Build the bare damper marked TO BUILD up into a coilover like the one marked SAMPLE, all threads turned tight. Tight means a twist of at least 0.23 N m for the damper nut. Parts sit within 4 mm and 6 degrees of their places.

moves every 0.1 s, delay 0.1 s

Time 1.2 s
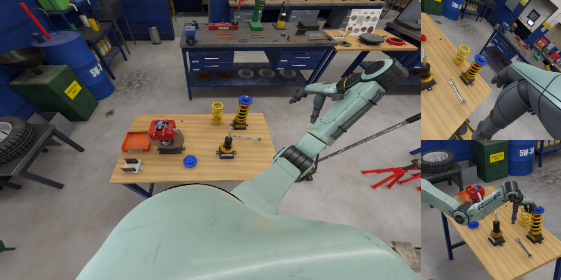C555 R605616370500600500467500594115t519487648i527625649m505626650r484626645e567611300

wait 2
Ri501500500m501500500r500488501
Ri502500500m502500500r500451492
Ri503500500m502500500r502430465
Rm502500500r503439437
Rr504471444
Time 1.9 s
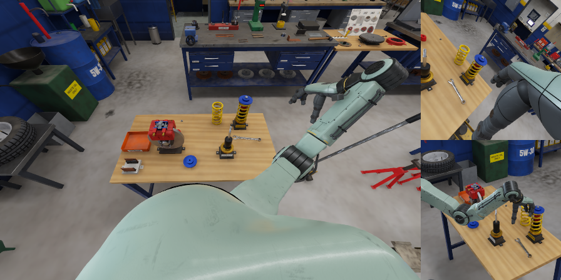C555 R605616370500600500467500594115t519487648i529625649m507626650r483578636e567611300

hold
Rr500500491
hold
R500497500
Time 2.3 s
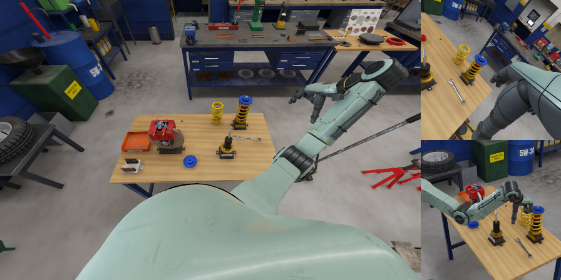C555 R605616370500600500467500594115t519487647i530625649m508626650r487549581e567611300

R500490500e500491500
R500483500e500483500
R499482500e499481499
R499486499e499486499
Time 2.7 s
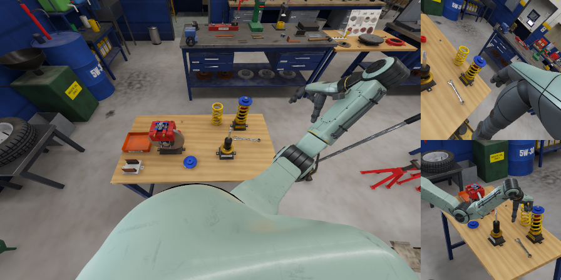C555 R605615370500600500467500594115t519487647i530625649m508626650r487548580e567610301

hold
R500499500
hold
hold
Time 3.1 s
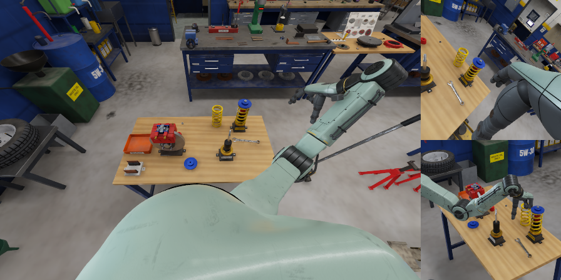C555 R605616370500600500467500594115t519487647i530625649m508626650r487548580e567611300

hold
hold
B507500500
B520500500
B533500500
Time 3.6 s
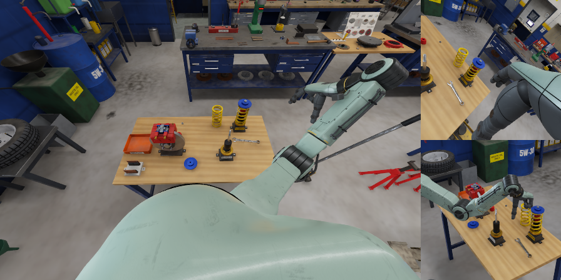C555 R605615370500600500467500594115t519487647i530625649m508626650r487548580e567611301

B542500500
B547500500
B545500500
B538500499
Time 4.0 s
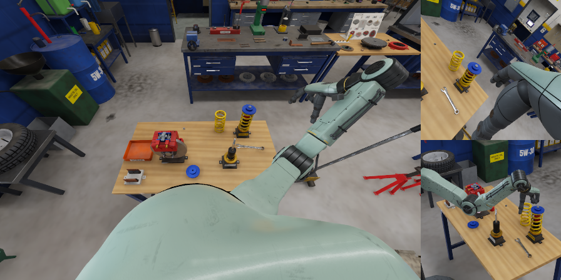C555 R605616370500600500467500594115t519487647i530625649m508626650r487548580e567611300

B526500499
B512500500
hold
hold
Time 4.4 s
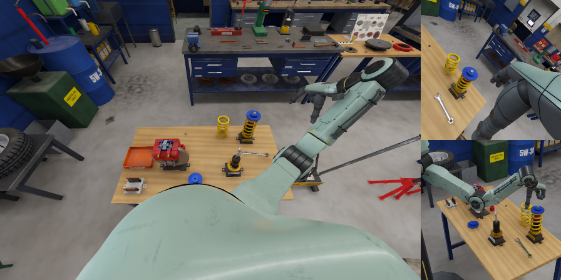C556 R605616370500600499467501594115t519487647i530625649m508626650r487548580e568611299

hold
hold
hold
hold
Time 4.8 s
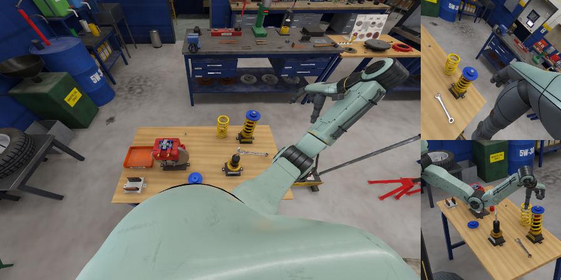C555 R605616370500600500467500594115t519487647i530625649m508626650r487548580e567611301

hold
R494504500500499500500t500501500i500497501m500499500
R486511504500498501500t500504501i500493501m500496500
R476519508500496501500t500507501i500490501m500492500
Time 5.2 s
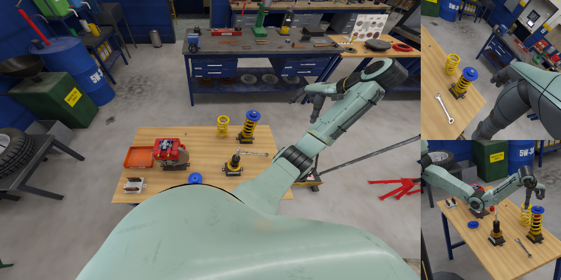C555 R604616370500600500466500594115t519487648i530625649m508626650r487548580e566612301

R467524509501494502500t500510501i500489500m500490500
R459527509501493502500t500511500i500490499m500489500
R453529509501492502500t500511500i500490500m500489500
R451530508500492503500t500511500i501490500m500489500
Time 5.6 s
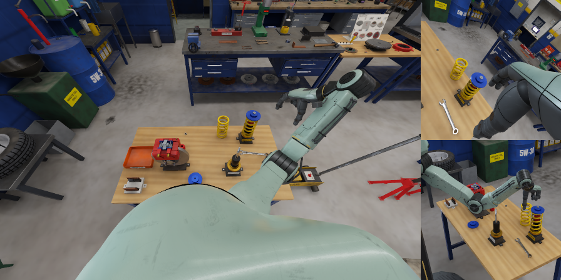C555 R590626374498600501459498591096t520498649i530611650m508615650r487548580e559622301

R450529508500492503500t500511500i501490500m500489500
R449528507500491503500t500511500i500489500m500489500
R449528506500491503500t500511500i500496500m500489500
R450527506501492503500t500503500i500496500m500495500
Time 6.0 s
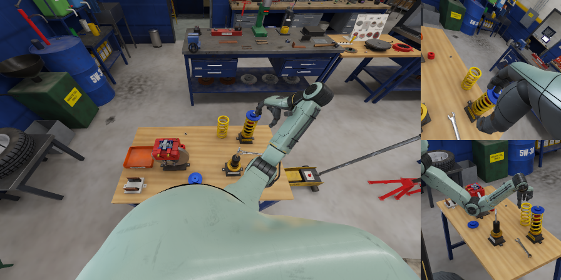C555 R568640377494600501447496585069t520511649i531598650m508601650r487548580e546634301

R449526506501492503500t500503500i500498500m500496500
R448526506500492503500t500500499i500498500m500499500
R448526505500492503500t500509499i499495499m500494499r500500497
R449526505500492503500t500501500i500499500m500499500r500500499
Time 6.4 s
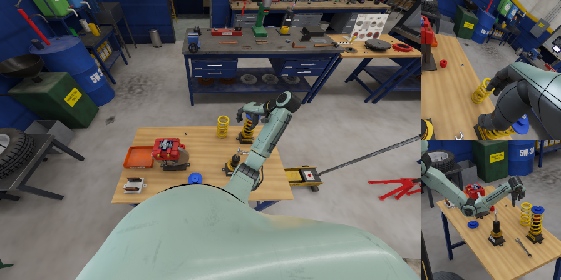C555 R544652380490600500437494578058t520517649i531594650m508594650r487548580e533643299

R449526505500492503500t500500501
R448526505500492503500r500500501
R448526505500492503500t500499500i500501500
R449526505500492503500
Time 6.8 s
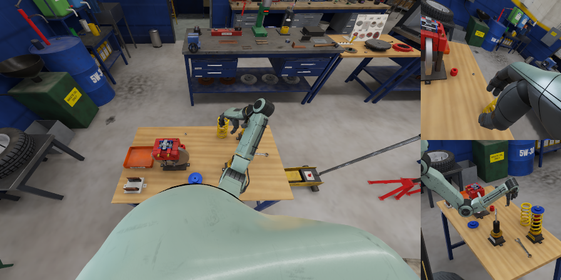C555 R521663382486599498428491569055t520518649i531593650m508593650r487548579e521650297

R449526505500492503500
R449527504500492503500
R449526504500492503500
R448527504500492503500
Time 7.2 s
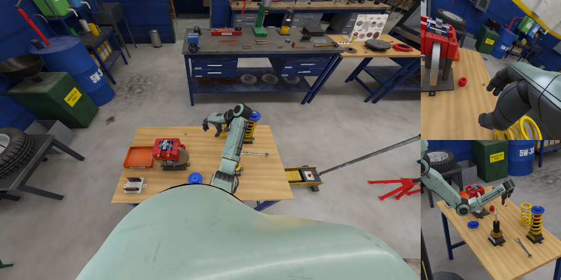C555 R498675384483598496420489560056t520518649i531593650m508593650r487548579e511653296

R448527505500492503500
R449527505500492503500
R450527505499492503500
R450529505499492503500
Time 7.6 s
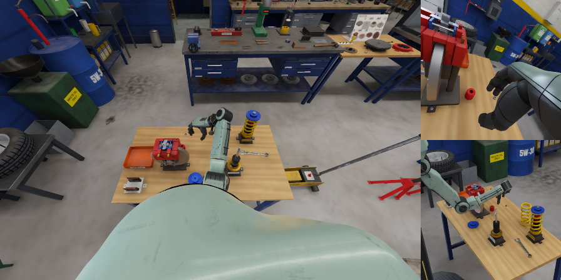C555 R475688386480598492414486549056t520518649i531593650m508593650r487548579e503654297

R452530505500493503500
R458529504500493502500
R466527503500494502500
R480521502501496502500
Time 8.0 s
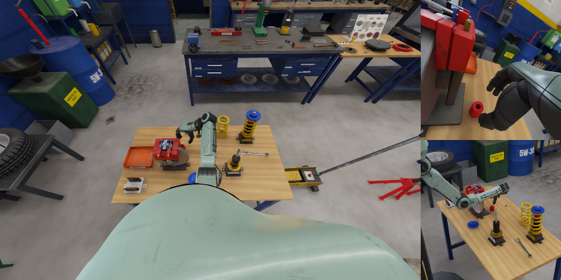C555 R453701387478597487409484538056t520518649i531594650m508593650r487548579e495650302

R492515501
R498508501
hold
R501500501500500500500
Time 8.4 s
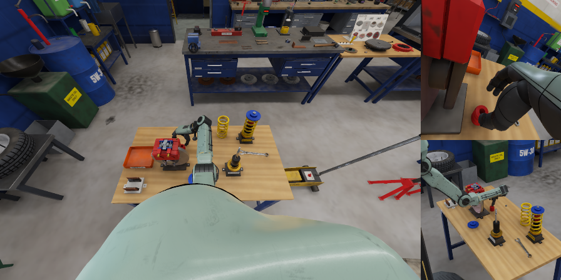C555 R447708388477596487408483535056t520518649i531594650m508593650r487548579e493649304

R501500500
R500501500
R500507501
R500514501
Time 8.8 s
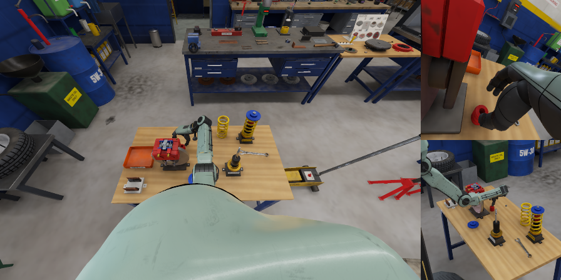C555 R447709388477596487408483535056t520518649i531594650m508593650r487548579e493649304

R500520501
R500522501
R500520501
R500517500
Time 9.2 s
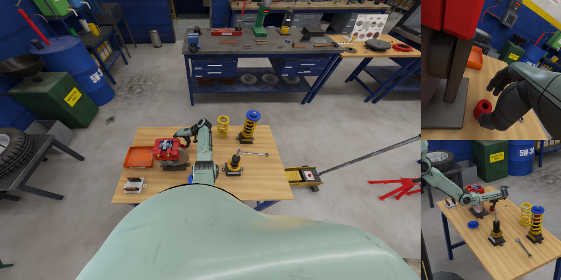C555 R447717388477596486408483535056t520518649i531594650m508593650r487548579e493646307

R500513500
R500509500
R500504500
R500501500
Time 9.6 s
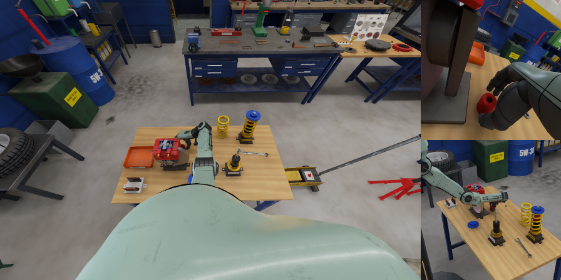C555 R447723388477596487408483535056t520518649i531594650m508593650r487548579e493644310

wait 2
Rt500502500i500498500m500498500
Rt500505500i500495500m500495500
Rt500505500
Rt500505500i500495500m500495500
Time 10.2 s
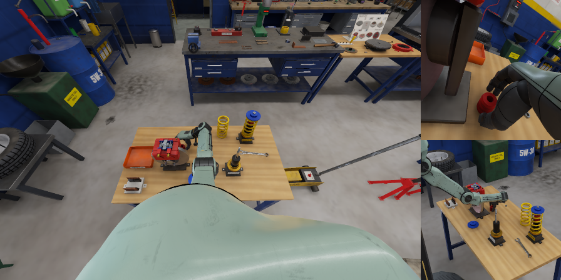C555 R447723388477596487408483535052t520520649i531592650m508591650r487548579e493644310

Rt500504500i500495500m500495500
Rt500504500i500495500m500495500
Rt500504500i500495500m500495500
Rt500504500i500495500m500495500
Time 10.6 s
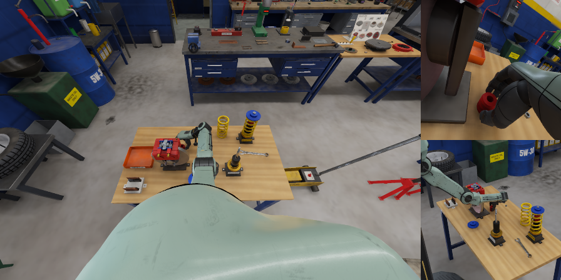C555 R447723388477596487408483535040t520525649i531585650m508585650r487548579e493644310

Rt500504500i500495500m500495500
Rt500499500i500499500m500495500
Rm500495500
Rt500503499i500497499m500499499
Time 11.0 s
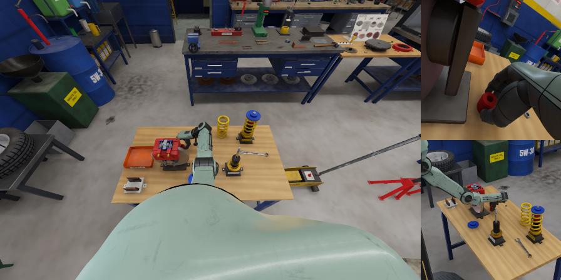C555 R447723388477596487408483535034t520527649i531582650m508579650r487548579e493644310

Rt500511498i499495499m500498499r500500498
Rt500512498r500500496
Rt501512498i499495499m500497499
R500499500i500493498m500496498r500500496
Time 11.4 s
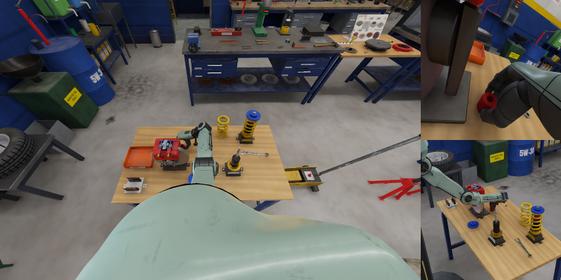C555 R447723388477596487408483535032t519529648i530581650m508579650r487549577e493644310

R500492500500501500500r500500497
R501485500500502500500r500500497
R506479499500505500500t501511498i499494499r500501497
R511474498500508500500t501512498m500496499r500501497
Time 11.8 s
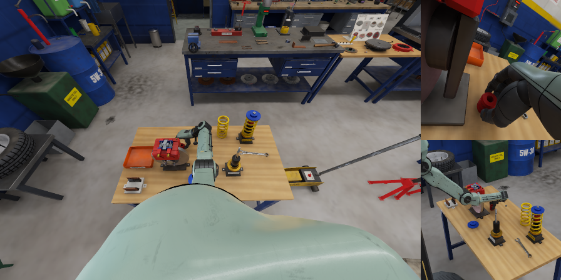C555 R448720388477596487408483536031t519529649i531580650m508578649r487549573e493646307

R514471497500509500500t502514497i499493498m500495498r500501497
R517470496500510500500t502515497i499492498m500494498r500501497
R520469495500511501500t502516497
R523466495499512501500r499501498
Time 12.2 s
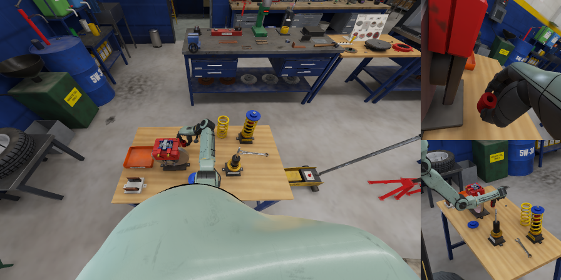C555 R454707388476597491414483549031t519529649i531580650m508578649r487550569e496654297

R527463493499514500500r499502499
R532460491500516500500
R535459489500517500500
R537458487499517500500
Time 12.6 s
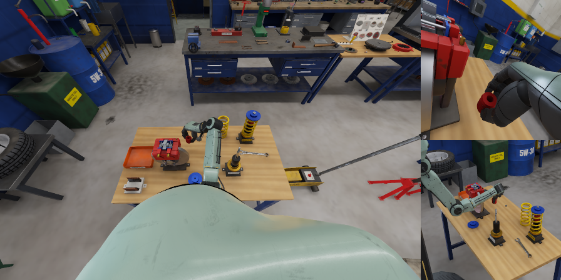C555 R466691385473596497427482566031t520529649i531580650m508578649r486552567e499659286

R539460486499517500500
R541462485499517500500
R542463483499517500500
R542465481499517500500
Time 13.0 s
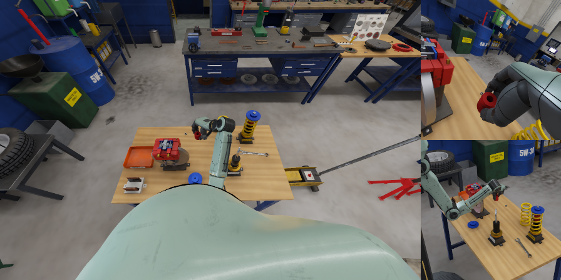C555 R483673379473596504448482583031t520529649i531580650m508578649r486552568e503662278

R543467479499517500500
R544469478499517499500
R545472477499517499500
R546474475499517500500
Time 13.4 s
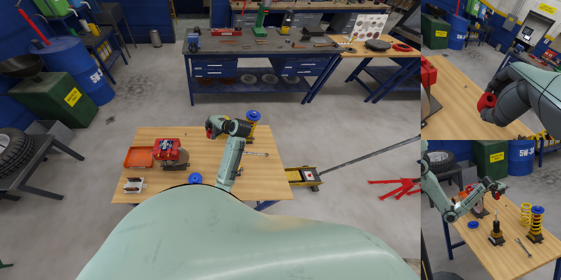C555 R502658370475596511472482594031t520529649i531580650m508578649r486552568e507663274

R546477473499518500500
R546481471499518499500
R544486470499516499500
R541490471499515500500
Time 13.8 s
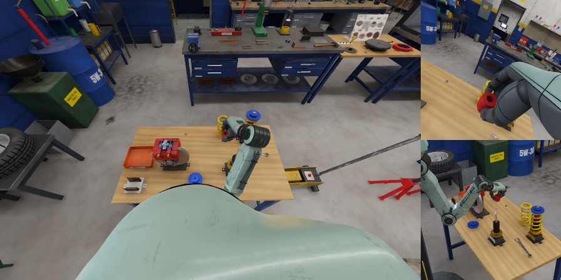C555 R522647358479596517499482598031t520529649i531580650m508578649r486552568e511664270

R533495476499512500500
R523499483499508499500
R512505491499504499500
R504508497499502499500
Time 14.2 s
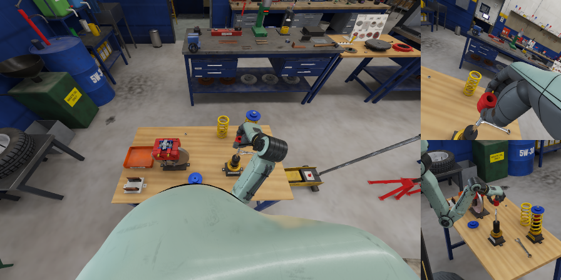C555 R537644347482596521517482597031t520529649i531580650m508578649r486552568e514665266

R501506500
hold
hold
Rt503516496i498491498
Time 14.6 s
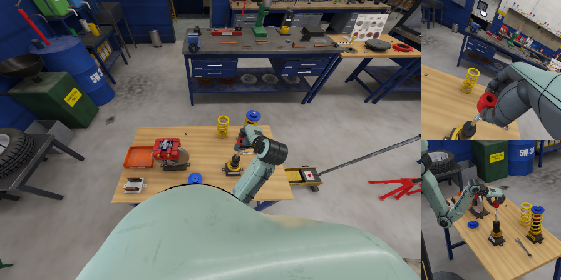C555 R538647346483596520519483597031t520529649i531580650m508578649r486552568e513665264

R500500500
R500505499
R501511498
R501514499
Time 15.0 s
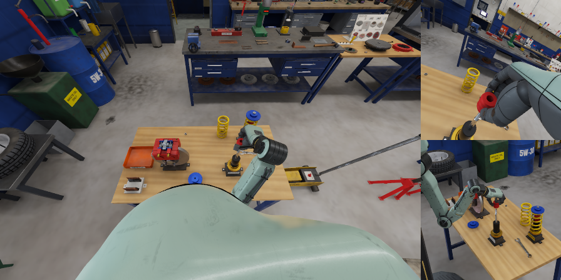C555 R538648346483596520518483597031t521529649i531581650m508578649r486552568e512665263

R500517500
R500519500
R500520500
R500520500
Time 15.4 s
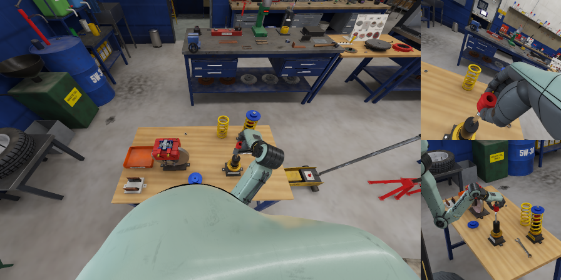C555 R539655346483596520518483597031t521529649i531581650m508578649r486552568e508667258

R500520499
R500522499t501515496m500495499
R500525500
R500527500
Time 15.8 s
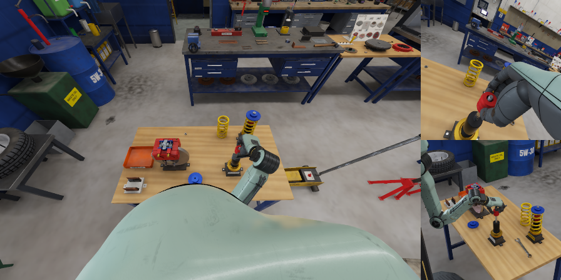C555 R539665346483596520518483597031t521529649i531581650m508578649r486552568e503668253

R500526500
R499522500
R499516500501500500500
R500512499
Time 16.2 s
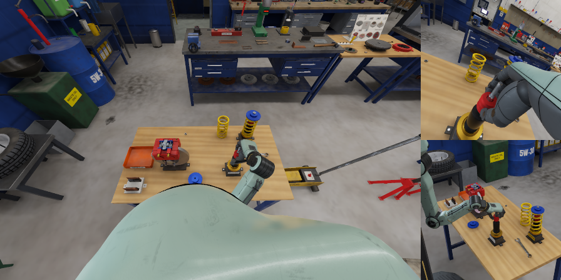C555 R539676346483596520518483597031t520529648i531581650m508578650r486552568e499669247

R500508500
R500504500
hold
hold
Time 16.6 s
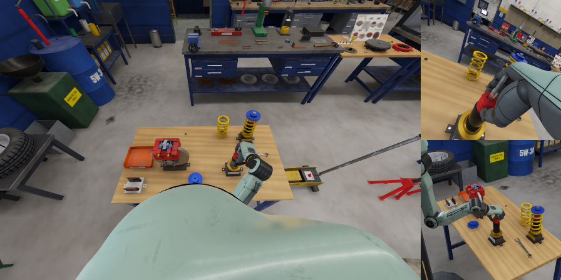C555 R539680346483596521518482597031t521529648i531581650m508578650r486552568e497669246

Rt500511498i499493499m500496499
Rt500504500i500498500m500499500
Rt500499500i500500499m500501500
R500499500i500501500
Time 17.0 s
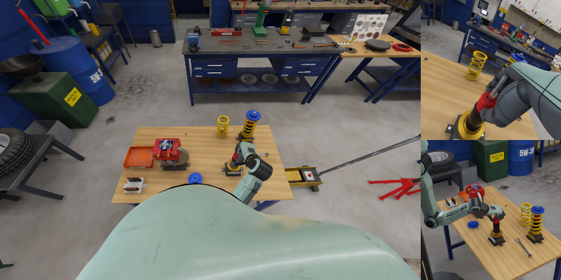C555 R539680346483596521518482597032t520529649i531582650m508578650r486552568e497669246

R500493500t500499500m500501500
R500484500t500499500i500501500m500501500
R500476500t500497500i500503500m500503500
R499472502t500494500i500506500m500508500r500498503
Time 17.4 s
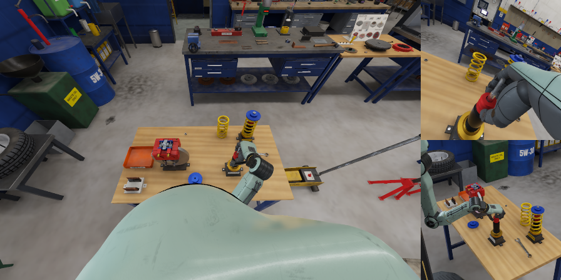C555 R539676346483596521518482597035t520527649i531583650m508580650r486552568e498669247

R492473508498500499500t500491500i500509500m500512500r501497507
R484475516497500498500t499490500i500510500m500514500r501497508
R478481530497500498500t499489500i500511500m500513500r500498508
R475488543496500497500t500489500i500511500m500512500
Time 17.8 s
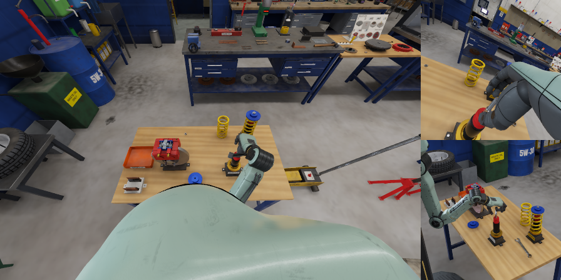C555 R534663351485597518518485597057t520517649i531593650m508594650r487549575e504667258

R478494551496500497500t500489500i500511500m500511500r500500503
R482497557497500497500t500489500i500511500m500511500r500500502
R486500559497501497500t500488500i500511500m500511500
R490502559497501496500t500492500i500508500r500500501
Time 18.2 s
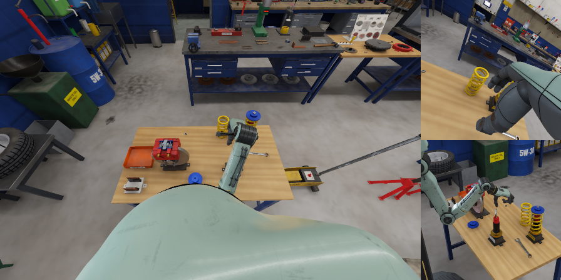C555 R526661371489599512518490598081t519505649i531606650m508606650r486548579e507664272

R493504559497500496500t500497500
R495506559497500497500
R498508556497500497500m500501500
R500509553498501497500
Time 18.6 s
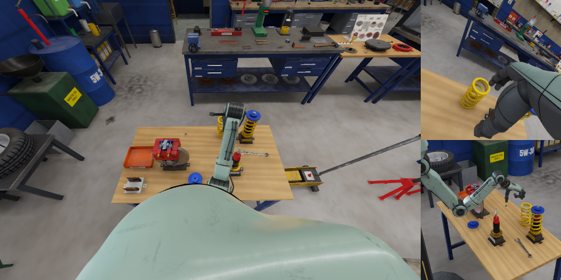C555 R522663397494600506518496598096t519498649i531614650m508613650r486548580e508655293

R502512548498501497500
R503515543498500497500
R502516530499500497500
R503516515
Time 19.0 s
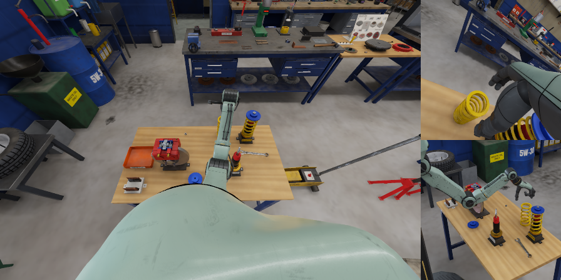C555 R522669420499600499518501598096t519498649i531614650m508614650r486548580e507642311

R502512505
hold
hold
hold
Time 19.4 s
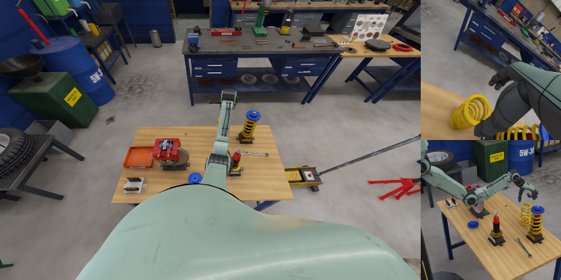C555 R522672422500600500519500598096t519498649i531614650m508614650r486548580e507642311

R501502500
R501508500
R500514501
R500520501
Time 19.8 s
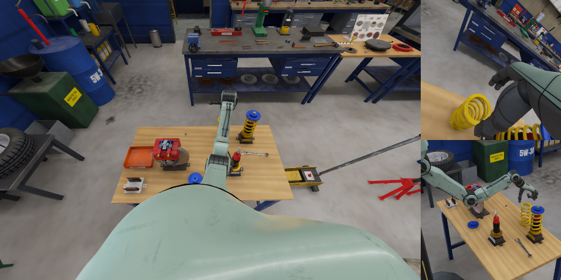C555 R523675422500600500519500598096t519498649i531614650m508614650r486548580e507643311

R500524501
R500523500
R500518500
R500513499
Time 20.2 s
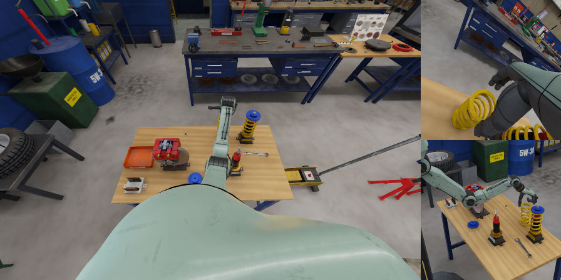C555 R523685423500600500519500598096t519498649i531614650m508614650r486548580e507644309

R500508500
R500504500
R500501500
hold
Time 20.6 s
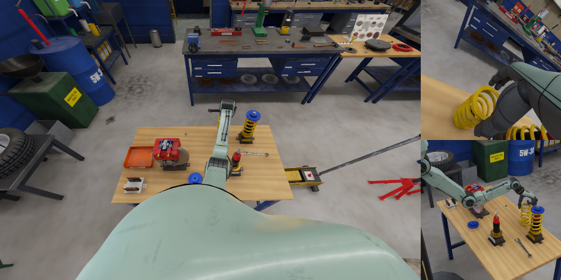C555 R523688423500600500519500598096t519498649i531614650m508614650r486548580e507644308

hold
Rt500501500m500499500
Rt500504500i500497500m500496500
hold
Rt500504500m500495500
Rt500504500i500497500m500495500
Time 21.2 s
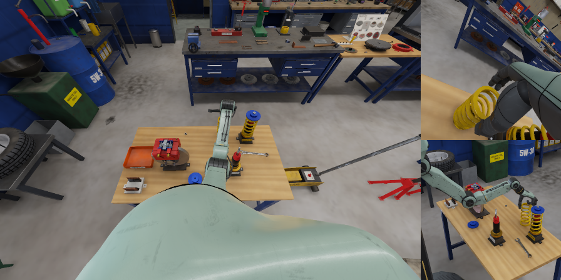C555 R523688423500600500519500598090t520502649i531611650m508611650r486548580e507644308

Rm500495500
Rt500504500i500497500m500495500
Rt500504500i500497500m500495500
Ri500497500m500495500
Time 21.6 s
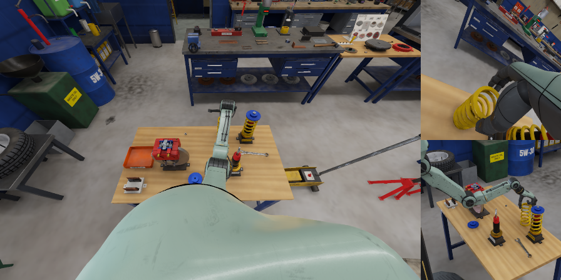C555 R523688423500600500519500598082t520505649i531609650m508605650r486548580e507644308

Rt500498500i500497500m500495500
Ri500497500m500500499
Ri500497500
Ri500497500
Ri500496500
hold
Rt500505500i500499500m500497500
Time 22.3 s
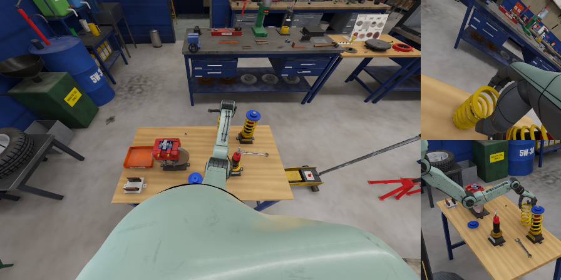C555 R523688423500600500519500598080t519504649i531603650m508604649r486548580e507644309

Rt501517500i499494500m500492500r500500497
R500498500t501527498i499489499m500487498r500500496
R500491500t501527498i499486499m500486498
R499481500500499500500t501528497i499484498m500484497r500500496
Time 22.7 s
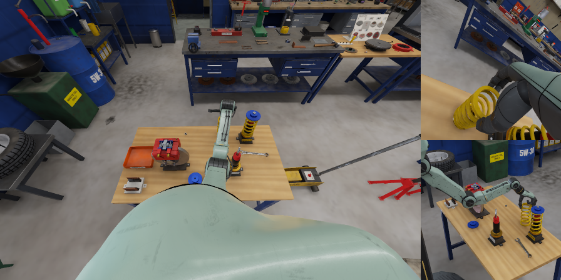C555 R523688423500600500519500598074t520509649i531602650m508602650r486548577e507644308

R497465501500498500500
R494450502500498500500t502529497r500500497
R491441503500497500500r500501497
R489438503500496500500
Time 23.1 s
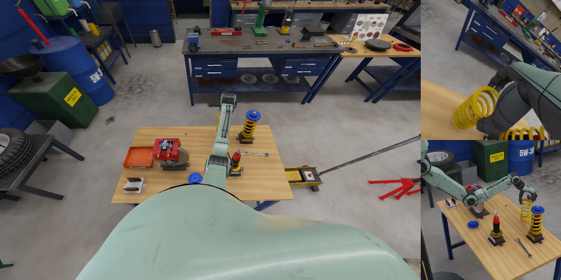C555 R521675423500600500517500599074t519508649i531601650m508601650r486548573e507642311

R489437503500496500500r500501497
R489436504500496500500
R489436504500496500500i499486499r500501497
R489437503499496500500
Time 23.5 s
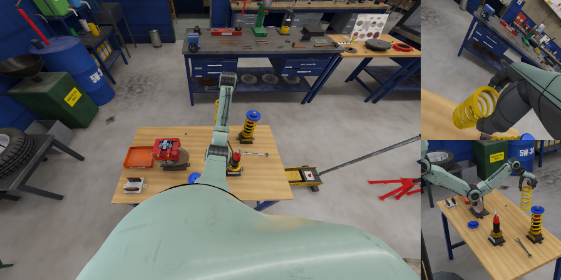C555 R517648425500600501511499599074t519508649i531601650m508601650r486550570e507633320

R489437502499496500500
R490438502500497500500r500502499
R491443502500497500500
R492449501500497501500
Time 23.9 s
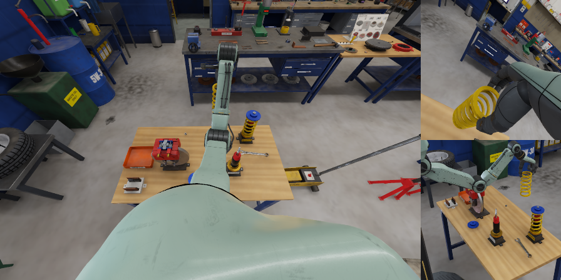C555 R512618426501600500505500600074t519508649i531601650m508601650r486551568e506615332

R495463501500498501500
R497476500500499500500
R499488500500499500500
R500495500
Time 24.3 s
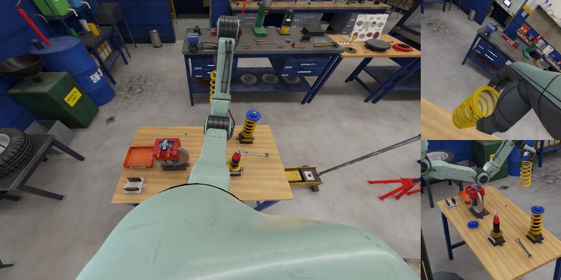C555 R510605427500600500502500600074t519508649i531601650m508601650r486552567e506608336

hold
hold
hold
hold
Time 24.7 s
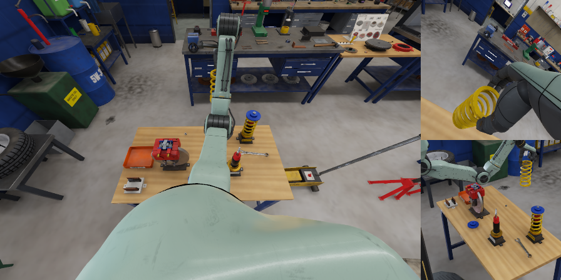C555 R510604427500600500501500600074t519508649i531601650m508601650r486552567e507607336

hold
R499497498
hold
R500498499
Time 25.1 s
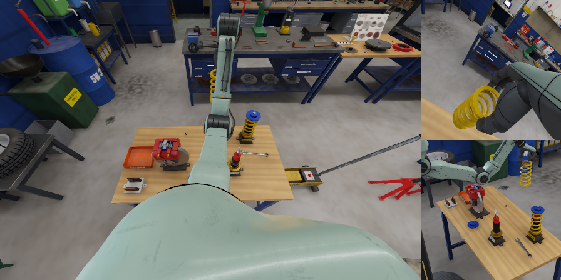C555 R509604426500600500501500600074t519508649i531601650m508601650r486552567e507607336

hold
hold
B498500500
B492500500
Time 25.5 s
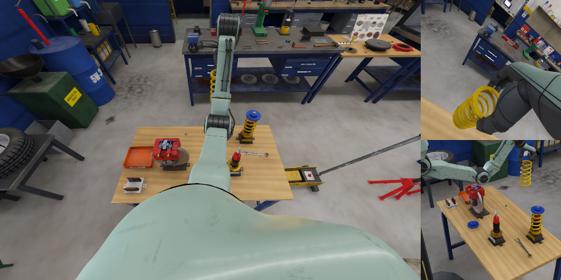C555 R510604426500600500501500600074t519508649i531601650m508601650r486552567e507607336

Rt503529497i498485499 B483500500
B473500499
B465500499
B458500499
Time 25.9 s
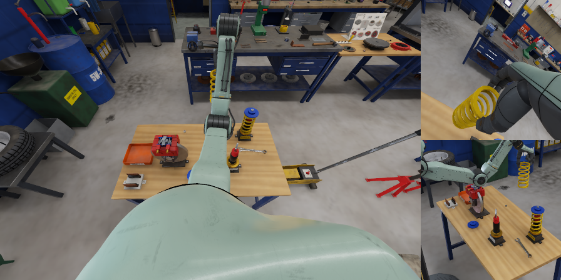C556 R510604426500600500501500600074t520508649i531601650m508601650r486552567e506607337

B452500499
B448500499
B444500499
B442500499
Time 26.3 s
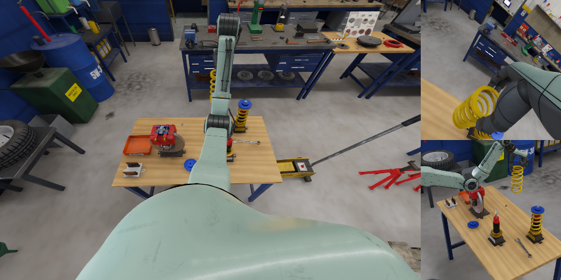C555 R510604426500600500501500600074t520508649i531601650m508601650r486552567e506607338

B441500499
B441500498
B443500498
B446500499
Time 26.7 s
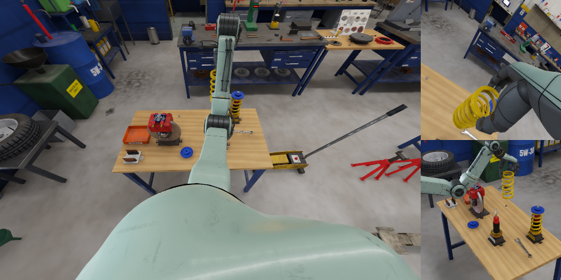C555 R509604427500600500501500600074t520508649i531601650m508601650r486552567e505607339

B451500499
B457500499
B464500499
B472500499
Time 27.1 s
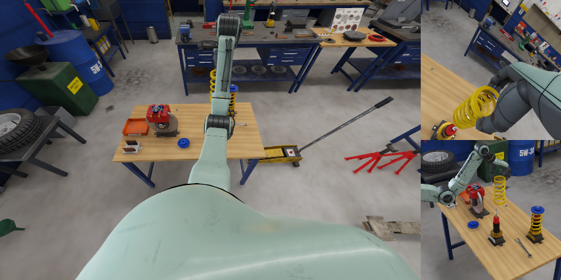C555 R509604427500600500501500600074t520508649i531601650m508601650r486552567e506608338

B480500499
B489500500
hold
Rt501529497
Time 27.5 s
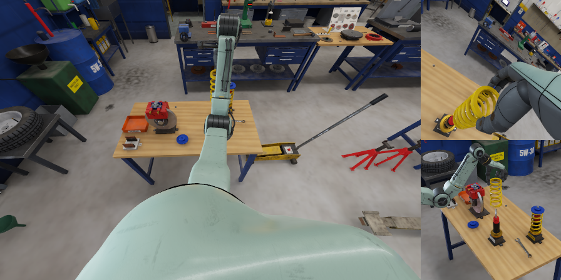C555 R509604427500600500501500600074t520508649i531601650m508601650r486552567e506608337

hold
hold
hold
R496504498
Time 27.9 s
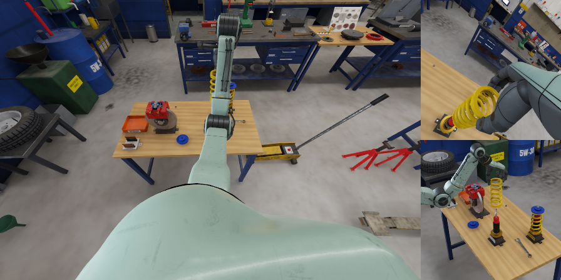C555 R509604427500600500501500600074t520508649i531601650m508601650r486552567e507607336

R492512500500499500500
R493516500
R496514500
R499508499
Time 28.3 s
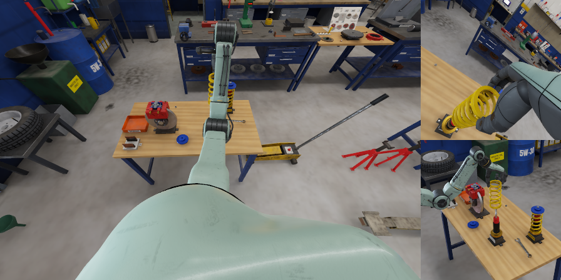C555 R507610426500600500500500600074t520508649i531601650m508601650r486552567e506611334

hold
hold
hold
R499505499
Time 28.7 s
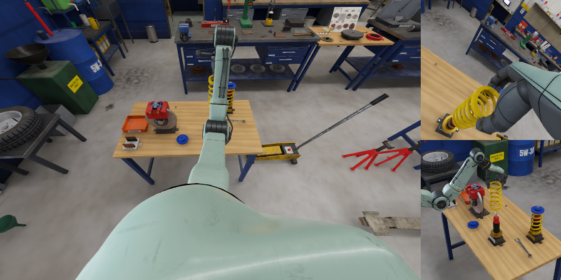C555 R507611427500600500500500600074t520508649i531601650m508601650r486552567e505613334

R500514498
R500524498
R500530499t500529497
R500535499
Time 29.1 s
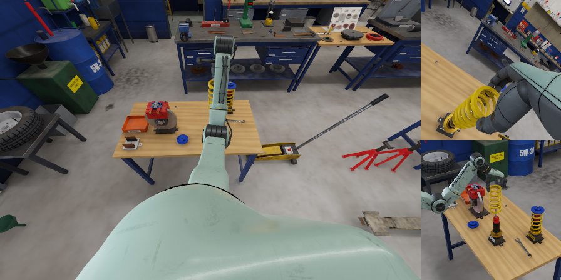C555 R507620426500600500500500600074t520508649i531601650m508601650r486552567e505617331

R500536499
R500535499
R500534499
R500535499
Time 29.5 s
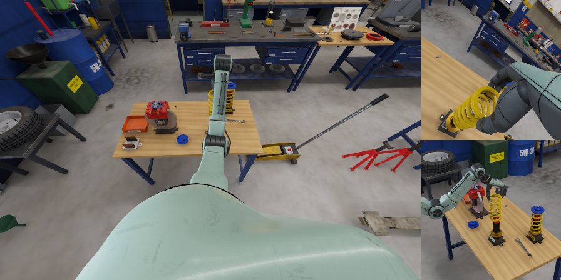C555 R507639426500600500500500600074t519508649i531601650m508601650r486552567e504628324

R499535499
R499535499
R500534500
R500532499
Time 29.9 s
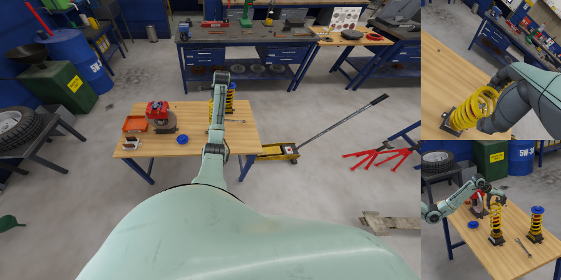C555 R507654426500600500500500600074t519508649i531601650m508601650r486552567e504633320

R500527499
R500518499
R500511499
R500507500
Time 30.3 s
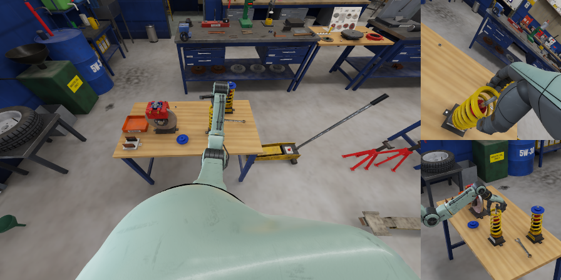C555 R507665426500600500500500600074t519508649i531601650m508601650r486552567e503638316

R500506499
R500504499
Rt503529497m500485497
hold
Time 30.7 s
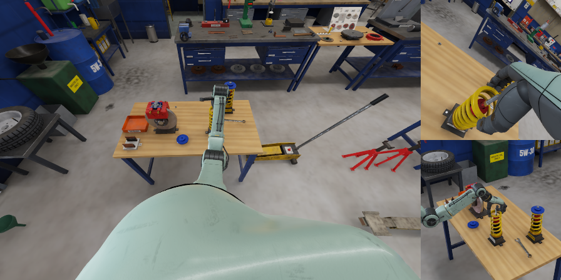C555 R507668427500600500500500600074t519508649i531601650m508601649r486552567e503639315

hold
R500501499500499500500t502522498i499489499m500488498
Rt500507500i500496500m500496500
Rt499500500i500501500m500501500
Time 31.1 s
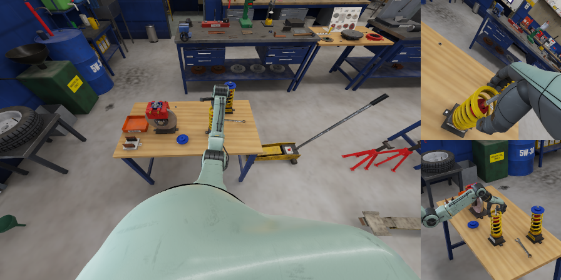C555 R507668427500600501500499600074t519508649i531601650m508601649r486552567e503639315

R499500499t499500500
Rt500499500i500501500m500501500
R500499499
R500492499t500497500i500502500m500502500
R498485500t500494500i500508500m500508500r500498503
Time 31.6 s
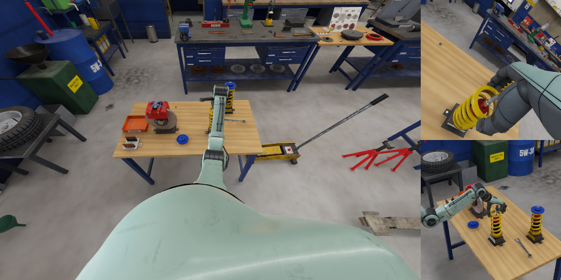C555 R507668426500600501500499600078t519506649i531603650m508604650r486552567e503639315

R489480499t500493500i499511500m500511500r500497507
R477481497500499500500t501496500i499508500r500497508
R461491494500497500500i500502500m500502500r500498508
R449504490499497500500r500499506
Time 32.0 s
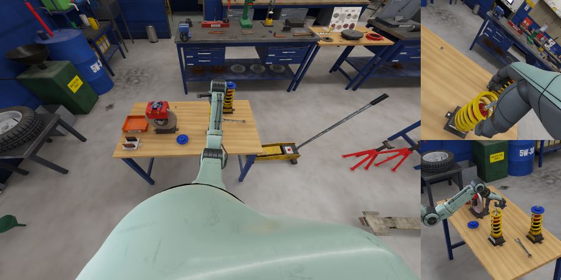C555 R502660426500600501499499600095t519499649i530614650m508614650r486549573e501638317

R447518487499497500500m500498500
R448526485500496500500i500499500
R452533484500496500500
R454536485500496500500
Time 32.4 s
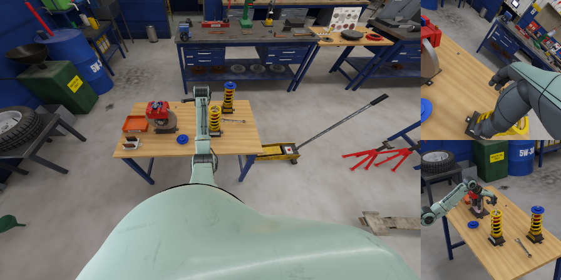C555 R479667420500600500494500600094t520500649i531613650m508613650r486548579e491643311

R457540485500497500500
R459542484500497501500
R462544484500496501500
R465545485500496500500
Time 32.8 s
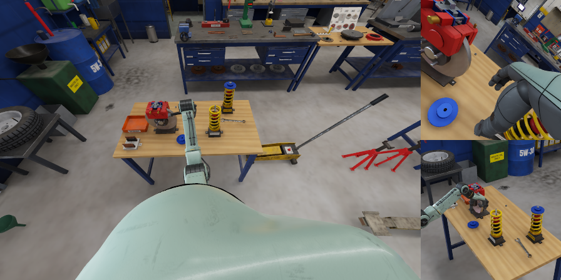C555 R457687412500600500488500599094t520500649i531612650m508612650r486548579e483650300

R470543487500497500500
R476538489501497501500
R485529493
R494519497
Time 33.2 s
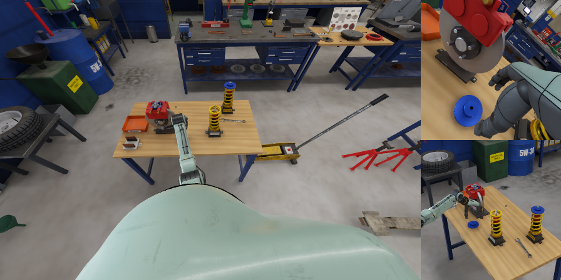C555 R446703407500600500483500599094t520500649i531612650m508612650r486548579e480653296

R499509499
hold
R500500500
hold
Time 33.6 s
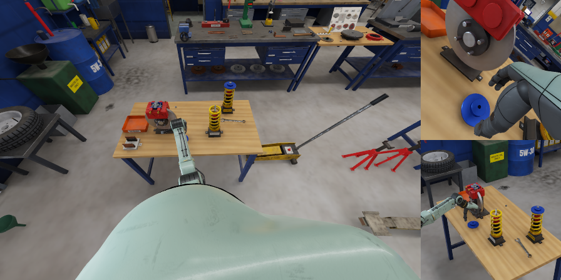C555 R444708407500600500483500599094t520500649i531612650m508612650r486548579e479653295

hold
hold
hold
R500500501
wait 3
R501507500t500503500i500496500m500496500
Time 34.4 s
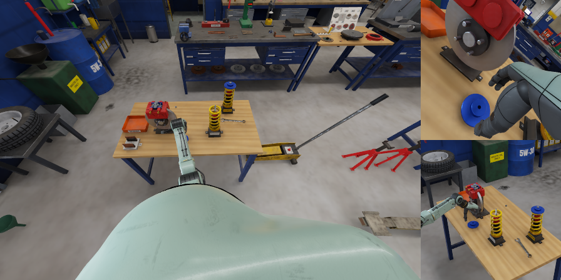C555 R444709407500600500483500599094t520500649i531612650m508612650r486548579e479653295

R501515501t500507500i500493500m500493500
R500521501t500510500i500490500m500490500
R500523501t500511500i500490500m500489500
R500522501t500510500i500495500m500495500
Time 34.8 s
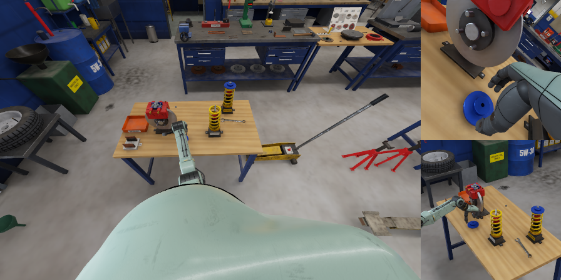C555 R444716407500600500483500599077t520507649i531604650m508604650r486548579e479653296

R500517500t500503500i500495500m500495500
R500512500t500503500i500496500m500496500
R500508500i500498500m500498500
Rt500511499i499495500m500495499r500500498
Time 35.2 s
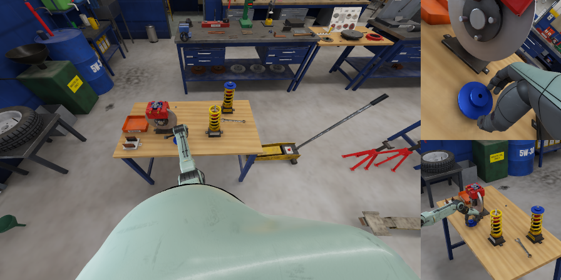C555 R444723407500600500483500599064t520514649i531597650m508597650r486548579e479652297

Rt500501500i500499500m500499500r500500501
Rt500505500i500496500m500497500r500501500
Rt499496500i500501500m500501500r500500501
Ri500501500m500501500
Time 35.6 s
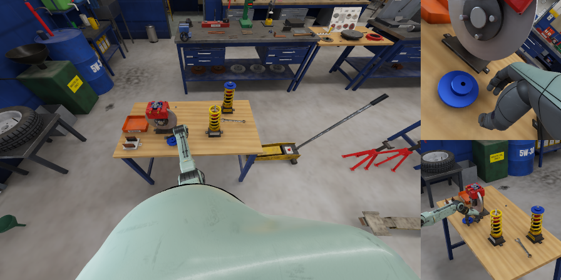C555 R444723407500600500483500599056t520519649i531594650m508595650r486549579e479652297

hold
R500497498500503500500t500499500
R499494495500507501500
R496489492500512502500
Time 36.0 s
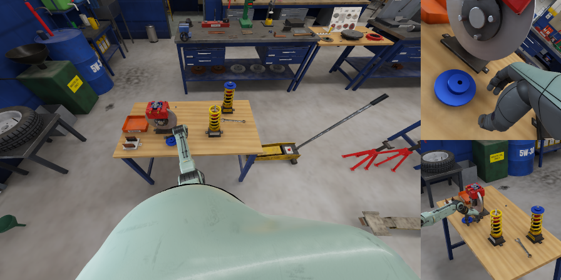C555 R444722407499600500486500599061t519516648i531596650m508596650r486548579e479652296

R493486490499516502500
R488483492500520503500
R482481494500523504500
R479483496500524503500
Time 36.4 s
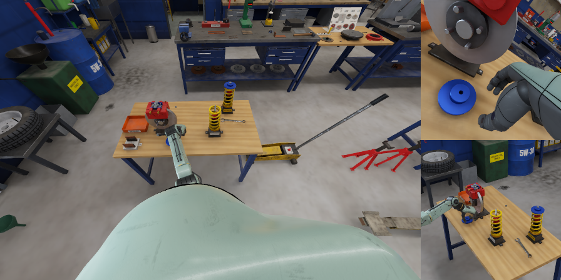C555 R439715403494600501518500598060t519516648i531596650m508596650r486548579e475654292

R477484498501524503500
R476486500501524503500
R477489501501523503500
R481491502501519502500
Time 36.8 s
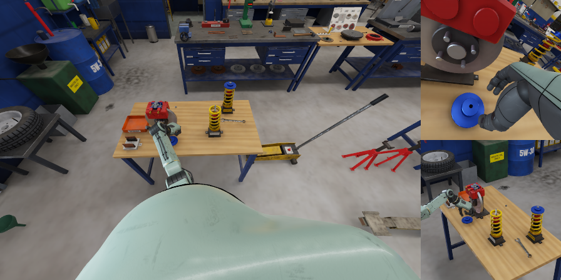C555 R429709403490599506552500585060t519516648i531596650m508596650r486548579e465649296

R485495501501514502500
R491500501501508501500
R496504500500503500500
R499503500500501500500
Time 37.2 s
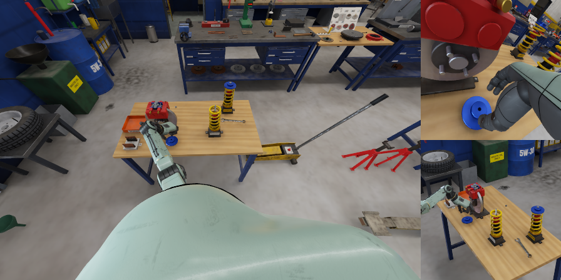C555 R424708403490599509564500577060t519516648i531596650m508596650r486548579e460645299

hold
hold
R500507500
R500515500
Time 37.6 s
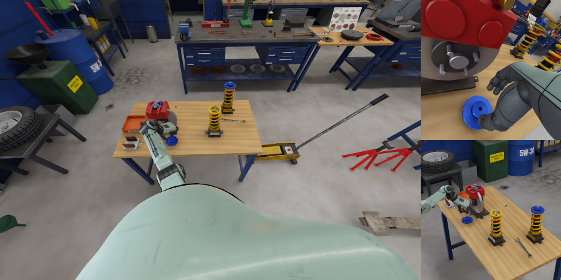C555 R424709403490599509564500577060t519516648i531596650m508596650r486548579e460644300

R500521500
R500524500
R500522500
R500517500
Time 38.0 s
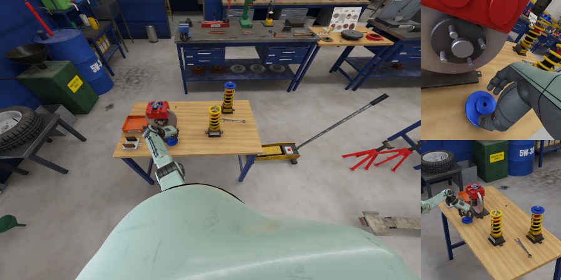C555 R424719403490599509564500577060t519516648i531596650m508596650r486548579e459643301

R500512500
R500508500
R500504500
hold
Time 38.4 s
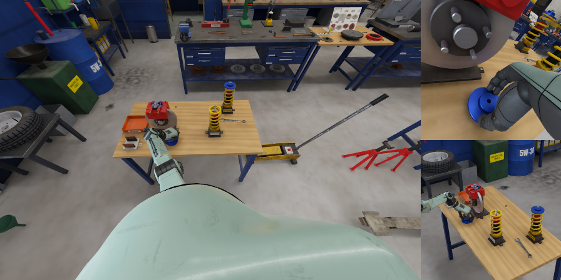C555 R424723403490599509564500577060t519516648i531596650m508596649r486548579e457641303

hold
Rt500504500i500497500m500497500
Rt500505500i500495500m500496500
Rt500505500i500495500
Rt500504500i500495500m500496501
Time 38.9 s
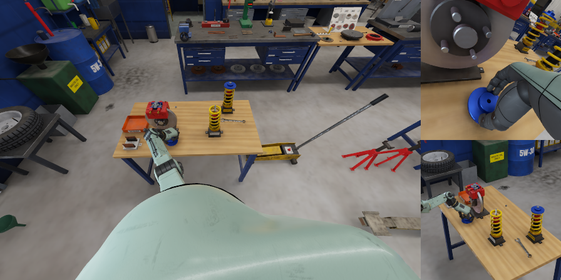C555 R424723403490599509564499577056t519519649i531593650m508594649r486548579e457641303

Rt500504500i500495500m500496501
Ri500495500m500496500
Rt500503500i500499500m500495500
Rt500504500m500495500
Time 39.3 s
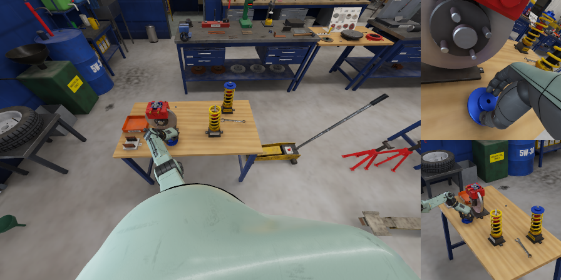C555 R424723403490599509564499577046t519524649i531587650m508590650r486548579e457641303

Rt500499500m500496500
R500501500i500501500m500495500
Rm500495500
hold
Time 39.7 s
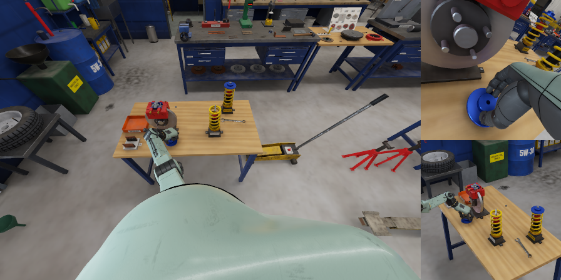C555 R424723403490599509564499577045t520523649i531588650m508586650r486548579e457641303

Rm500496500
Rm500495500
hold
Rm500495500
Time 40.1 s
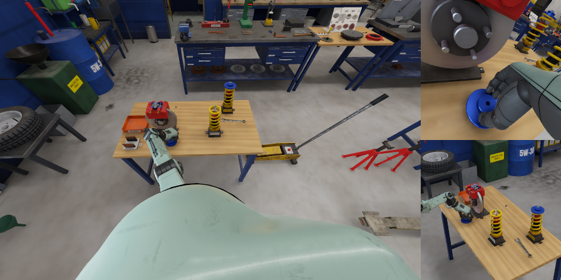C555 R424723403490599509564499577045t520521649i531588650m508581650r486548579e457641303

Rm499500500
R501500500t500510499i500496499m500497499r500500499
R501493500t501519497i499492499m499494498r500500496
R502485500500499500500t501523495i499490498m500490496
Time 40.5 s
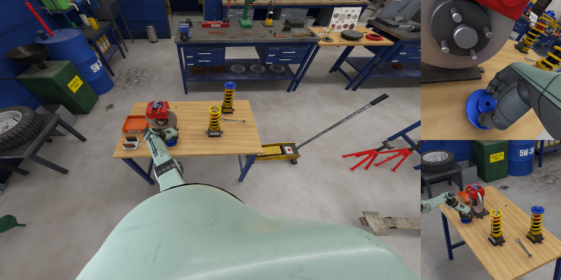C555 R424723403490599509564500577044t520520649i531588650m508580650r486548579e457641303

R507477499500497500500t500519496r500500496
R512471497500495501500t500516497i500494499m500486495r500500497
R515469496500495501500t500518497i500494499m499484495r500500497
R520467496500494500500t500519496m499484494r500501497
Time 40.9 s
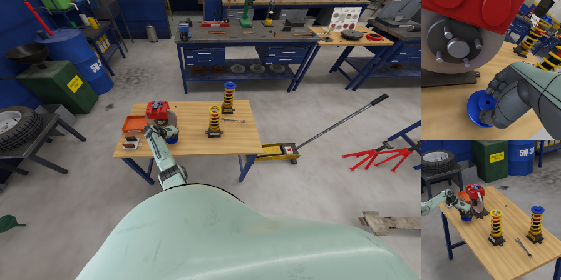C555 R427714403489599509561500579037t521525648i530582649m508582651r487548574e462647298

R525464497500493500500r500501497
R529461498500492500500r500501497
R534457500500491499500
R538455502499491499500t499520496i499499500r500501497
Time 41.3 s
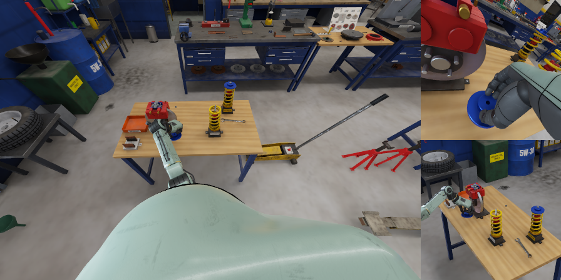C555 R437698401488599508552500585036t521525649i531579649m508582651r486549571e471653292

R540455504499491500500
R541456507500491500500
R541457509500490500500t499519496m500483494r500502499
R542459510500490500500
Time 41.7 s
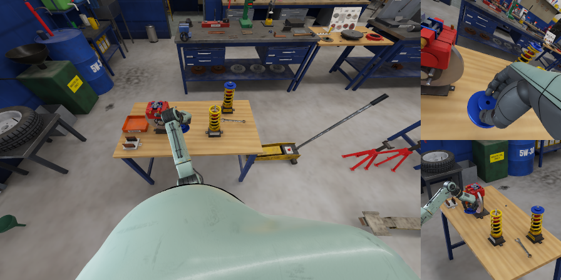C555 R457677403487599506538500593035t521526649i530579649m508582651r486550568e481654295

R542460512500491500500
R543461515499491500500
R543462518500491500500
R544465519500491500500
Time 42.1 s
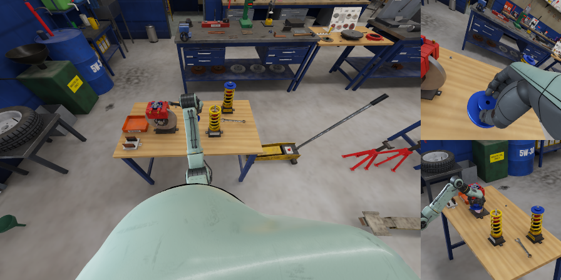C555 R474661408486599503525500597035t521526649i530579649m508582651r486552567e488650303

R545467521500491500500
R544470524500491500500
R543474525500491500500t498519496i500499500m500482493
R538483524501492500500
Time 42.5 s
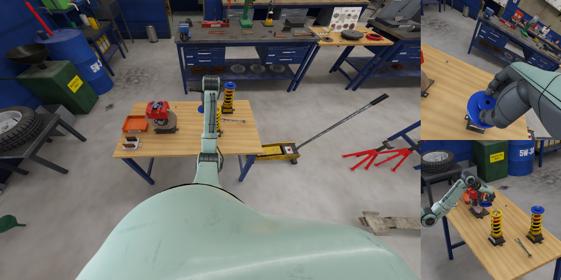C555 R495646419486599501509500600035t521526649i530579649m508582651r486552567e502636318

R530494520501494500500
R518504513500497499500
R507510506501499499500
R501510501501499500500
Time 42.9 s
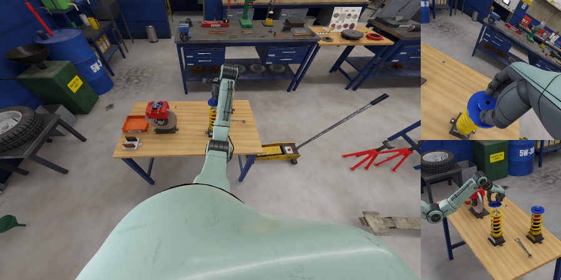C555 R506644426486599499501501600035t520526649i530578649m509582651r486552567e507630322

hold
R500500499
hold
hold
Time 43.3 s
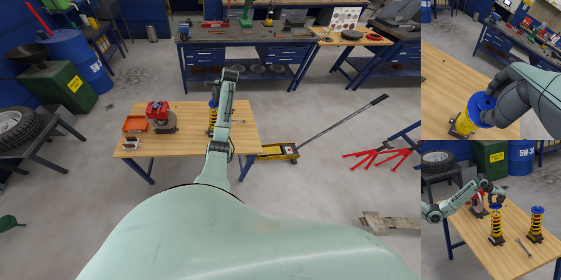C555 R507647426486599500500500600035t520526649i530578649m509582651r486552567e508631321

hold
hold
hold
R499498500
hold
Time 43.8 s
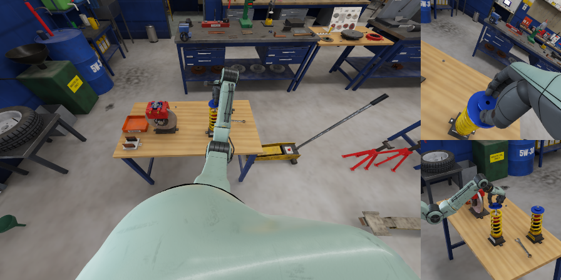C555 R507647426486599500500500600035t520526649i530578649m509582651r486552567e508631321

Ri500501500m499482492
R500499499
hold
R501500499501500501500
R502501499502500503500
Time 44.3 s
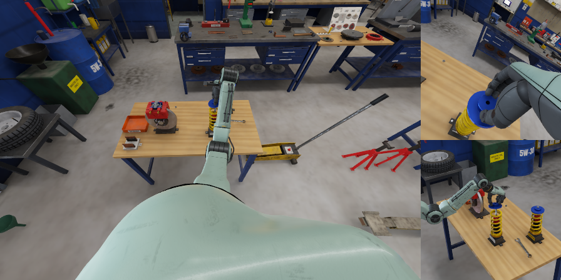C555 R507647426486599500500500600035t520526649i530578648m509582651r486552567e508631321

R503502499504500506500
R503503499505500508500
R503504499505500509500
R503504499505500509500
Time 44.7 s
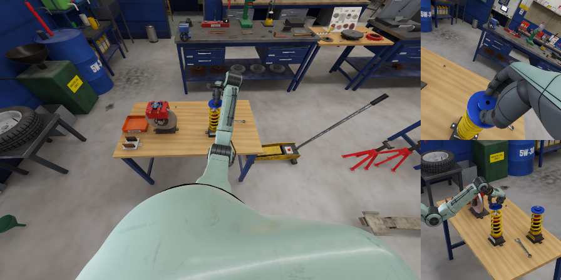C555 R508648426478597505500494600035t520526649i530578648m509582651r486552567e510634318

R502503499504500506500
R502502499503500503500
R500503499501500502500
R500504500
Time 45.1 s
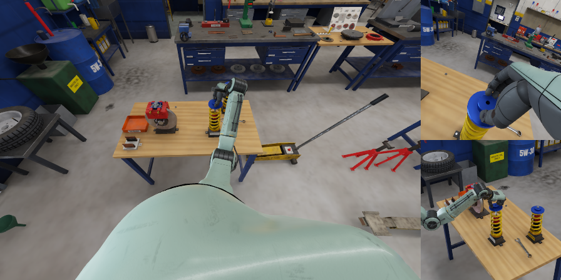C555 R508649426469594511501488599035t520526649i530578648m509582651r486552567e512638315

R500505500
R500507500
hold
hold
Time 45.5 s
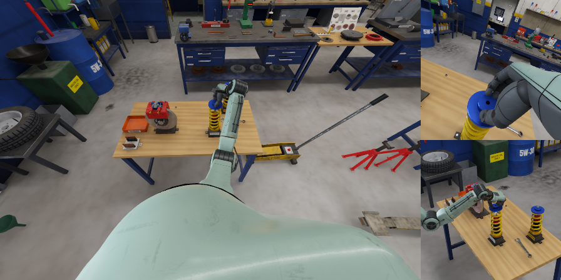C555 R508650427468594512501488599035t520525649i530578648m509582651r486552567e513638315

R499506501
R499505501
Ri500502501m499481492
R498505501
R498505500
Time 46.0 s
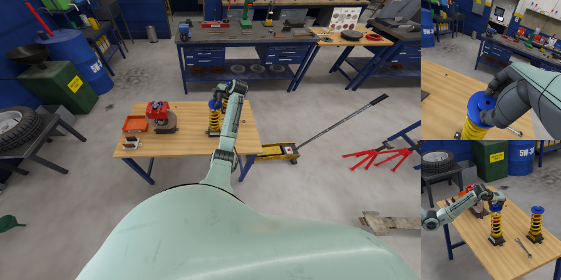C555 R508650427468594512501488599035t520525649i530578648m509582651r486552567e513638315

hold
Rm499483492
R499505499
hold
R500505499m499481492
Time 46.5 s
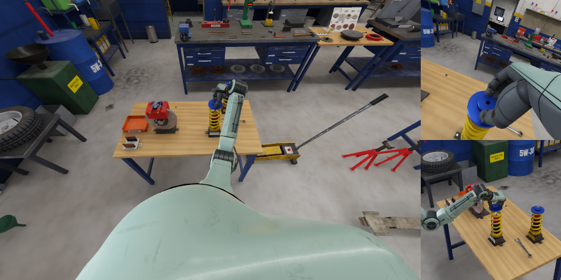C555 R508650427468594512501488599035t520526649i530578648m509582650r486552567e512638315

hold
R501505499
R501505500m498482493
hold
R501505500t499519496m499481492
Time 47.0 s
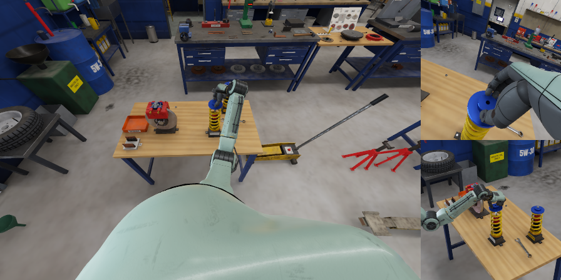C555 R508650427468594512501488599035t520526649i530579648m508582650r486552567e513638315

R501505501
hold
R500505501
hold
hold
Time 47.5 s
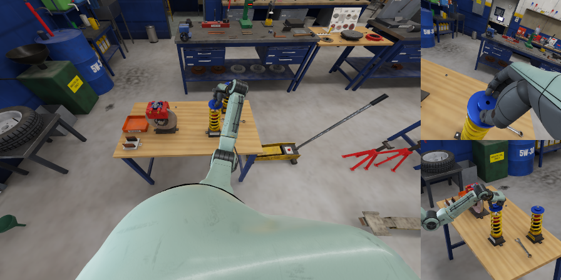C555 R508650427468594512501488599036t520526649i530579648m508582650r486552567e513638315

R499506501
R499507500
hold
hold
R499506502
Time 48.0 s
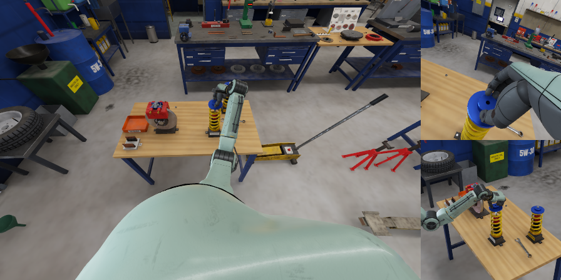C555 R508650427468594512501488599035t520526649i530579648m508582650r486552567e513638315

R499505503
R498505502
R498502500
R499498498
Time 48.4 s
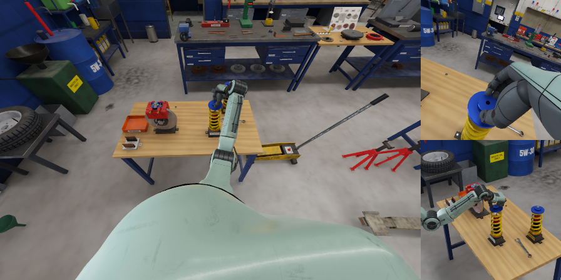C555 R508652427468594511501489599036t520525649i530579649m508582650r486552567e512638314

R499497497
R499498497
R500500497m499483493
hold
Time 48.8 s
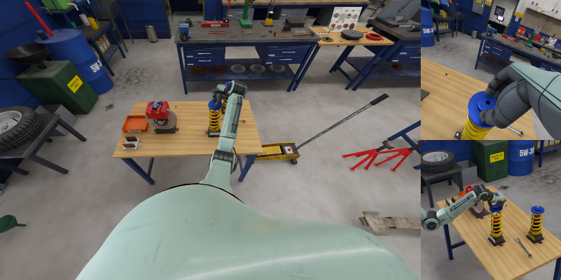C555 R508651426468594512501488599036t520526649i530580649m508582650r486552567e512638314

R501499497
R502498497
R502499498
R502499498
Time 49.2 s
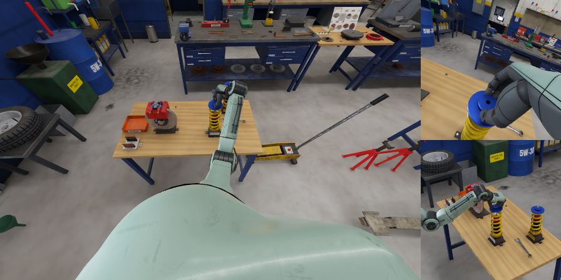C555 R508652426468594512501488599036t520527649i530581649m508583651r486552567e512639313

R503499499t499517496i500499500m499481492
hold
R502498500
R502498501
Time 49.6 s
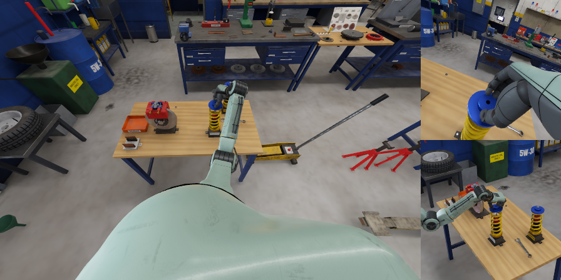C555 R508652426468594511501488599036t520527649i530580649m508583650r486552567e513638314

Rm500479491
R501499501
R500499501
R499499499
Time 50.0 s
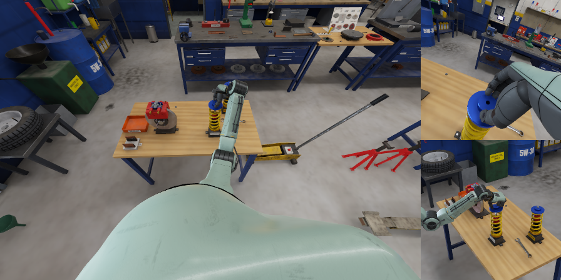C555 R508652427468594511501489599036t520525649i531579649m509582650r486552567e513638314

R500500498
R500501498i500501500m498482492
hold
hold
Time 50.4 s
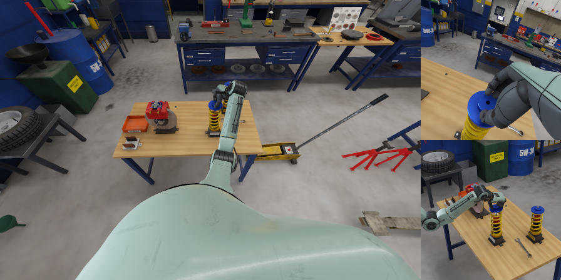C555 R508652427468594511501488599036t520526649i531580649m508582650r486552567e512638314

hold
R500505499
R500512499
R500517499
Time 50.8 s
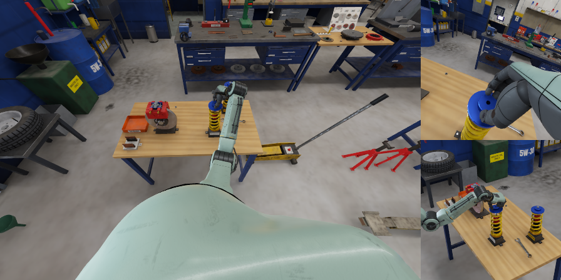C555 R508655427468594511501488599036t520526649i531580649m507582650r486552567e512639313

R501518499
R501514499
R500509498
hold
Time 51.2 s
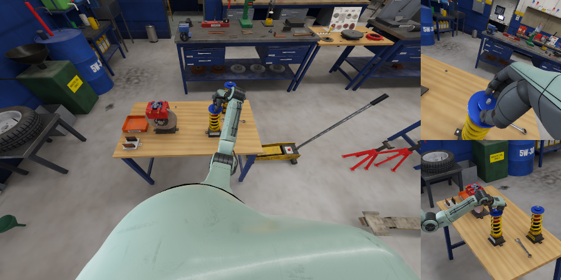C555 R508660427468594511501488599036t520526649i531580649m507582650r486552567e512640312

hold
R500503499i500498500m500482493
hold
R500504499t498513497i500499500m501486495
Rt499504499m500495498
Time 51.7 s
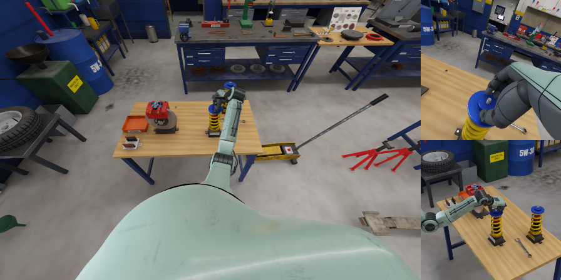C555 R508661427468594511501489599036t521526649i531580649m507583650r486552567e512641312

Rt500499500i500501500m499500500
Rm499500500
R500502499t499498501i500501500m500500499
R500497499t499498500i500501500m500500499
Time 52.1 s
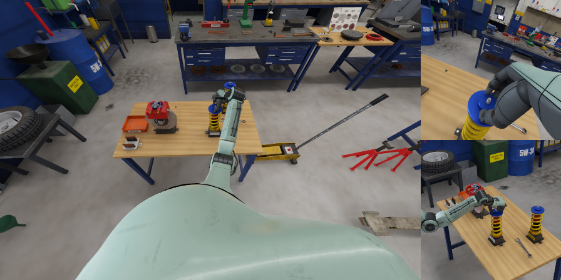C555 R508661427468594511501489599038t522526648i531582649m507585651r486552567e512641312

R500491499t499496500i500504500m500502499
R499482500t499493499i500508500m500508499r500498503
R499478500t499493500i500509500m501509500r500497507
R500480500t499496500i500507500r500497508
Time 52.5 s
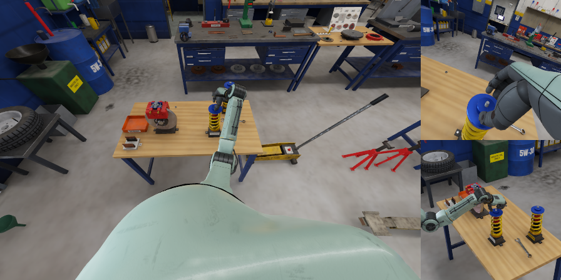C555 R508655427468594511501488599049t520521648i531587649m507590650r486551569e512640313

R500487499m501502500r500498508
R500493500i500502500r500499506
Ri500501501
hold
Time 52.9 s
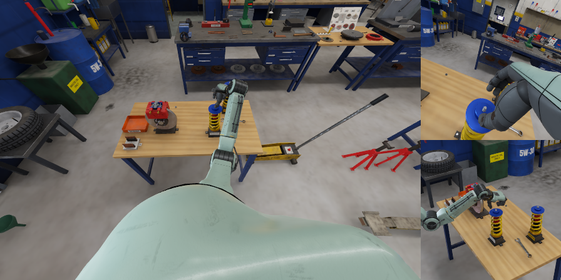C555 R508650427468594511501488599056t520518648i531593649m508594650r487548578e512638314

hold
Ri499502500m500499500
Rt500493501i498510501m499489496
Rt499482501i494520501m498470477
Rt500474500i492526499m499462454
Rt500477498i493518498m501473448
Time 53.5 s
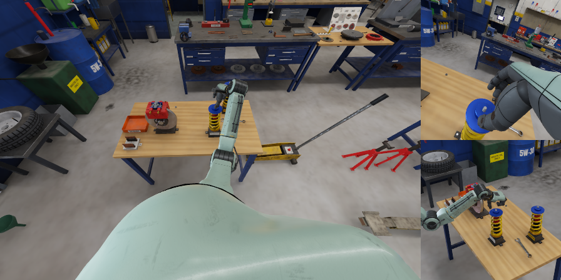C555 R508650427468594511501489599062t519511649i529604651m507580643r487548579e512638315

Rt500485498i494512497m502489465
hold
Ri498503499m500499495
Rt501500500
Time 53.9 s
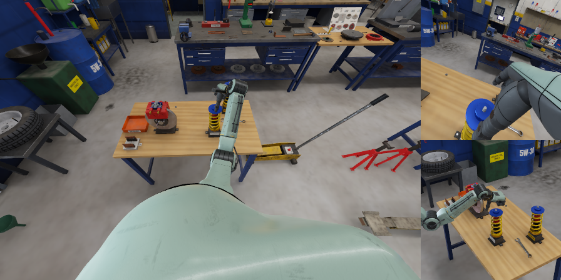C555 R508650427468594511501489599083t519487647i520625649m508553592r487548579e512638315

B502500500
B507500500
B515500500
B523500500
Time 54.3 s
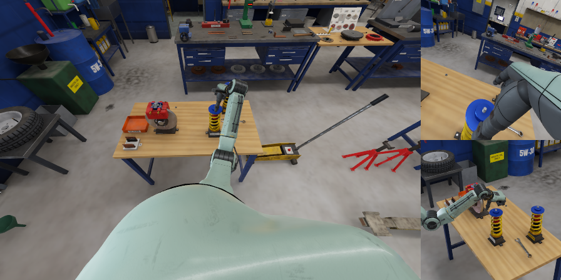C555 R508650427468594511501488599082t520487647i520625648m507552590r487548579e512638315

B530500500
B537500499
B543500499
B547500499
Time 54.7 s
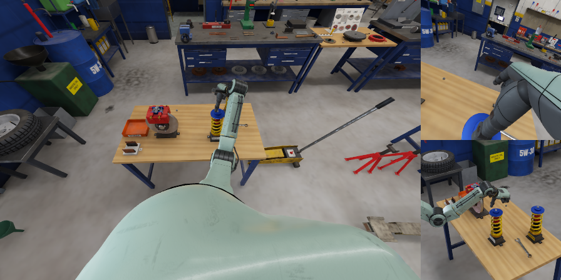C555 R508650427468594511501488599082t520487647i520625648m507552590r487548579e512638315

B552500500
B556500500
B559500499
B561500499
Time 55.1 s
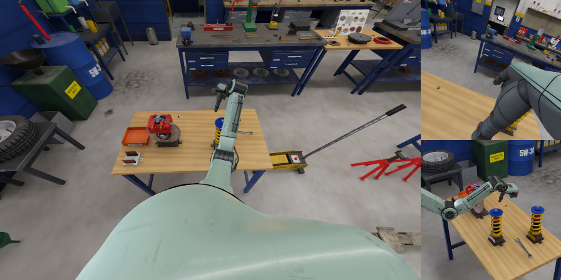C555 R508650427468594511501488599082t520487647i520625648m507552590r487548579e512638315

B561500499
B561500499
B560500499
B558500499
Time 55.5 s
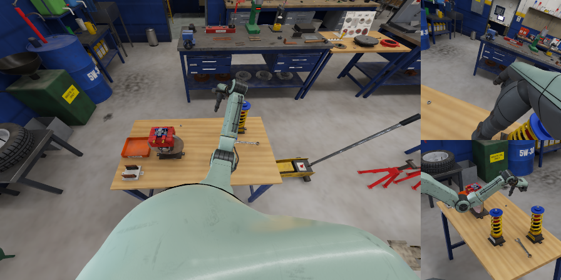C555 R508650427468594511501489599082t520487647i520625648m507552590r487548579e513638314

B554500499
B550500500
B545500500
B539500500
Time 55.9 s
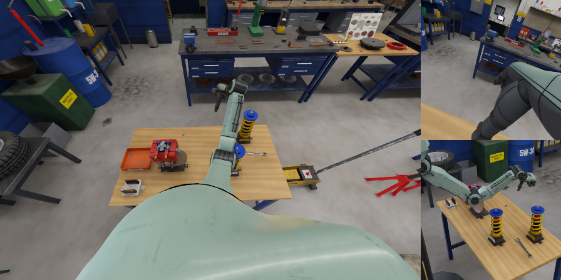C555 R508650426468594511501489599082t520487647i520625648m507552590r487548579e512638316

B532500499
B526500500
B519500500
B511500500
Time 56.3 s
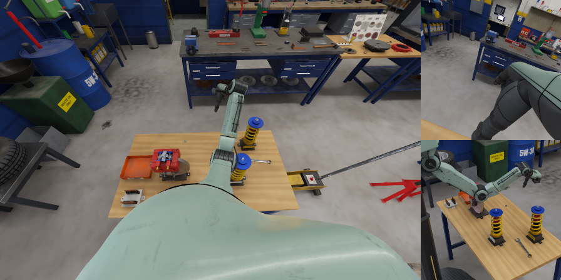C555 R508650426468594511501489599082t520487647i520625648m507552590r487548579e513638314

hold
hold
R496504496500498499500t500505501i500499500
R489512495499496498500t500508501i500496501
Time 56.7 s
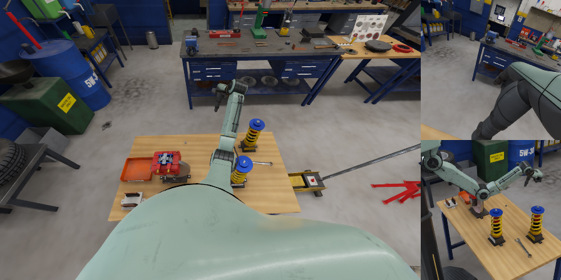C555 R508650427468594511501489599082t520487647i520625648m507552590r487548579e513638315

R481523494499494497500t500511501i500493502
R474531491499491496500t500511500i500491501
R469537486499489495500t500511500i500490501
R465540484499488494500t500511500i500490500
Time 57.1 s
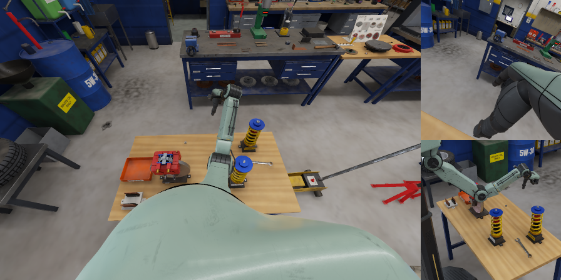C555 R501660423472596507491490599067t520499649i520618650m507552590r487548579e509641311

R464542484499487494500t500509498i500490500
R463543484499487494500t500510492i500489498
R463543484500488494500t501512484i500489492
R462541484500487494500t502511482i501490487
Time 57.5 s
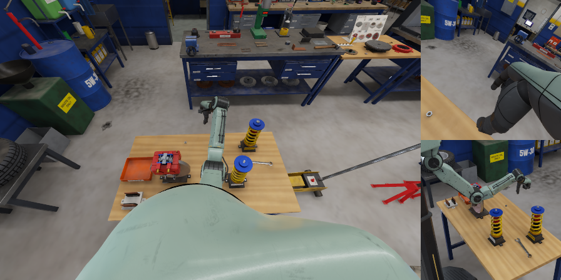C555 R485678416480598501471494595047t520512646i520604650m507552590r487548579e502647306

R462540483500487494500t501506488i501491484
R462541483501488494500t501505495i502491488
R463541483501488494500t501506498i502491493
R463540483501487494500t500506499i501490498
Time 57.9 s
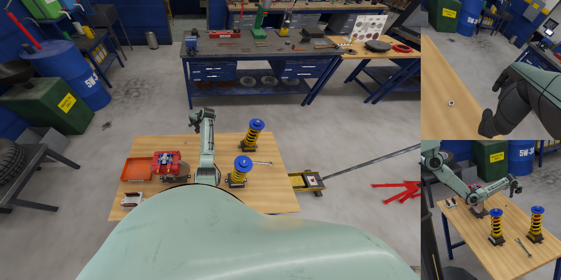C555 R468697409490600498452497588029t522523630i521590633m507552590r487548579e494652300

R466536485502488495500t500507499i501494499
R472531487502491496500t500504501i500498500
R483524491501494498500t500499500i500496499m500500499
R493517496501497499500t500497500i500499500m501500500
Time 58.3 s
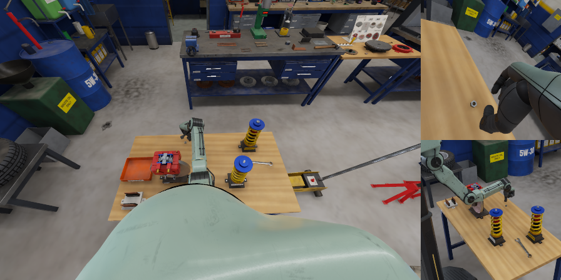C555 R454713402499600499438500578017t522531629i523582630m507552589r487548579e489654296

R498508499t500500499i500498500
R500502500500499500500t500504500m500500501
Rt500501500i500499500
Rt501504498i501495498m500500498r500501498
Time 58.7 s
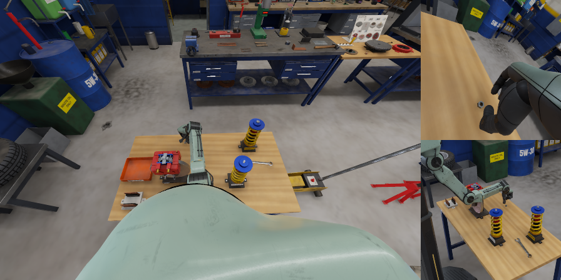C555 R452718401500600500435500576015t522531629i523580630m508552589r487548579e488654296

Rt500501500i500500501m500501500r500500501
R500499500t500502500i500499500r500500501
R500503500i500503501m500500501
R499510501500501500500
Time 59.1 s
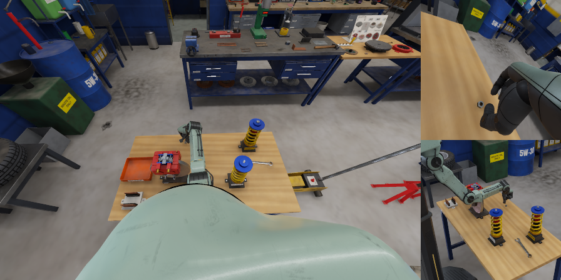C555 R452718401500600500435500576013t522533628i523578631m508553589r487548579e488654296

R499517501i500501500
R499523501
R499524501500501500500
R499520501
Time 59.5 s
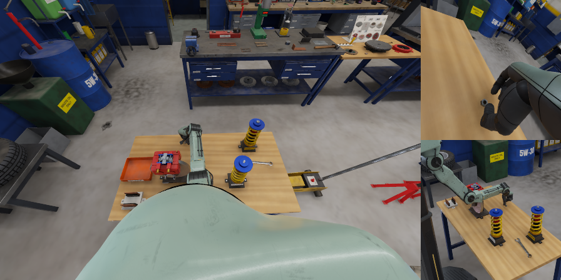C555 R452725401500600500436500576013t522533628i523580630m508552589r487548580e487653298

R500515500
R500510500
R500506499
R500502500
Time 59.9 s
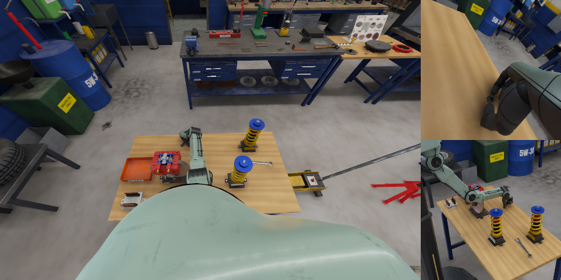C555 R452732401500600499436501577013t522533628i523579630m508552589r487548580e487651300

hold
hold
R500500500
R499500502i499501501
R499500503
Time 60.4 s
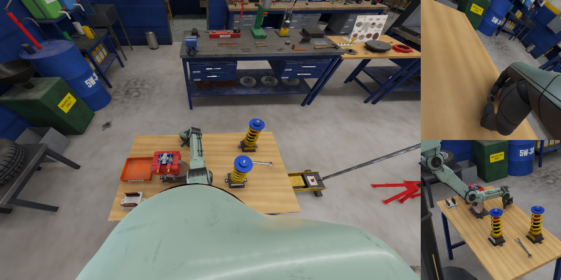C555 R452733402500600500436500577013t522533628i523579630m508552589r487548580e487651300

R499501503
hold
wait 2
Rt500503500i500497500
R500501500500499500500t500505500i501496500
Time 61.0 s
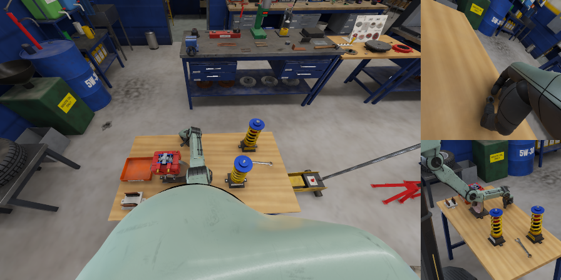C555 R451733403500600500436500577012t522534628i523579630m508552589r487548580e487650301

Ri501496500
R500501500500500500500i500496501
R500500500i500496501
Rt500501500i500496501
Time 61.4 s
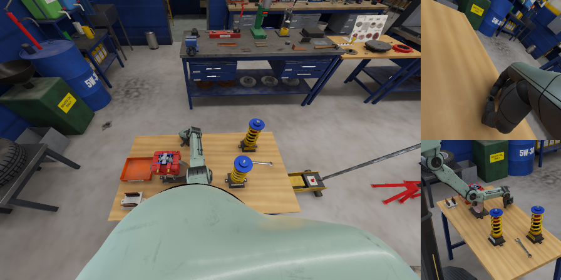C555 R451733403500600500436500577005t522538628i524573630m508552589r487548580e487650302

Rt500502500i501495500
Rt500499500i500499500
Rt500501499i500498499m500500498r500500498
Rt500502498m500500496r500500496
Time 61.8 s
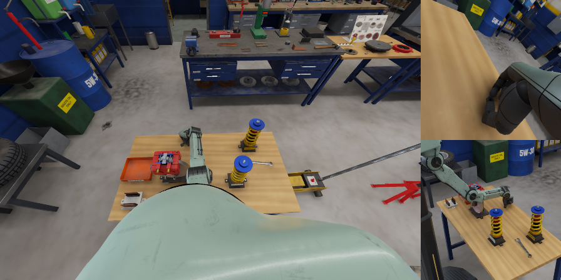C555 R451733403500600500436500577005t522538629i524571631m508552589r487548580e487650302

Rt501504499i501496499
Rm500500496r500500496
Rm500500496r500500497
Rt500504499m500500496r500500497
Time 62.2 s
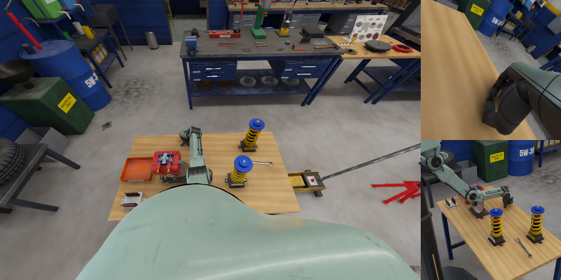C555 R451733403500600500436500577003t523539628i525570630m508552584r487548575e487650302

Rm500500496r500501497
Rm500500496r500501497
R500497500
R500494500m500501498r500501498
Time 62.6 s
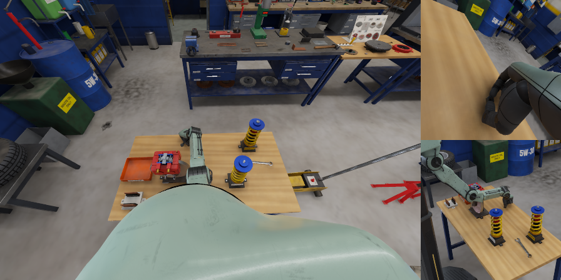C555 R451733403500600500436500577003t522539628i525570631m508553579r487549571e487650302

R500491500
R500489500
R500485499
R499478499500499500500
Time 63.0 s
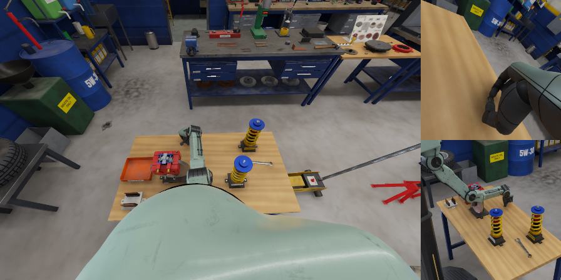C555 R451728403500600500436500577004t522539629i525570631m508553578r487550570e487651300

R497464498500498500500
R496451497500496500500
R495444496499496500500
R495440495499496500500
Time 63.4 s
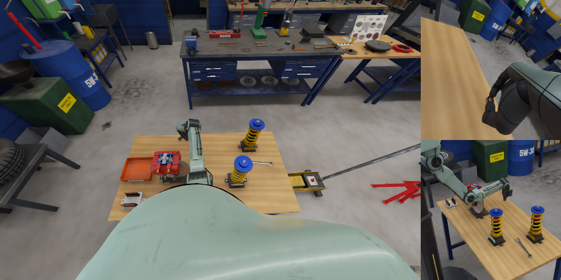C555 R450711401500600501433499574004t522539629i525570631m508553578r487550570e487653297

R494437495499495500500
R495438496499495500500
R495437496499496500500
R495438496499496500500
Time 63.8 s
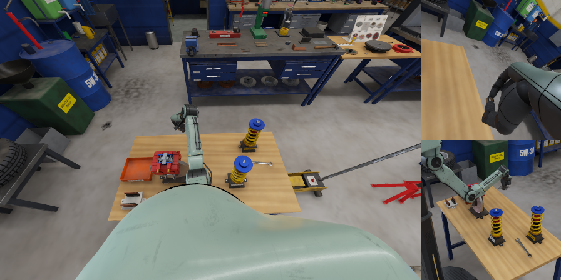C555 R448683399500600501428499569004t522539629i525570631m508553578r487550570e486652299

R495443496499495500500
R495450497499496500500
R497463498499497500500
R498476499
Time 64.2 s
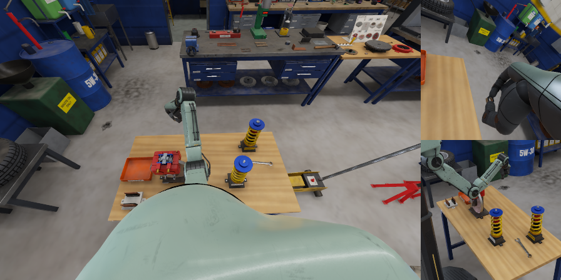C555 R446660398500600501424499565004t522539629i525570631m508553578r487550570e485646307

R499488499499499500500
hold
hold
hold
hold
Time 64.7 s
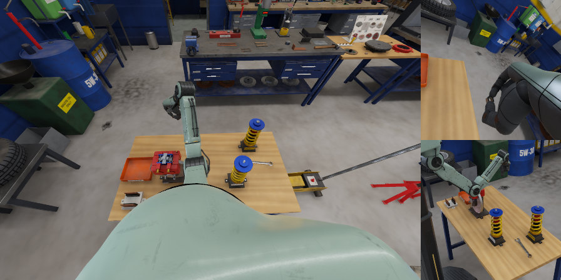C555 R445655397500600500423500564004t522539629i525570631m508553578r487550570e484643310

hold
R500500501
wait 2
R501500500t502503499r500501499
hold
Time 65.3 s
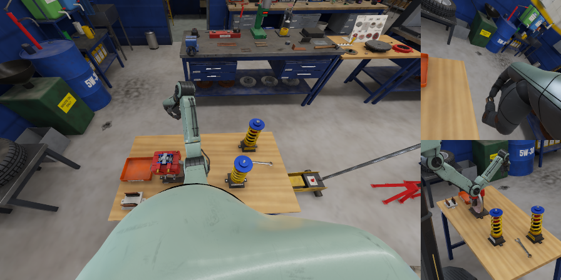C555 R445655397500600500423500564004t522539629i525570631m508553578r487550570e484643310

R500500500
B499500498
Rt499504498i500496498 B493500494
B483500488
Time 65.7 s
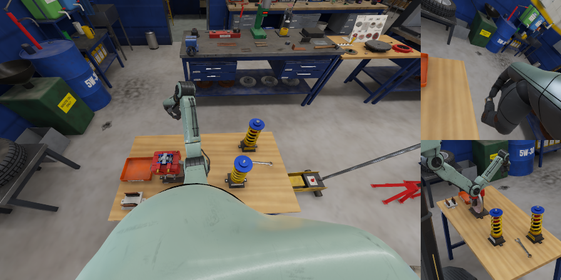C555 R445655397500600500423500564003t524539629i525570631m508553578r486551569e485643309

B473500481
B466501474
R502497497 B459501469
R502500500 B453502466
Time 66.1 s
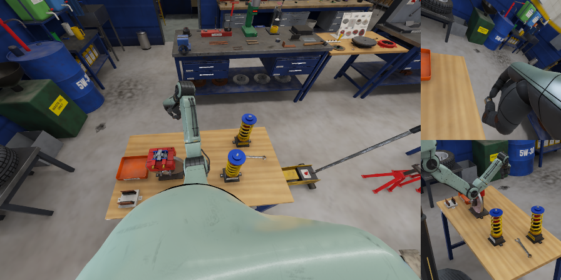C555 R445655397500600500423500564003t522539628i524569631m508553578r486551569e484643310

B447502462
B444502460
B441502459
B440502457
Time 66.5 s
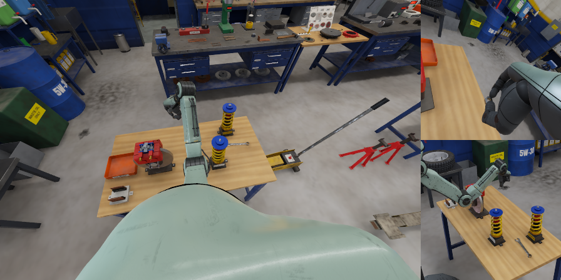C555 R446656397500600500423500564003t522539628i524569631m508553578r486551569e484643310

B440503457
B443503457
B446502461
B449502466
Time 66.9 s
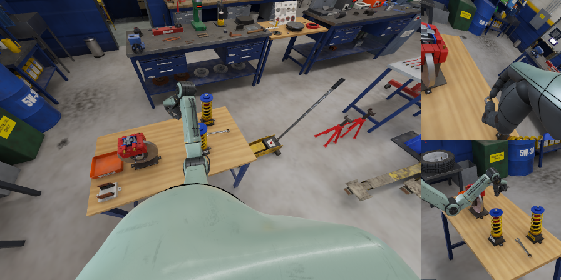C555 R446655398500600500423500564003t522539628i524569631m508553578r486551569e484643310

B454502468
R499500500 B462501473
B469501479
B477501484
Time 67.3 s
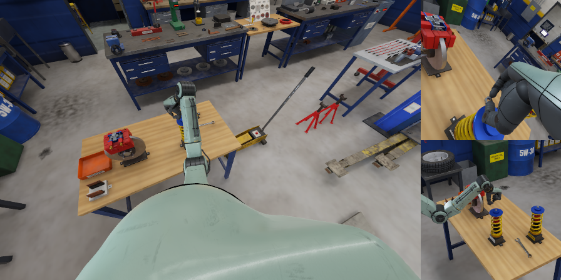C555 R446655398500600500423500564003t522539628i524569631m508553578r486551569e484643311

R498501501 B486501490
R498501501
hold
hold
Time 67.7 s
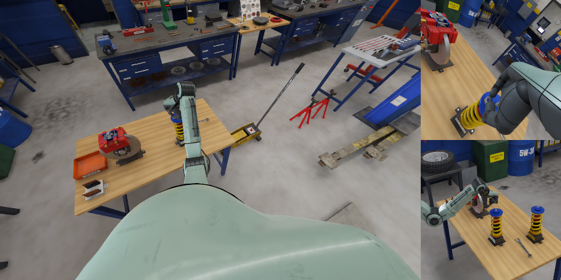C555 R445655398500600500423500564003t522539628i524569631m508553578r486551569e484643311

hold
hold
hold
hold
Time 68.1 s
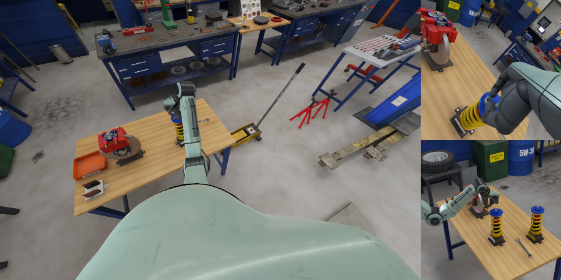C555 R445655397500600500423500564003t522539628i524569631m508553578r486551569e484643310

hold
R501496507500496500500 B500500500
R503492514500492500500t501504499
R506494523500489500500
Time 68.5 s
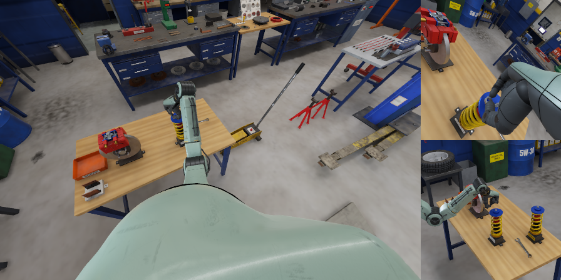C555 R446654400500600500420500561003t522539628i524569631m508553578r486551569e485640314

R507500527500488500500
R504506519500491500500
R501510507501496500500
R500507500501499500500
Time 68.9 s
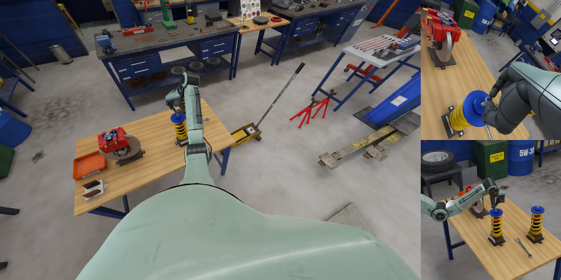C555 R448655408500600499413501549003t523539629i524569631m508553578r486551569e486633320

hold
hold
hold
R500500501499500501500
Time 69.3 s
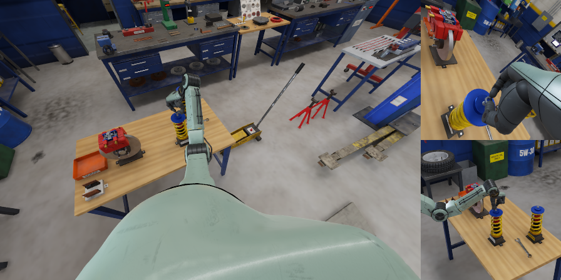C555 R448656408500600500412500548003t523539629i524569631m508553578r486551569e486633320

R500500500497500501500
R500500501496500501500
R500501501494500502500
R500502501492500502500
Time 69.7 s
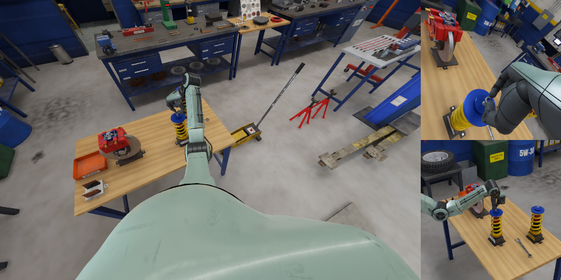C555 R448657409499600495412501548003t523539629i524569631m508553578r486551569e487631323

R500501502492500502500
R500501502492500502500
R500501502493500502500
R501501501496500502500
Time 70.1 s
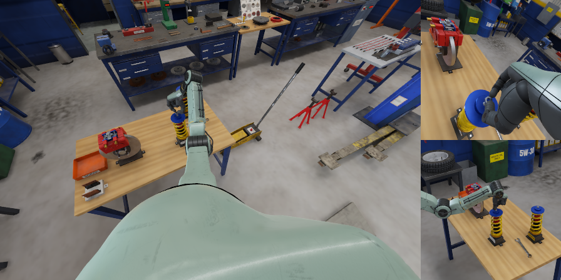C555 R448657409496599484412504547003t523539629i524569631m508553578r486551569e487626326

R501500501498500501500
R500500500
hold
hold
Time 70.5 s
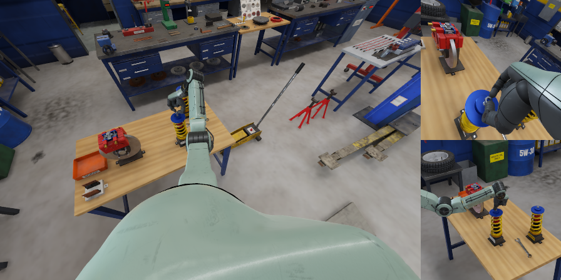C555 R448658409494598479412505547003t523539629i524569631m508553578r486551569e488623328

hold
R500502500
R500504499
R500505499
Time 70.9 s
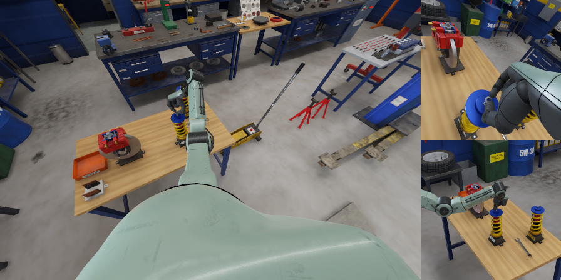C555 R448658409494598479412505547003t523539629i524569631m508553578r486551569e488623328

R500505500
R500505500
R500505500
R500503500
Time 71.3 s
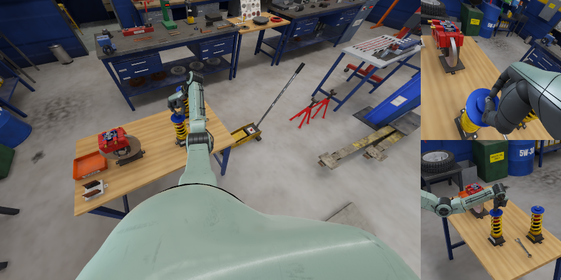C555 R448660409494598479412505547003t523540629i524570631m508553578r486551569e488624327

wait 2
Rt500502499i500498500
Rt500500501i500499500
Rt500499500i500501500
hold
R500501499501499500500t500498500i500502500
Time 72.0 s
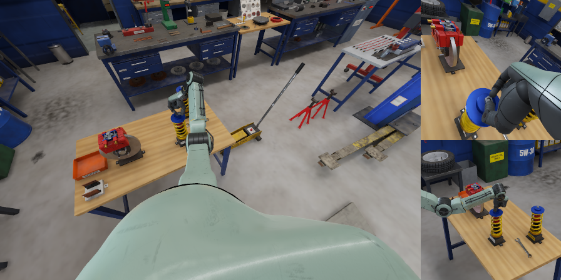C555 R448661409494598479412505547003t523539629i524570631m508553578r486551569e488624327

R500501499503499499500t500498500i500502500
R500500498506498499500t500495500i499506500m500500501r500500501
R500500498509496498500i499507500m500499506r500498505
R500500498510496498500t500498500m500500507r500499506
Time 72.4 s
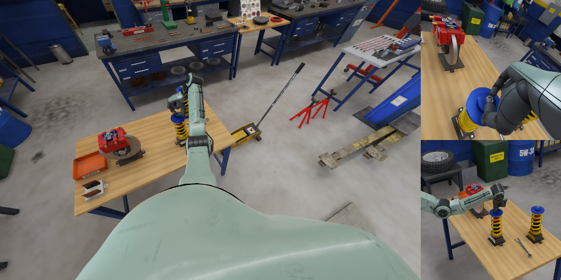C555 R448661408496599486411503545009t523536629i524574630m508553578r486551569e487627325

R500501499510496498500m500500507r500499507
R500501499507497498500m500500506r500499506
R500500499504498499500
Rm500500503r500499503
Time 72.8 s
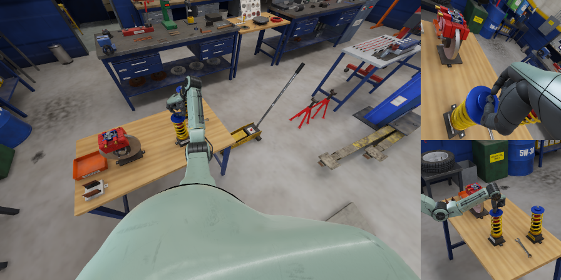C555 R448661408500600499409500540012t523535629i523579631m508553587r487549578e487632321

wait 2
Rt499503500i500496500
Rt500505500i501495500
R500500500500501500500i501495500
Ri501495500
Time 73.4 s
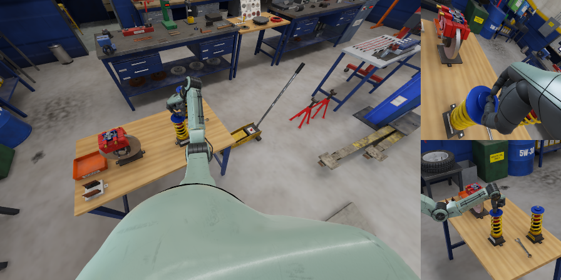C555 R448661408500600499408500540008t522537629i524576631m508553589r487548580e487633321

Ri501495500
R500500500500501500500i499500500
R500500500500502500500t500498499i500499499
R500500500501502500500t500500498i500497498m500500499r500500498
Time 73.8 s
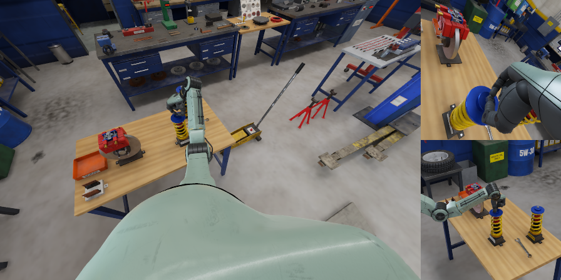C555 R448661408500600499409500541004t523539629i524572631m508553589r487548580e487633320

R500500500501503500500t500503497i501494497m500500496r500500496
R500500500500506500500
R501500499500513500500t500504499i501494498m500500496r500500496
R502500499500521500500m500500496r500500497
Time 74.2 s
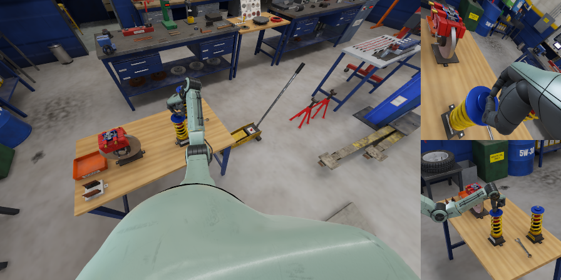C555 R448661409500600500412500547003t522539627i524571630m508553586r487548576e487635319

R502500499500529500500m500500496r500500497
R502501499500536500500m500500496r500501497
R501501498500538500500i501494497m500500496r500501497
R501501498500538500500r500501497
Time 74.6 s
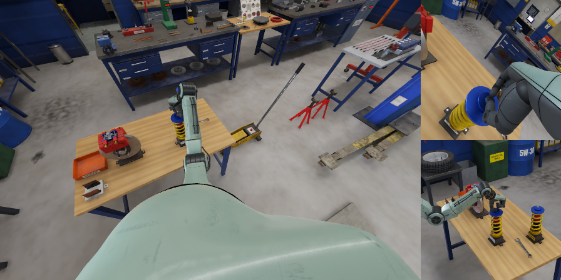C555 R448661408499600500439500579003t522540628i524571631m508553581r487549573e484642312

R501501498500538499500m500500497r500501497
R501501498500538499500m500501497r500501497
R500501498500539500500
R500501498500539499500t501504499r500502499
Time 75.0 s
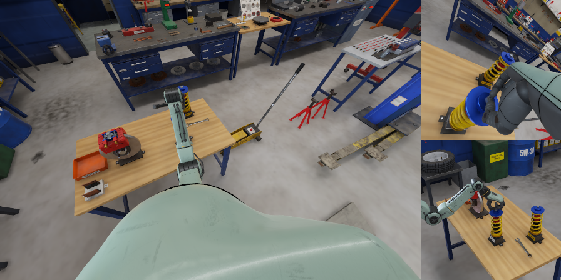C555 R449661408499600500493500600003t522540628i524571631m508553577r487550569e477646306

R500501498500539500500
R499501498502538503500
R499501498504537505500
R499501498505536506500
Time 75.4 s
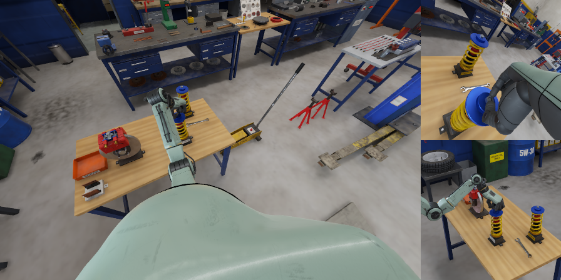C555 R449661407497600502551500586003t522540628i524570631m508554576r487552568e469643306

R498502499506535506500
R498502499508535505500
R498502500508532504500
R498502500507526503500
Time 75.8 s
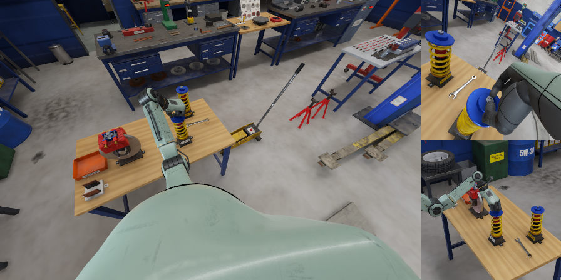C555 R448661407492598516588499547004t522539628i524570630m508554576r487552568e463639308

R498502501505518502500
R498502501502508501500
R499502502500502500500
hold
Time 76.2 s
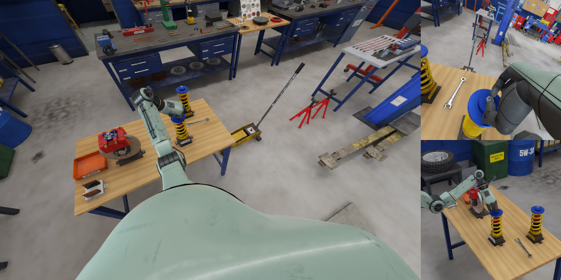C555 R448661407495596527598500520004t522539628i524570630m508554576r487552568e460636310

hold
R499502502499499500500t501503499i501497499
Rt500501500i500499500
R499502502499498500500t500499500i500501500
R499502502498497500500
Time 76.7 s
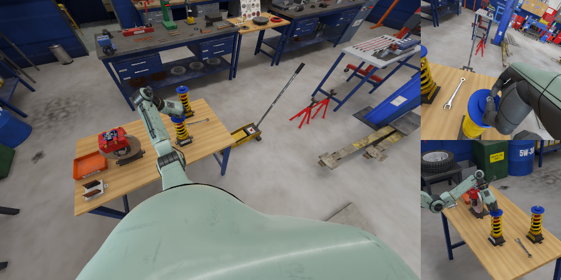C555 R448661407495596526598500519004t522539628i524570631m508554576r487552568e460636310

R499502501497492499500t500498500i500501500
R500500501496485499500t500498500i500502500
R501500501493476498500t500495501i499505500
R501500501491468496500i499507499m500499505r500498505
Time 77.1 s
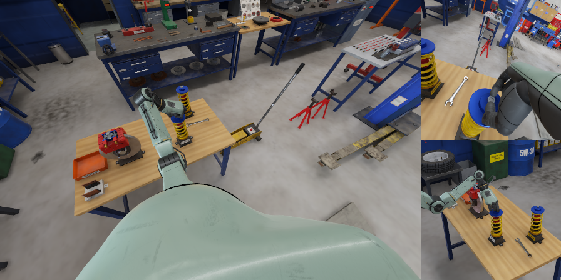C555 R448662407493597522595500532006t522538628i524572631m508554576r487552568e461637309

R501499502491465494500t500498501i499505500m500498509r500499506
R501499502492464493500m500498509r500499506
R501500502494463493500m500500507r500499506
R501500501497461495500t501500500m500501505r500498505
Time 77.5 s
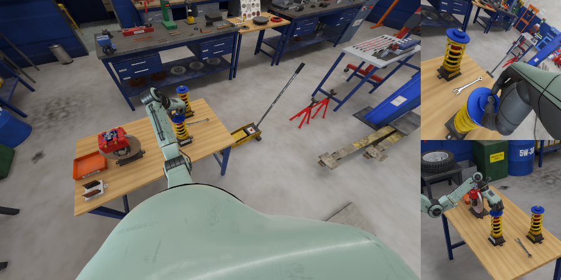C555 R448662407495600505566500575012t522534629i523578630m508552584r487551573e466641307

R501500501499461497500r500498505
R500499501500461499500
R500500501500460500500
R500500501500460501500
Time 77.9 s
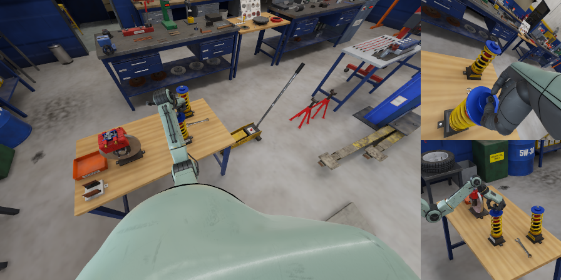C555 R448662408500600500512500599012t522534629i523579631m508553589r487548579e474645305

R500501501500461501500
R500501502500461501500
R500500502499461501500
R499499501499461501500
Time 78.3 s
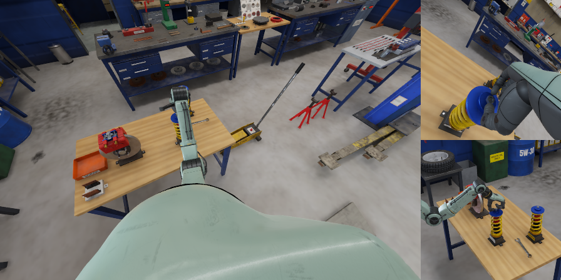C555 R448662408501600500446500584012t522534629i523579631m508553589r487548580e483642311

R499500501499460501500
R499500501499461501500
R499500500499463501500
R499500500500465500500
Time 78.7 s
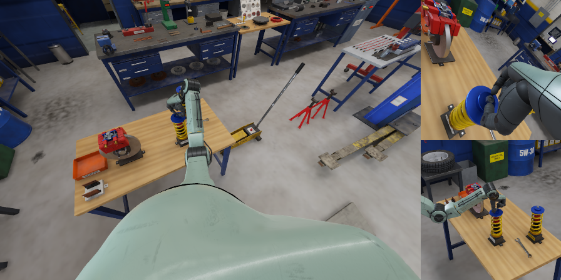C555 R448662409500600500411500545012t522534629i523579631m508553589r487548580e486634319

R499499500500469500500
R499499500499473500500
R499499499499475500500
R499499499500478500500
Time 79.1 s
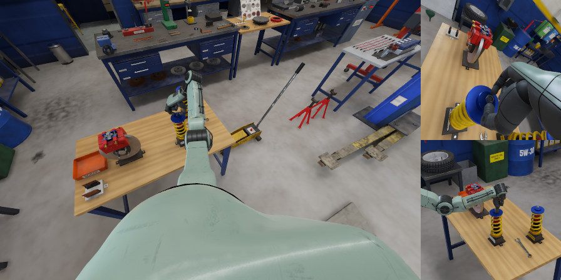C555 R447662409500600500400500498012t522534629i523579631m508553589r487548580e486619330

R499500500500482500500
R499500500500490500500
R500499500500497500500
hold
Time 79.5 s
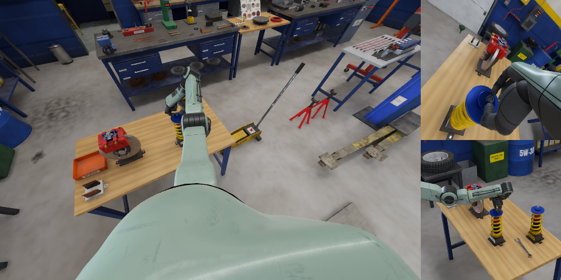C555 R447662409500600500404500472012t522534629i523579631m508553589r487548580e485606337

hold
Rt500501500i500499500
Rt500505500i501495500
hold
Ri501495500
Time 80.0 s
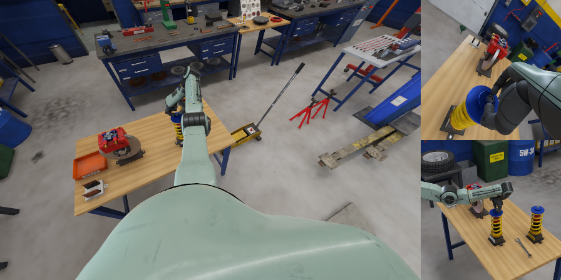C555 R447662409500600500404500472010t523535629i523577631m508553589r487548580e485606337

R500500500500501500500i501495500
Ri500498500
R500500500500501500500t500501500i500501500
R500500500500502500500t500498499i500499499
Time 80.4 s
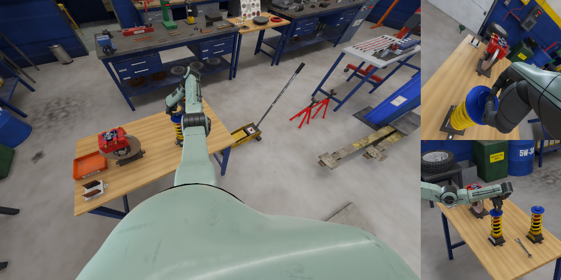C555 R447662409500600500404500473004t522539629i524572631m508553589r487548580e485606337

R500500500500503500500t500500498i500496498m500500499r500500499
R500500499500505500500t500503498i500493498m500500496r500500496
R501500500500511500500t500504498i501493497
R502500500500518500500t500504499m500500496r500500496
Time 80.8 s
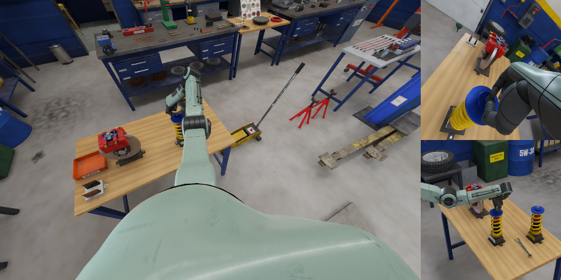C555 R447662408500600500403500478004t522539628i524571630m508553588r487548578e485610335

R502500500500523500500t500505499i501494498m500500496r500500497
R502500500500527501500t501504499m500500496r500500497
R502501500500529501500i501494497m500500496r500500497
R502501500500533500500m500500496r500501497
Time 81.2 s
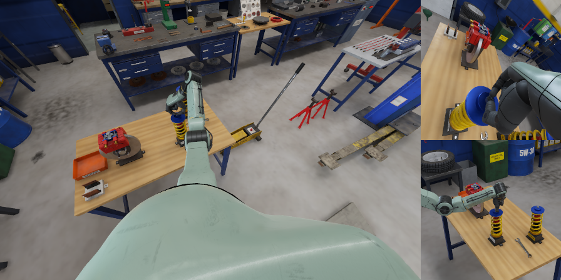C555 R447661409500600500401500511003t522540628i524571631m508553582r487548574e487624327

R502501499500537500500r500501497
R502501499500539500500m500500497r500501497
R502501499500540500500
R502501498501540499500m500501498r500501498
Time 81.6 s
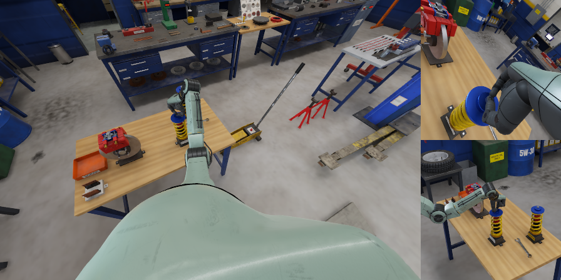C555 R448661408499600499421500561003t522540628i524571631m508553578r487550570e486638316

R501501498501540499500
R501501498500540500500
R500501498500540500500i501493497r500501499
R500501498500539499500
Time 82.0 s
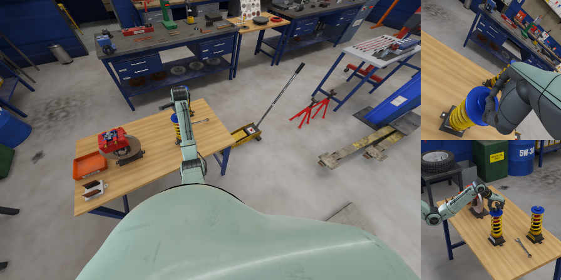C555 R449661408499600500471500596003t522540628i524571631m508554576r487550568e480645307

R500501498500539499500
R499501498500539500500
R499501498501539501500
R499501498502539503500
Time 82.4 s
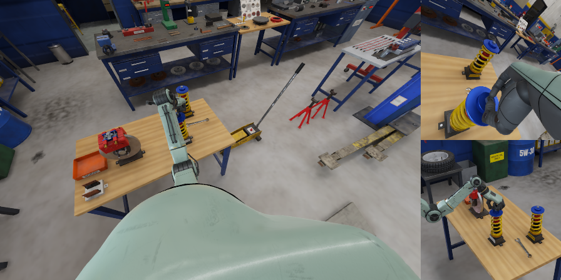C555 R449661407498600501531500595003t522540628i524570631m508554576r487551567e472644306

R499502498504538506500
R498502499507537507500
R498502499508536505500
R497502499508534504500
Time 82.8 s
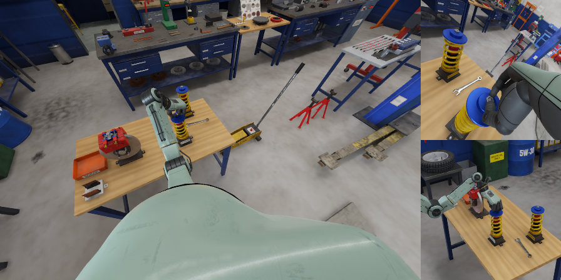C555 R448662407492599510578500562004t522539628i524570631m508554576r487551567e465640308

R497502500507529503500
R497502500506521502500
R498502501503512501500
hold
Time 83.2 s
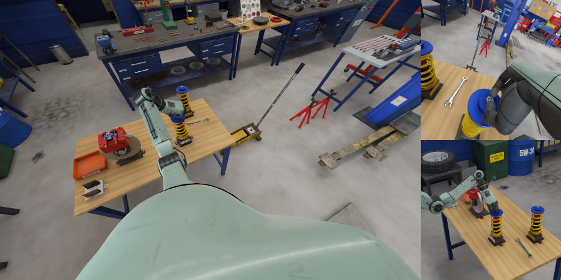C555 R448662407494597525597500523004t522539628i524570631m508554576r487551567e460636310

hold
Rt501504499i501496498
Rt500501499i500498499
R498501502499498499500t500499500i500501500
R499501502499497499500
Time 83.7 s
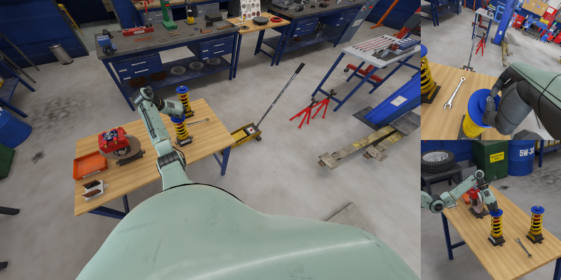C555 R448662407495596526598500520004t522539628i524570631m508554576r487551567e460635310

R499501501497492499500t500498500i500501500
R500501500495486499500t500498500i500501500
R501500501493476498500t500496500i499503500
R501500501492468496500t500496501i499508500m500499504r500499503
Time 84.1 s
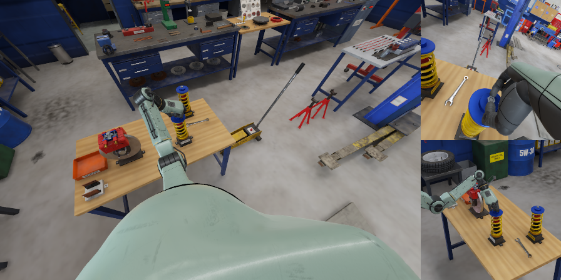C555 R448662407493597521595500532006t522537628i524572631m508554576r487551567e461637309

R501500501492465494500i499507499m500500507r500497507
R501499502492464493500t501500501i500504500m500500507r500498509
R501499502494463493500m499500507r500498507
R500500501497462495500i500499500m499499506r500500505
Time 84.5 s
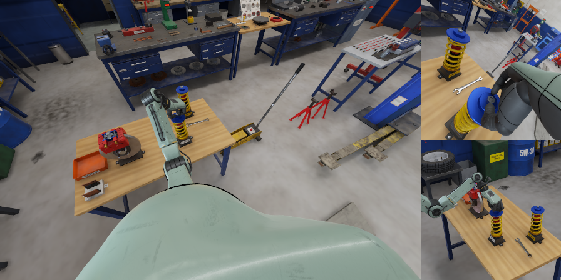C555 R448662407495600505566500575013t522534629i523579630m508554582r487549574e466641307

R501501501499461497500m500499505r500500503
R501499502500460499500r500500502
R501500501500460500500m500500502
R500500501500461501500r500500501
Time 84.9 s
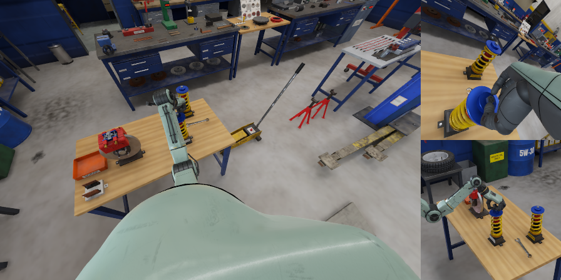C555 R448662408500600500512500599012t523535629i523578631m508552589r487548579e474645305

R500501501500461501500
R499500502500461501500
R499500501499461501500
R499500501499461500500
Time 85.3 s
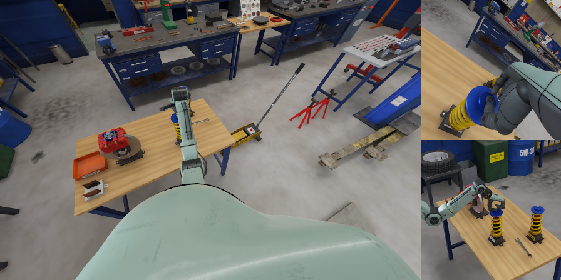C555 R448662408500600501453500588011t523535629i523578631m508552590r487548580e482644309

R499501501499460501500
R499500501499461501500
R499500500499463501500
R499500500499465500500
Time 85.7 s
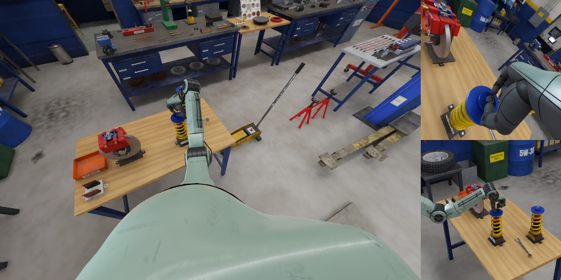C555 R448662409500600500411500546011t523535629i523578631m508552590r487548580e486634319

R499499500500469500500
R499499500500473501500
R499499499500475500500
R500499499500478500500
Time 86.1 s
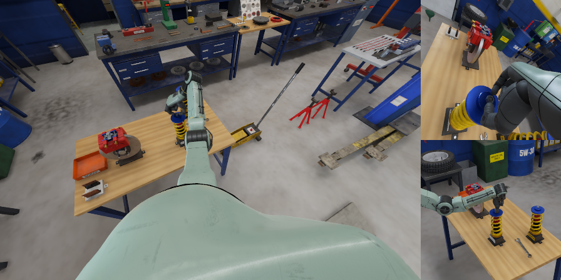C555 R447662409500600500400500498011t523535629i523578631m508552590r487548580e486620330

R499500500500482500500
R499500500500489500500
hold
hold
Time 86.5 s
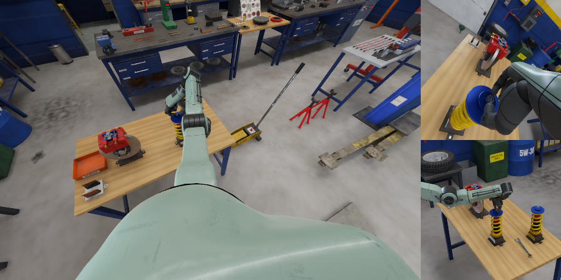C555 R447662408499600500404500472011t523535629i523578631m508552590r487548580e485606337

hold
hold
Rt499502500i500497500
Rt500504500i501495500
R500500500500501500500i501495500
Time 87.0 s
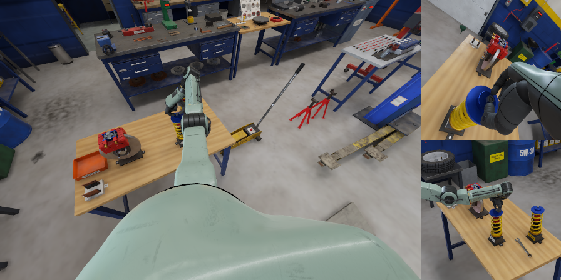C555 R447662408500600500404500472010t522536629i523577631m508552590r487548580e485606337

Rt500503500i501495500
Ri501495500
Ri500495500
R500500500500501500500t500498499i500499499
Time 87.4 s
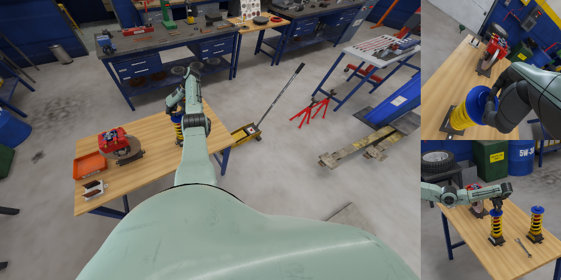C555 R447662409500600500404500472004t522539629i524572631m508552590r487548580e485607337

R501500500500502500500t500500498i500498498m500500498r500500498
R501500500500503500500t501503498i501496497m500500496r500500496
R501500500499505500500i501495497
R501500500500512500500t501505499i501494498m500500496r500500496
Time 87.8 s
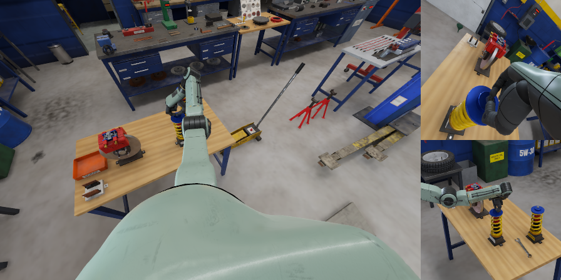C555 R447662408500600500403500476004t522539627i524571630m508553587r487549577e485609336

R501499500500518500500t500504499i501494498m500500496r500500497
R502500500500523500500t500504499m500500496r500500497
R502501500500527500500t501505498i501493497m500500496r500501497
R502501500500529500500m500500496r500501497
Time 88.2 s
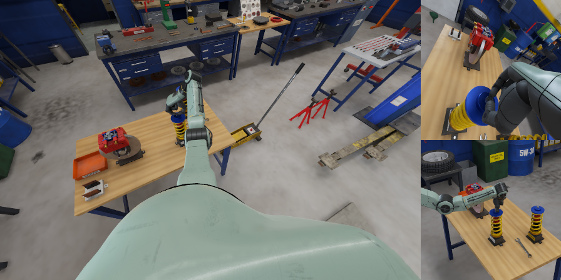C555 R447661409500600500400500506003t522540628i525571631m508553582r487549573e486620330

R502501499500533500500r500501497
R502501499500537500500m500500497r500501497
R502502499500539500500m500501497r500501497
R502502498500540500500
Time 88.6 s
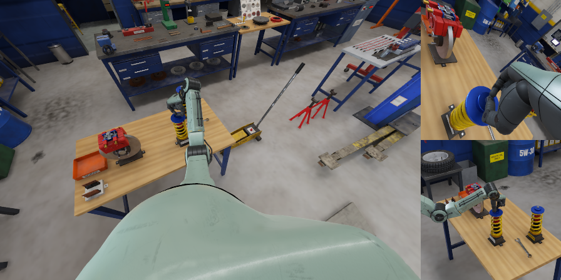C555 R448661409500600499417500555003t523540628i524571631m508553578r487550569e486635319

R501502498500540500500t500504499r500502499
R501502498500540500500
R501501498501540499500
R500502498500539499500
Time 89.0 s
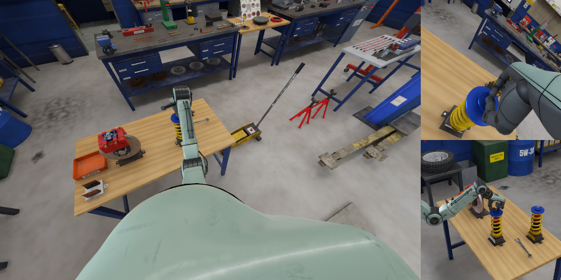C555 R448661408499600500471500596003t522540628i524571631m508554576r487552568e480645307

R500502498500539499500
R500502498500539499500
R500502498500539500500
R499502498501539501500
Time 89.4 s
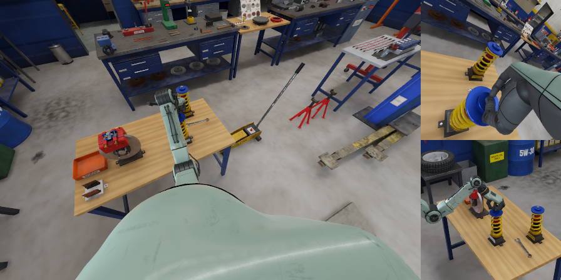C555 R449662407499600500523500597003t522540628i524571631m508554576r487552568e474645305

R499502498502539503500
R499502498504538506500
R498502498507537507500
R498502499508536506500
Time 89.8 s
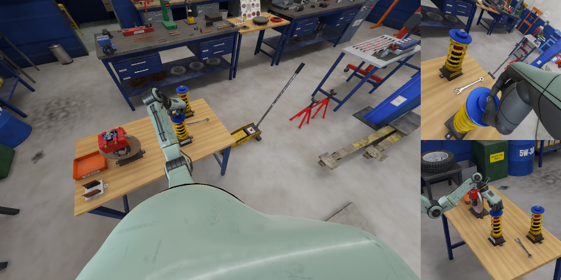C555 R448662407493599508574500568003t522540628i524570631m508554576r487552568e466641307

R498502499508534504500
R497502500507529503500
R497502500505522502500
R498502501503512500500
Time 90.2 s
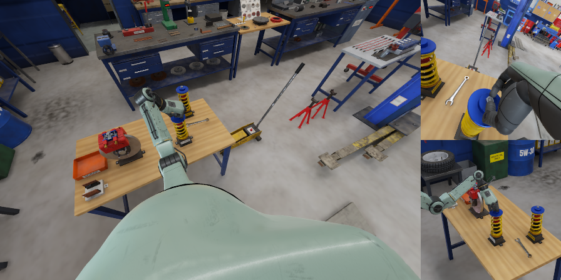C555 R448662407493597524596500526003t522539628i524570631m508554576r487552568e461637309

hold
hold
Rt501504499i501495498
R499502502499499500500t500501499i500498499
Rt500499500i500501500
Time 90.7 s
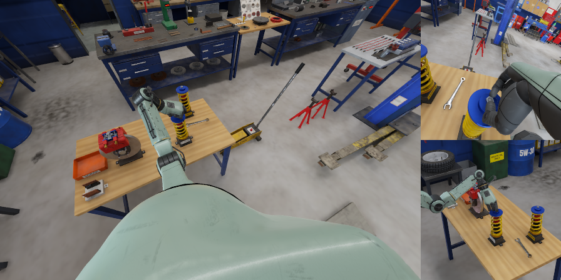C555 R448662407495596526598500520003t522539628i524570631m508554576r487552568e459636310

R499502501499497500500
R499501501497492499500t500499500i500501500
R500501501495486498500t500498500i500502500
R500500501493476497500t500496501i499503500
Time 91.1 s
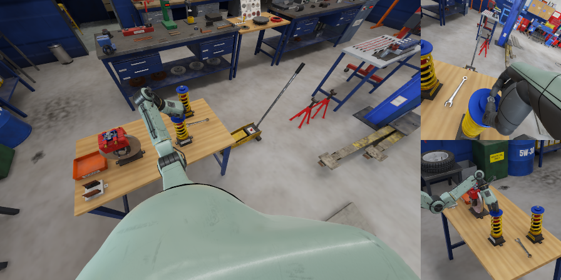C555 R448662407494597523596500528005t521538628i524572631m508554576r487552568e460636310

R501500501492468496500t500495501i499508500m500499504r500498503
R502499502492465495500t500497501m500499508r500497507
R501499502492464493500t501499500i500504499m500498509r500497508
R501500501494463493500m500500507r500498508
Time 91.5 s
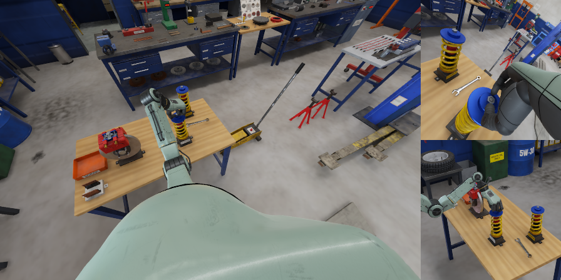C555 R448662407494600507571500570013t521534629i523579631m508552582r487550572e465640308

R500500501497462495500i500499500m500500505
R500500501498461497500m500501504r500500503
R501499501499460499500
R501500501500460500500r500500501
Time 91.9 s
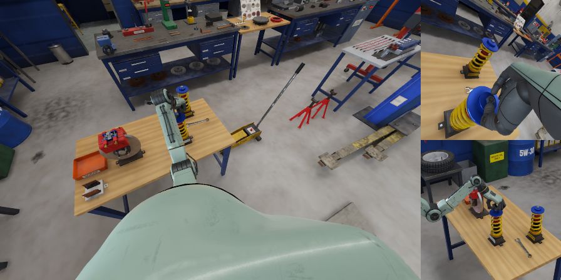C555 R448662407500600500519500598012t522534628i523579631m508552589r487548579e472644306

R500500502501461501500
R500501502500461501500
R500501501499461501500
R499500501499461501500
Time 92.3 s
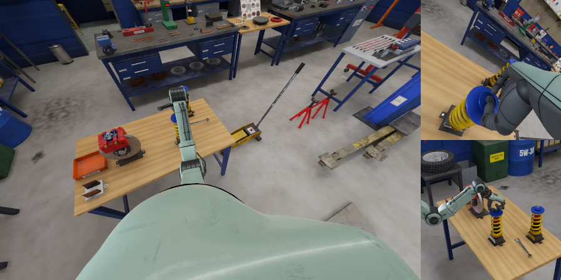C555 R448662408501600500453500588012t522534628i523579631m508553589r487548579e482644309

R499500501500461501500
R499500501500460501500
R499500501499461501500
R499500500499463501500
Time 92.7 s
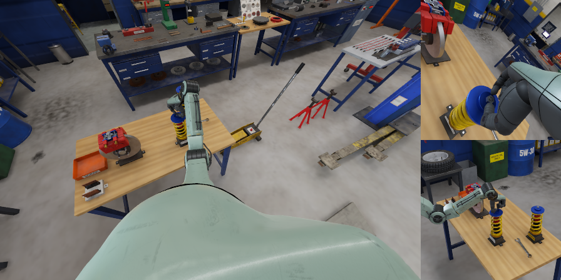C555 R448662409500600501415500552012t522534628i523579631m508553589r487548579e486638316

R499500500499465500500
R499499500499469500500
R499499500499473500500
R499500499500475500500
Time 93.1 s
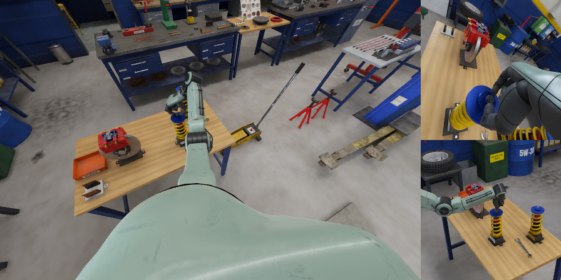C555 R447662409500600500400500504012t522534628i523579631m508553589r487548579e487623328

R499499499500478500500
R499499500500482500500
R499499500500489500500
hold
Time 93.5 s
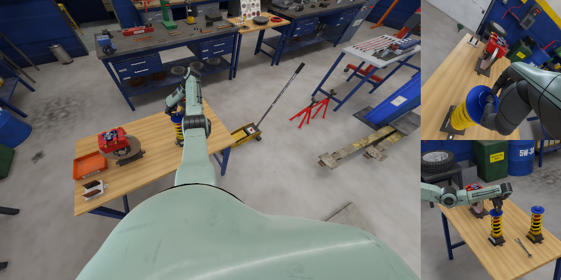C555 R447662408500600500404500473012t522534628i523579631m508553589r487548579e485608336

hold
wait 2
Rt500503500i500497500
Rt500505500i501495500
Ri501495500
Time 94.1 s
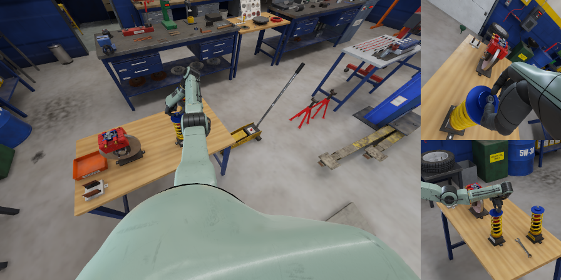C555 R447662408500600500404500472012t522534629i523578631m508553589r487548579e485606337

Ri501495500
R501500500500501500500i500495500
Rt500501500i500495500
R500500500500501500500t500502500i500500499
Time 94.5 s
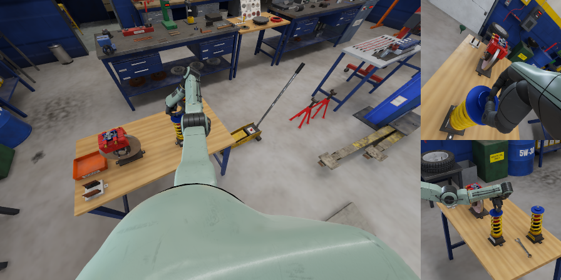C555 R447662408500600500404500472004t522539629i524572631m508553589r487548579e485606337

R500500500500502500500t500499500
R501501500500503500500t500501499i501497498
R501501500500505500500t500503498i501494498m500500497r500501497
R500500500500511500500t500505498i501492498m500500496r500500496
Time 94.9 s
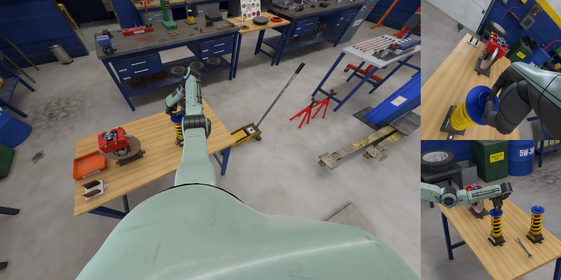C555 R447662408500600500403500475004t522539629i524572630m508553589r487548579e485608336

R501500500500518500500
R502500500500523500500t501505498m500500496r500500497
R502501500500527501500m500500496r500500497
R502501500500529501500i501493496r500500497
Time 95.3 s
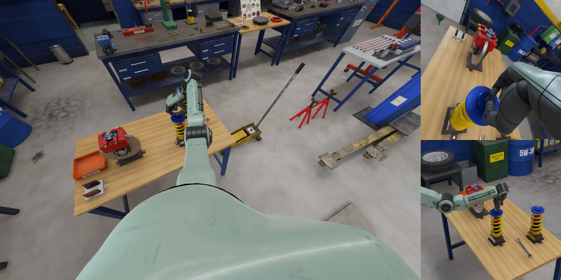C555 R447662409500600500400500500003t522540628i524571631m508553585r487548575e486620330

R502501500500533500500m500500496r500501497
R502501499500537500500r500501497
R502501499500540500500m500500496r500501497
R502501499500540500500
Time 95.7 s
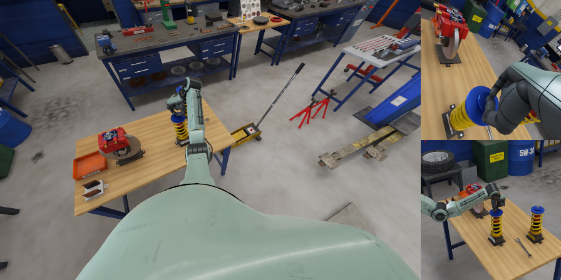C555 R448662409500600500412500548003t522540628i524571631m508553580r487549571e487635319

R502501498500540500500m500501497r500501497
R501501498500540499500
R501501498500540499500
R501501498501540500500
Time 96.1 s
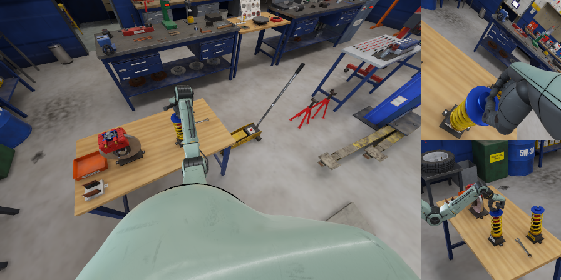C555 R448662408499600499456500590003t522540628i524571631m508554577r487550568e482644309

R500501498501540499500
R500501498500539499500
R499501498500539500500
R499501498501540502500
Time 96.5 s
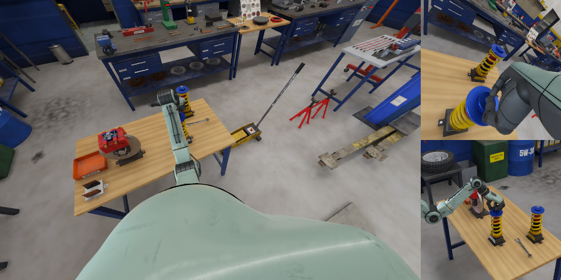C555 R449662408499600500515500599003t522540628i524571631m508554576r487551568e474645305

R499501498502539504500
R499501498505538506500
R498501499507537506500
R498501499508536505500
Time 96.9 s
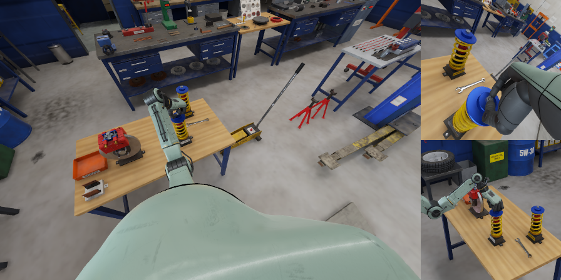C555 R448662407493600506569500573003t522540628i524570631m508554576r487551568e466641307

R498502499508534505500
R498502500507528503500
R498501500506522502500t500504499m500500499r500501500
R498501501503513501500
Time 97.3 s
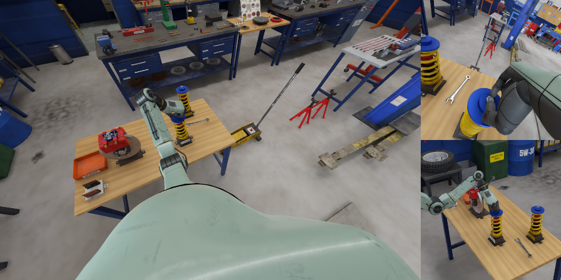C555 R448662407493597522595500531003t522539628i524570631m508554576r487551568e461637309

R498501501501504500500
hold
hold
Rt501502499i501497498
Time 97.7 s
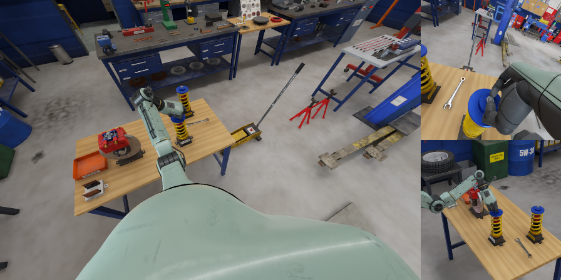C555 R448662407495596526598500519004t522539628i524570631m508554575r487552568e459636310

R499501502499499500500t500500499i500499500
R499501502499498500500t500499500i500501500
R499501501499497500500
R499501500498493499500t500498501i500502500
R500501501496486498500
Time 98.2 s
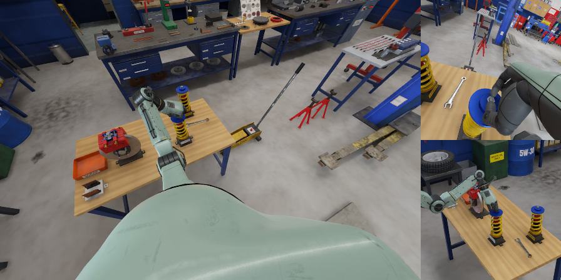C555 R448662407494597525598500522005t521539628i524571631m508554575r487552568e460636310

R501500501493476497500t500495500i499506500m500500501r500500501
R502500501491468496500i499507499m500499506r500498505
R502499502491465494500t501498500m500498509r500499506
R501499502492464493500i500502500m500498509r500499506
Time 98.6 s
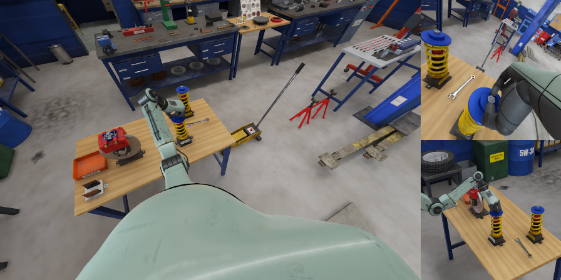C555 R448662407492599513584500554011t521534628i523577631m508554577r487551569e464639308

R500499501494463494500m500500507r500499506
R500500501497462495500m500501505r500499505
R501500501499461497500i500499500r500499504
R501500501500460499500m500500502r500499503
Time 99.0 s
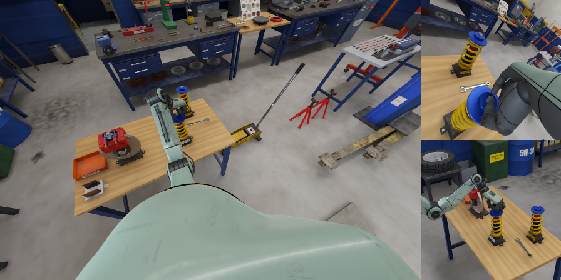C555 R448662407499600501542500591012t522534628i523579631m508552587r487549577e470643306

R501500501500460500500
R500500502500461501500
R500501502500461501500
R499501501500461501500
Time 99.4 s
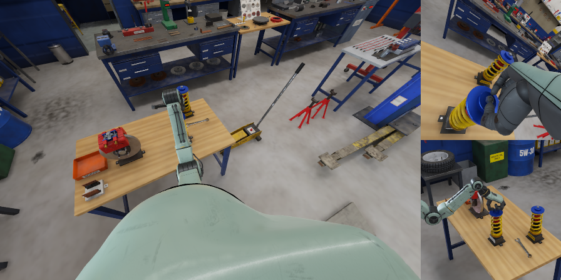C555 R448662408500600500482500598012t522534628i523578630m508552589r487548580e478646306

R499500501499461501500
R499499501499461501500
R499500501500461501500
R499500501499461501500
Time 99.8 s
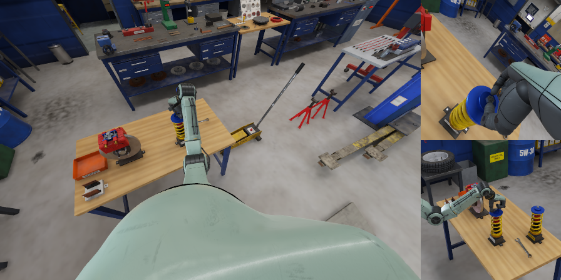C555 R448662408500600500429500570012t522534628i523578630m508552589r487548580e485640313

R499500500499462500500
R499500500499465500500
R499500500499470501500
R499499500500473501500
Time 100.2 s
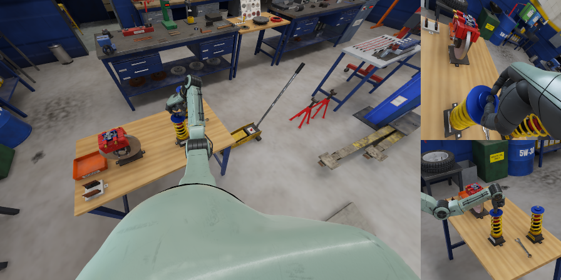C555 R447662408500600500402500520012t522534628i523578630m508552589r487548580e487627325

R499499499500475500500
R499499499500478500500
R499499500500482500500
R500499500500489499500
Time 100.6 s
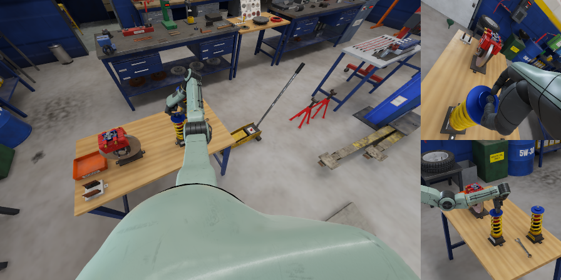C555 R447662408499600500402499481012t522534628i523578630m508552589r487548580e486612334

R500499500500496499500
hold
R500500500
Rt500501500i500499500
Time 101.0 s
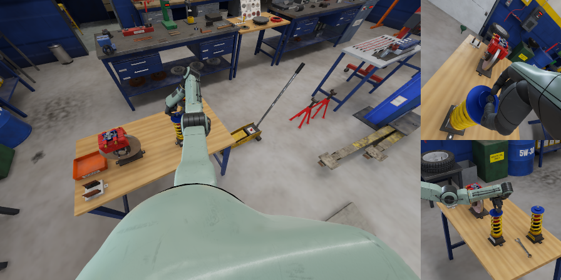C555 R447662408500600500404500471012t522534628i523578630m508552589r487548580e485606337

Rt500504500i501495500
hold
Rt500504500i501495500
R500500500500501500500i500495500
Ri500495500
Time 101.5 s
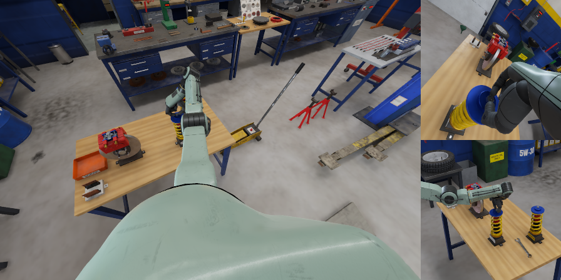C555 R447662408500600500404500472005t522539628i524573631m508552589r487548580e485606337

Rt500502500i500501500
R501500500500501500500t500499500i500499499
R501500500500502500500t500501499i500496498m500500498r500501497
R500500500500503500500t500503498i501493497m500500496r500500496
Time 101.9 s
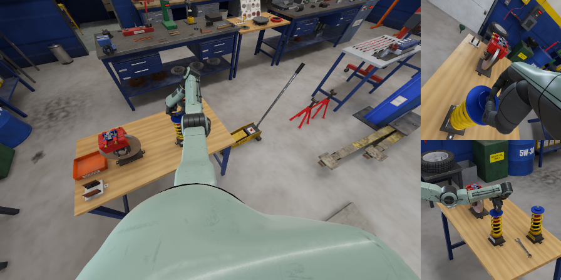C555 R447662409500600500404500473004t522539629i524573631m508552589r487548580e485607337

R500500500500505500500
R501500500500511501500t500505498i501493497m500500496r500500497
R502500500500517501500t501505498m500500496r500500497
R502500500500522500500m500500496r500500497
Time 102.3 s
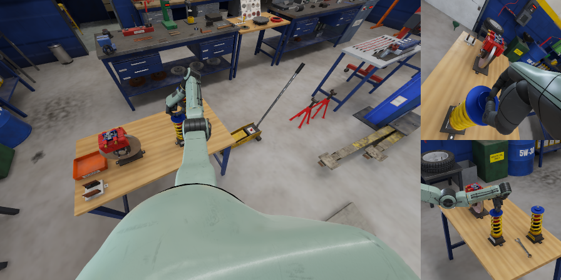C555 R447662409500600500402500483003t522540628i524571630m508552585r487548576e486613334

R502501500500526500500m500500496r500500497
R502501500500529500500m500500496r500501497
R502501499500533500500r500501497
R502501499500537500500m500500497r500501497
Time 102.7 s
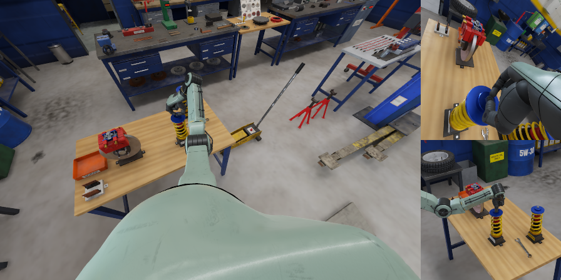C555 R447662409500600500402500521002t522540628i524571631m508552580r487549572e487627325

R502501499500539500500
R502501499500539500500m500501498r500501498
R502501498500540500500
R501501498500540500500
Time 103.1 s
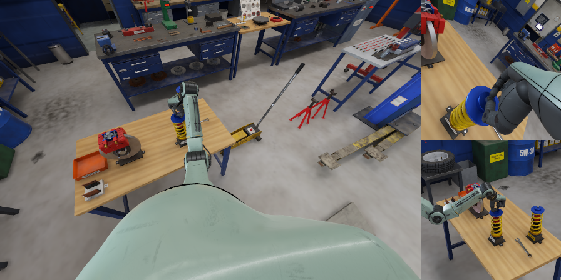C555 R448662408500600500430500571002t522540628i524571631m508553577r487550569e485640313

R501501498500540500500t500504499m500501499r500501499
R500501498501540499500
R500501498500540499500
R500501498500539499500
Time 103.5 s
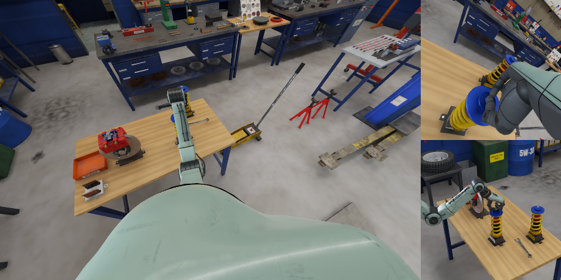C555 R448662408499600500485500599003t522540628i524571631m508554576r487551568e478646306

R500501498500539500500
R499501498501539501500
R499501498502539503500
R499502498504538506500
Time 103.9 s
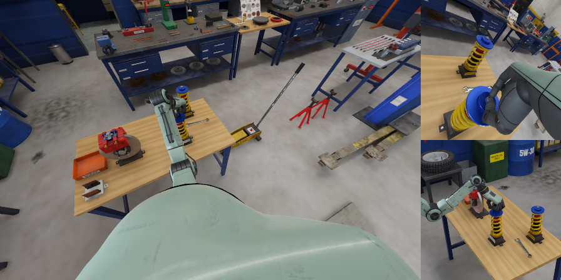C555 R449662407498600501543500590003t522540628i524571631m508554575r487551567e470643306

R498502498507537507500
R498502499508536505500
R498502499508534504500
R498502500507529503500
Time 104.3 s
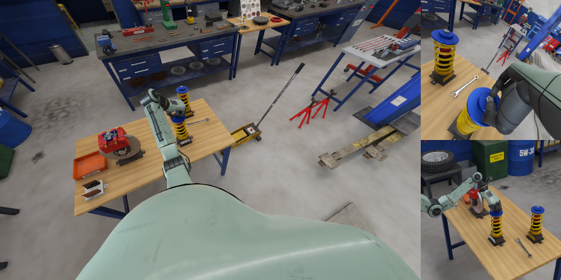C555 R448662407492599514585500552003t522540628i524570631m508554575r487551567e464640308

R498502500506523502500
R498502501503513501500
hold
hold
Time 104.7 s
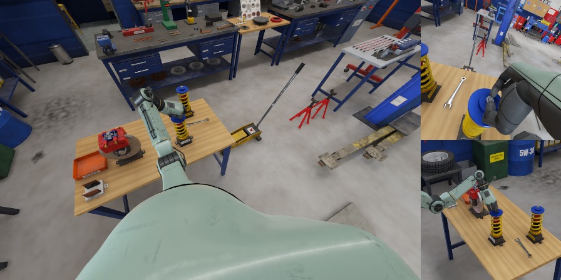C555 R448662407495596526598500520004t521539628i524570631m508554575r487551567e460636310

Rt502504499i501495498
Rt500501499i500498499
Rt500499500i500501500
R499502502499497500500
R499501501497492499500t500499500i500501500
R500500500496485498500t500498500i500501500
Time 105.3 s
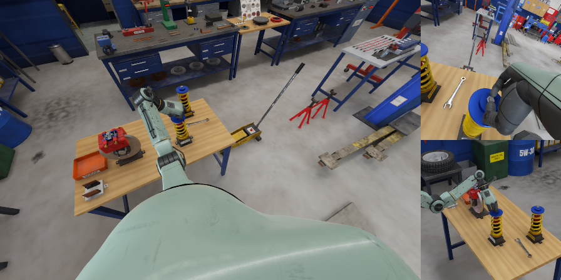C555 R448662407495597525598500521005t521539628i524571631m508554575r487551567e460636310

R501500501494476497500t500496500i499503500
R502500501491468496500t500495501i499507500m500499503r500499503
R501499502491465495500t500497501i499507500m500499507r500499506
R500500502492464493500t501499501i500504500m500500508r500499507
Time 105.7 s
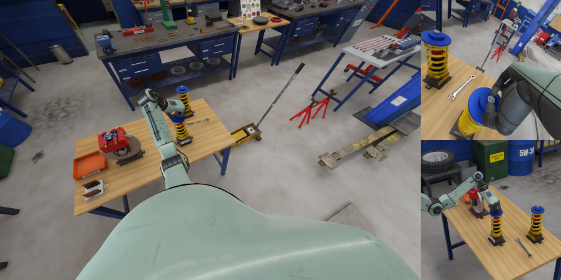C555 R448662407492599513584499554010t521535628i524575631m508554576r487551568e464639308

R501500502494463493500m500500507r500499507
R501500501497461495500i500499500m500500507r500499506
R501500501499461497500m500499506r500499505
R501499501500461499500r500499503
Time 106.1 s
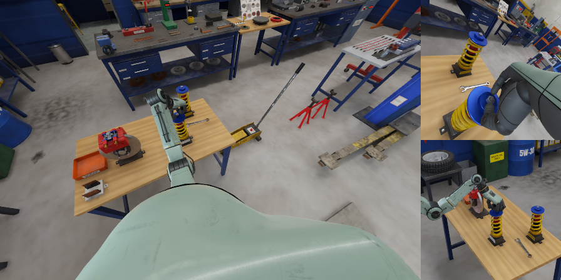C555 R449662407499600501541500591013t522534629i523579631m508553586r487549577e470643306

R500500501500460500500
R500500502500461500500
R500500502500461501500
R500500501499461501500
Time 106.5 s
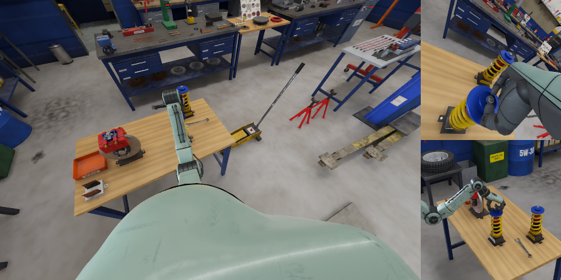C555 R448662408501600500482500598012t522534629i523578631m508552589r487548580e478646306

R500501501499461501500
R499500501499461501500
R499500501499460501500
R499500501499461501500
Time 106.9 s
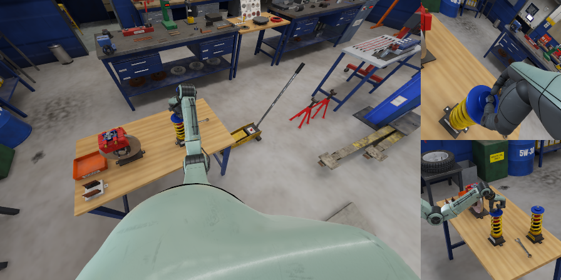C555 R448662408501600500429500570012t522534629i523578631m508552589r487548580e485640313

R499500500499463501500
R499499500499465501500
R498499500500469500500
R499499499500473500500
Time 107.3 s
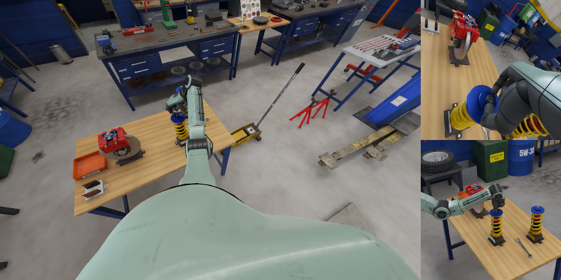C555 R447662409500600500402500520012t522534629i523578631m508552589r487548580e487627325

R499500499500475500500
R499500500500478500500
R499499500500482500500
R500499500500489500500
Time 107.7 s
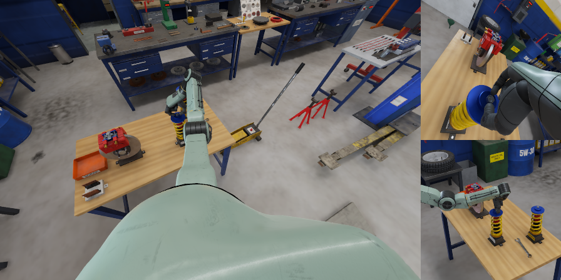C555 R447663408500600500402500481012t522534629i523578631m508552589r487548580e485612334

hold
hold
hold
hold
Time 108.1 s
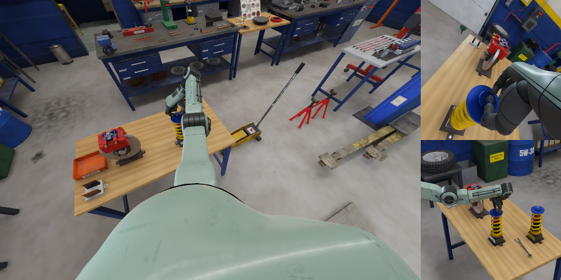C555 R447662409500600500404500471012t522534629i523578631m508552589r487548580e485606337

Rt500503500i500496500
Rt500505500i501495500
R500500499500501500500i501495500
Ri501495500
R500500500i500495500
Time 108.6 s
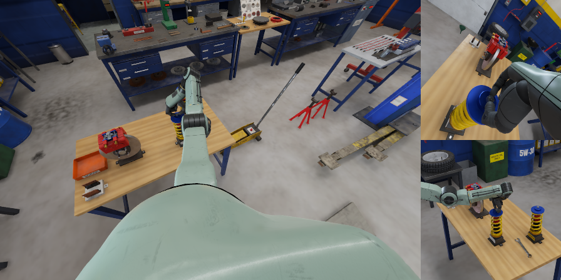C555 R447662408500600500404500472005t522538629i524573631m508552589r487548580e485607337

Rt500501500i500500499
R500500500500501500500t500499499
R500500500500502500500t500500499i500497499r500500499
R500500500500503500500t501502498i501494498m500500497r500500497
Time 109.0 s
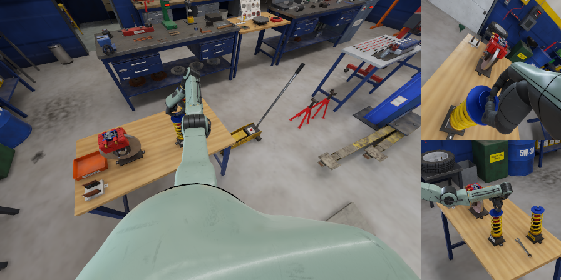C555 R447662408500600500404500473005t522539629i524573630m508553589r487548580e485607336

R500500500500505500500t500504498i501492498m500499496r500500496
R501500500500511500500
R502500500500518500500t500505498m500500496r500500497
R503501500500524500500i501493497m500500496r500500497
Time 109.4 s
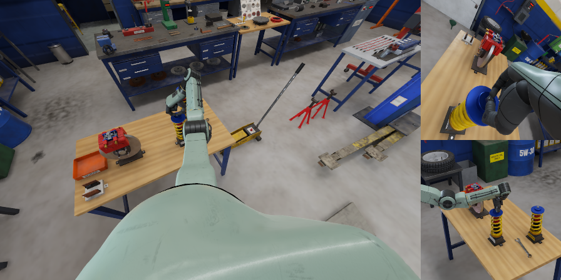C555 R447662408500600500401500486002t522539628i524570631m508552586r487548576e486613334

R503501500500527500500m500500496r500500497
R502501500500529500500t501504499m500500496r500500497
R502501500500533500500m500500496r500501497
R503501499500537501500m500500496r500501497
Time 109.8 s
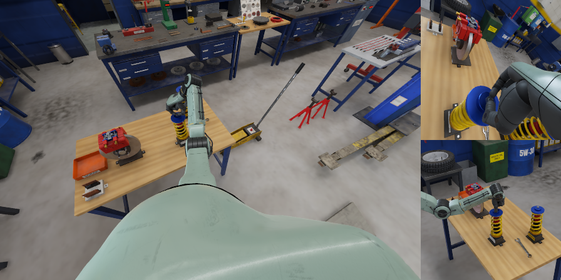C555 R447662409500600500406500535002t522540628i524570631m508552580r487549572e487632322

R503501499500539501500
R502502499500540500500m500501498r500501497
R502502498500540499500
R502501498500540499500
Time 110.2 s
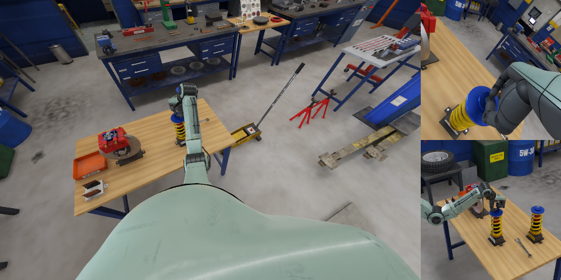C555 R448662408499600500437500578002t522540628i524570631m508553577r487550569e485641313

R501501498500540500500m500501499r499502499
R501501498500540500500
R501501498500540499500
R500501498500539499500
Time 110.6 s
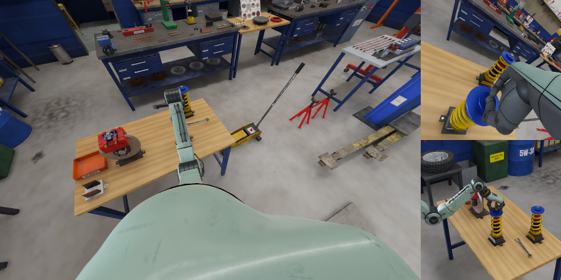C555 R449662408499600500493500600003t523540628i524570631m508554576r486552567e478646306

R500502498501539500500
R499502498501539501500
R499502498502539503500
R499502498505539506500
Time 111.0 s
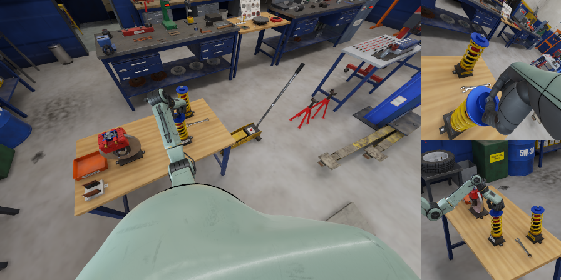C555 R448662407497600502551500586003t522540628i524570631m508554576r486552567e470643306

R498502498507537507500
R498502498508536506500
R498502499508534505500
R497502500507529503500
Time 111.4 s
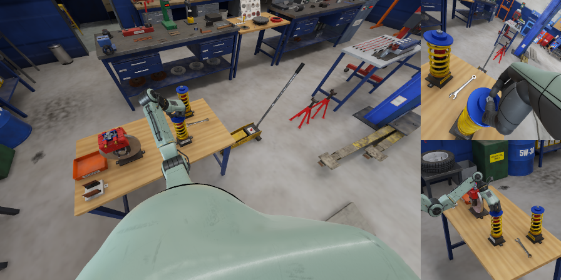C555 R448662407491598517589500545003t522539628i524570631m508554576r486552567e464640308

R497502500506522501500
R498502501503512500500
hold
hold
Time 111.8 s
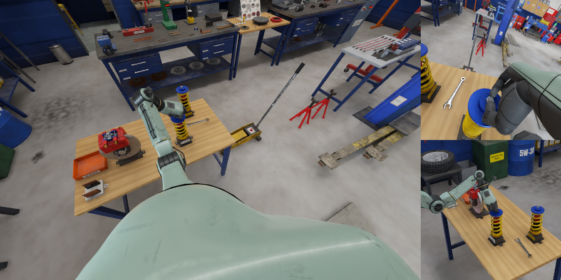C555 R448662407495596526598500520003t522539628i524570631m508554576r486552567e460636310

Rt501503499i501495497
Rt500501500i500498499
R498502501499499500500t500499500i500501500
R499501501499497500500
R499501501498492499500t500498500i500501500
R500501501496486499500t500498500i500501500
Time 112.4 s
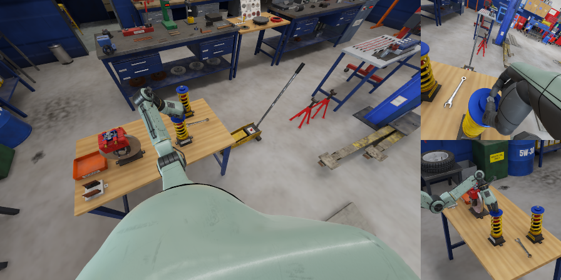C555 R448662407494597525597500523005t522539628i524571631m508554576r486552567e460636310

R501500501493476497500t500496500i499503500
R501500501491468495500t500495500i499508499m500499504r500498503
R501499502491465494500t500497501i499508499m500499507r501497507
R501500502492464493500t500500501i499504500m500500507r501497508
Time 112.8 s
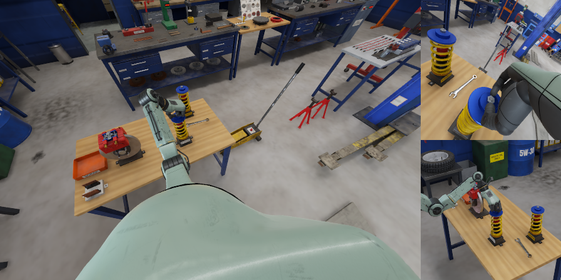C555 R448663407493599510580499560012t522534628i523577631m508553578r486551569e464639308

R501500502494463494500m500500507r501498508
R501500501497462495500i500498500m500500507r500499506
R501499501499461497500r500500504
R500499501500460499500
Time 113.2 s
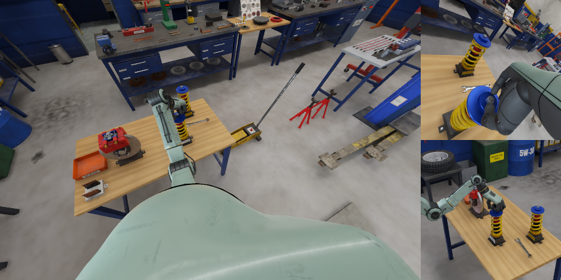C555 R448663407500600500534500594012t522535629i523579631m508553587r487548578e470643306

R500500501500460500500m500500501
R500501501500461501500
R500501502500461501500
R500500502500461501500
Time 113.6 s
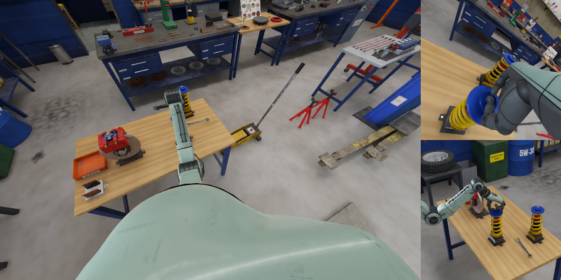C555 R448663408501600500474500597011t522535629i523578631m508553589r487548579e478646306

R500500501499461501500
R499500501499461501500
R499500501499461501500
R499500501499461501500
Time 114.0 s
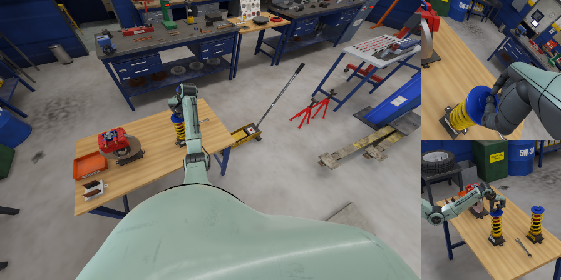C555 R448663408500600500424500565011t522535629i523578631m508553589r487548579e485641313

R499500500499462501500
R499500500499465500500
R499499500500470500500
R499499499500473500500
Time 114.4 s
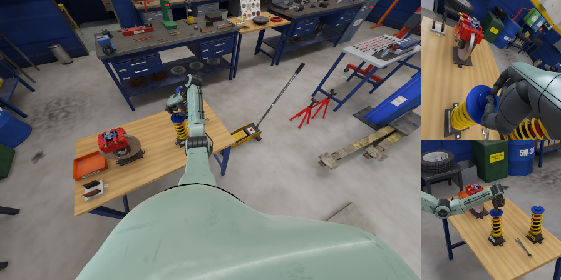C555 R447663409500600500401500514011t522535629i523578631m508553589r487548579e487627325

R499499499499475500500
R499499500499478500500
R499500500500482500500
R499500499500489500500
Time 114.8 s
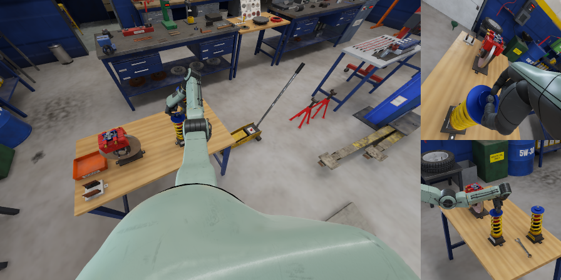C555 R447663408500600499403500478011t522535629i523578631m508553589r487548579e485611335

hold
R500499500
hold
Rt500501500i500498500
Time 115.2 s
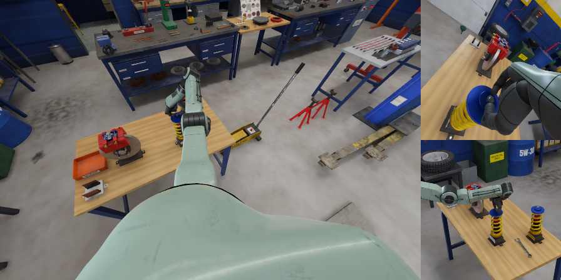C555 R447662408500600499404500471011t522535629i523578631m508553589r487548579e485606337

Rt501504500i501495500
hold
Rt500504500i500495500
R500500500500501500500t500502500i500495500
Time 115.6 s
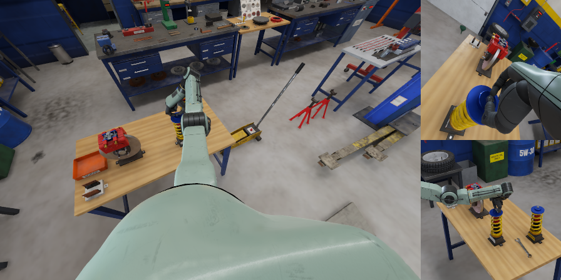C555 R447662408500600499404500472006t522538629i524574631m508553589r487548579e485606337

Ri501495500
Rt500498499i500499499
R501501500500501500500t500500499i500498498m500500499r500500499
R501501500500502500500t501503498i501496497m500500496r500500496
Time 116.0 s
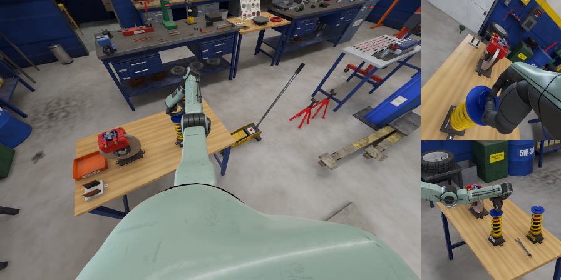C555 R447662408500600500404500473005t522538629i524571631m508553589r487548579e485606337

R501500500500503500500i501495497
R501500500500505500500t500505498i501493497m500500496r500500496
R501500500500510500500i501493498m500500496r500500497
R502500500500517500500m500500496r500500497
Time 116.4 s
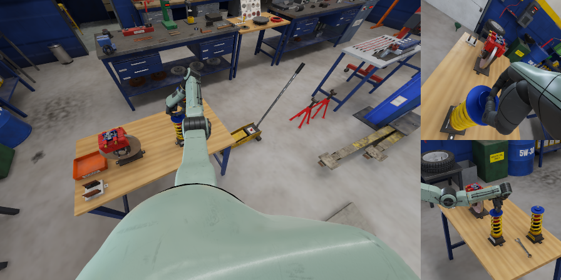C555 R447662408500600500402500482003t522540628i524571630m508553584r487549574e486612334

R502500500500523500500m500500496r500500497
R502501500500526500500t501504499i501494497m500500496r500501497
R502501500500527501500r500501497
R502501500500531500500m500500497r500501497
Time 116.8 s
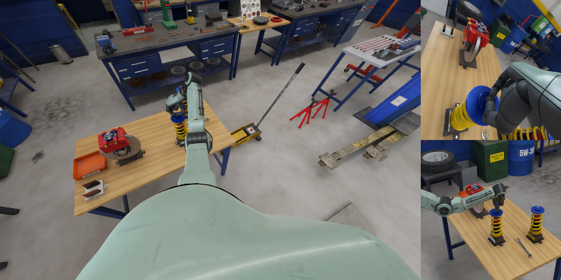C555 R447662409500600500401500515003t522540628i524570631m508553579r487549571e487624328

R503501499500536500500
R502501499501539500500m500501498r500501498
R502501499501541500500
R502501498500541500500
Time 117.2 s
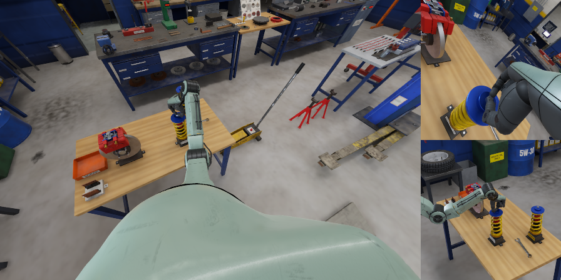C555 R448662408500600500424500565003t522540628i524571631m508553577r487550568e486638316

R501501498500540500500r499501499
R501501498500540500500
R501501498500540500500
R500501498500540499500
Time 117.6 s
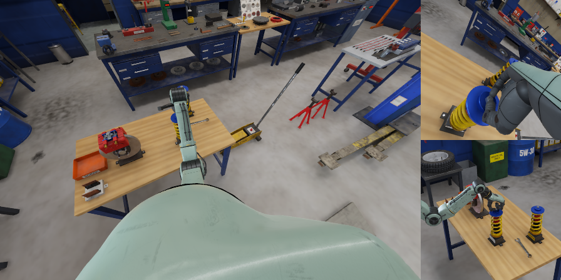C555 R448662408499600500475500597003t522540628i524571631m508554576r486551567e480645307

R500501498500539499500
R500501498501538500500
R499501498501538501500
R499501498501538503500
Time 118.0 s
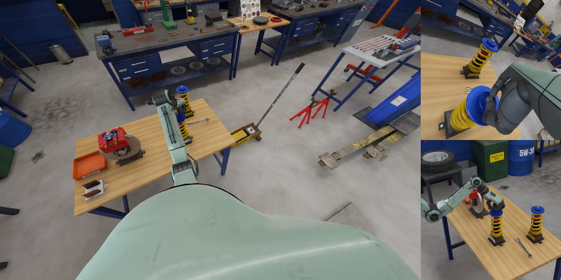C555 R449662407498600501534500594003t522540628i524571631m508554576r486551567e472645305

R499501498504538505500
R499501498507538506500
R498501499508536506500
R498502499508535505500
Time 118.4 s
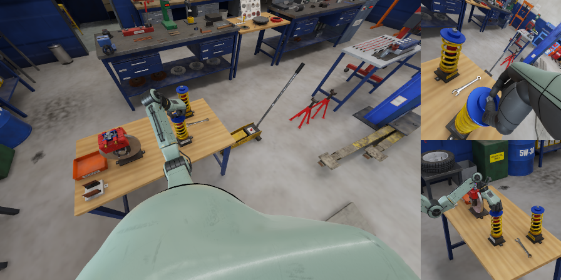C555 R448662407492599511580500560003t522540628i524570631m508554576r486551567e465641307

R498502500508531504500
R498502500506524502500
R498501501504515501500
hold
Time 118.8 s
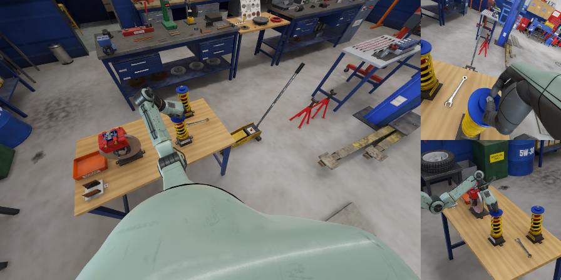C555 R448663407495596526598500521003t522539628i524570631m508554576r486551567e460636310

R499501501500501500500
hold
Rt501503499
Rt501502500i501497499
Rt500499500i500501500
R499501502499499500500
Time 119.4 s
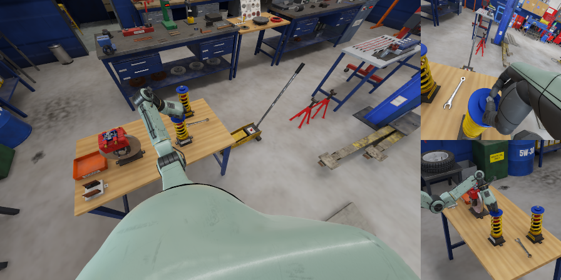C555 R448662407495596526598500520003t522539628i524570631m508554576r486551567e460636310

R499502501499498500500
R500501501498494499500t500498500i500501500
R500500500497488499500t500497500i499502500
R501500500494479498500t500493502i499507500m500499502r500499502
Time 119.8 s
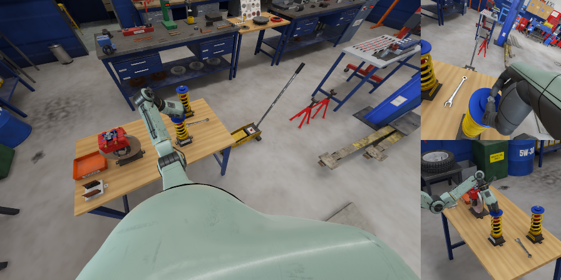C555 R448663407494597523596500527006t522538628i524572631m508554576r486551567e460636310

R501500501492470496500t500496500i499508499m500499507r500499506
R501499502491465495500t500499500i499506499r501497508
R501499502492464493500i500501500m500500507r501498508
R501499502494464493500m500500507r501499506
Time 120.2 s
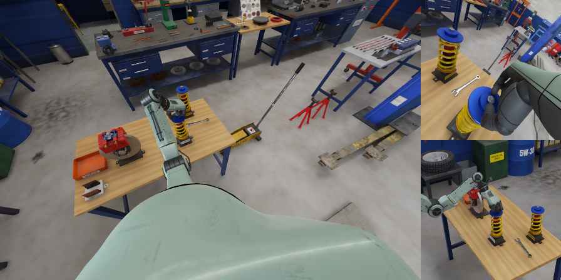C555 R448663407493600507574500567013t522534628i523580630m508553583r486549574e465640307

R501500501496462494500r500500504
R501500501498461496500t501500500r500500503
R501500501499461498500
R501500501500461500500m499500501
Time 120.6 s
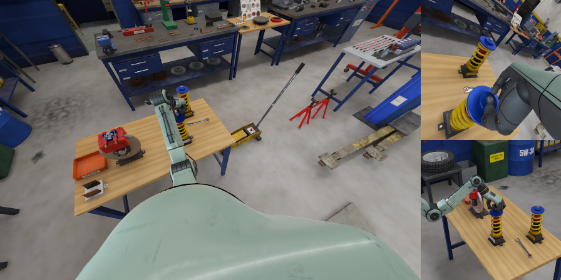C555 R449663407500600500524500597012t522534628i523579631m508553589r487548579e471644305

R500500502500460501500
R500500502500461501500m500500501
R499500502500461501500
R499501501499461501500
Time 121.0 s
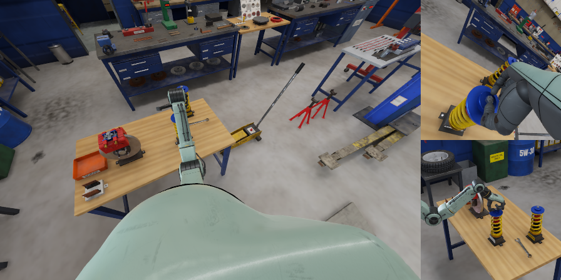C555 R448663408501600501464500593012t522534628i523579631m508552590r487548580e480645306

R500500501499461501500
R500500501499461501500
R499500501499461501500
R498500500499462501500
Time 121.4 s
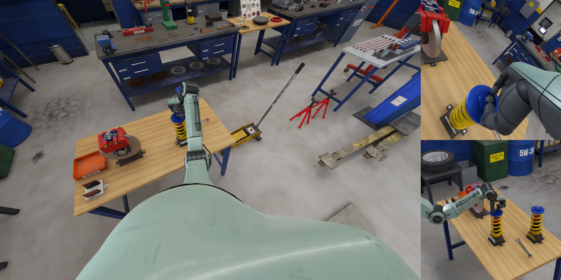C555 R448663409500600500417500556012t522534628i523579631m508552590r487548580e485639315

R499500500499463501500
R499499500500467500500
R499499500500472500500
R499499499499475500500
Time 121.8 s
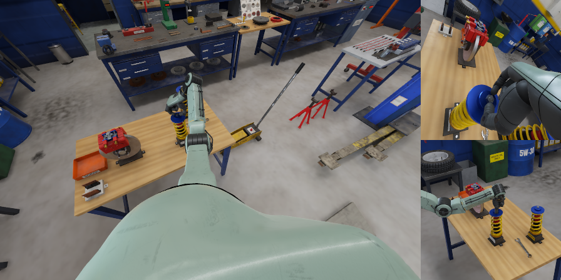C555 R447663409500600500400500506012t522534628i523579631m508552590r487548580e487625327

R499499499500477500500
R499500500500480500500
R499500500500487500500
R499499500500495500500
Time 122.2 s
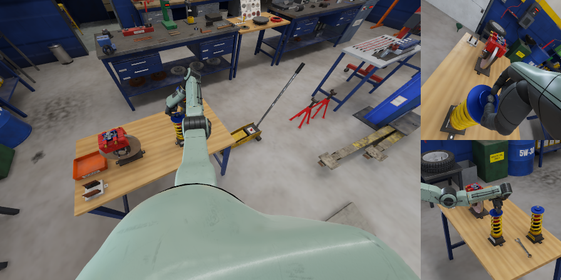C555 R447663408500600500404500474012t522534628i523579631m508552590r487548580e485609336

hold
hold
Rt500502500i500498500
Rt500505500i501495500
hold
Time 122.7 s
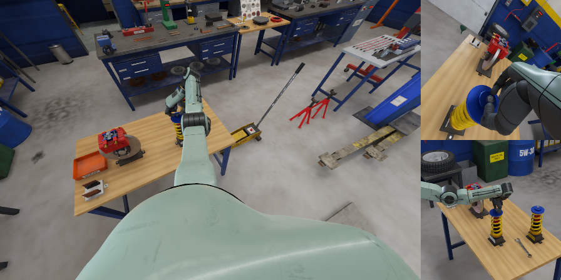C555 R447663408500600500404500472012t523535628i523578631m508552590r487548580e485606337

R500500500500501500500i501495500
Ri500495500
Ri500495500
R501500500500501500500t500497500i500499499
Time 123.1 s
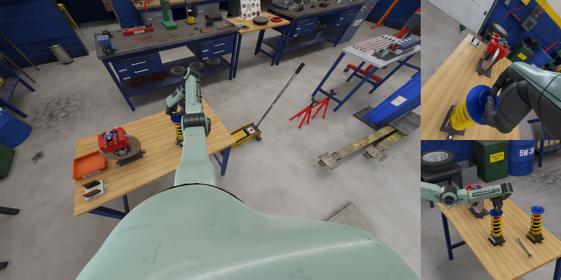C555 R447663409500600500404500472004t523539629i524572631m508552590r487548580e485606337

R501500500500502500500t500500499i500498498m500500499r500500499
R501500500500503500500t500502498i501496497m500499496r500500496
R501500500500505500500t500504498i501495497
R501500500500511500500i501495498m500500496r500500496
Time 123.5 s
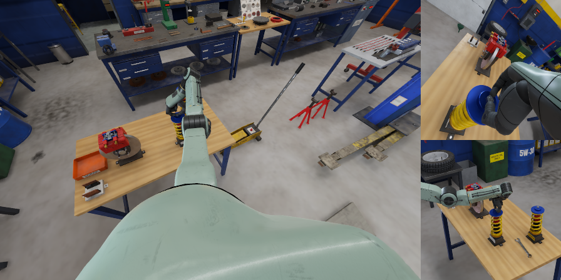C555 R447663408500600500403500476003t522539627i524571630m508552587r487548577e485610335

R502500500500518500500t500504499i501494498m500500496r500500497
R502500500500523500500m500500496r500500497
R502501500500526500500m500500496r500500497
R502501500500528501500m500500496r500501497
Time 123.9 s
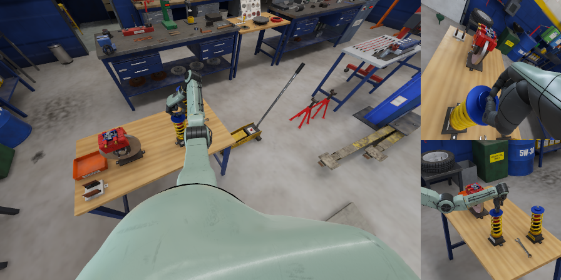C555 R447662409500600500400500500002t522540627i524571630m508552583r487548574e486620330

R502501499500532501500i501494497m500500496r500501497
R502501499500537500500m500500496r500501497
R502501499500539500500m500501497r500501497
R502501499500539500500
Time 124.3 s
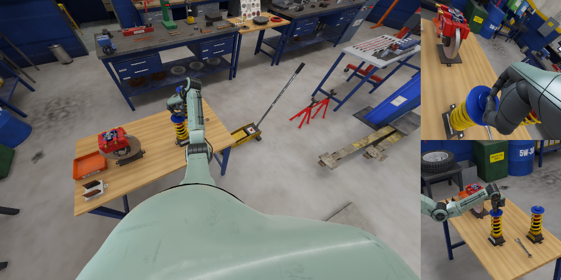C555 R448662408500600500412500547002t522540627i524571631m508552578r487549570e487635319

R502501498500539500500
R501501498500539499500t501503499m500501499r499502499
R501501498500539499500
R501501498501540500500
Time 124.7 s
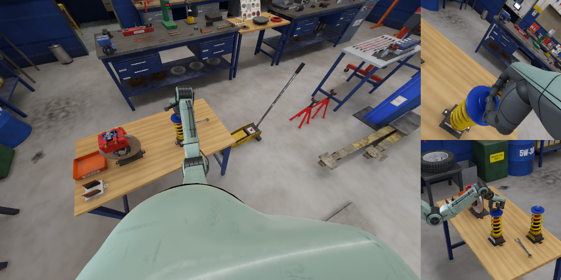C555 R448662408499600499454500589003t522540627i524571631m508553576r487551568e482644309

R500501498501540500500
R500501498500539499500
R500501498500538499500
R499501498500538501500
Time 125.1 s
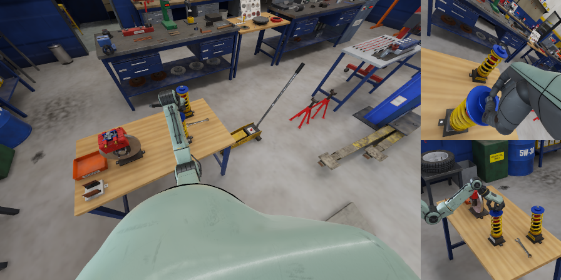C555 R449663408499600500513500599003t523540627i524571630m508554576r486552567e474646305

R499501498501538503500
R499501498504538505500
R498501499507537506500
R498501499508536506500
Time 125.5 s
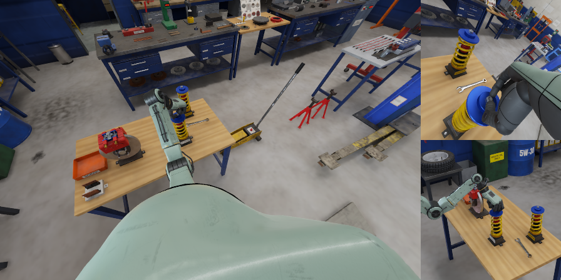C555 R448663407494600505565500576003t522539627i524570630m508554576r486552567e467642307

R497501500508535506500
R497501501508531504500
R498501501507524502500
R498501502504515501500
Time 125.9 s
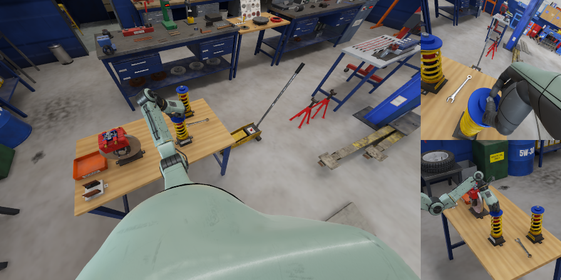C555 R448663407493597521594500533004t522539628i524570630m508554576r486552567e461637309

hold
hold
Ri501495498
Rt501502499i501498499
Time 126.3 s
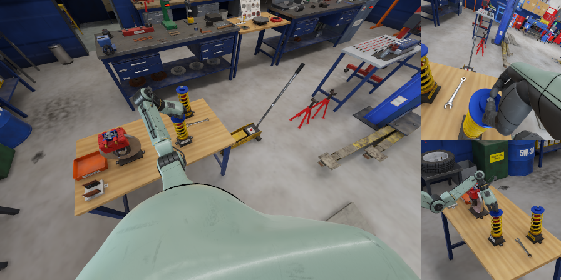C555 R448662408495596526598500520004t522539628i524570630m508554576r486552567e460635310

R499501501499499500500t500499500i500501500
R499501501499498500500
R499501501498492499500
R500500501496485498500t500498500i500502500
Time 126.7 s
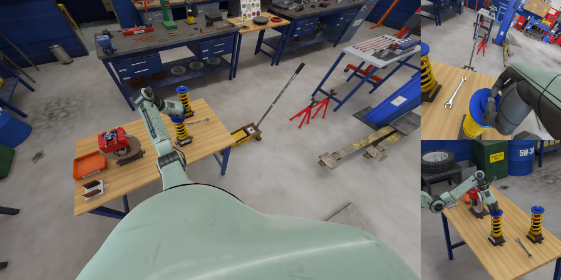C555 R448663407494597525597500523005t522538628i524571630m508554576r486552567e460635310

R501500501493476497500t500497500i500502500
R501500501491469496500t500495500i499506500m500499502r500499502
R501500501491465494500t500497501m500499507r500498506
R500500501492464493500t500499501m500498509
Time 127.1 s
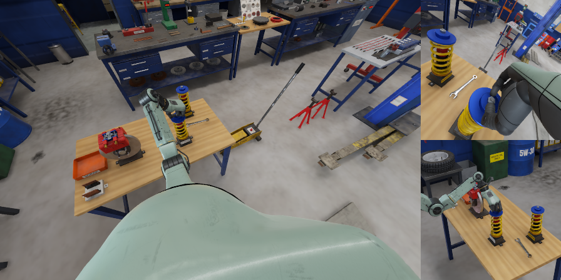C555 R448663408493599511581500559010t522535627i524575630m508553577r486551568e464639308

R500500501494463493500m500499509r501499506
R500499501497462495500i500501500m500500507r501499506
R500500501498461497500t501500500r500499506
R500500501499460499500m500501503r500499504
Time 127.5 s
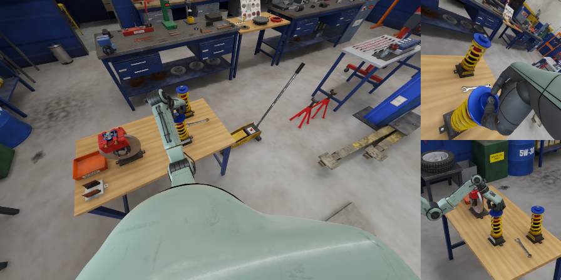C555 R448663408500600500535500594011t522535628i523578630m508552587r487549576e470643306

R501500500500460500500
R501500500500461501500
R500500501500462501500
R499500501500461501500
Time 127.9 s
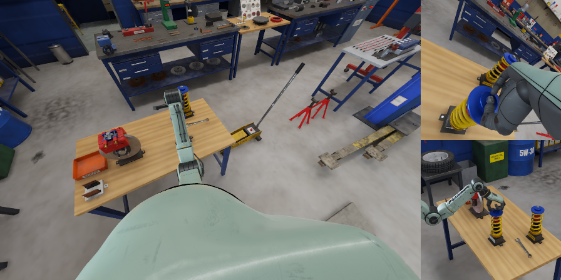C555 R448663408501600500475500597012t522534628i523578630m508553589r487549579e478646306

R499501500499461501500
R500500501499461501500
R500500501499461501500
R500500500499461501500
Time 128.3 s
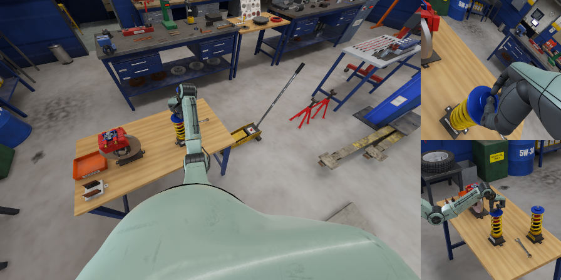C555 R448663408501600500424500565012t522534628i523578630m508553589r487549579e484641313

R499500499499462501500
R499500500499465501500
R499499500499469500500
R500499499500472500500
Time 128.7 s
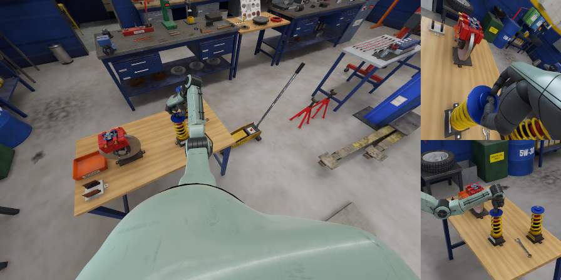C555 R447663408500600500400500509012t522534628i523578630m508553589r487549579e487624327

R500499499500474500500
R500500499500478500500
R499499500500482500500
R499500500499489500500
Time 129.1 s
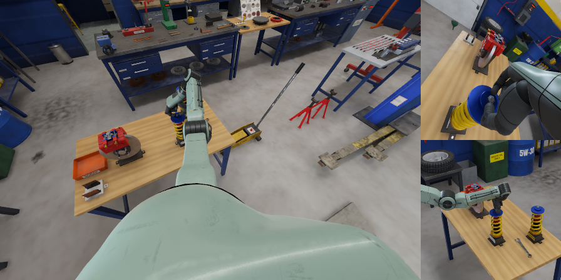C555 R447663408500600500403500478012t522534628i523578630m508553589r487549579e486613334

hold
hold
hold
hold
hold
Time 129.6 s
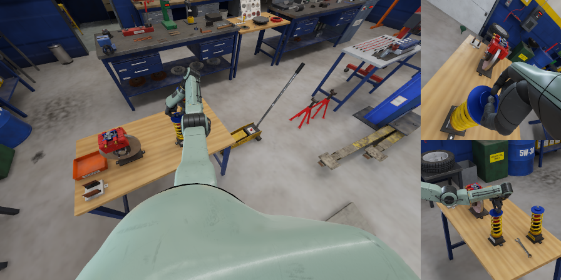C555 R447663408500600499404500472012t522534628i523578630m508553589r487549579e485606337

Rt500503500i500497500
Rt500505500i501495500
hold
Ri501495500
Ri500495500
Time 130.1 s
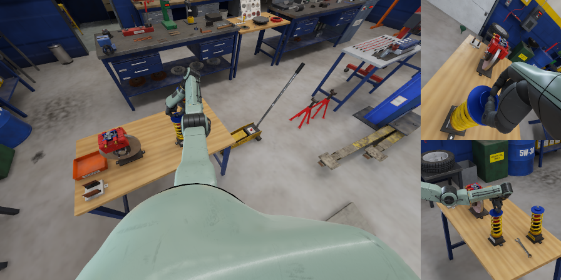C555 R447663408500600499404500472005t523539629i524573630m508553589r487549579e485607337

Rt500496500i500495500
Rt500501498i500497498
Rt501510495i502490494m500500497r500500497
R501500500t502519491i504483489m500499496r500500496
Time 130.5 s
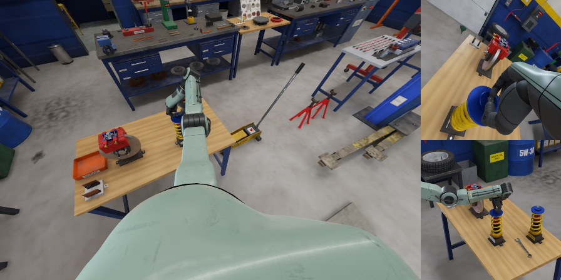C555 R447663408500600499404500472004t523538628i524570630m508553589r487549579e485607337

Rt502520490i504481488
Rt503522489i505479487m500500496r500500497
R501500500500501500500i505478487m500500496r500500497
R501500500500507500500m500500496r500500497
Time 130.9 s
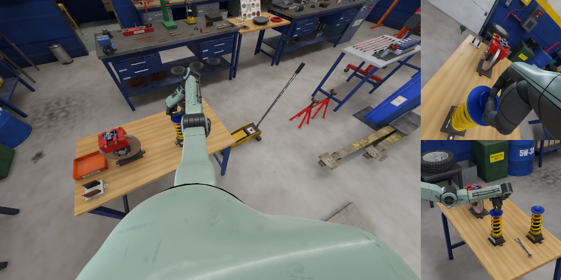C555 R447663408500600499404500472002t523540628i524571631m508552583r487549574e485607337

R501500500500514500500i505478486m500500496r500501497
R501501500500519500500m500500496r500501497
R501501500500523500500
R501501500501527500500m500501497r500501497
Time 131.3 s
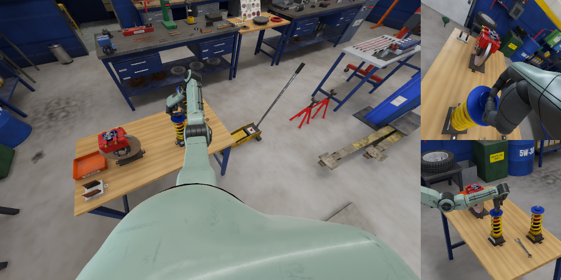C555 R447663408500600499400500494002t523540628i524570631m508552579r487550571e486617332

R501501500501531500500
R501501500500531500500
R501501500500529501500m500501498r500501499
R501501500500528501500
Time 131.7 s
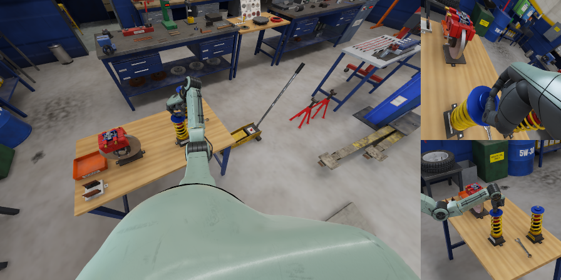C555 R447663408500600500408500539003t523540628i524570631m508553577r487551568e487632322

R501501500500526500500
R501500500500524500500
R501500500500523500500
R501500499500522500500
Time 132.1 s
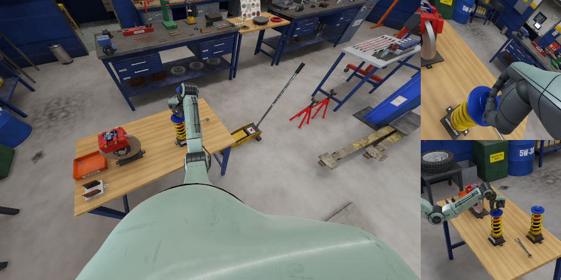C555 R448663408499600500433500574003t522540628i524570631m508554575r487551568e485641312

R501500499500521500500
R501500500500520499500
R501500499500520499500
R501500499500519500500
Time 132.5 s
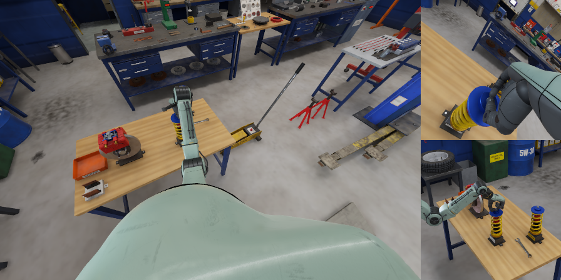C555 R448663408500600500455500590003t521540628i524571631m508554575r487551568e482644309

R501500500500517500500
R501500500500516500500
R501500499500516499500
R501500500500515499500
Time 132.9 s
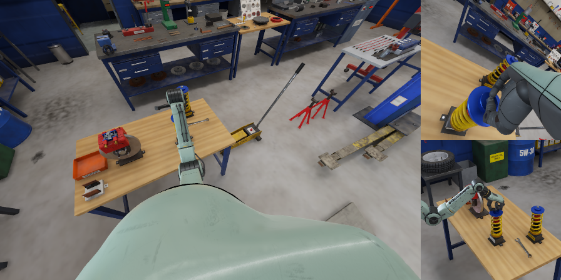C555 R448663408499600500480500598003t521540628i524571631m508554575r487551568e479646306

R501501500500514500500
R501501499500513500500
R501501500500513500500
R501501500500512500500
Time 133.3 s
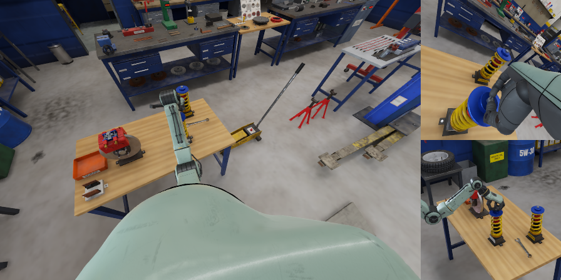C555 R448663408500600500501500600003t520540628i524571631m508554575r487551568e476646305

R502501499500511500500
R502501499500511500500
R502501499499511500500
R502501499499510500500
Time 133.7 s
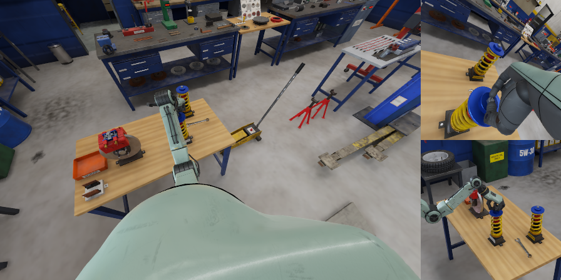C555 R448663408499600501517499599003t519540628i524571632m508554575r487551568e474645305

R502501499500509499500
R502501499500509499500
R502501499500509500500
R502501499500509500500t509522488
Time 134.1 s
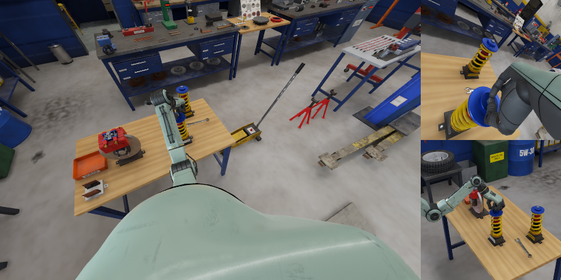C555 R448663408500600501531499595004t518540628i524571632m508554575r487551568e471644305

R502501499499509500500
R502501499499508500500
R502501499500507500500
R502501499500506500500
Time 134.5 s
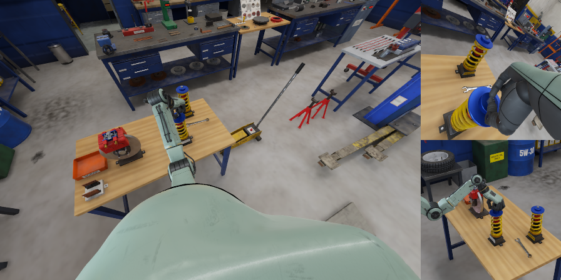C555 R448663408500600501541500591004t518540628i524571632m508554575r487551568e470643306

hold
hold
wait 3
Rt511523488
hold
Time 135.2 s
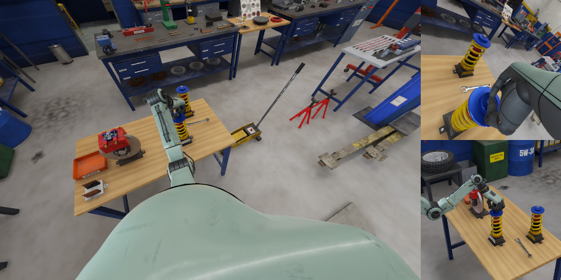C555 R448663408500600501543499590004t518540628i524571632m508554575r487551568e469643306

hold
hold
hold
hold
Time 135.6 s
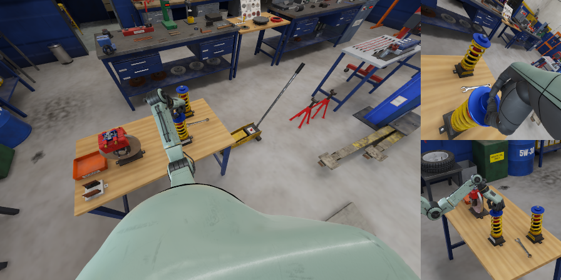C555 R448663408500600501543500590004t518540628i524571632m508554575r487551568e469643306

hold
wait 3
Rt511523487
hold
hold
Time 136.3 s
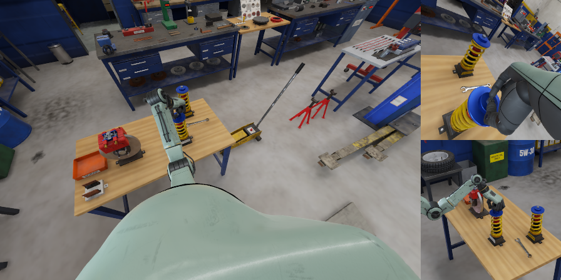C555 R448662408500600501543499590004t519539629i524571632m508554575r487551568e469643306

hold
hold
hold
Rt507515493i503486492
Rt501503499i500497499
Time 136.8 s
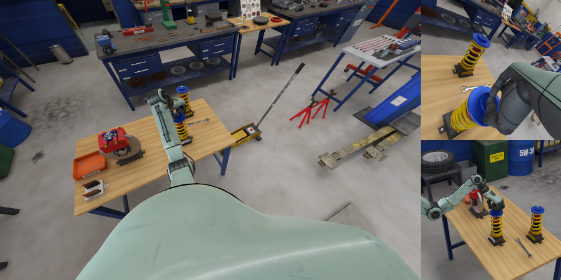C555 R448662408500600501543499590004t520539629i524571632m508554575r487551568e469643306

Rt499499500i499500500
Rt499499500i499501500
Rt499498500i500502500
R500500500t500498500i500502500
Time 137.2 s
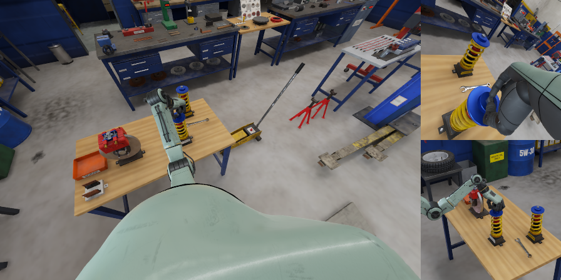C555 R448663407500600501544500590005t520538629i525571632m508554575r487551568e469643306

R500493499t500495501i499505500
R499485500t501492501i499509499m500499506r500498505
R499478500t502495500i499507499m500499507r500499506
R500472500t502499499m500500507r500499506
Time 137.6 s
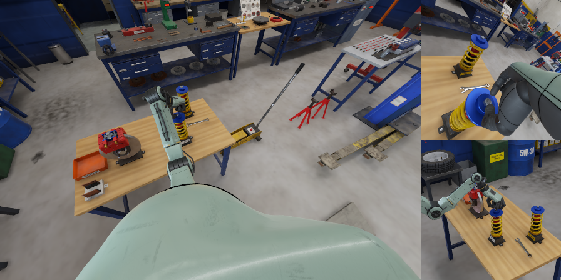C555 R448658407500600501544500590015t520532629i524578631m508553578r487550570e468642307

R500467500m499500507r500499507
R500465500m499500507
R500471500m500499506r500499504
R500480500
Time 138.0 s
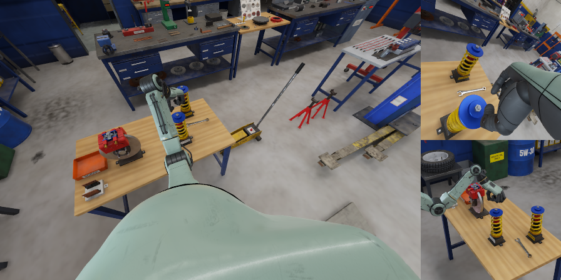C555 R448643407500600501544500590015t522532628i523580631m508553588r487549578e466635313

R500490500r500500501
hold
hold
hold
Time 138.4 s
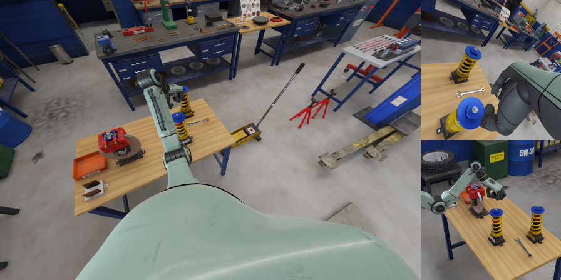C555 R448640407500600500544500590014t522533628i523580631m508552589r487549579e466634314

hold
hold
hold
hold
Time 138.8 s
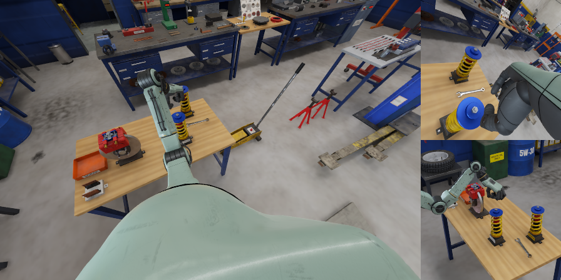C555 R448640407500600500544500590014t522533628i523580631m508552590r487549579e466634314

hold
hold
hold
hold
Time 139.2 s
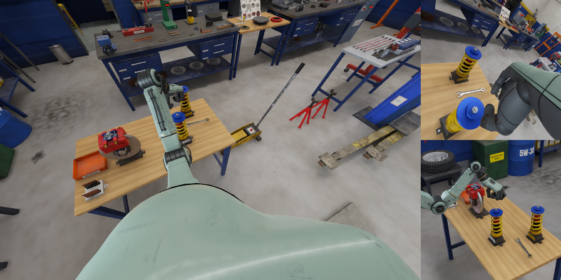C555 R448640407500600500544500590014t522533628i523580631m508552590r487549579e466634314

done
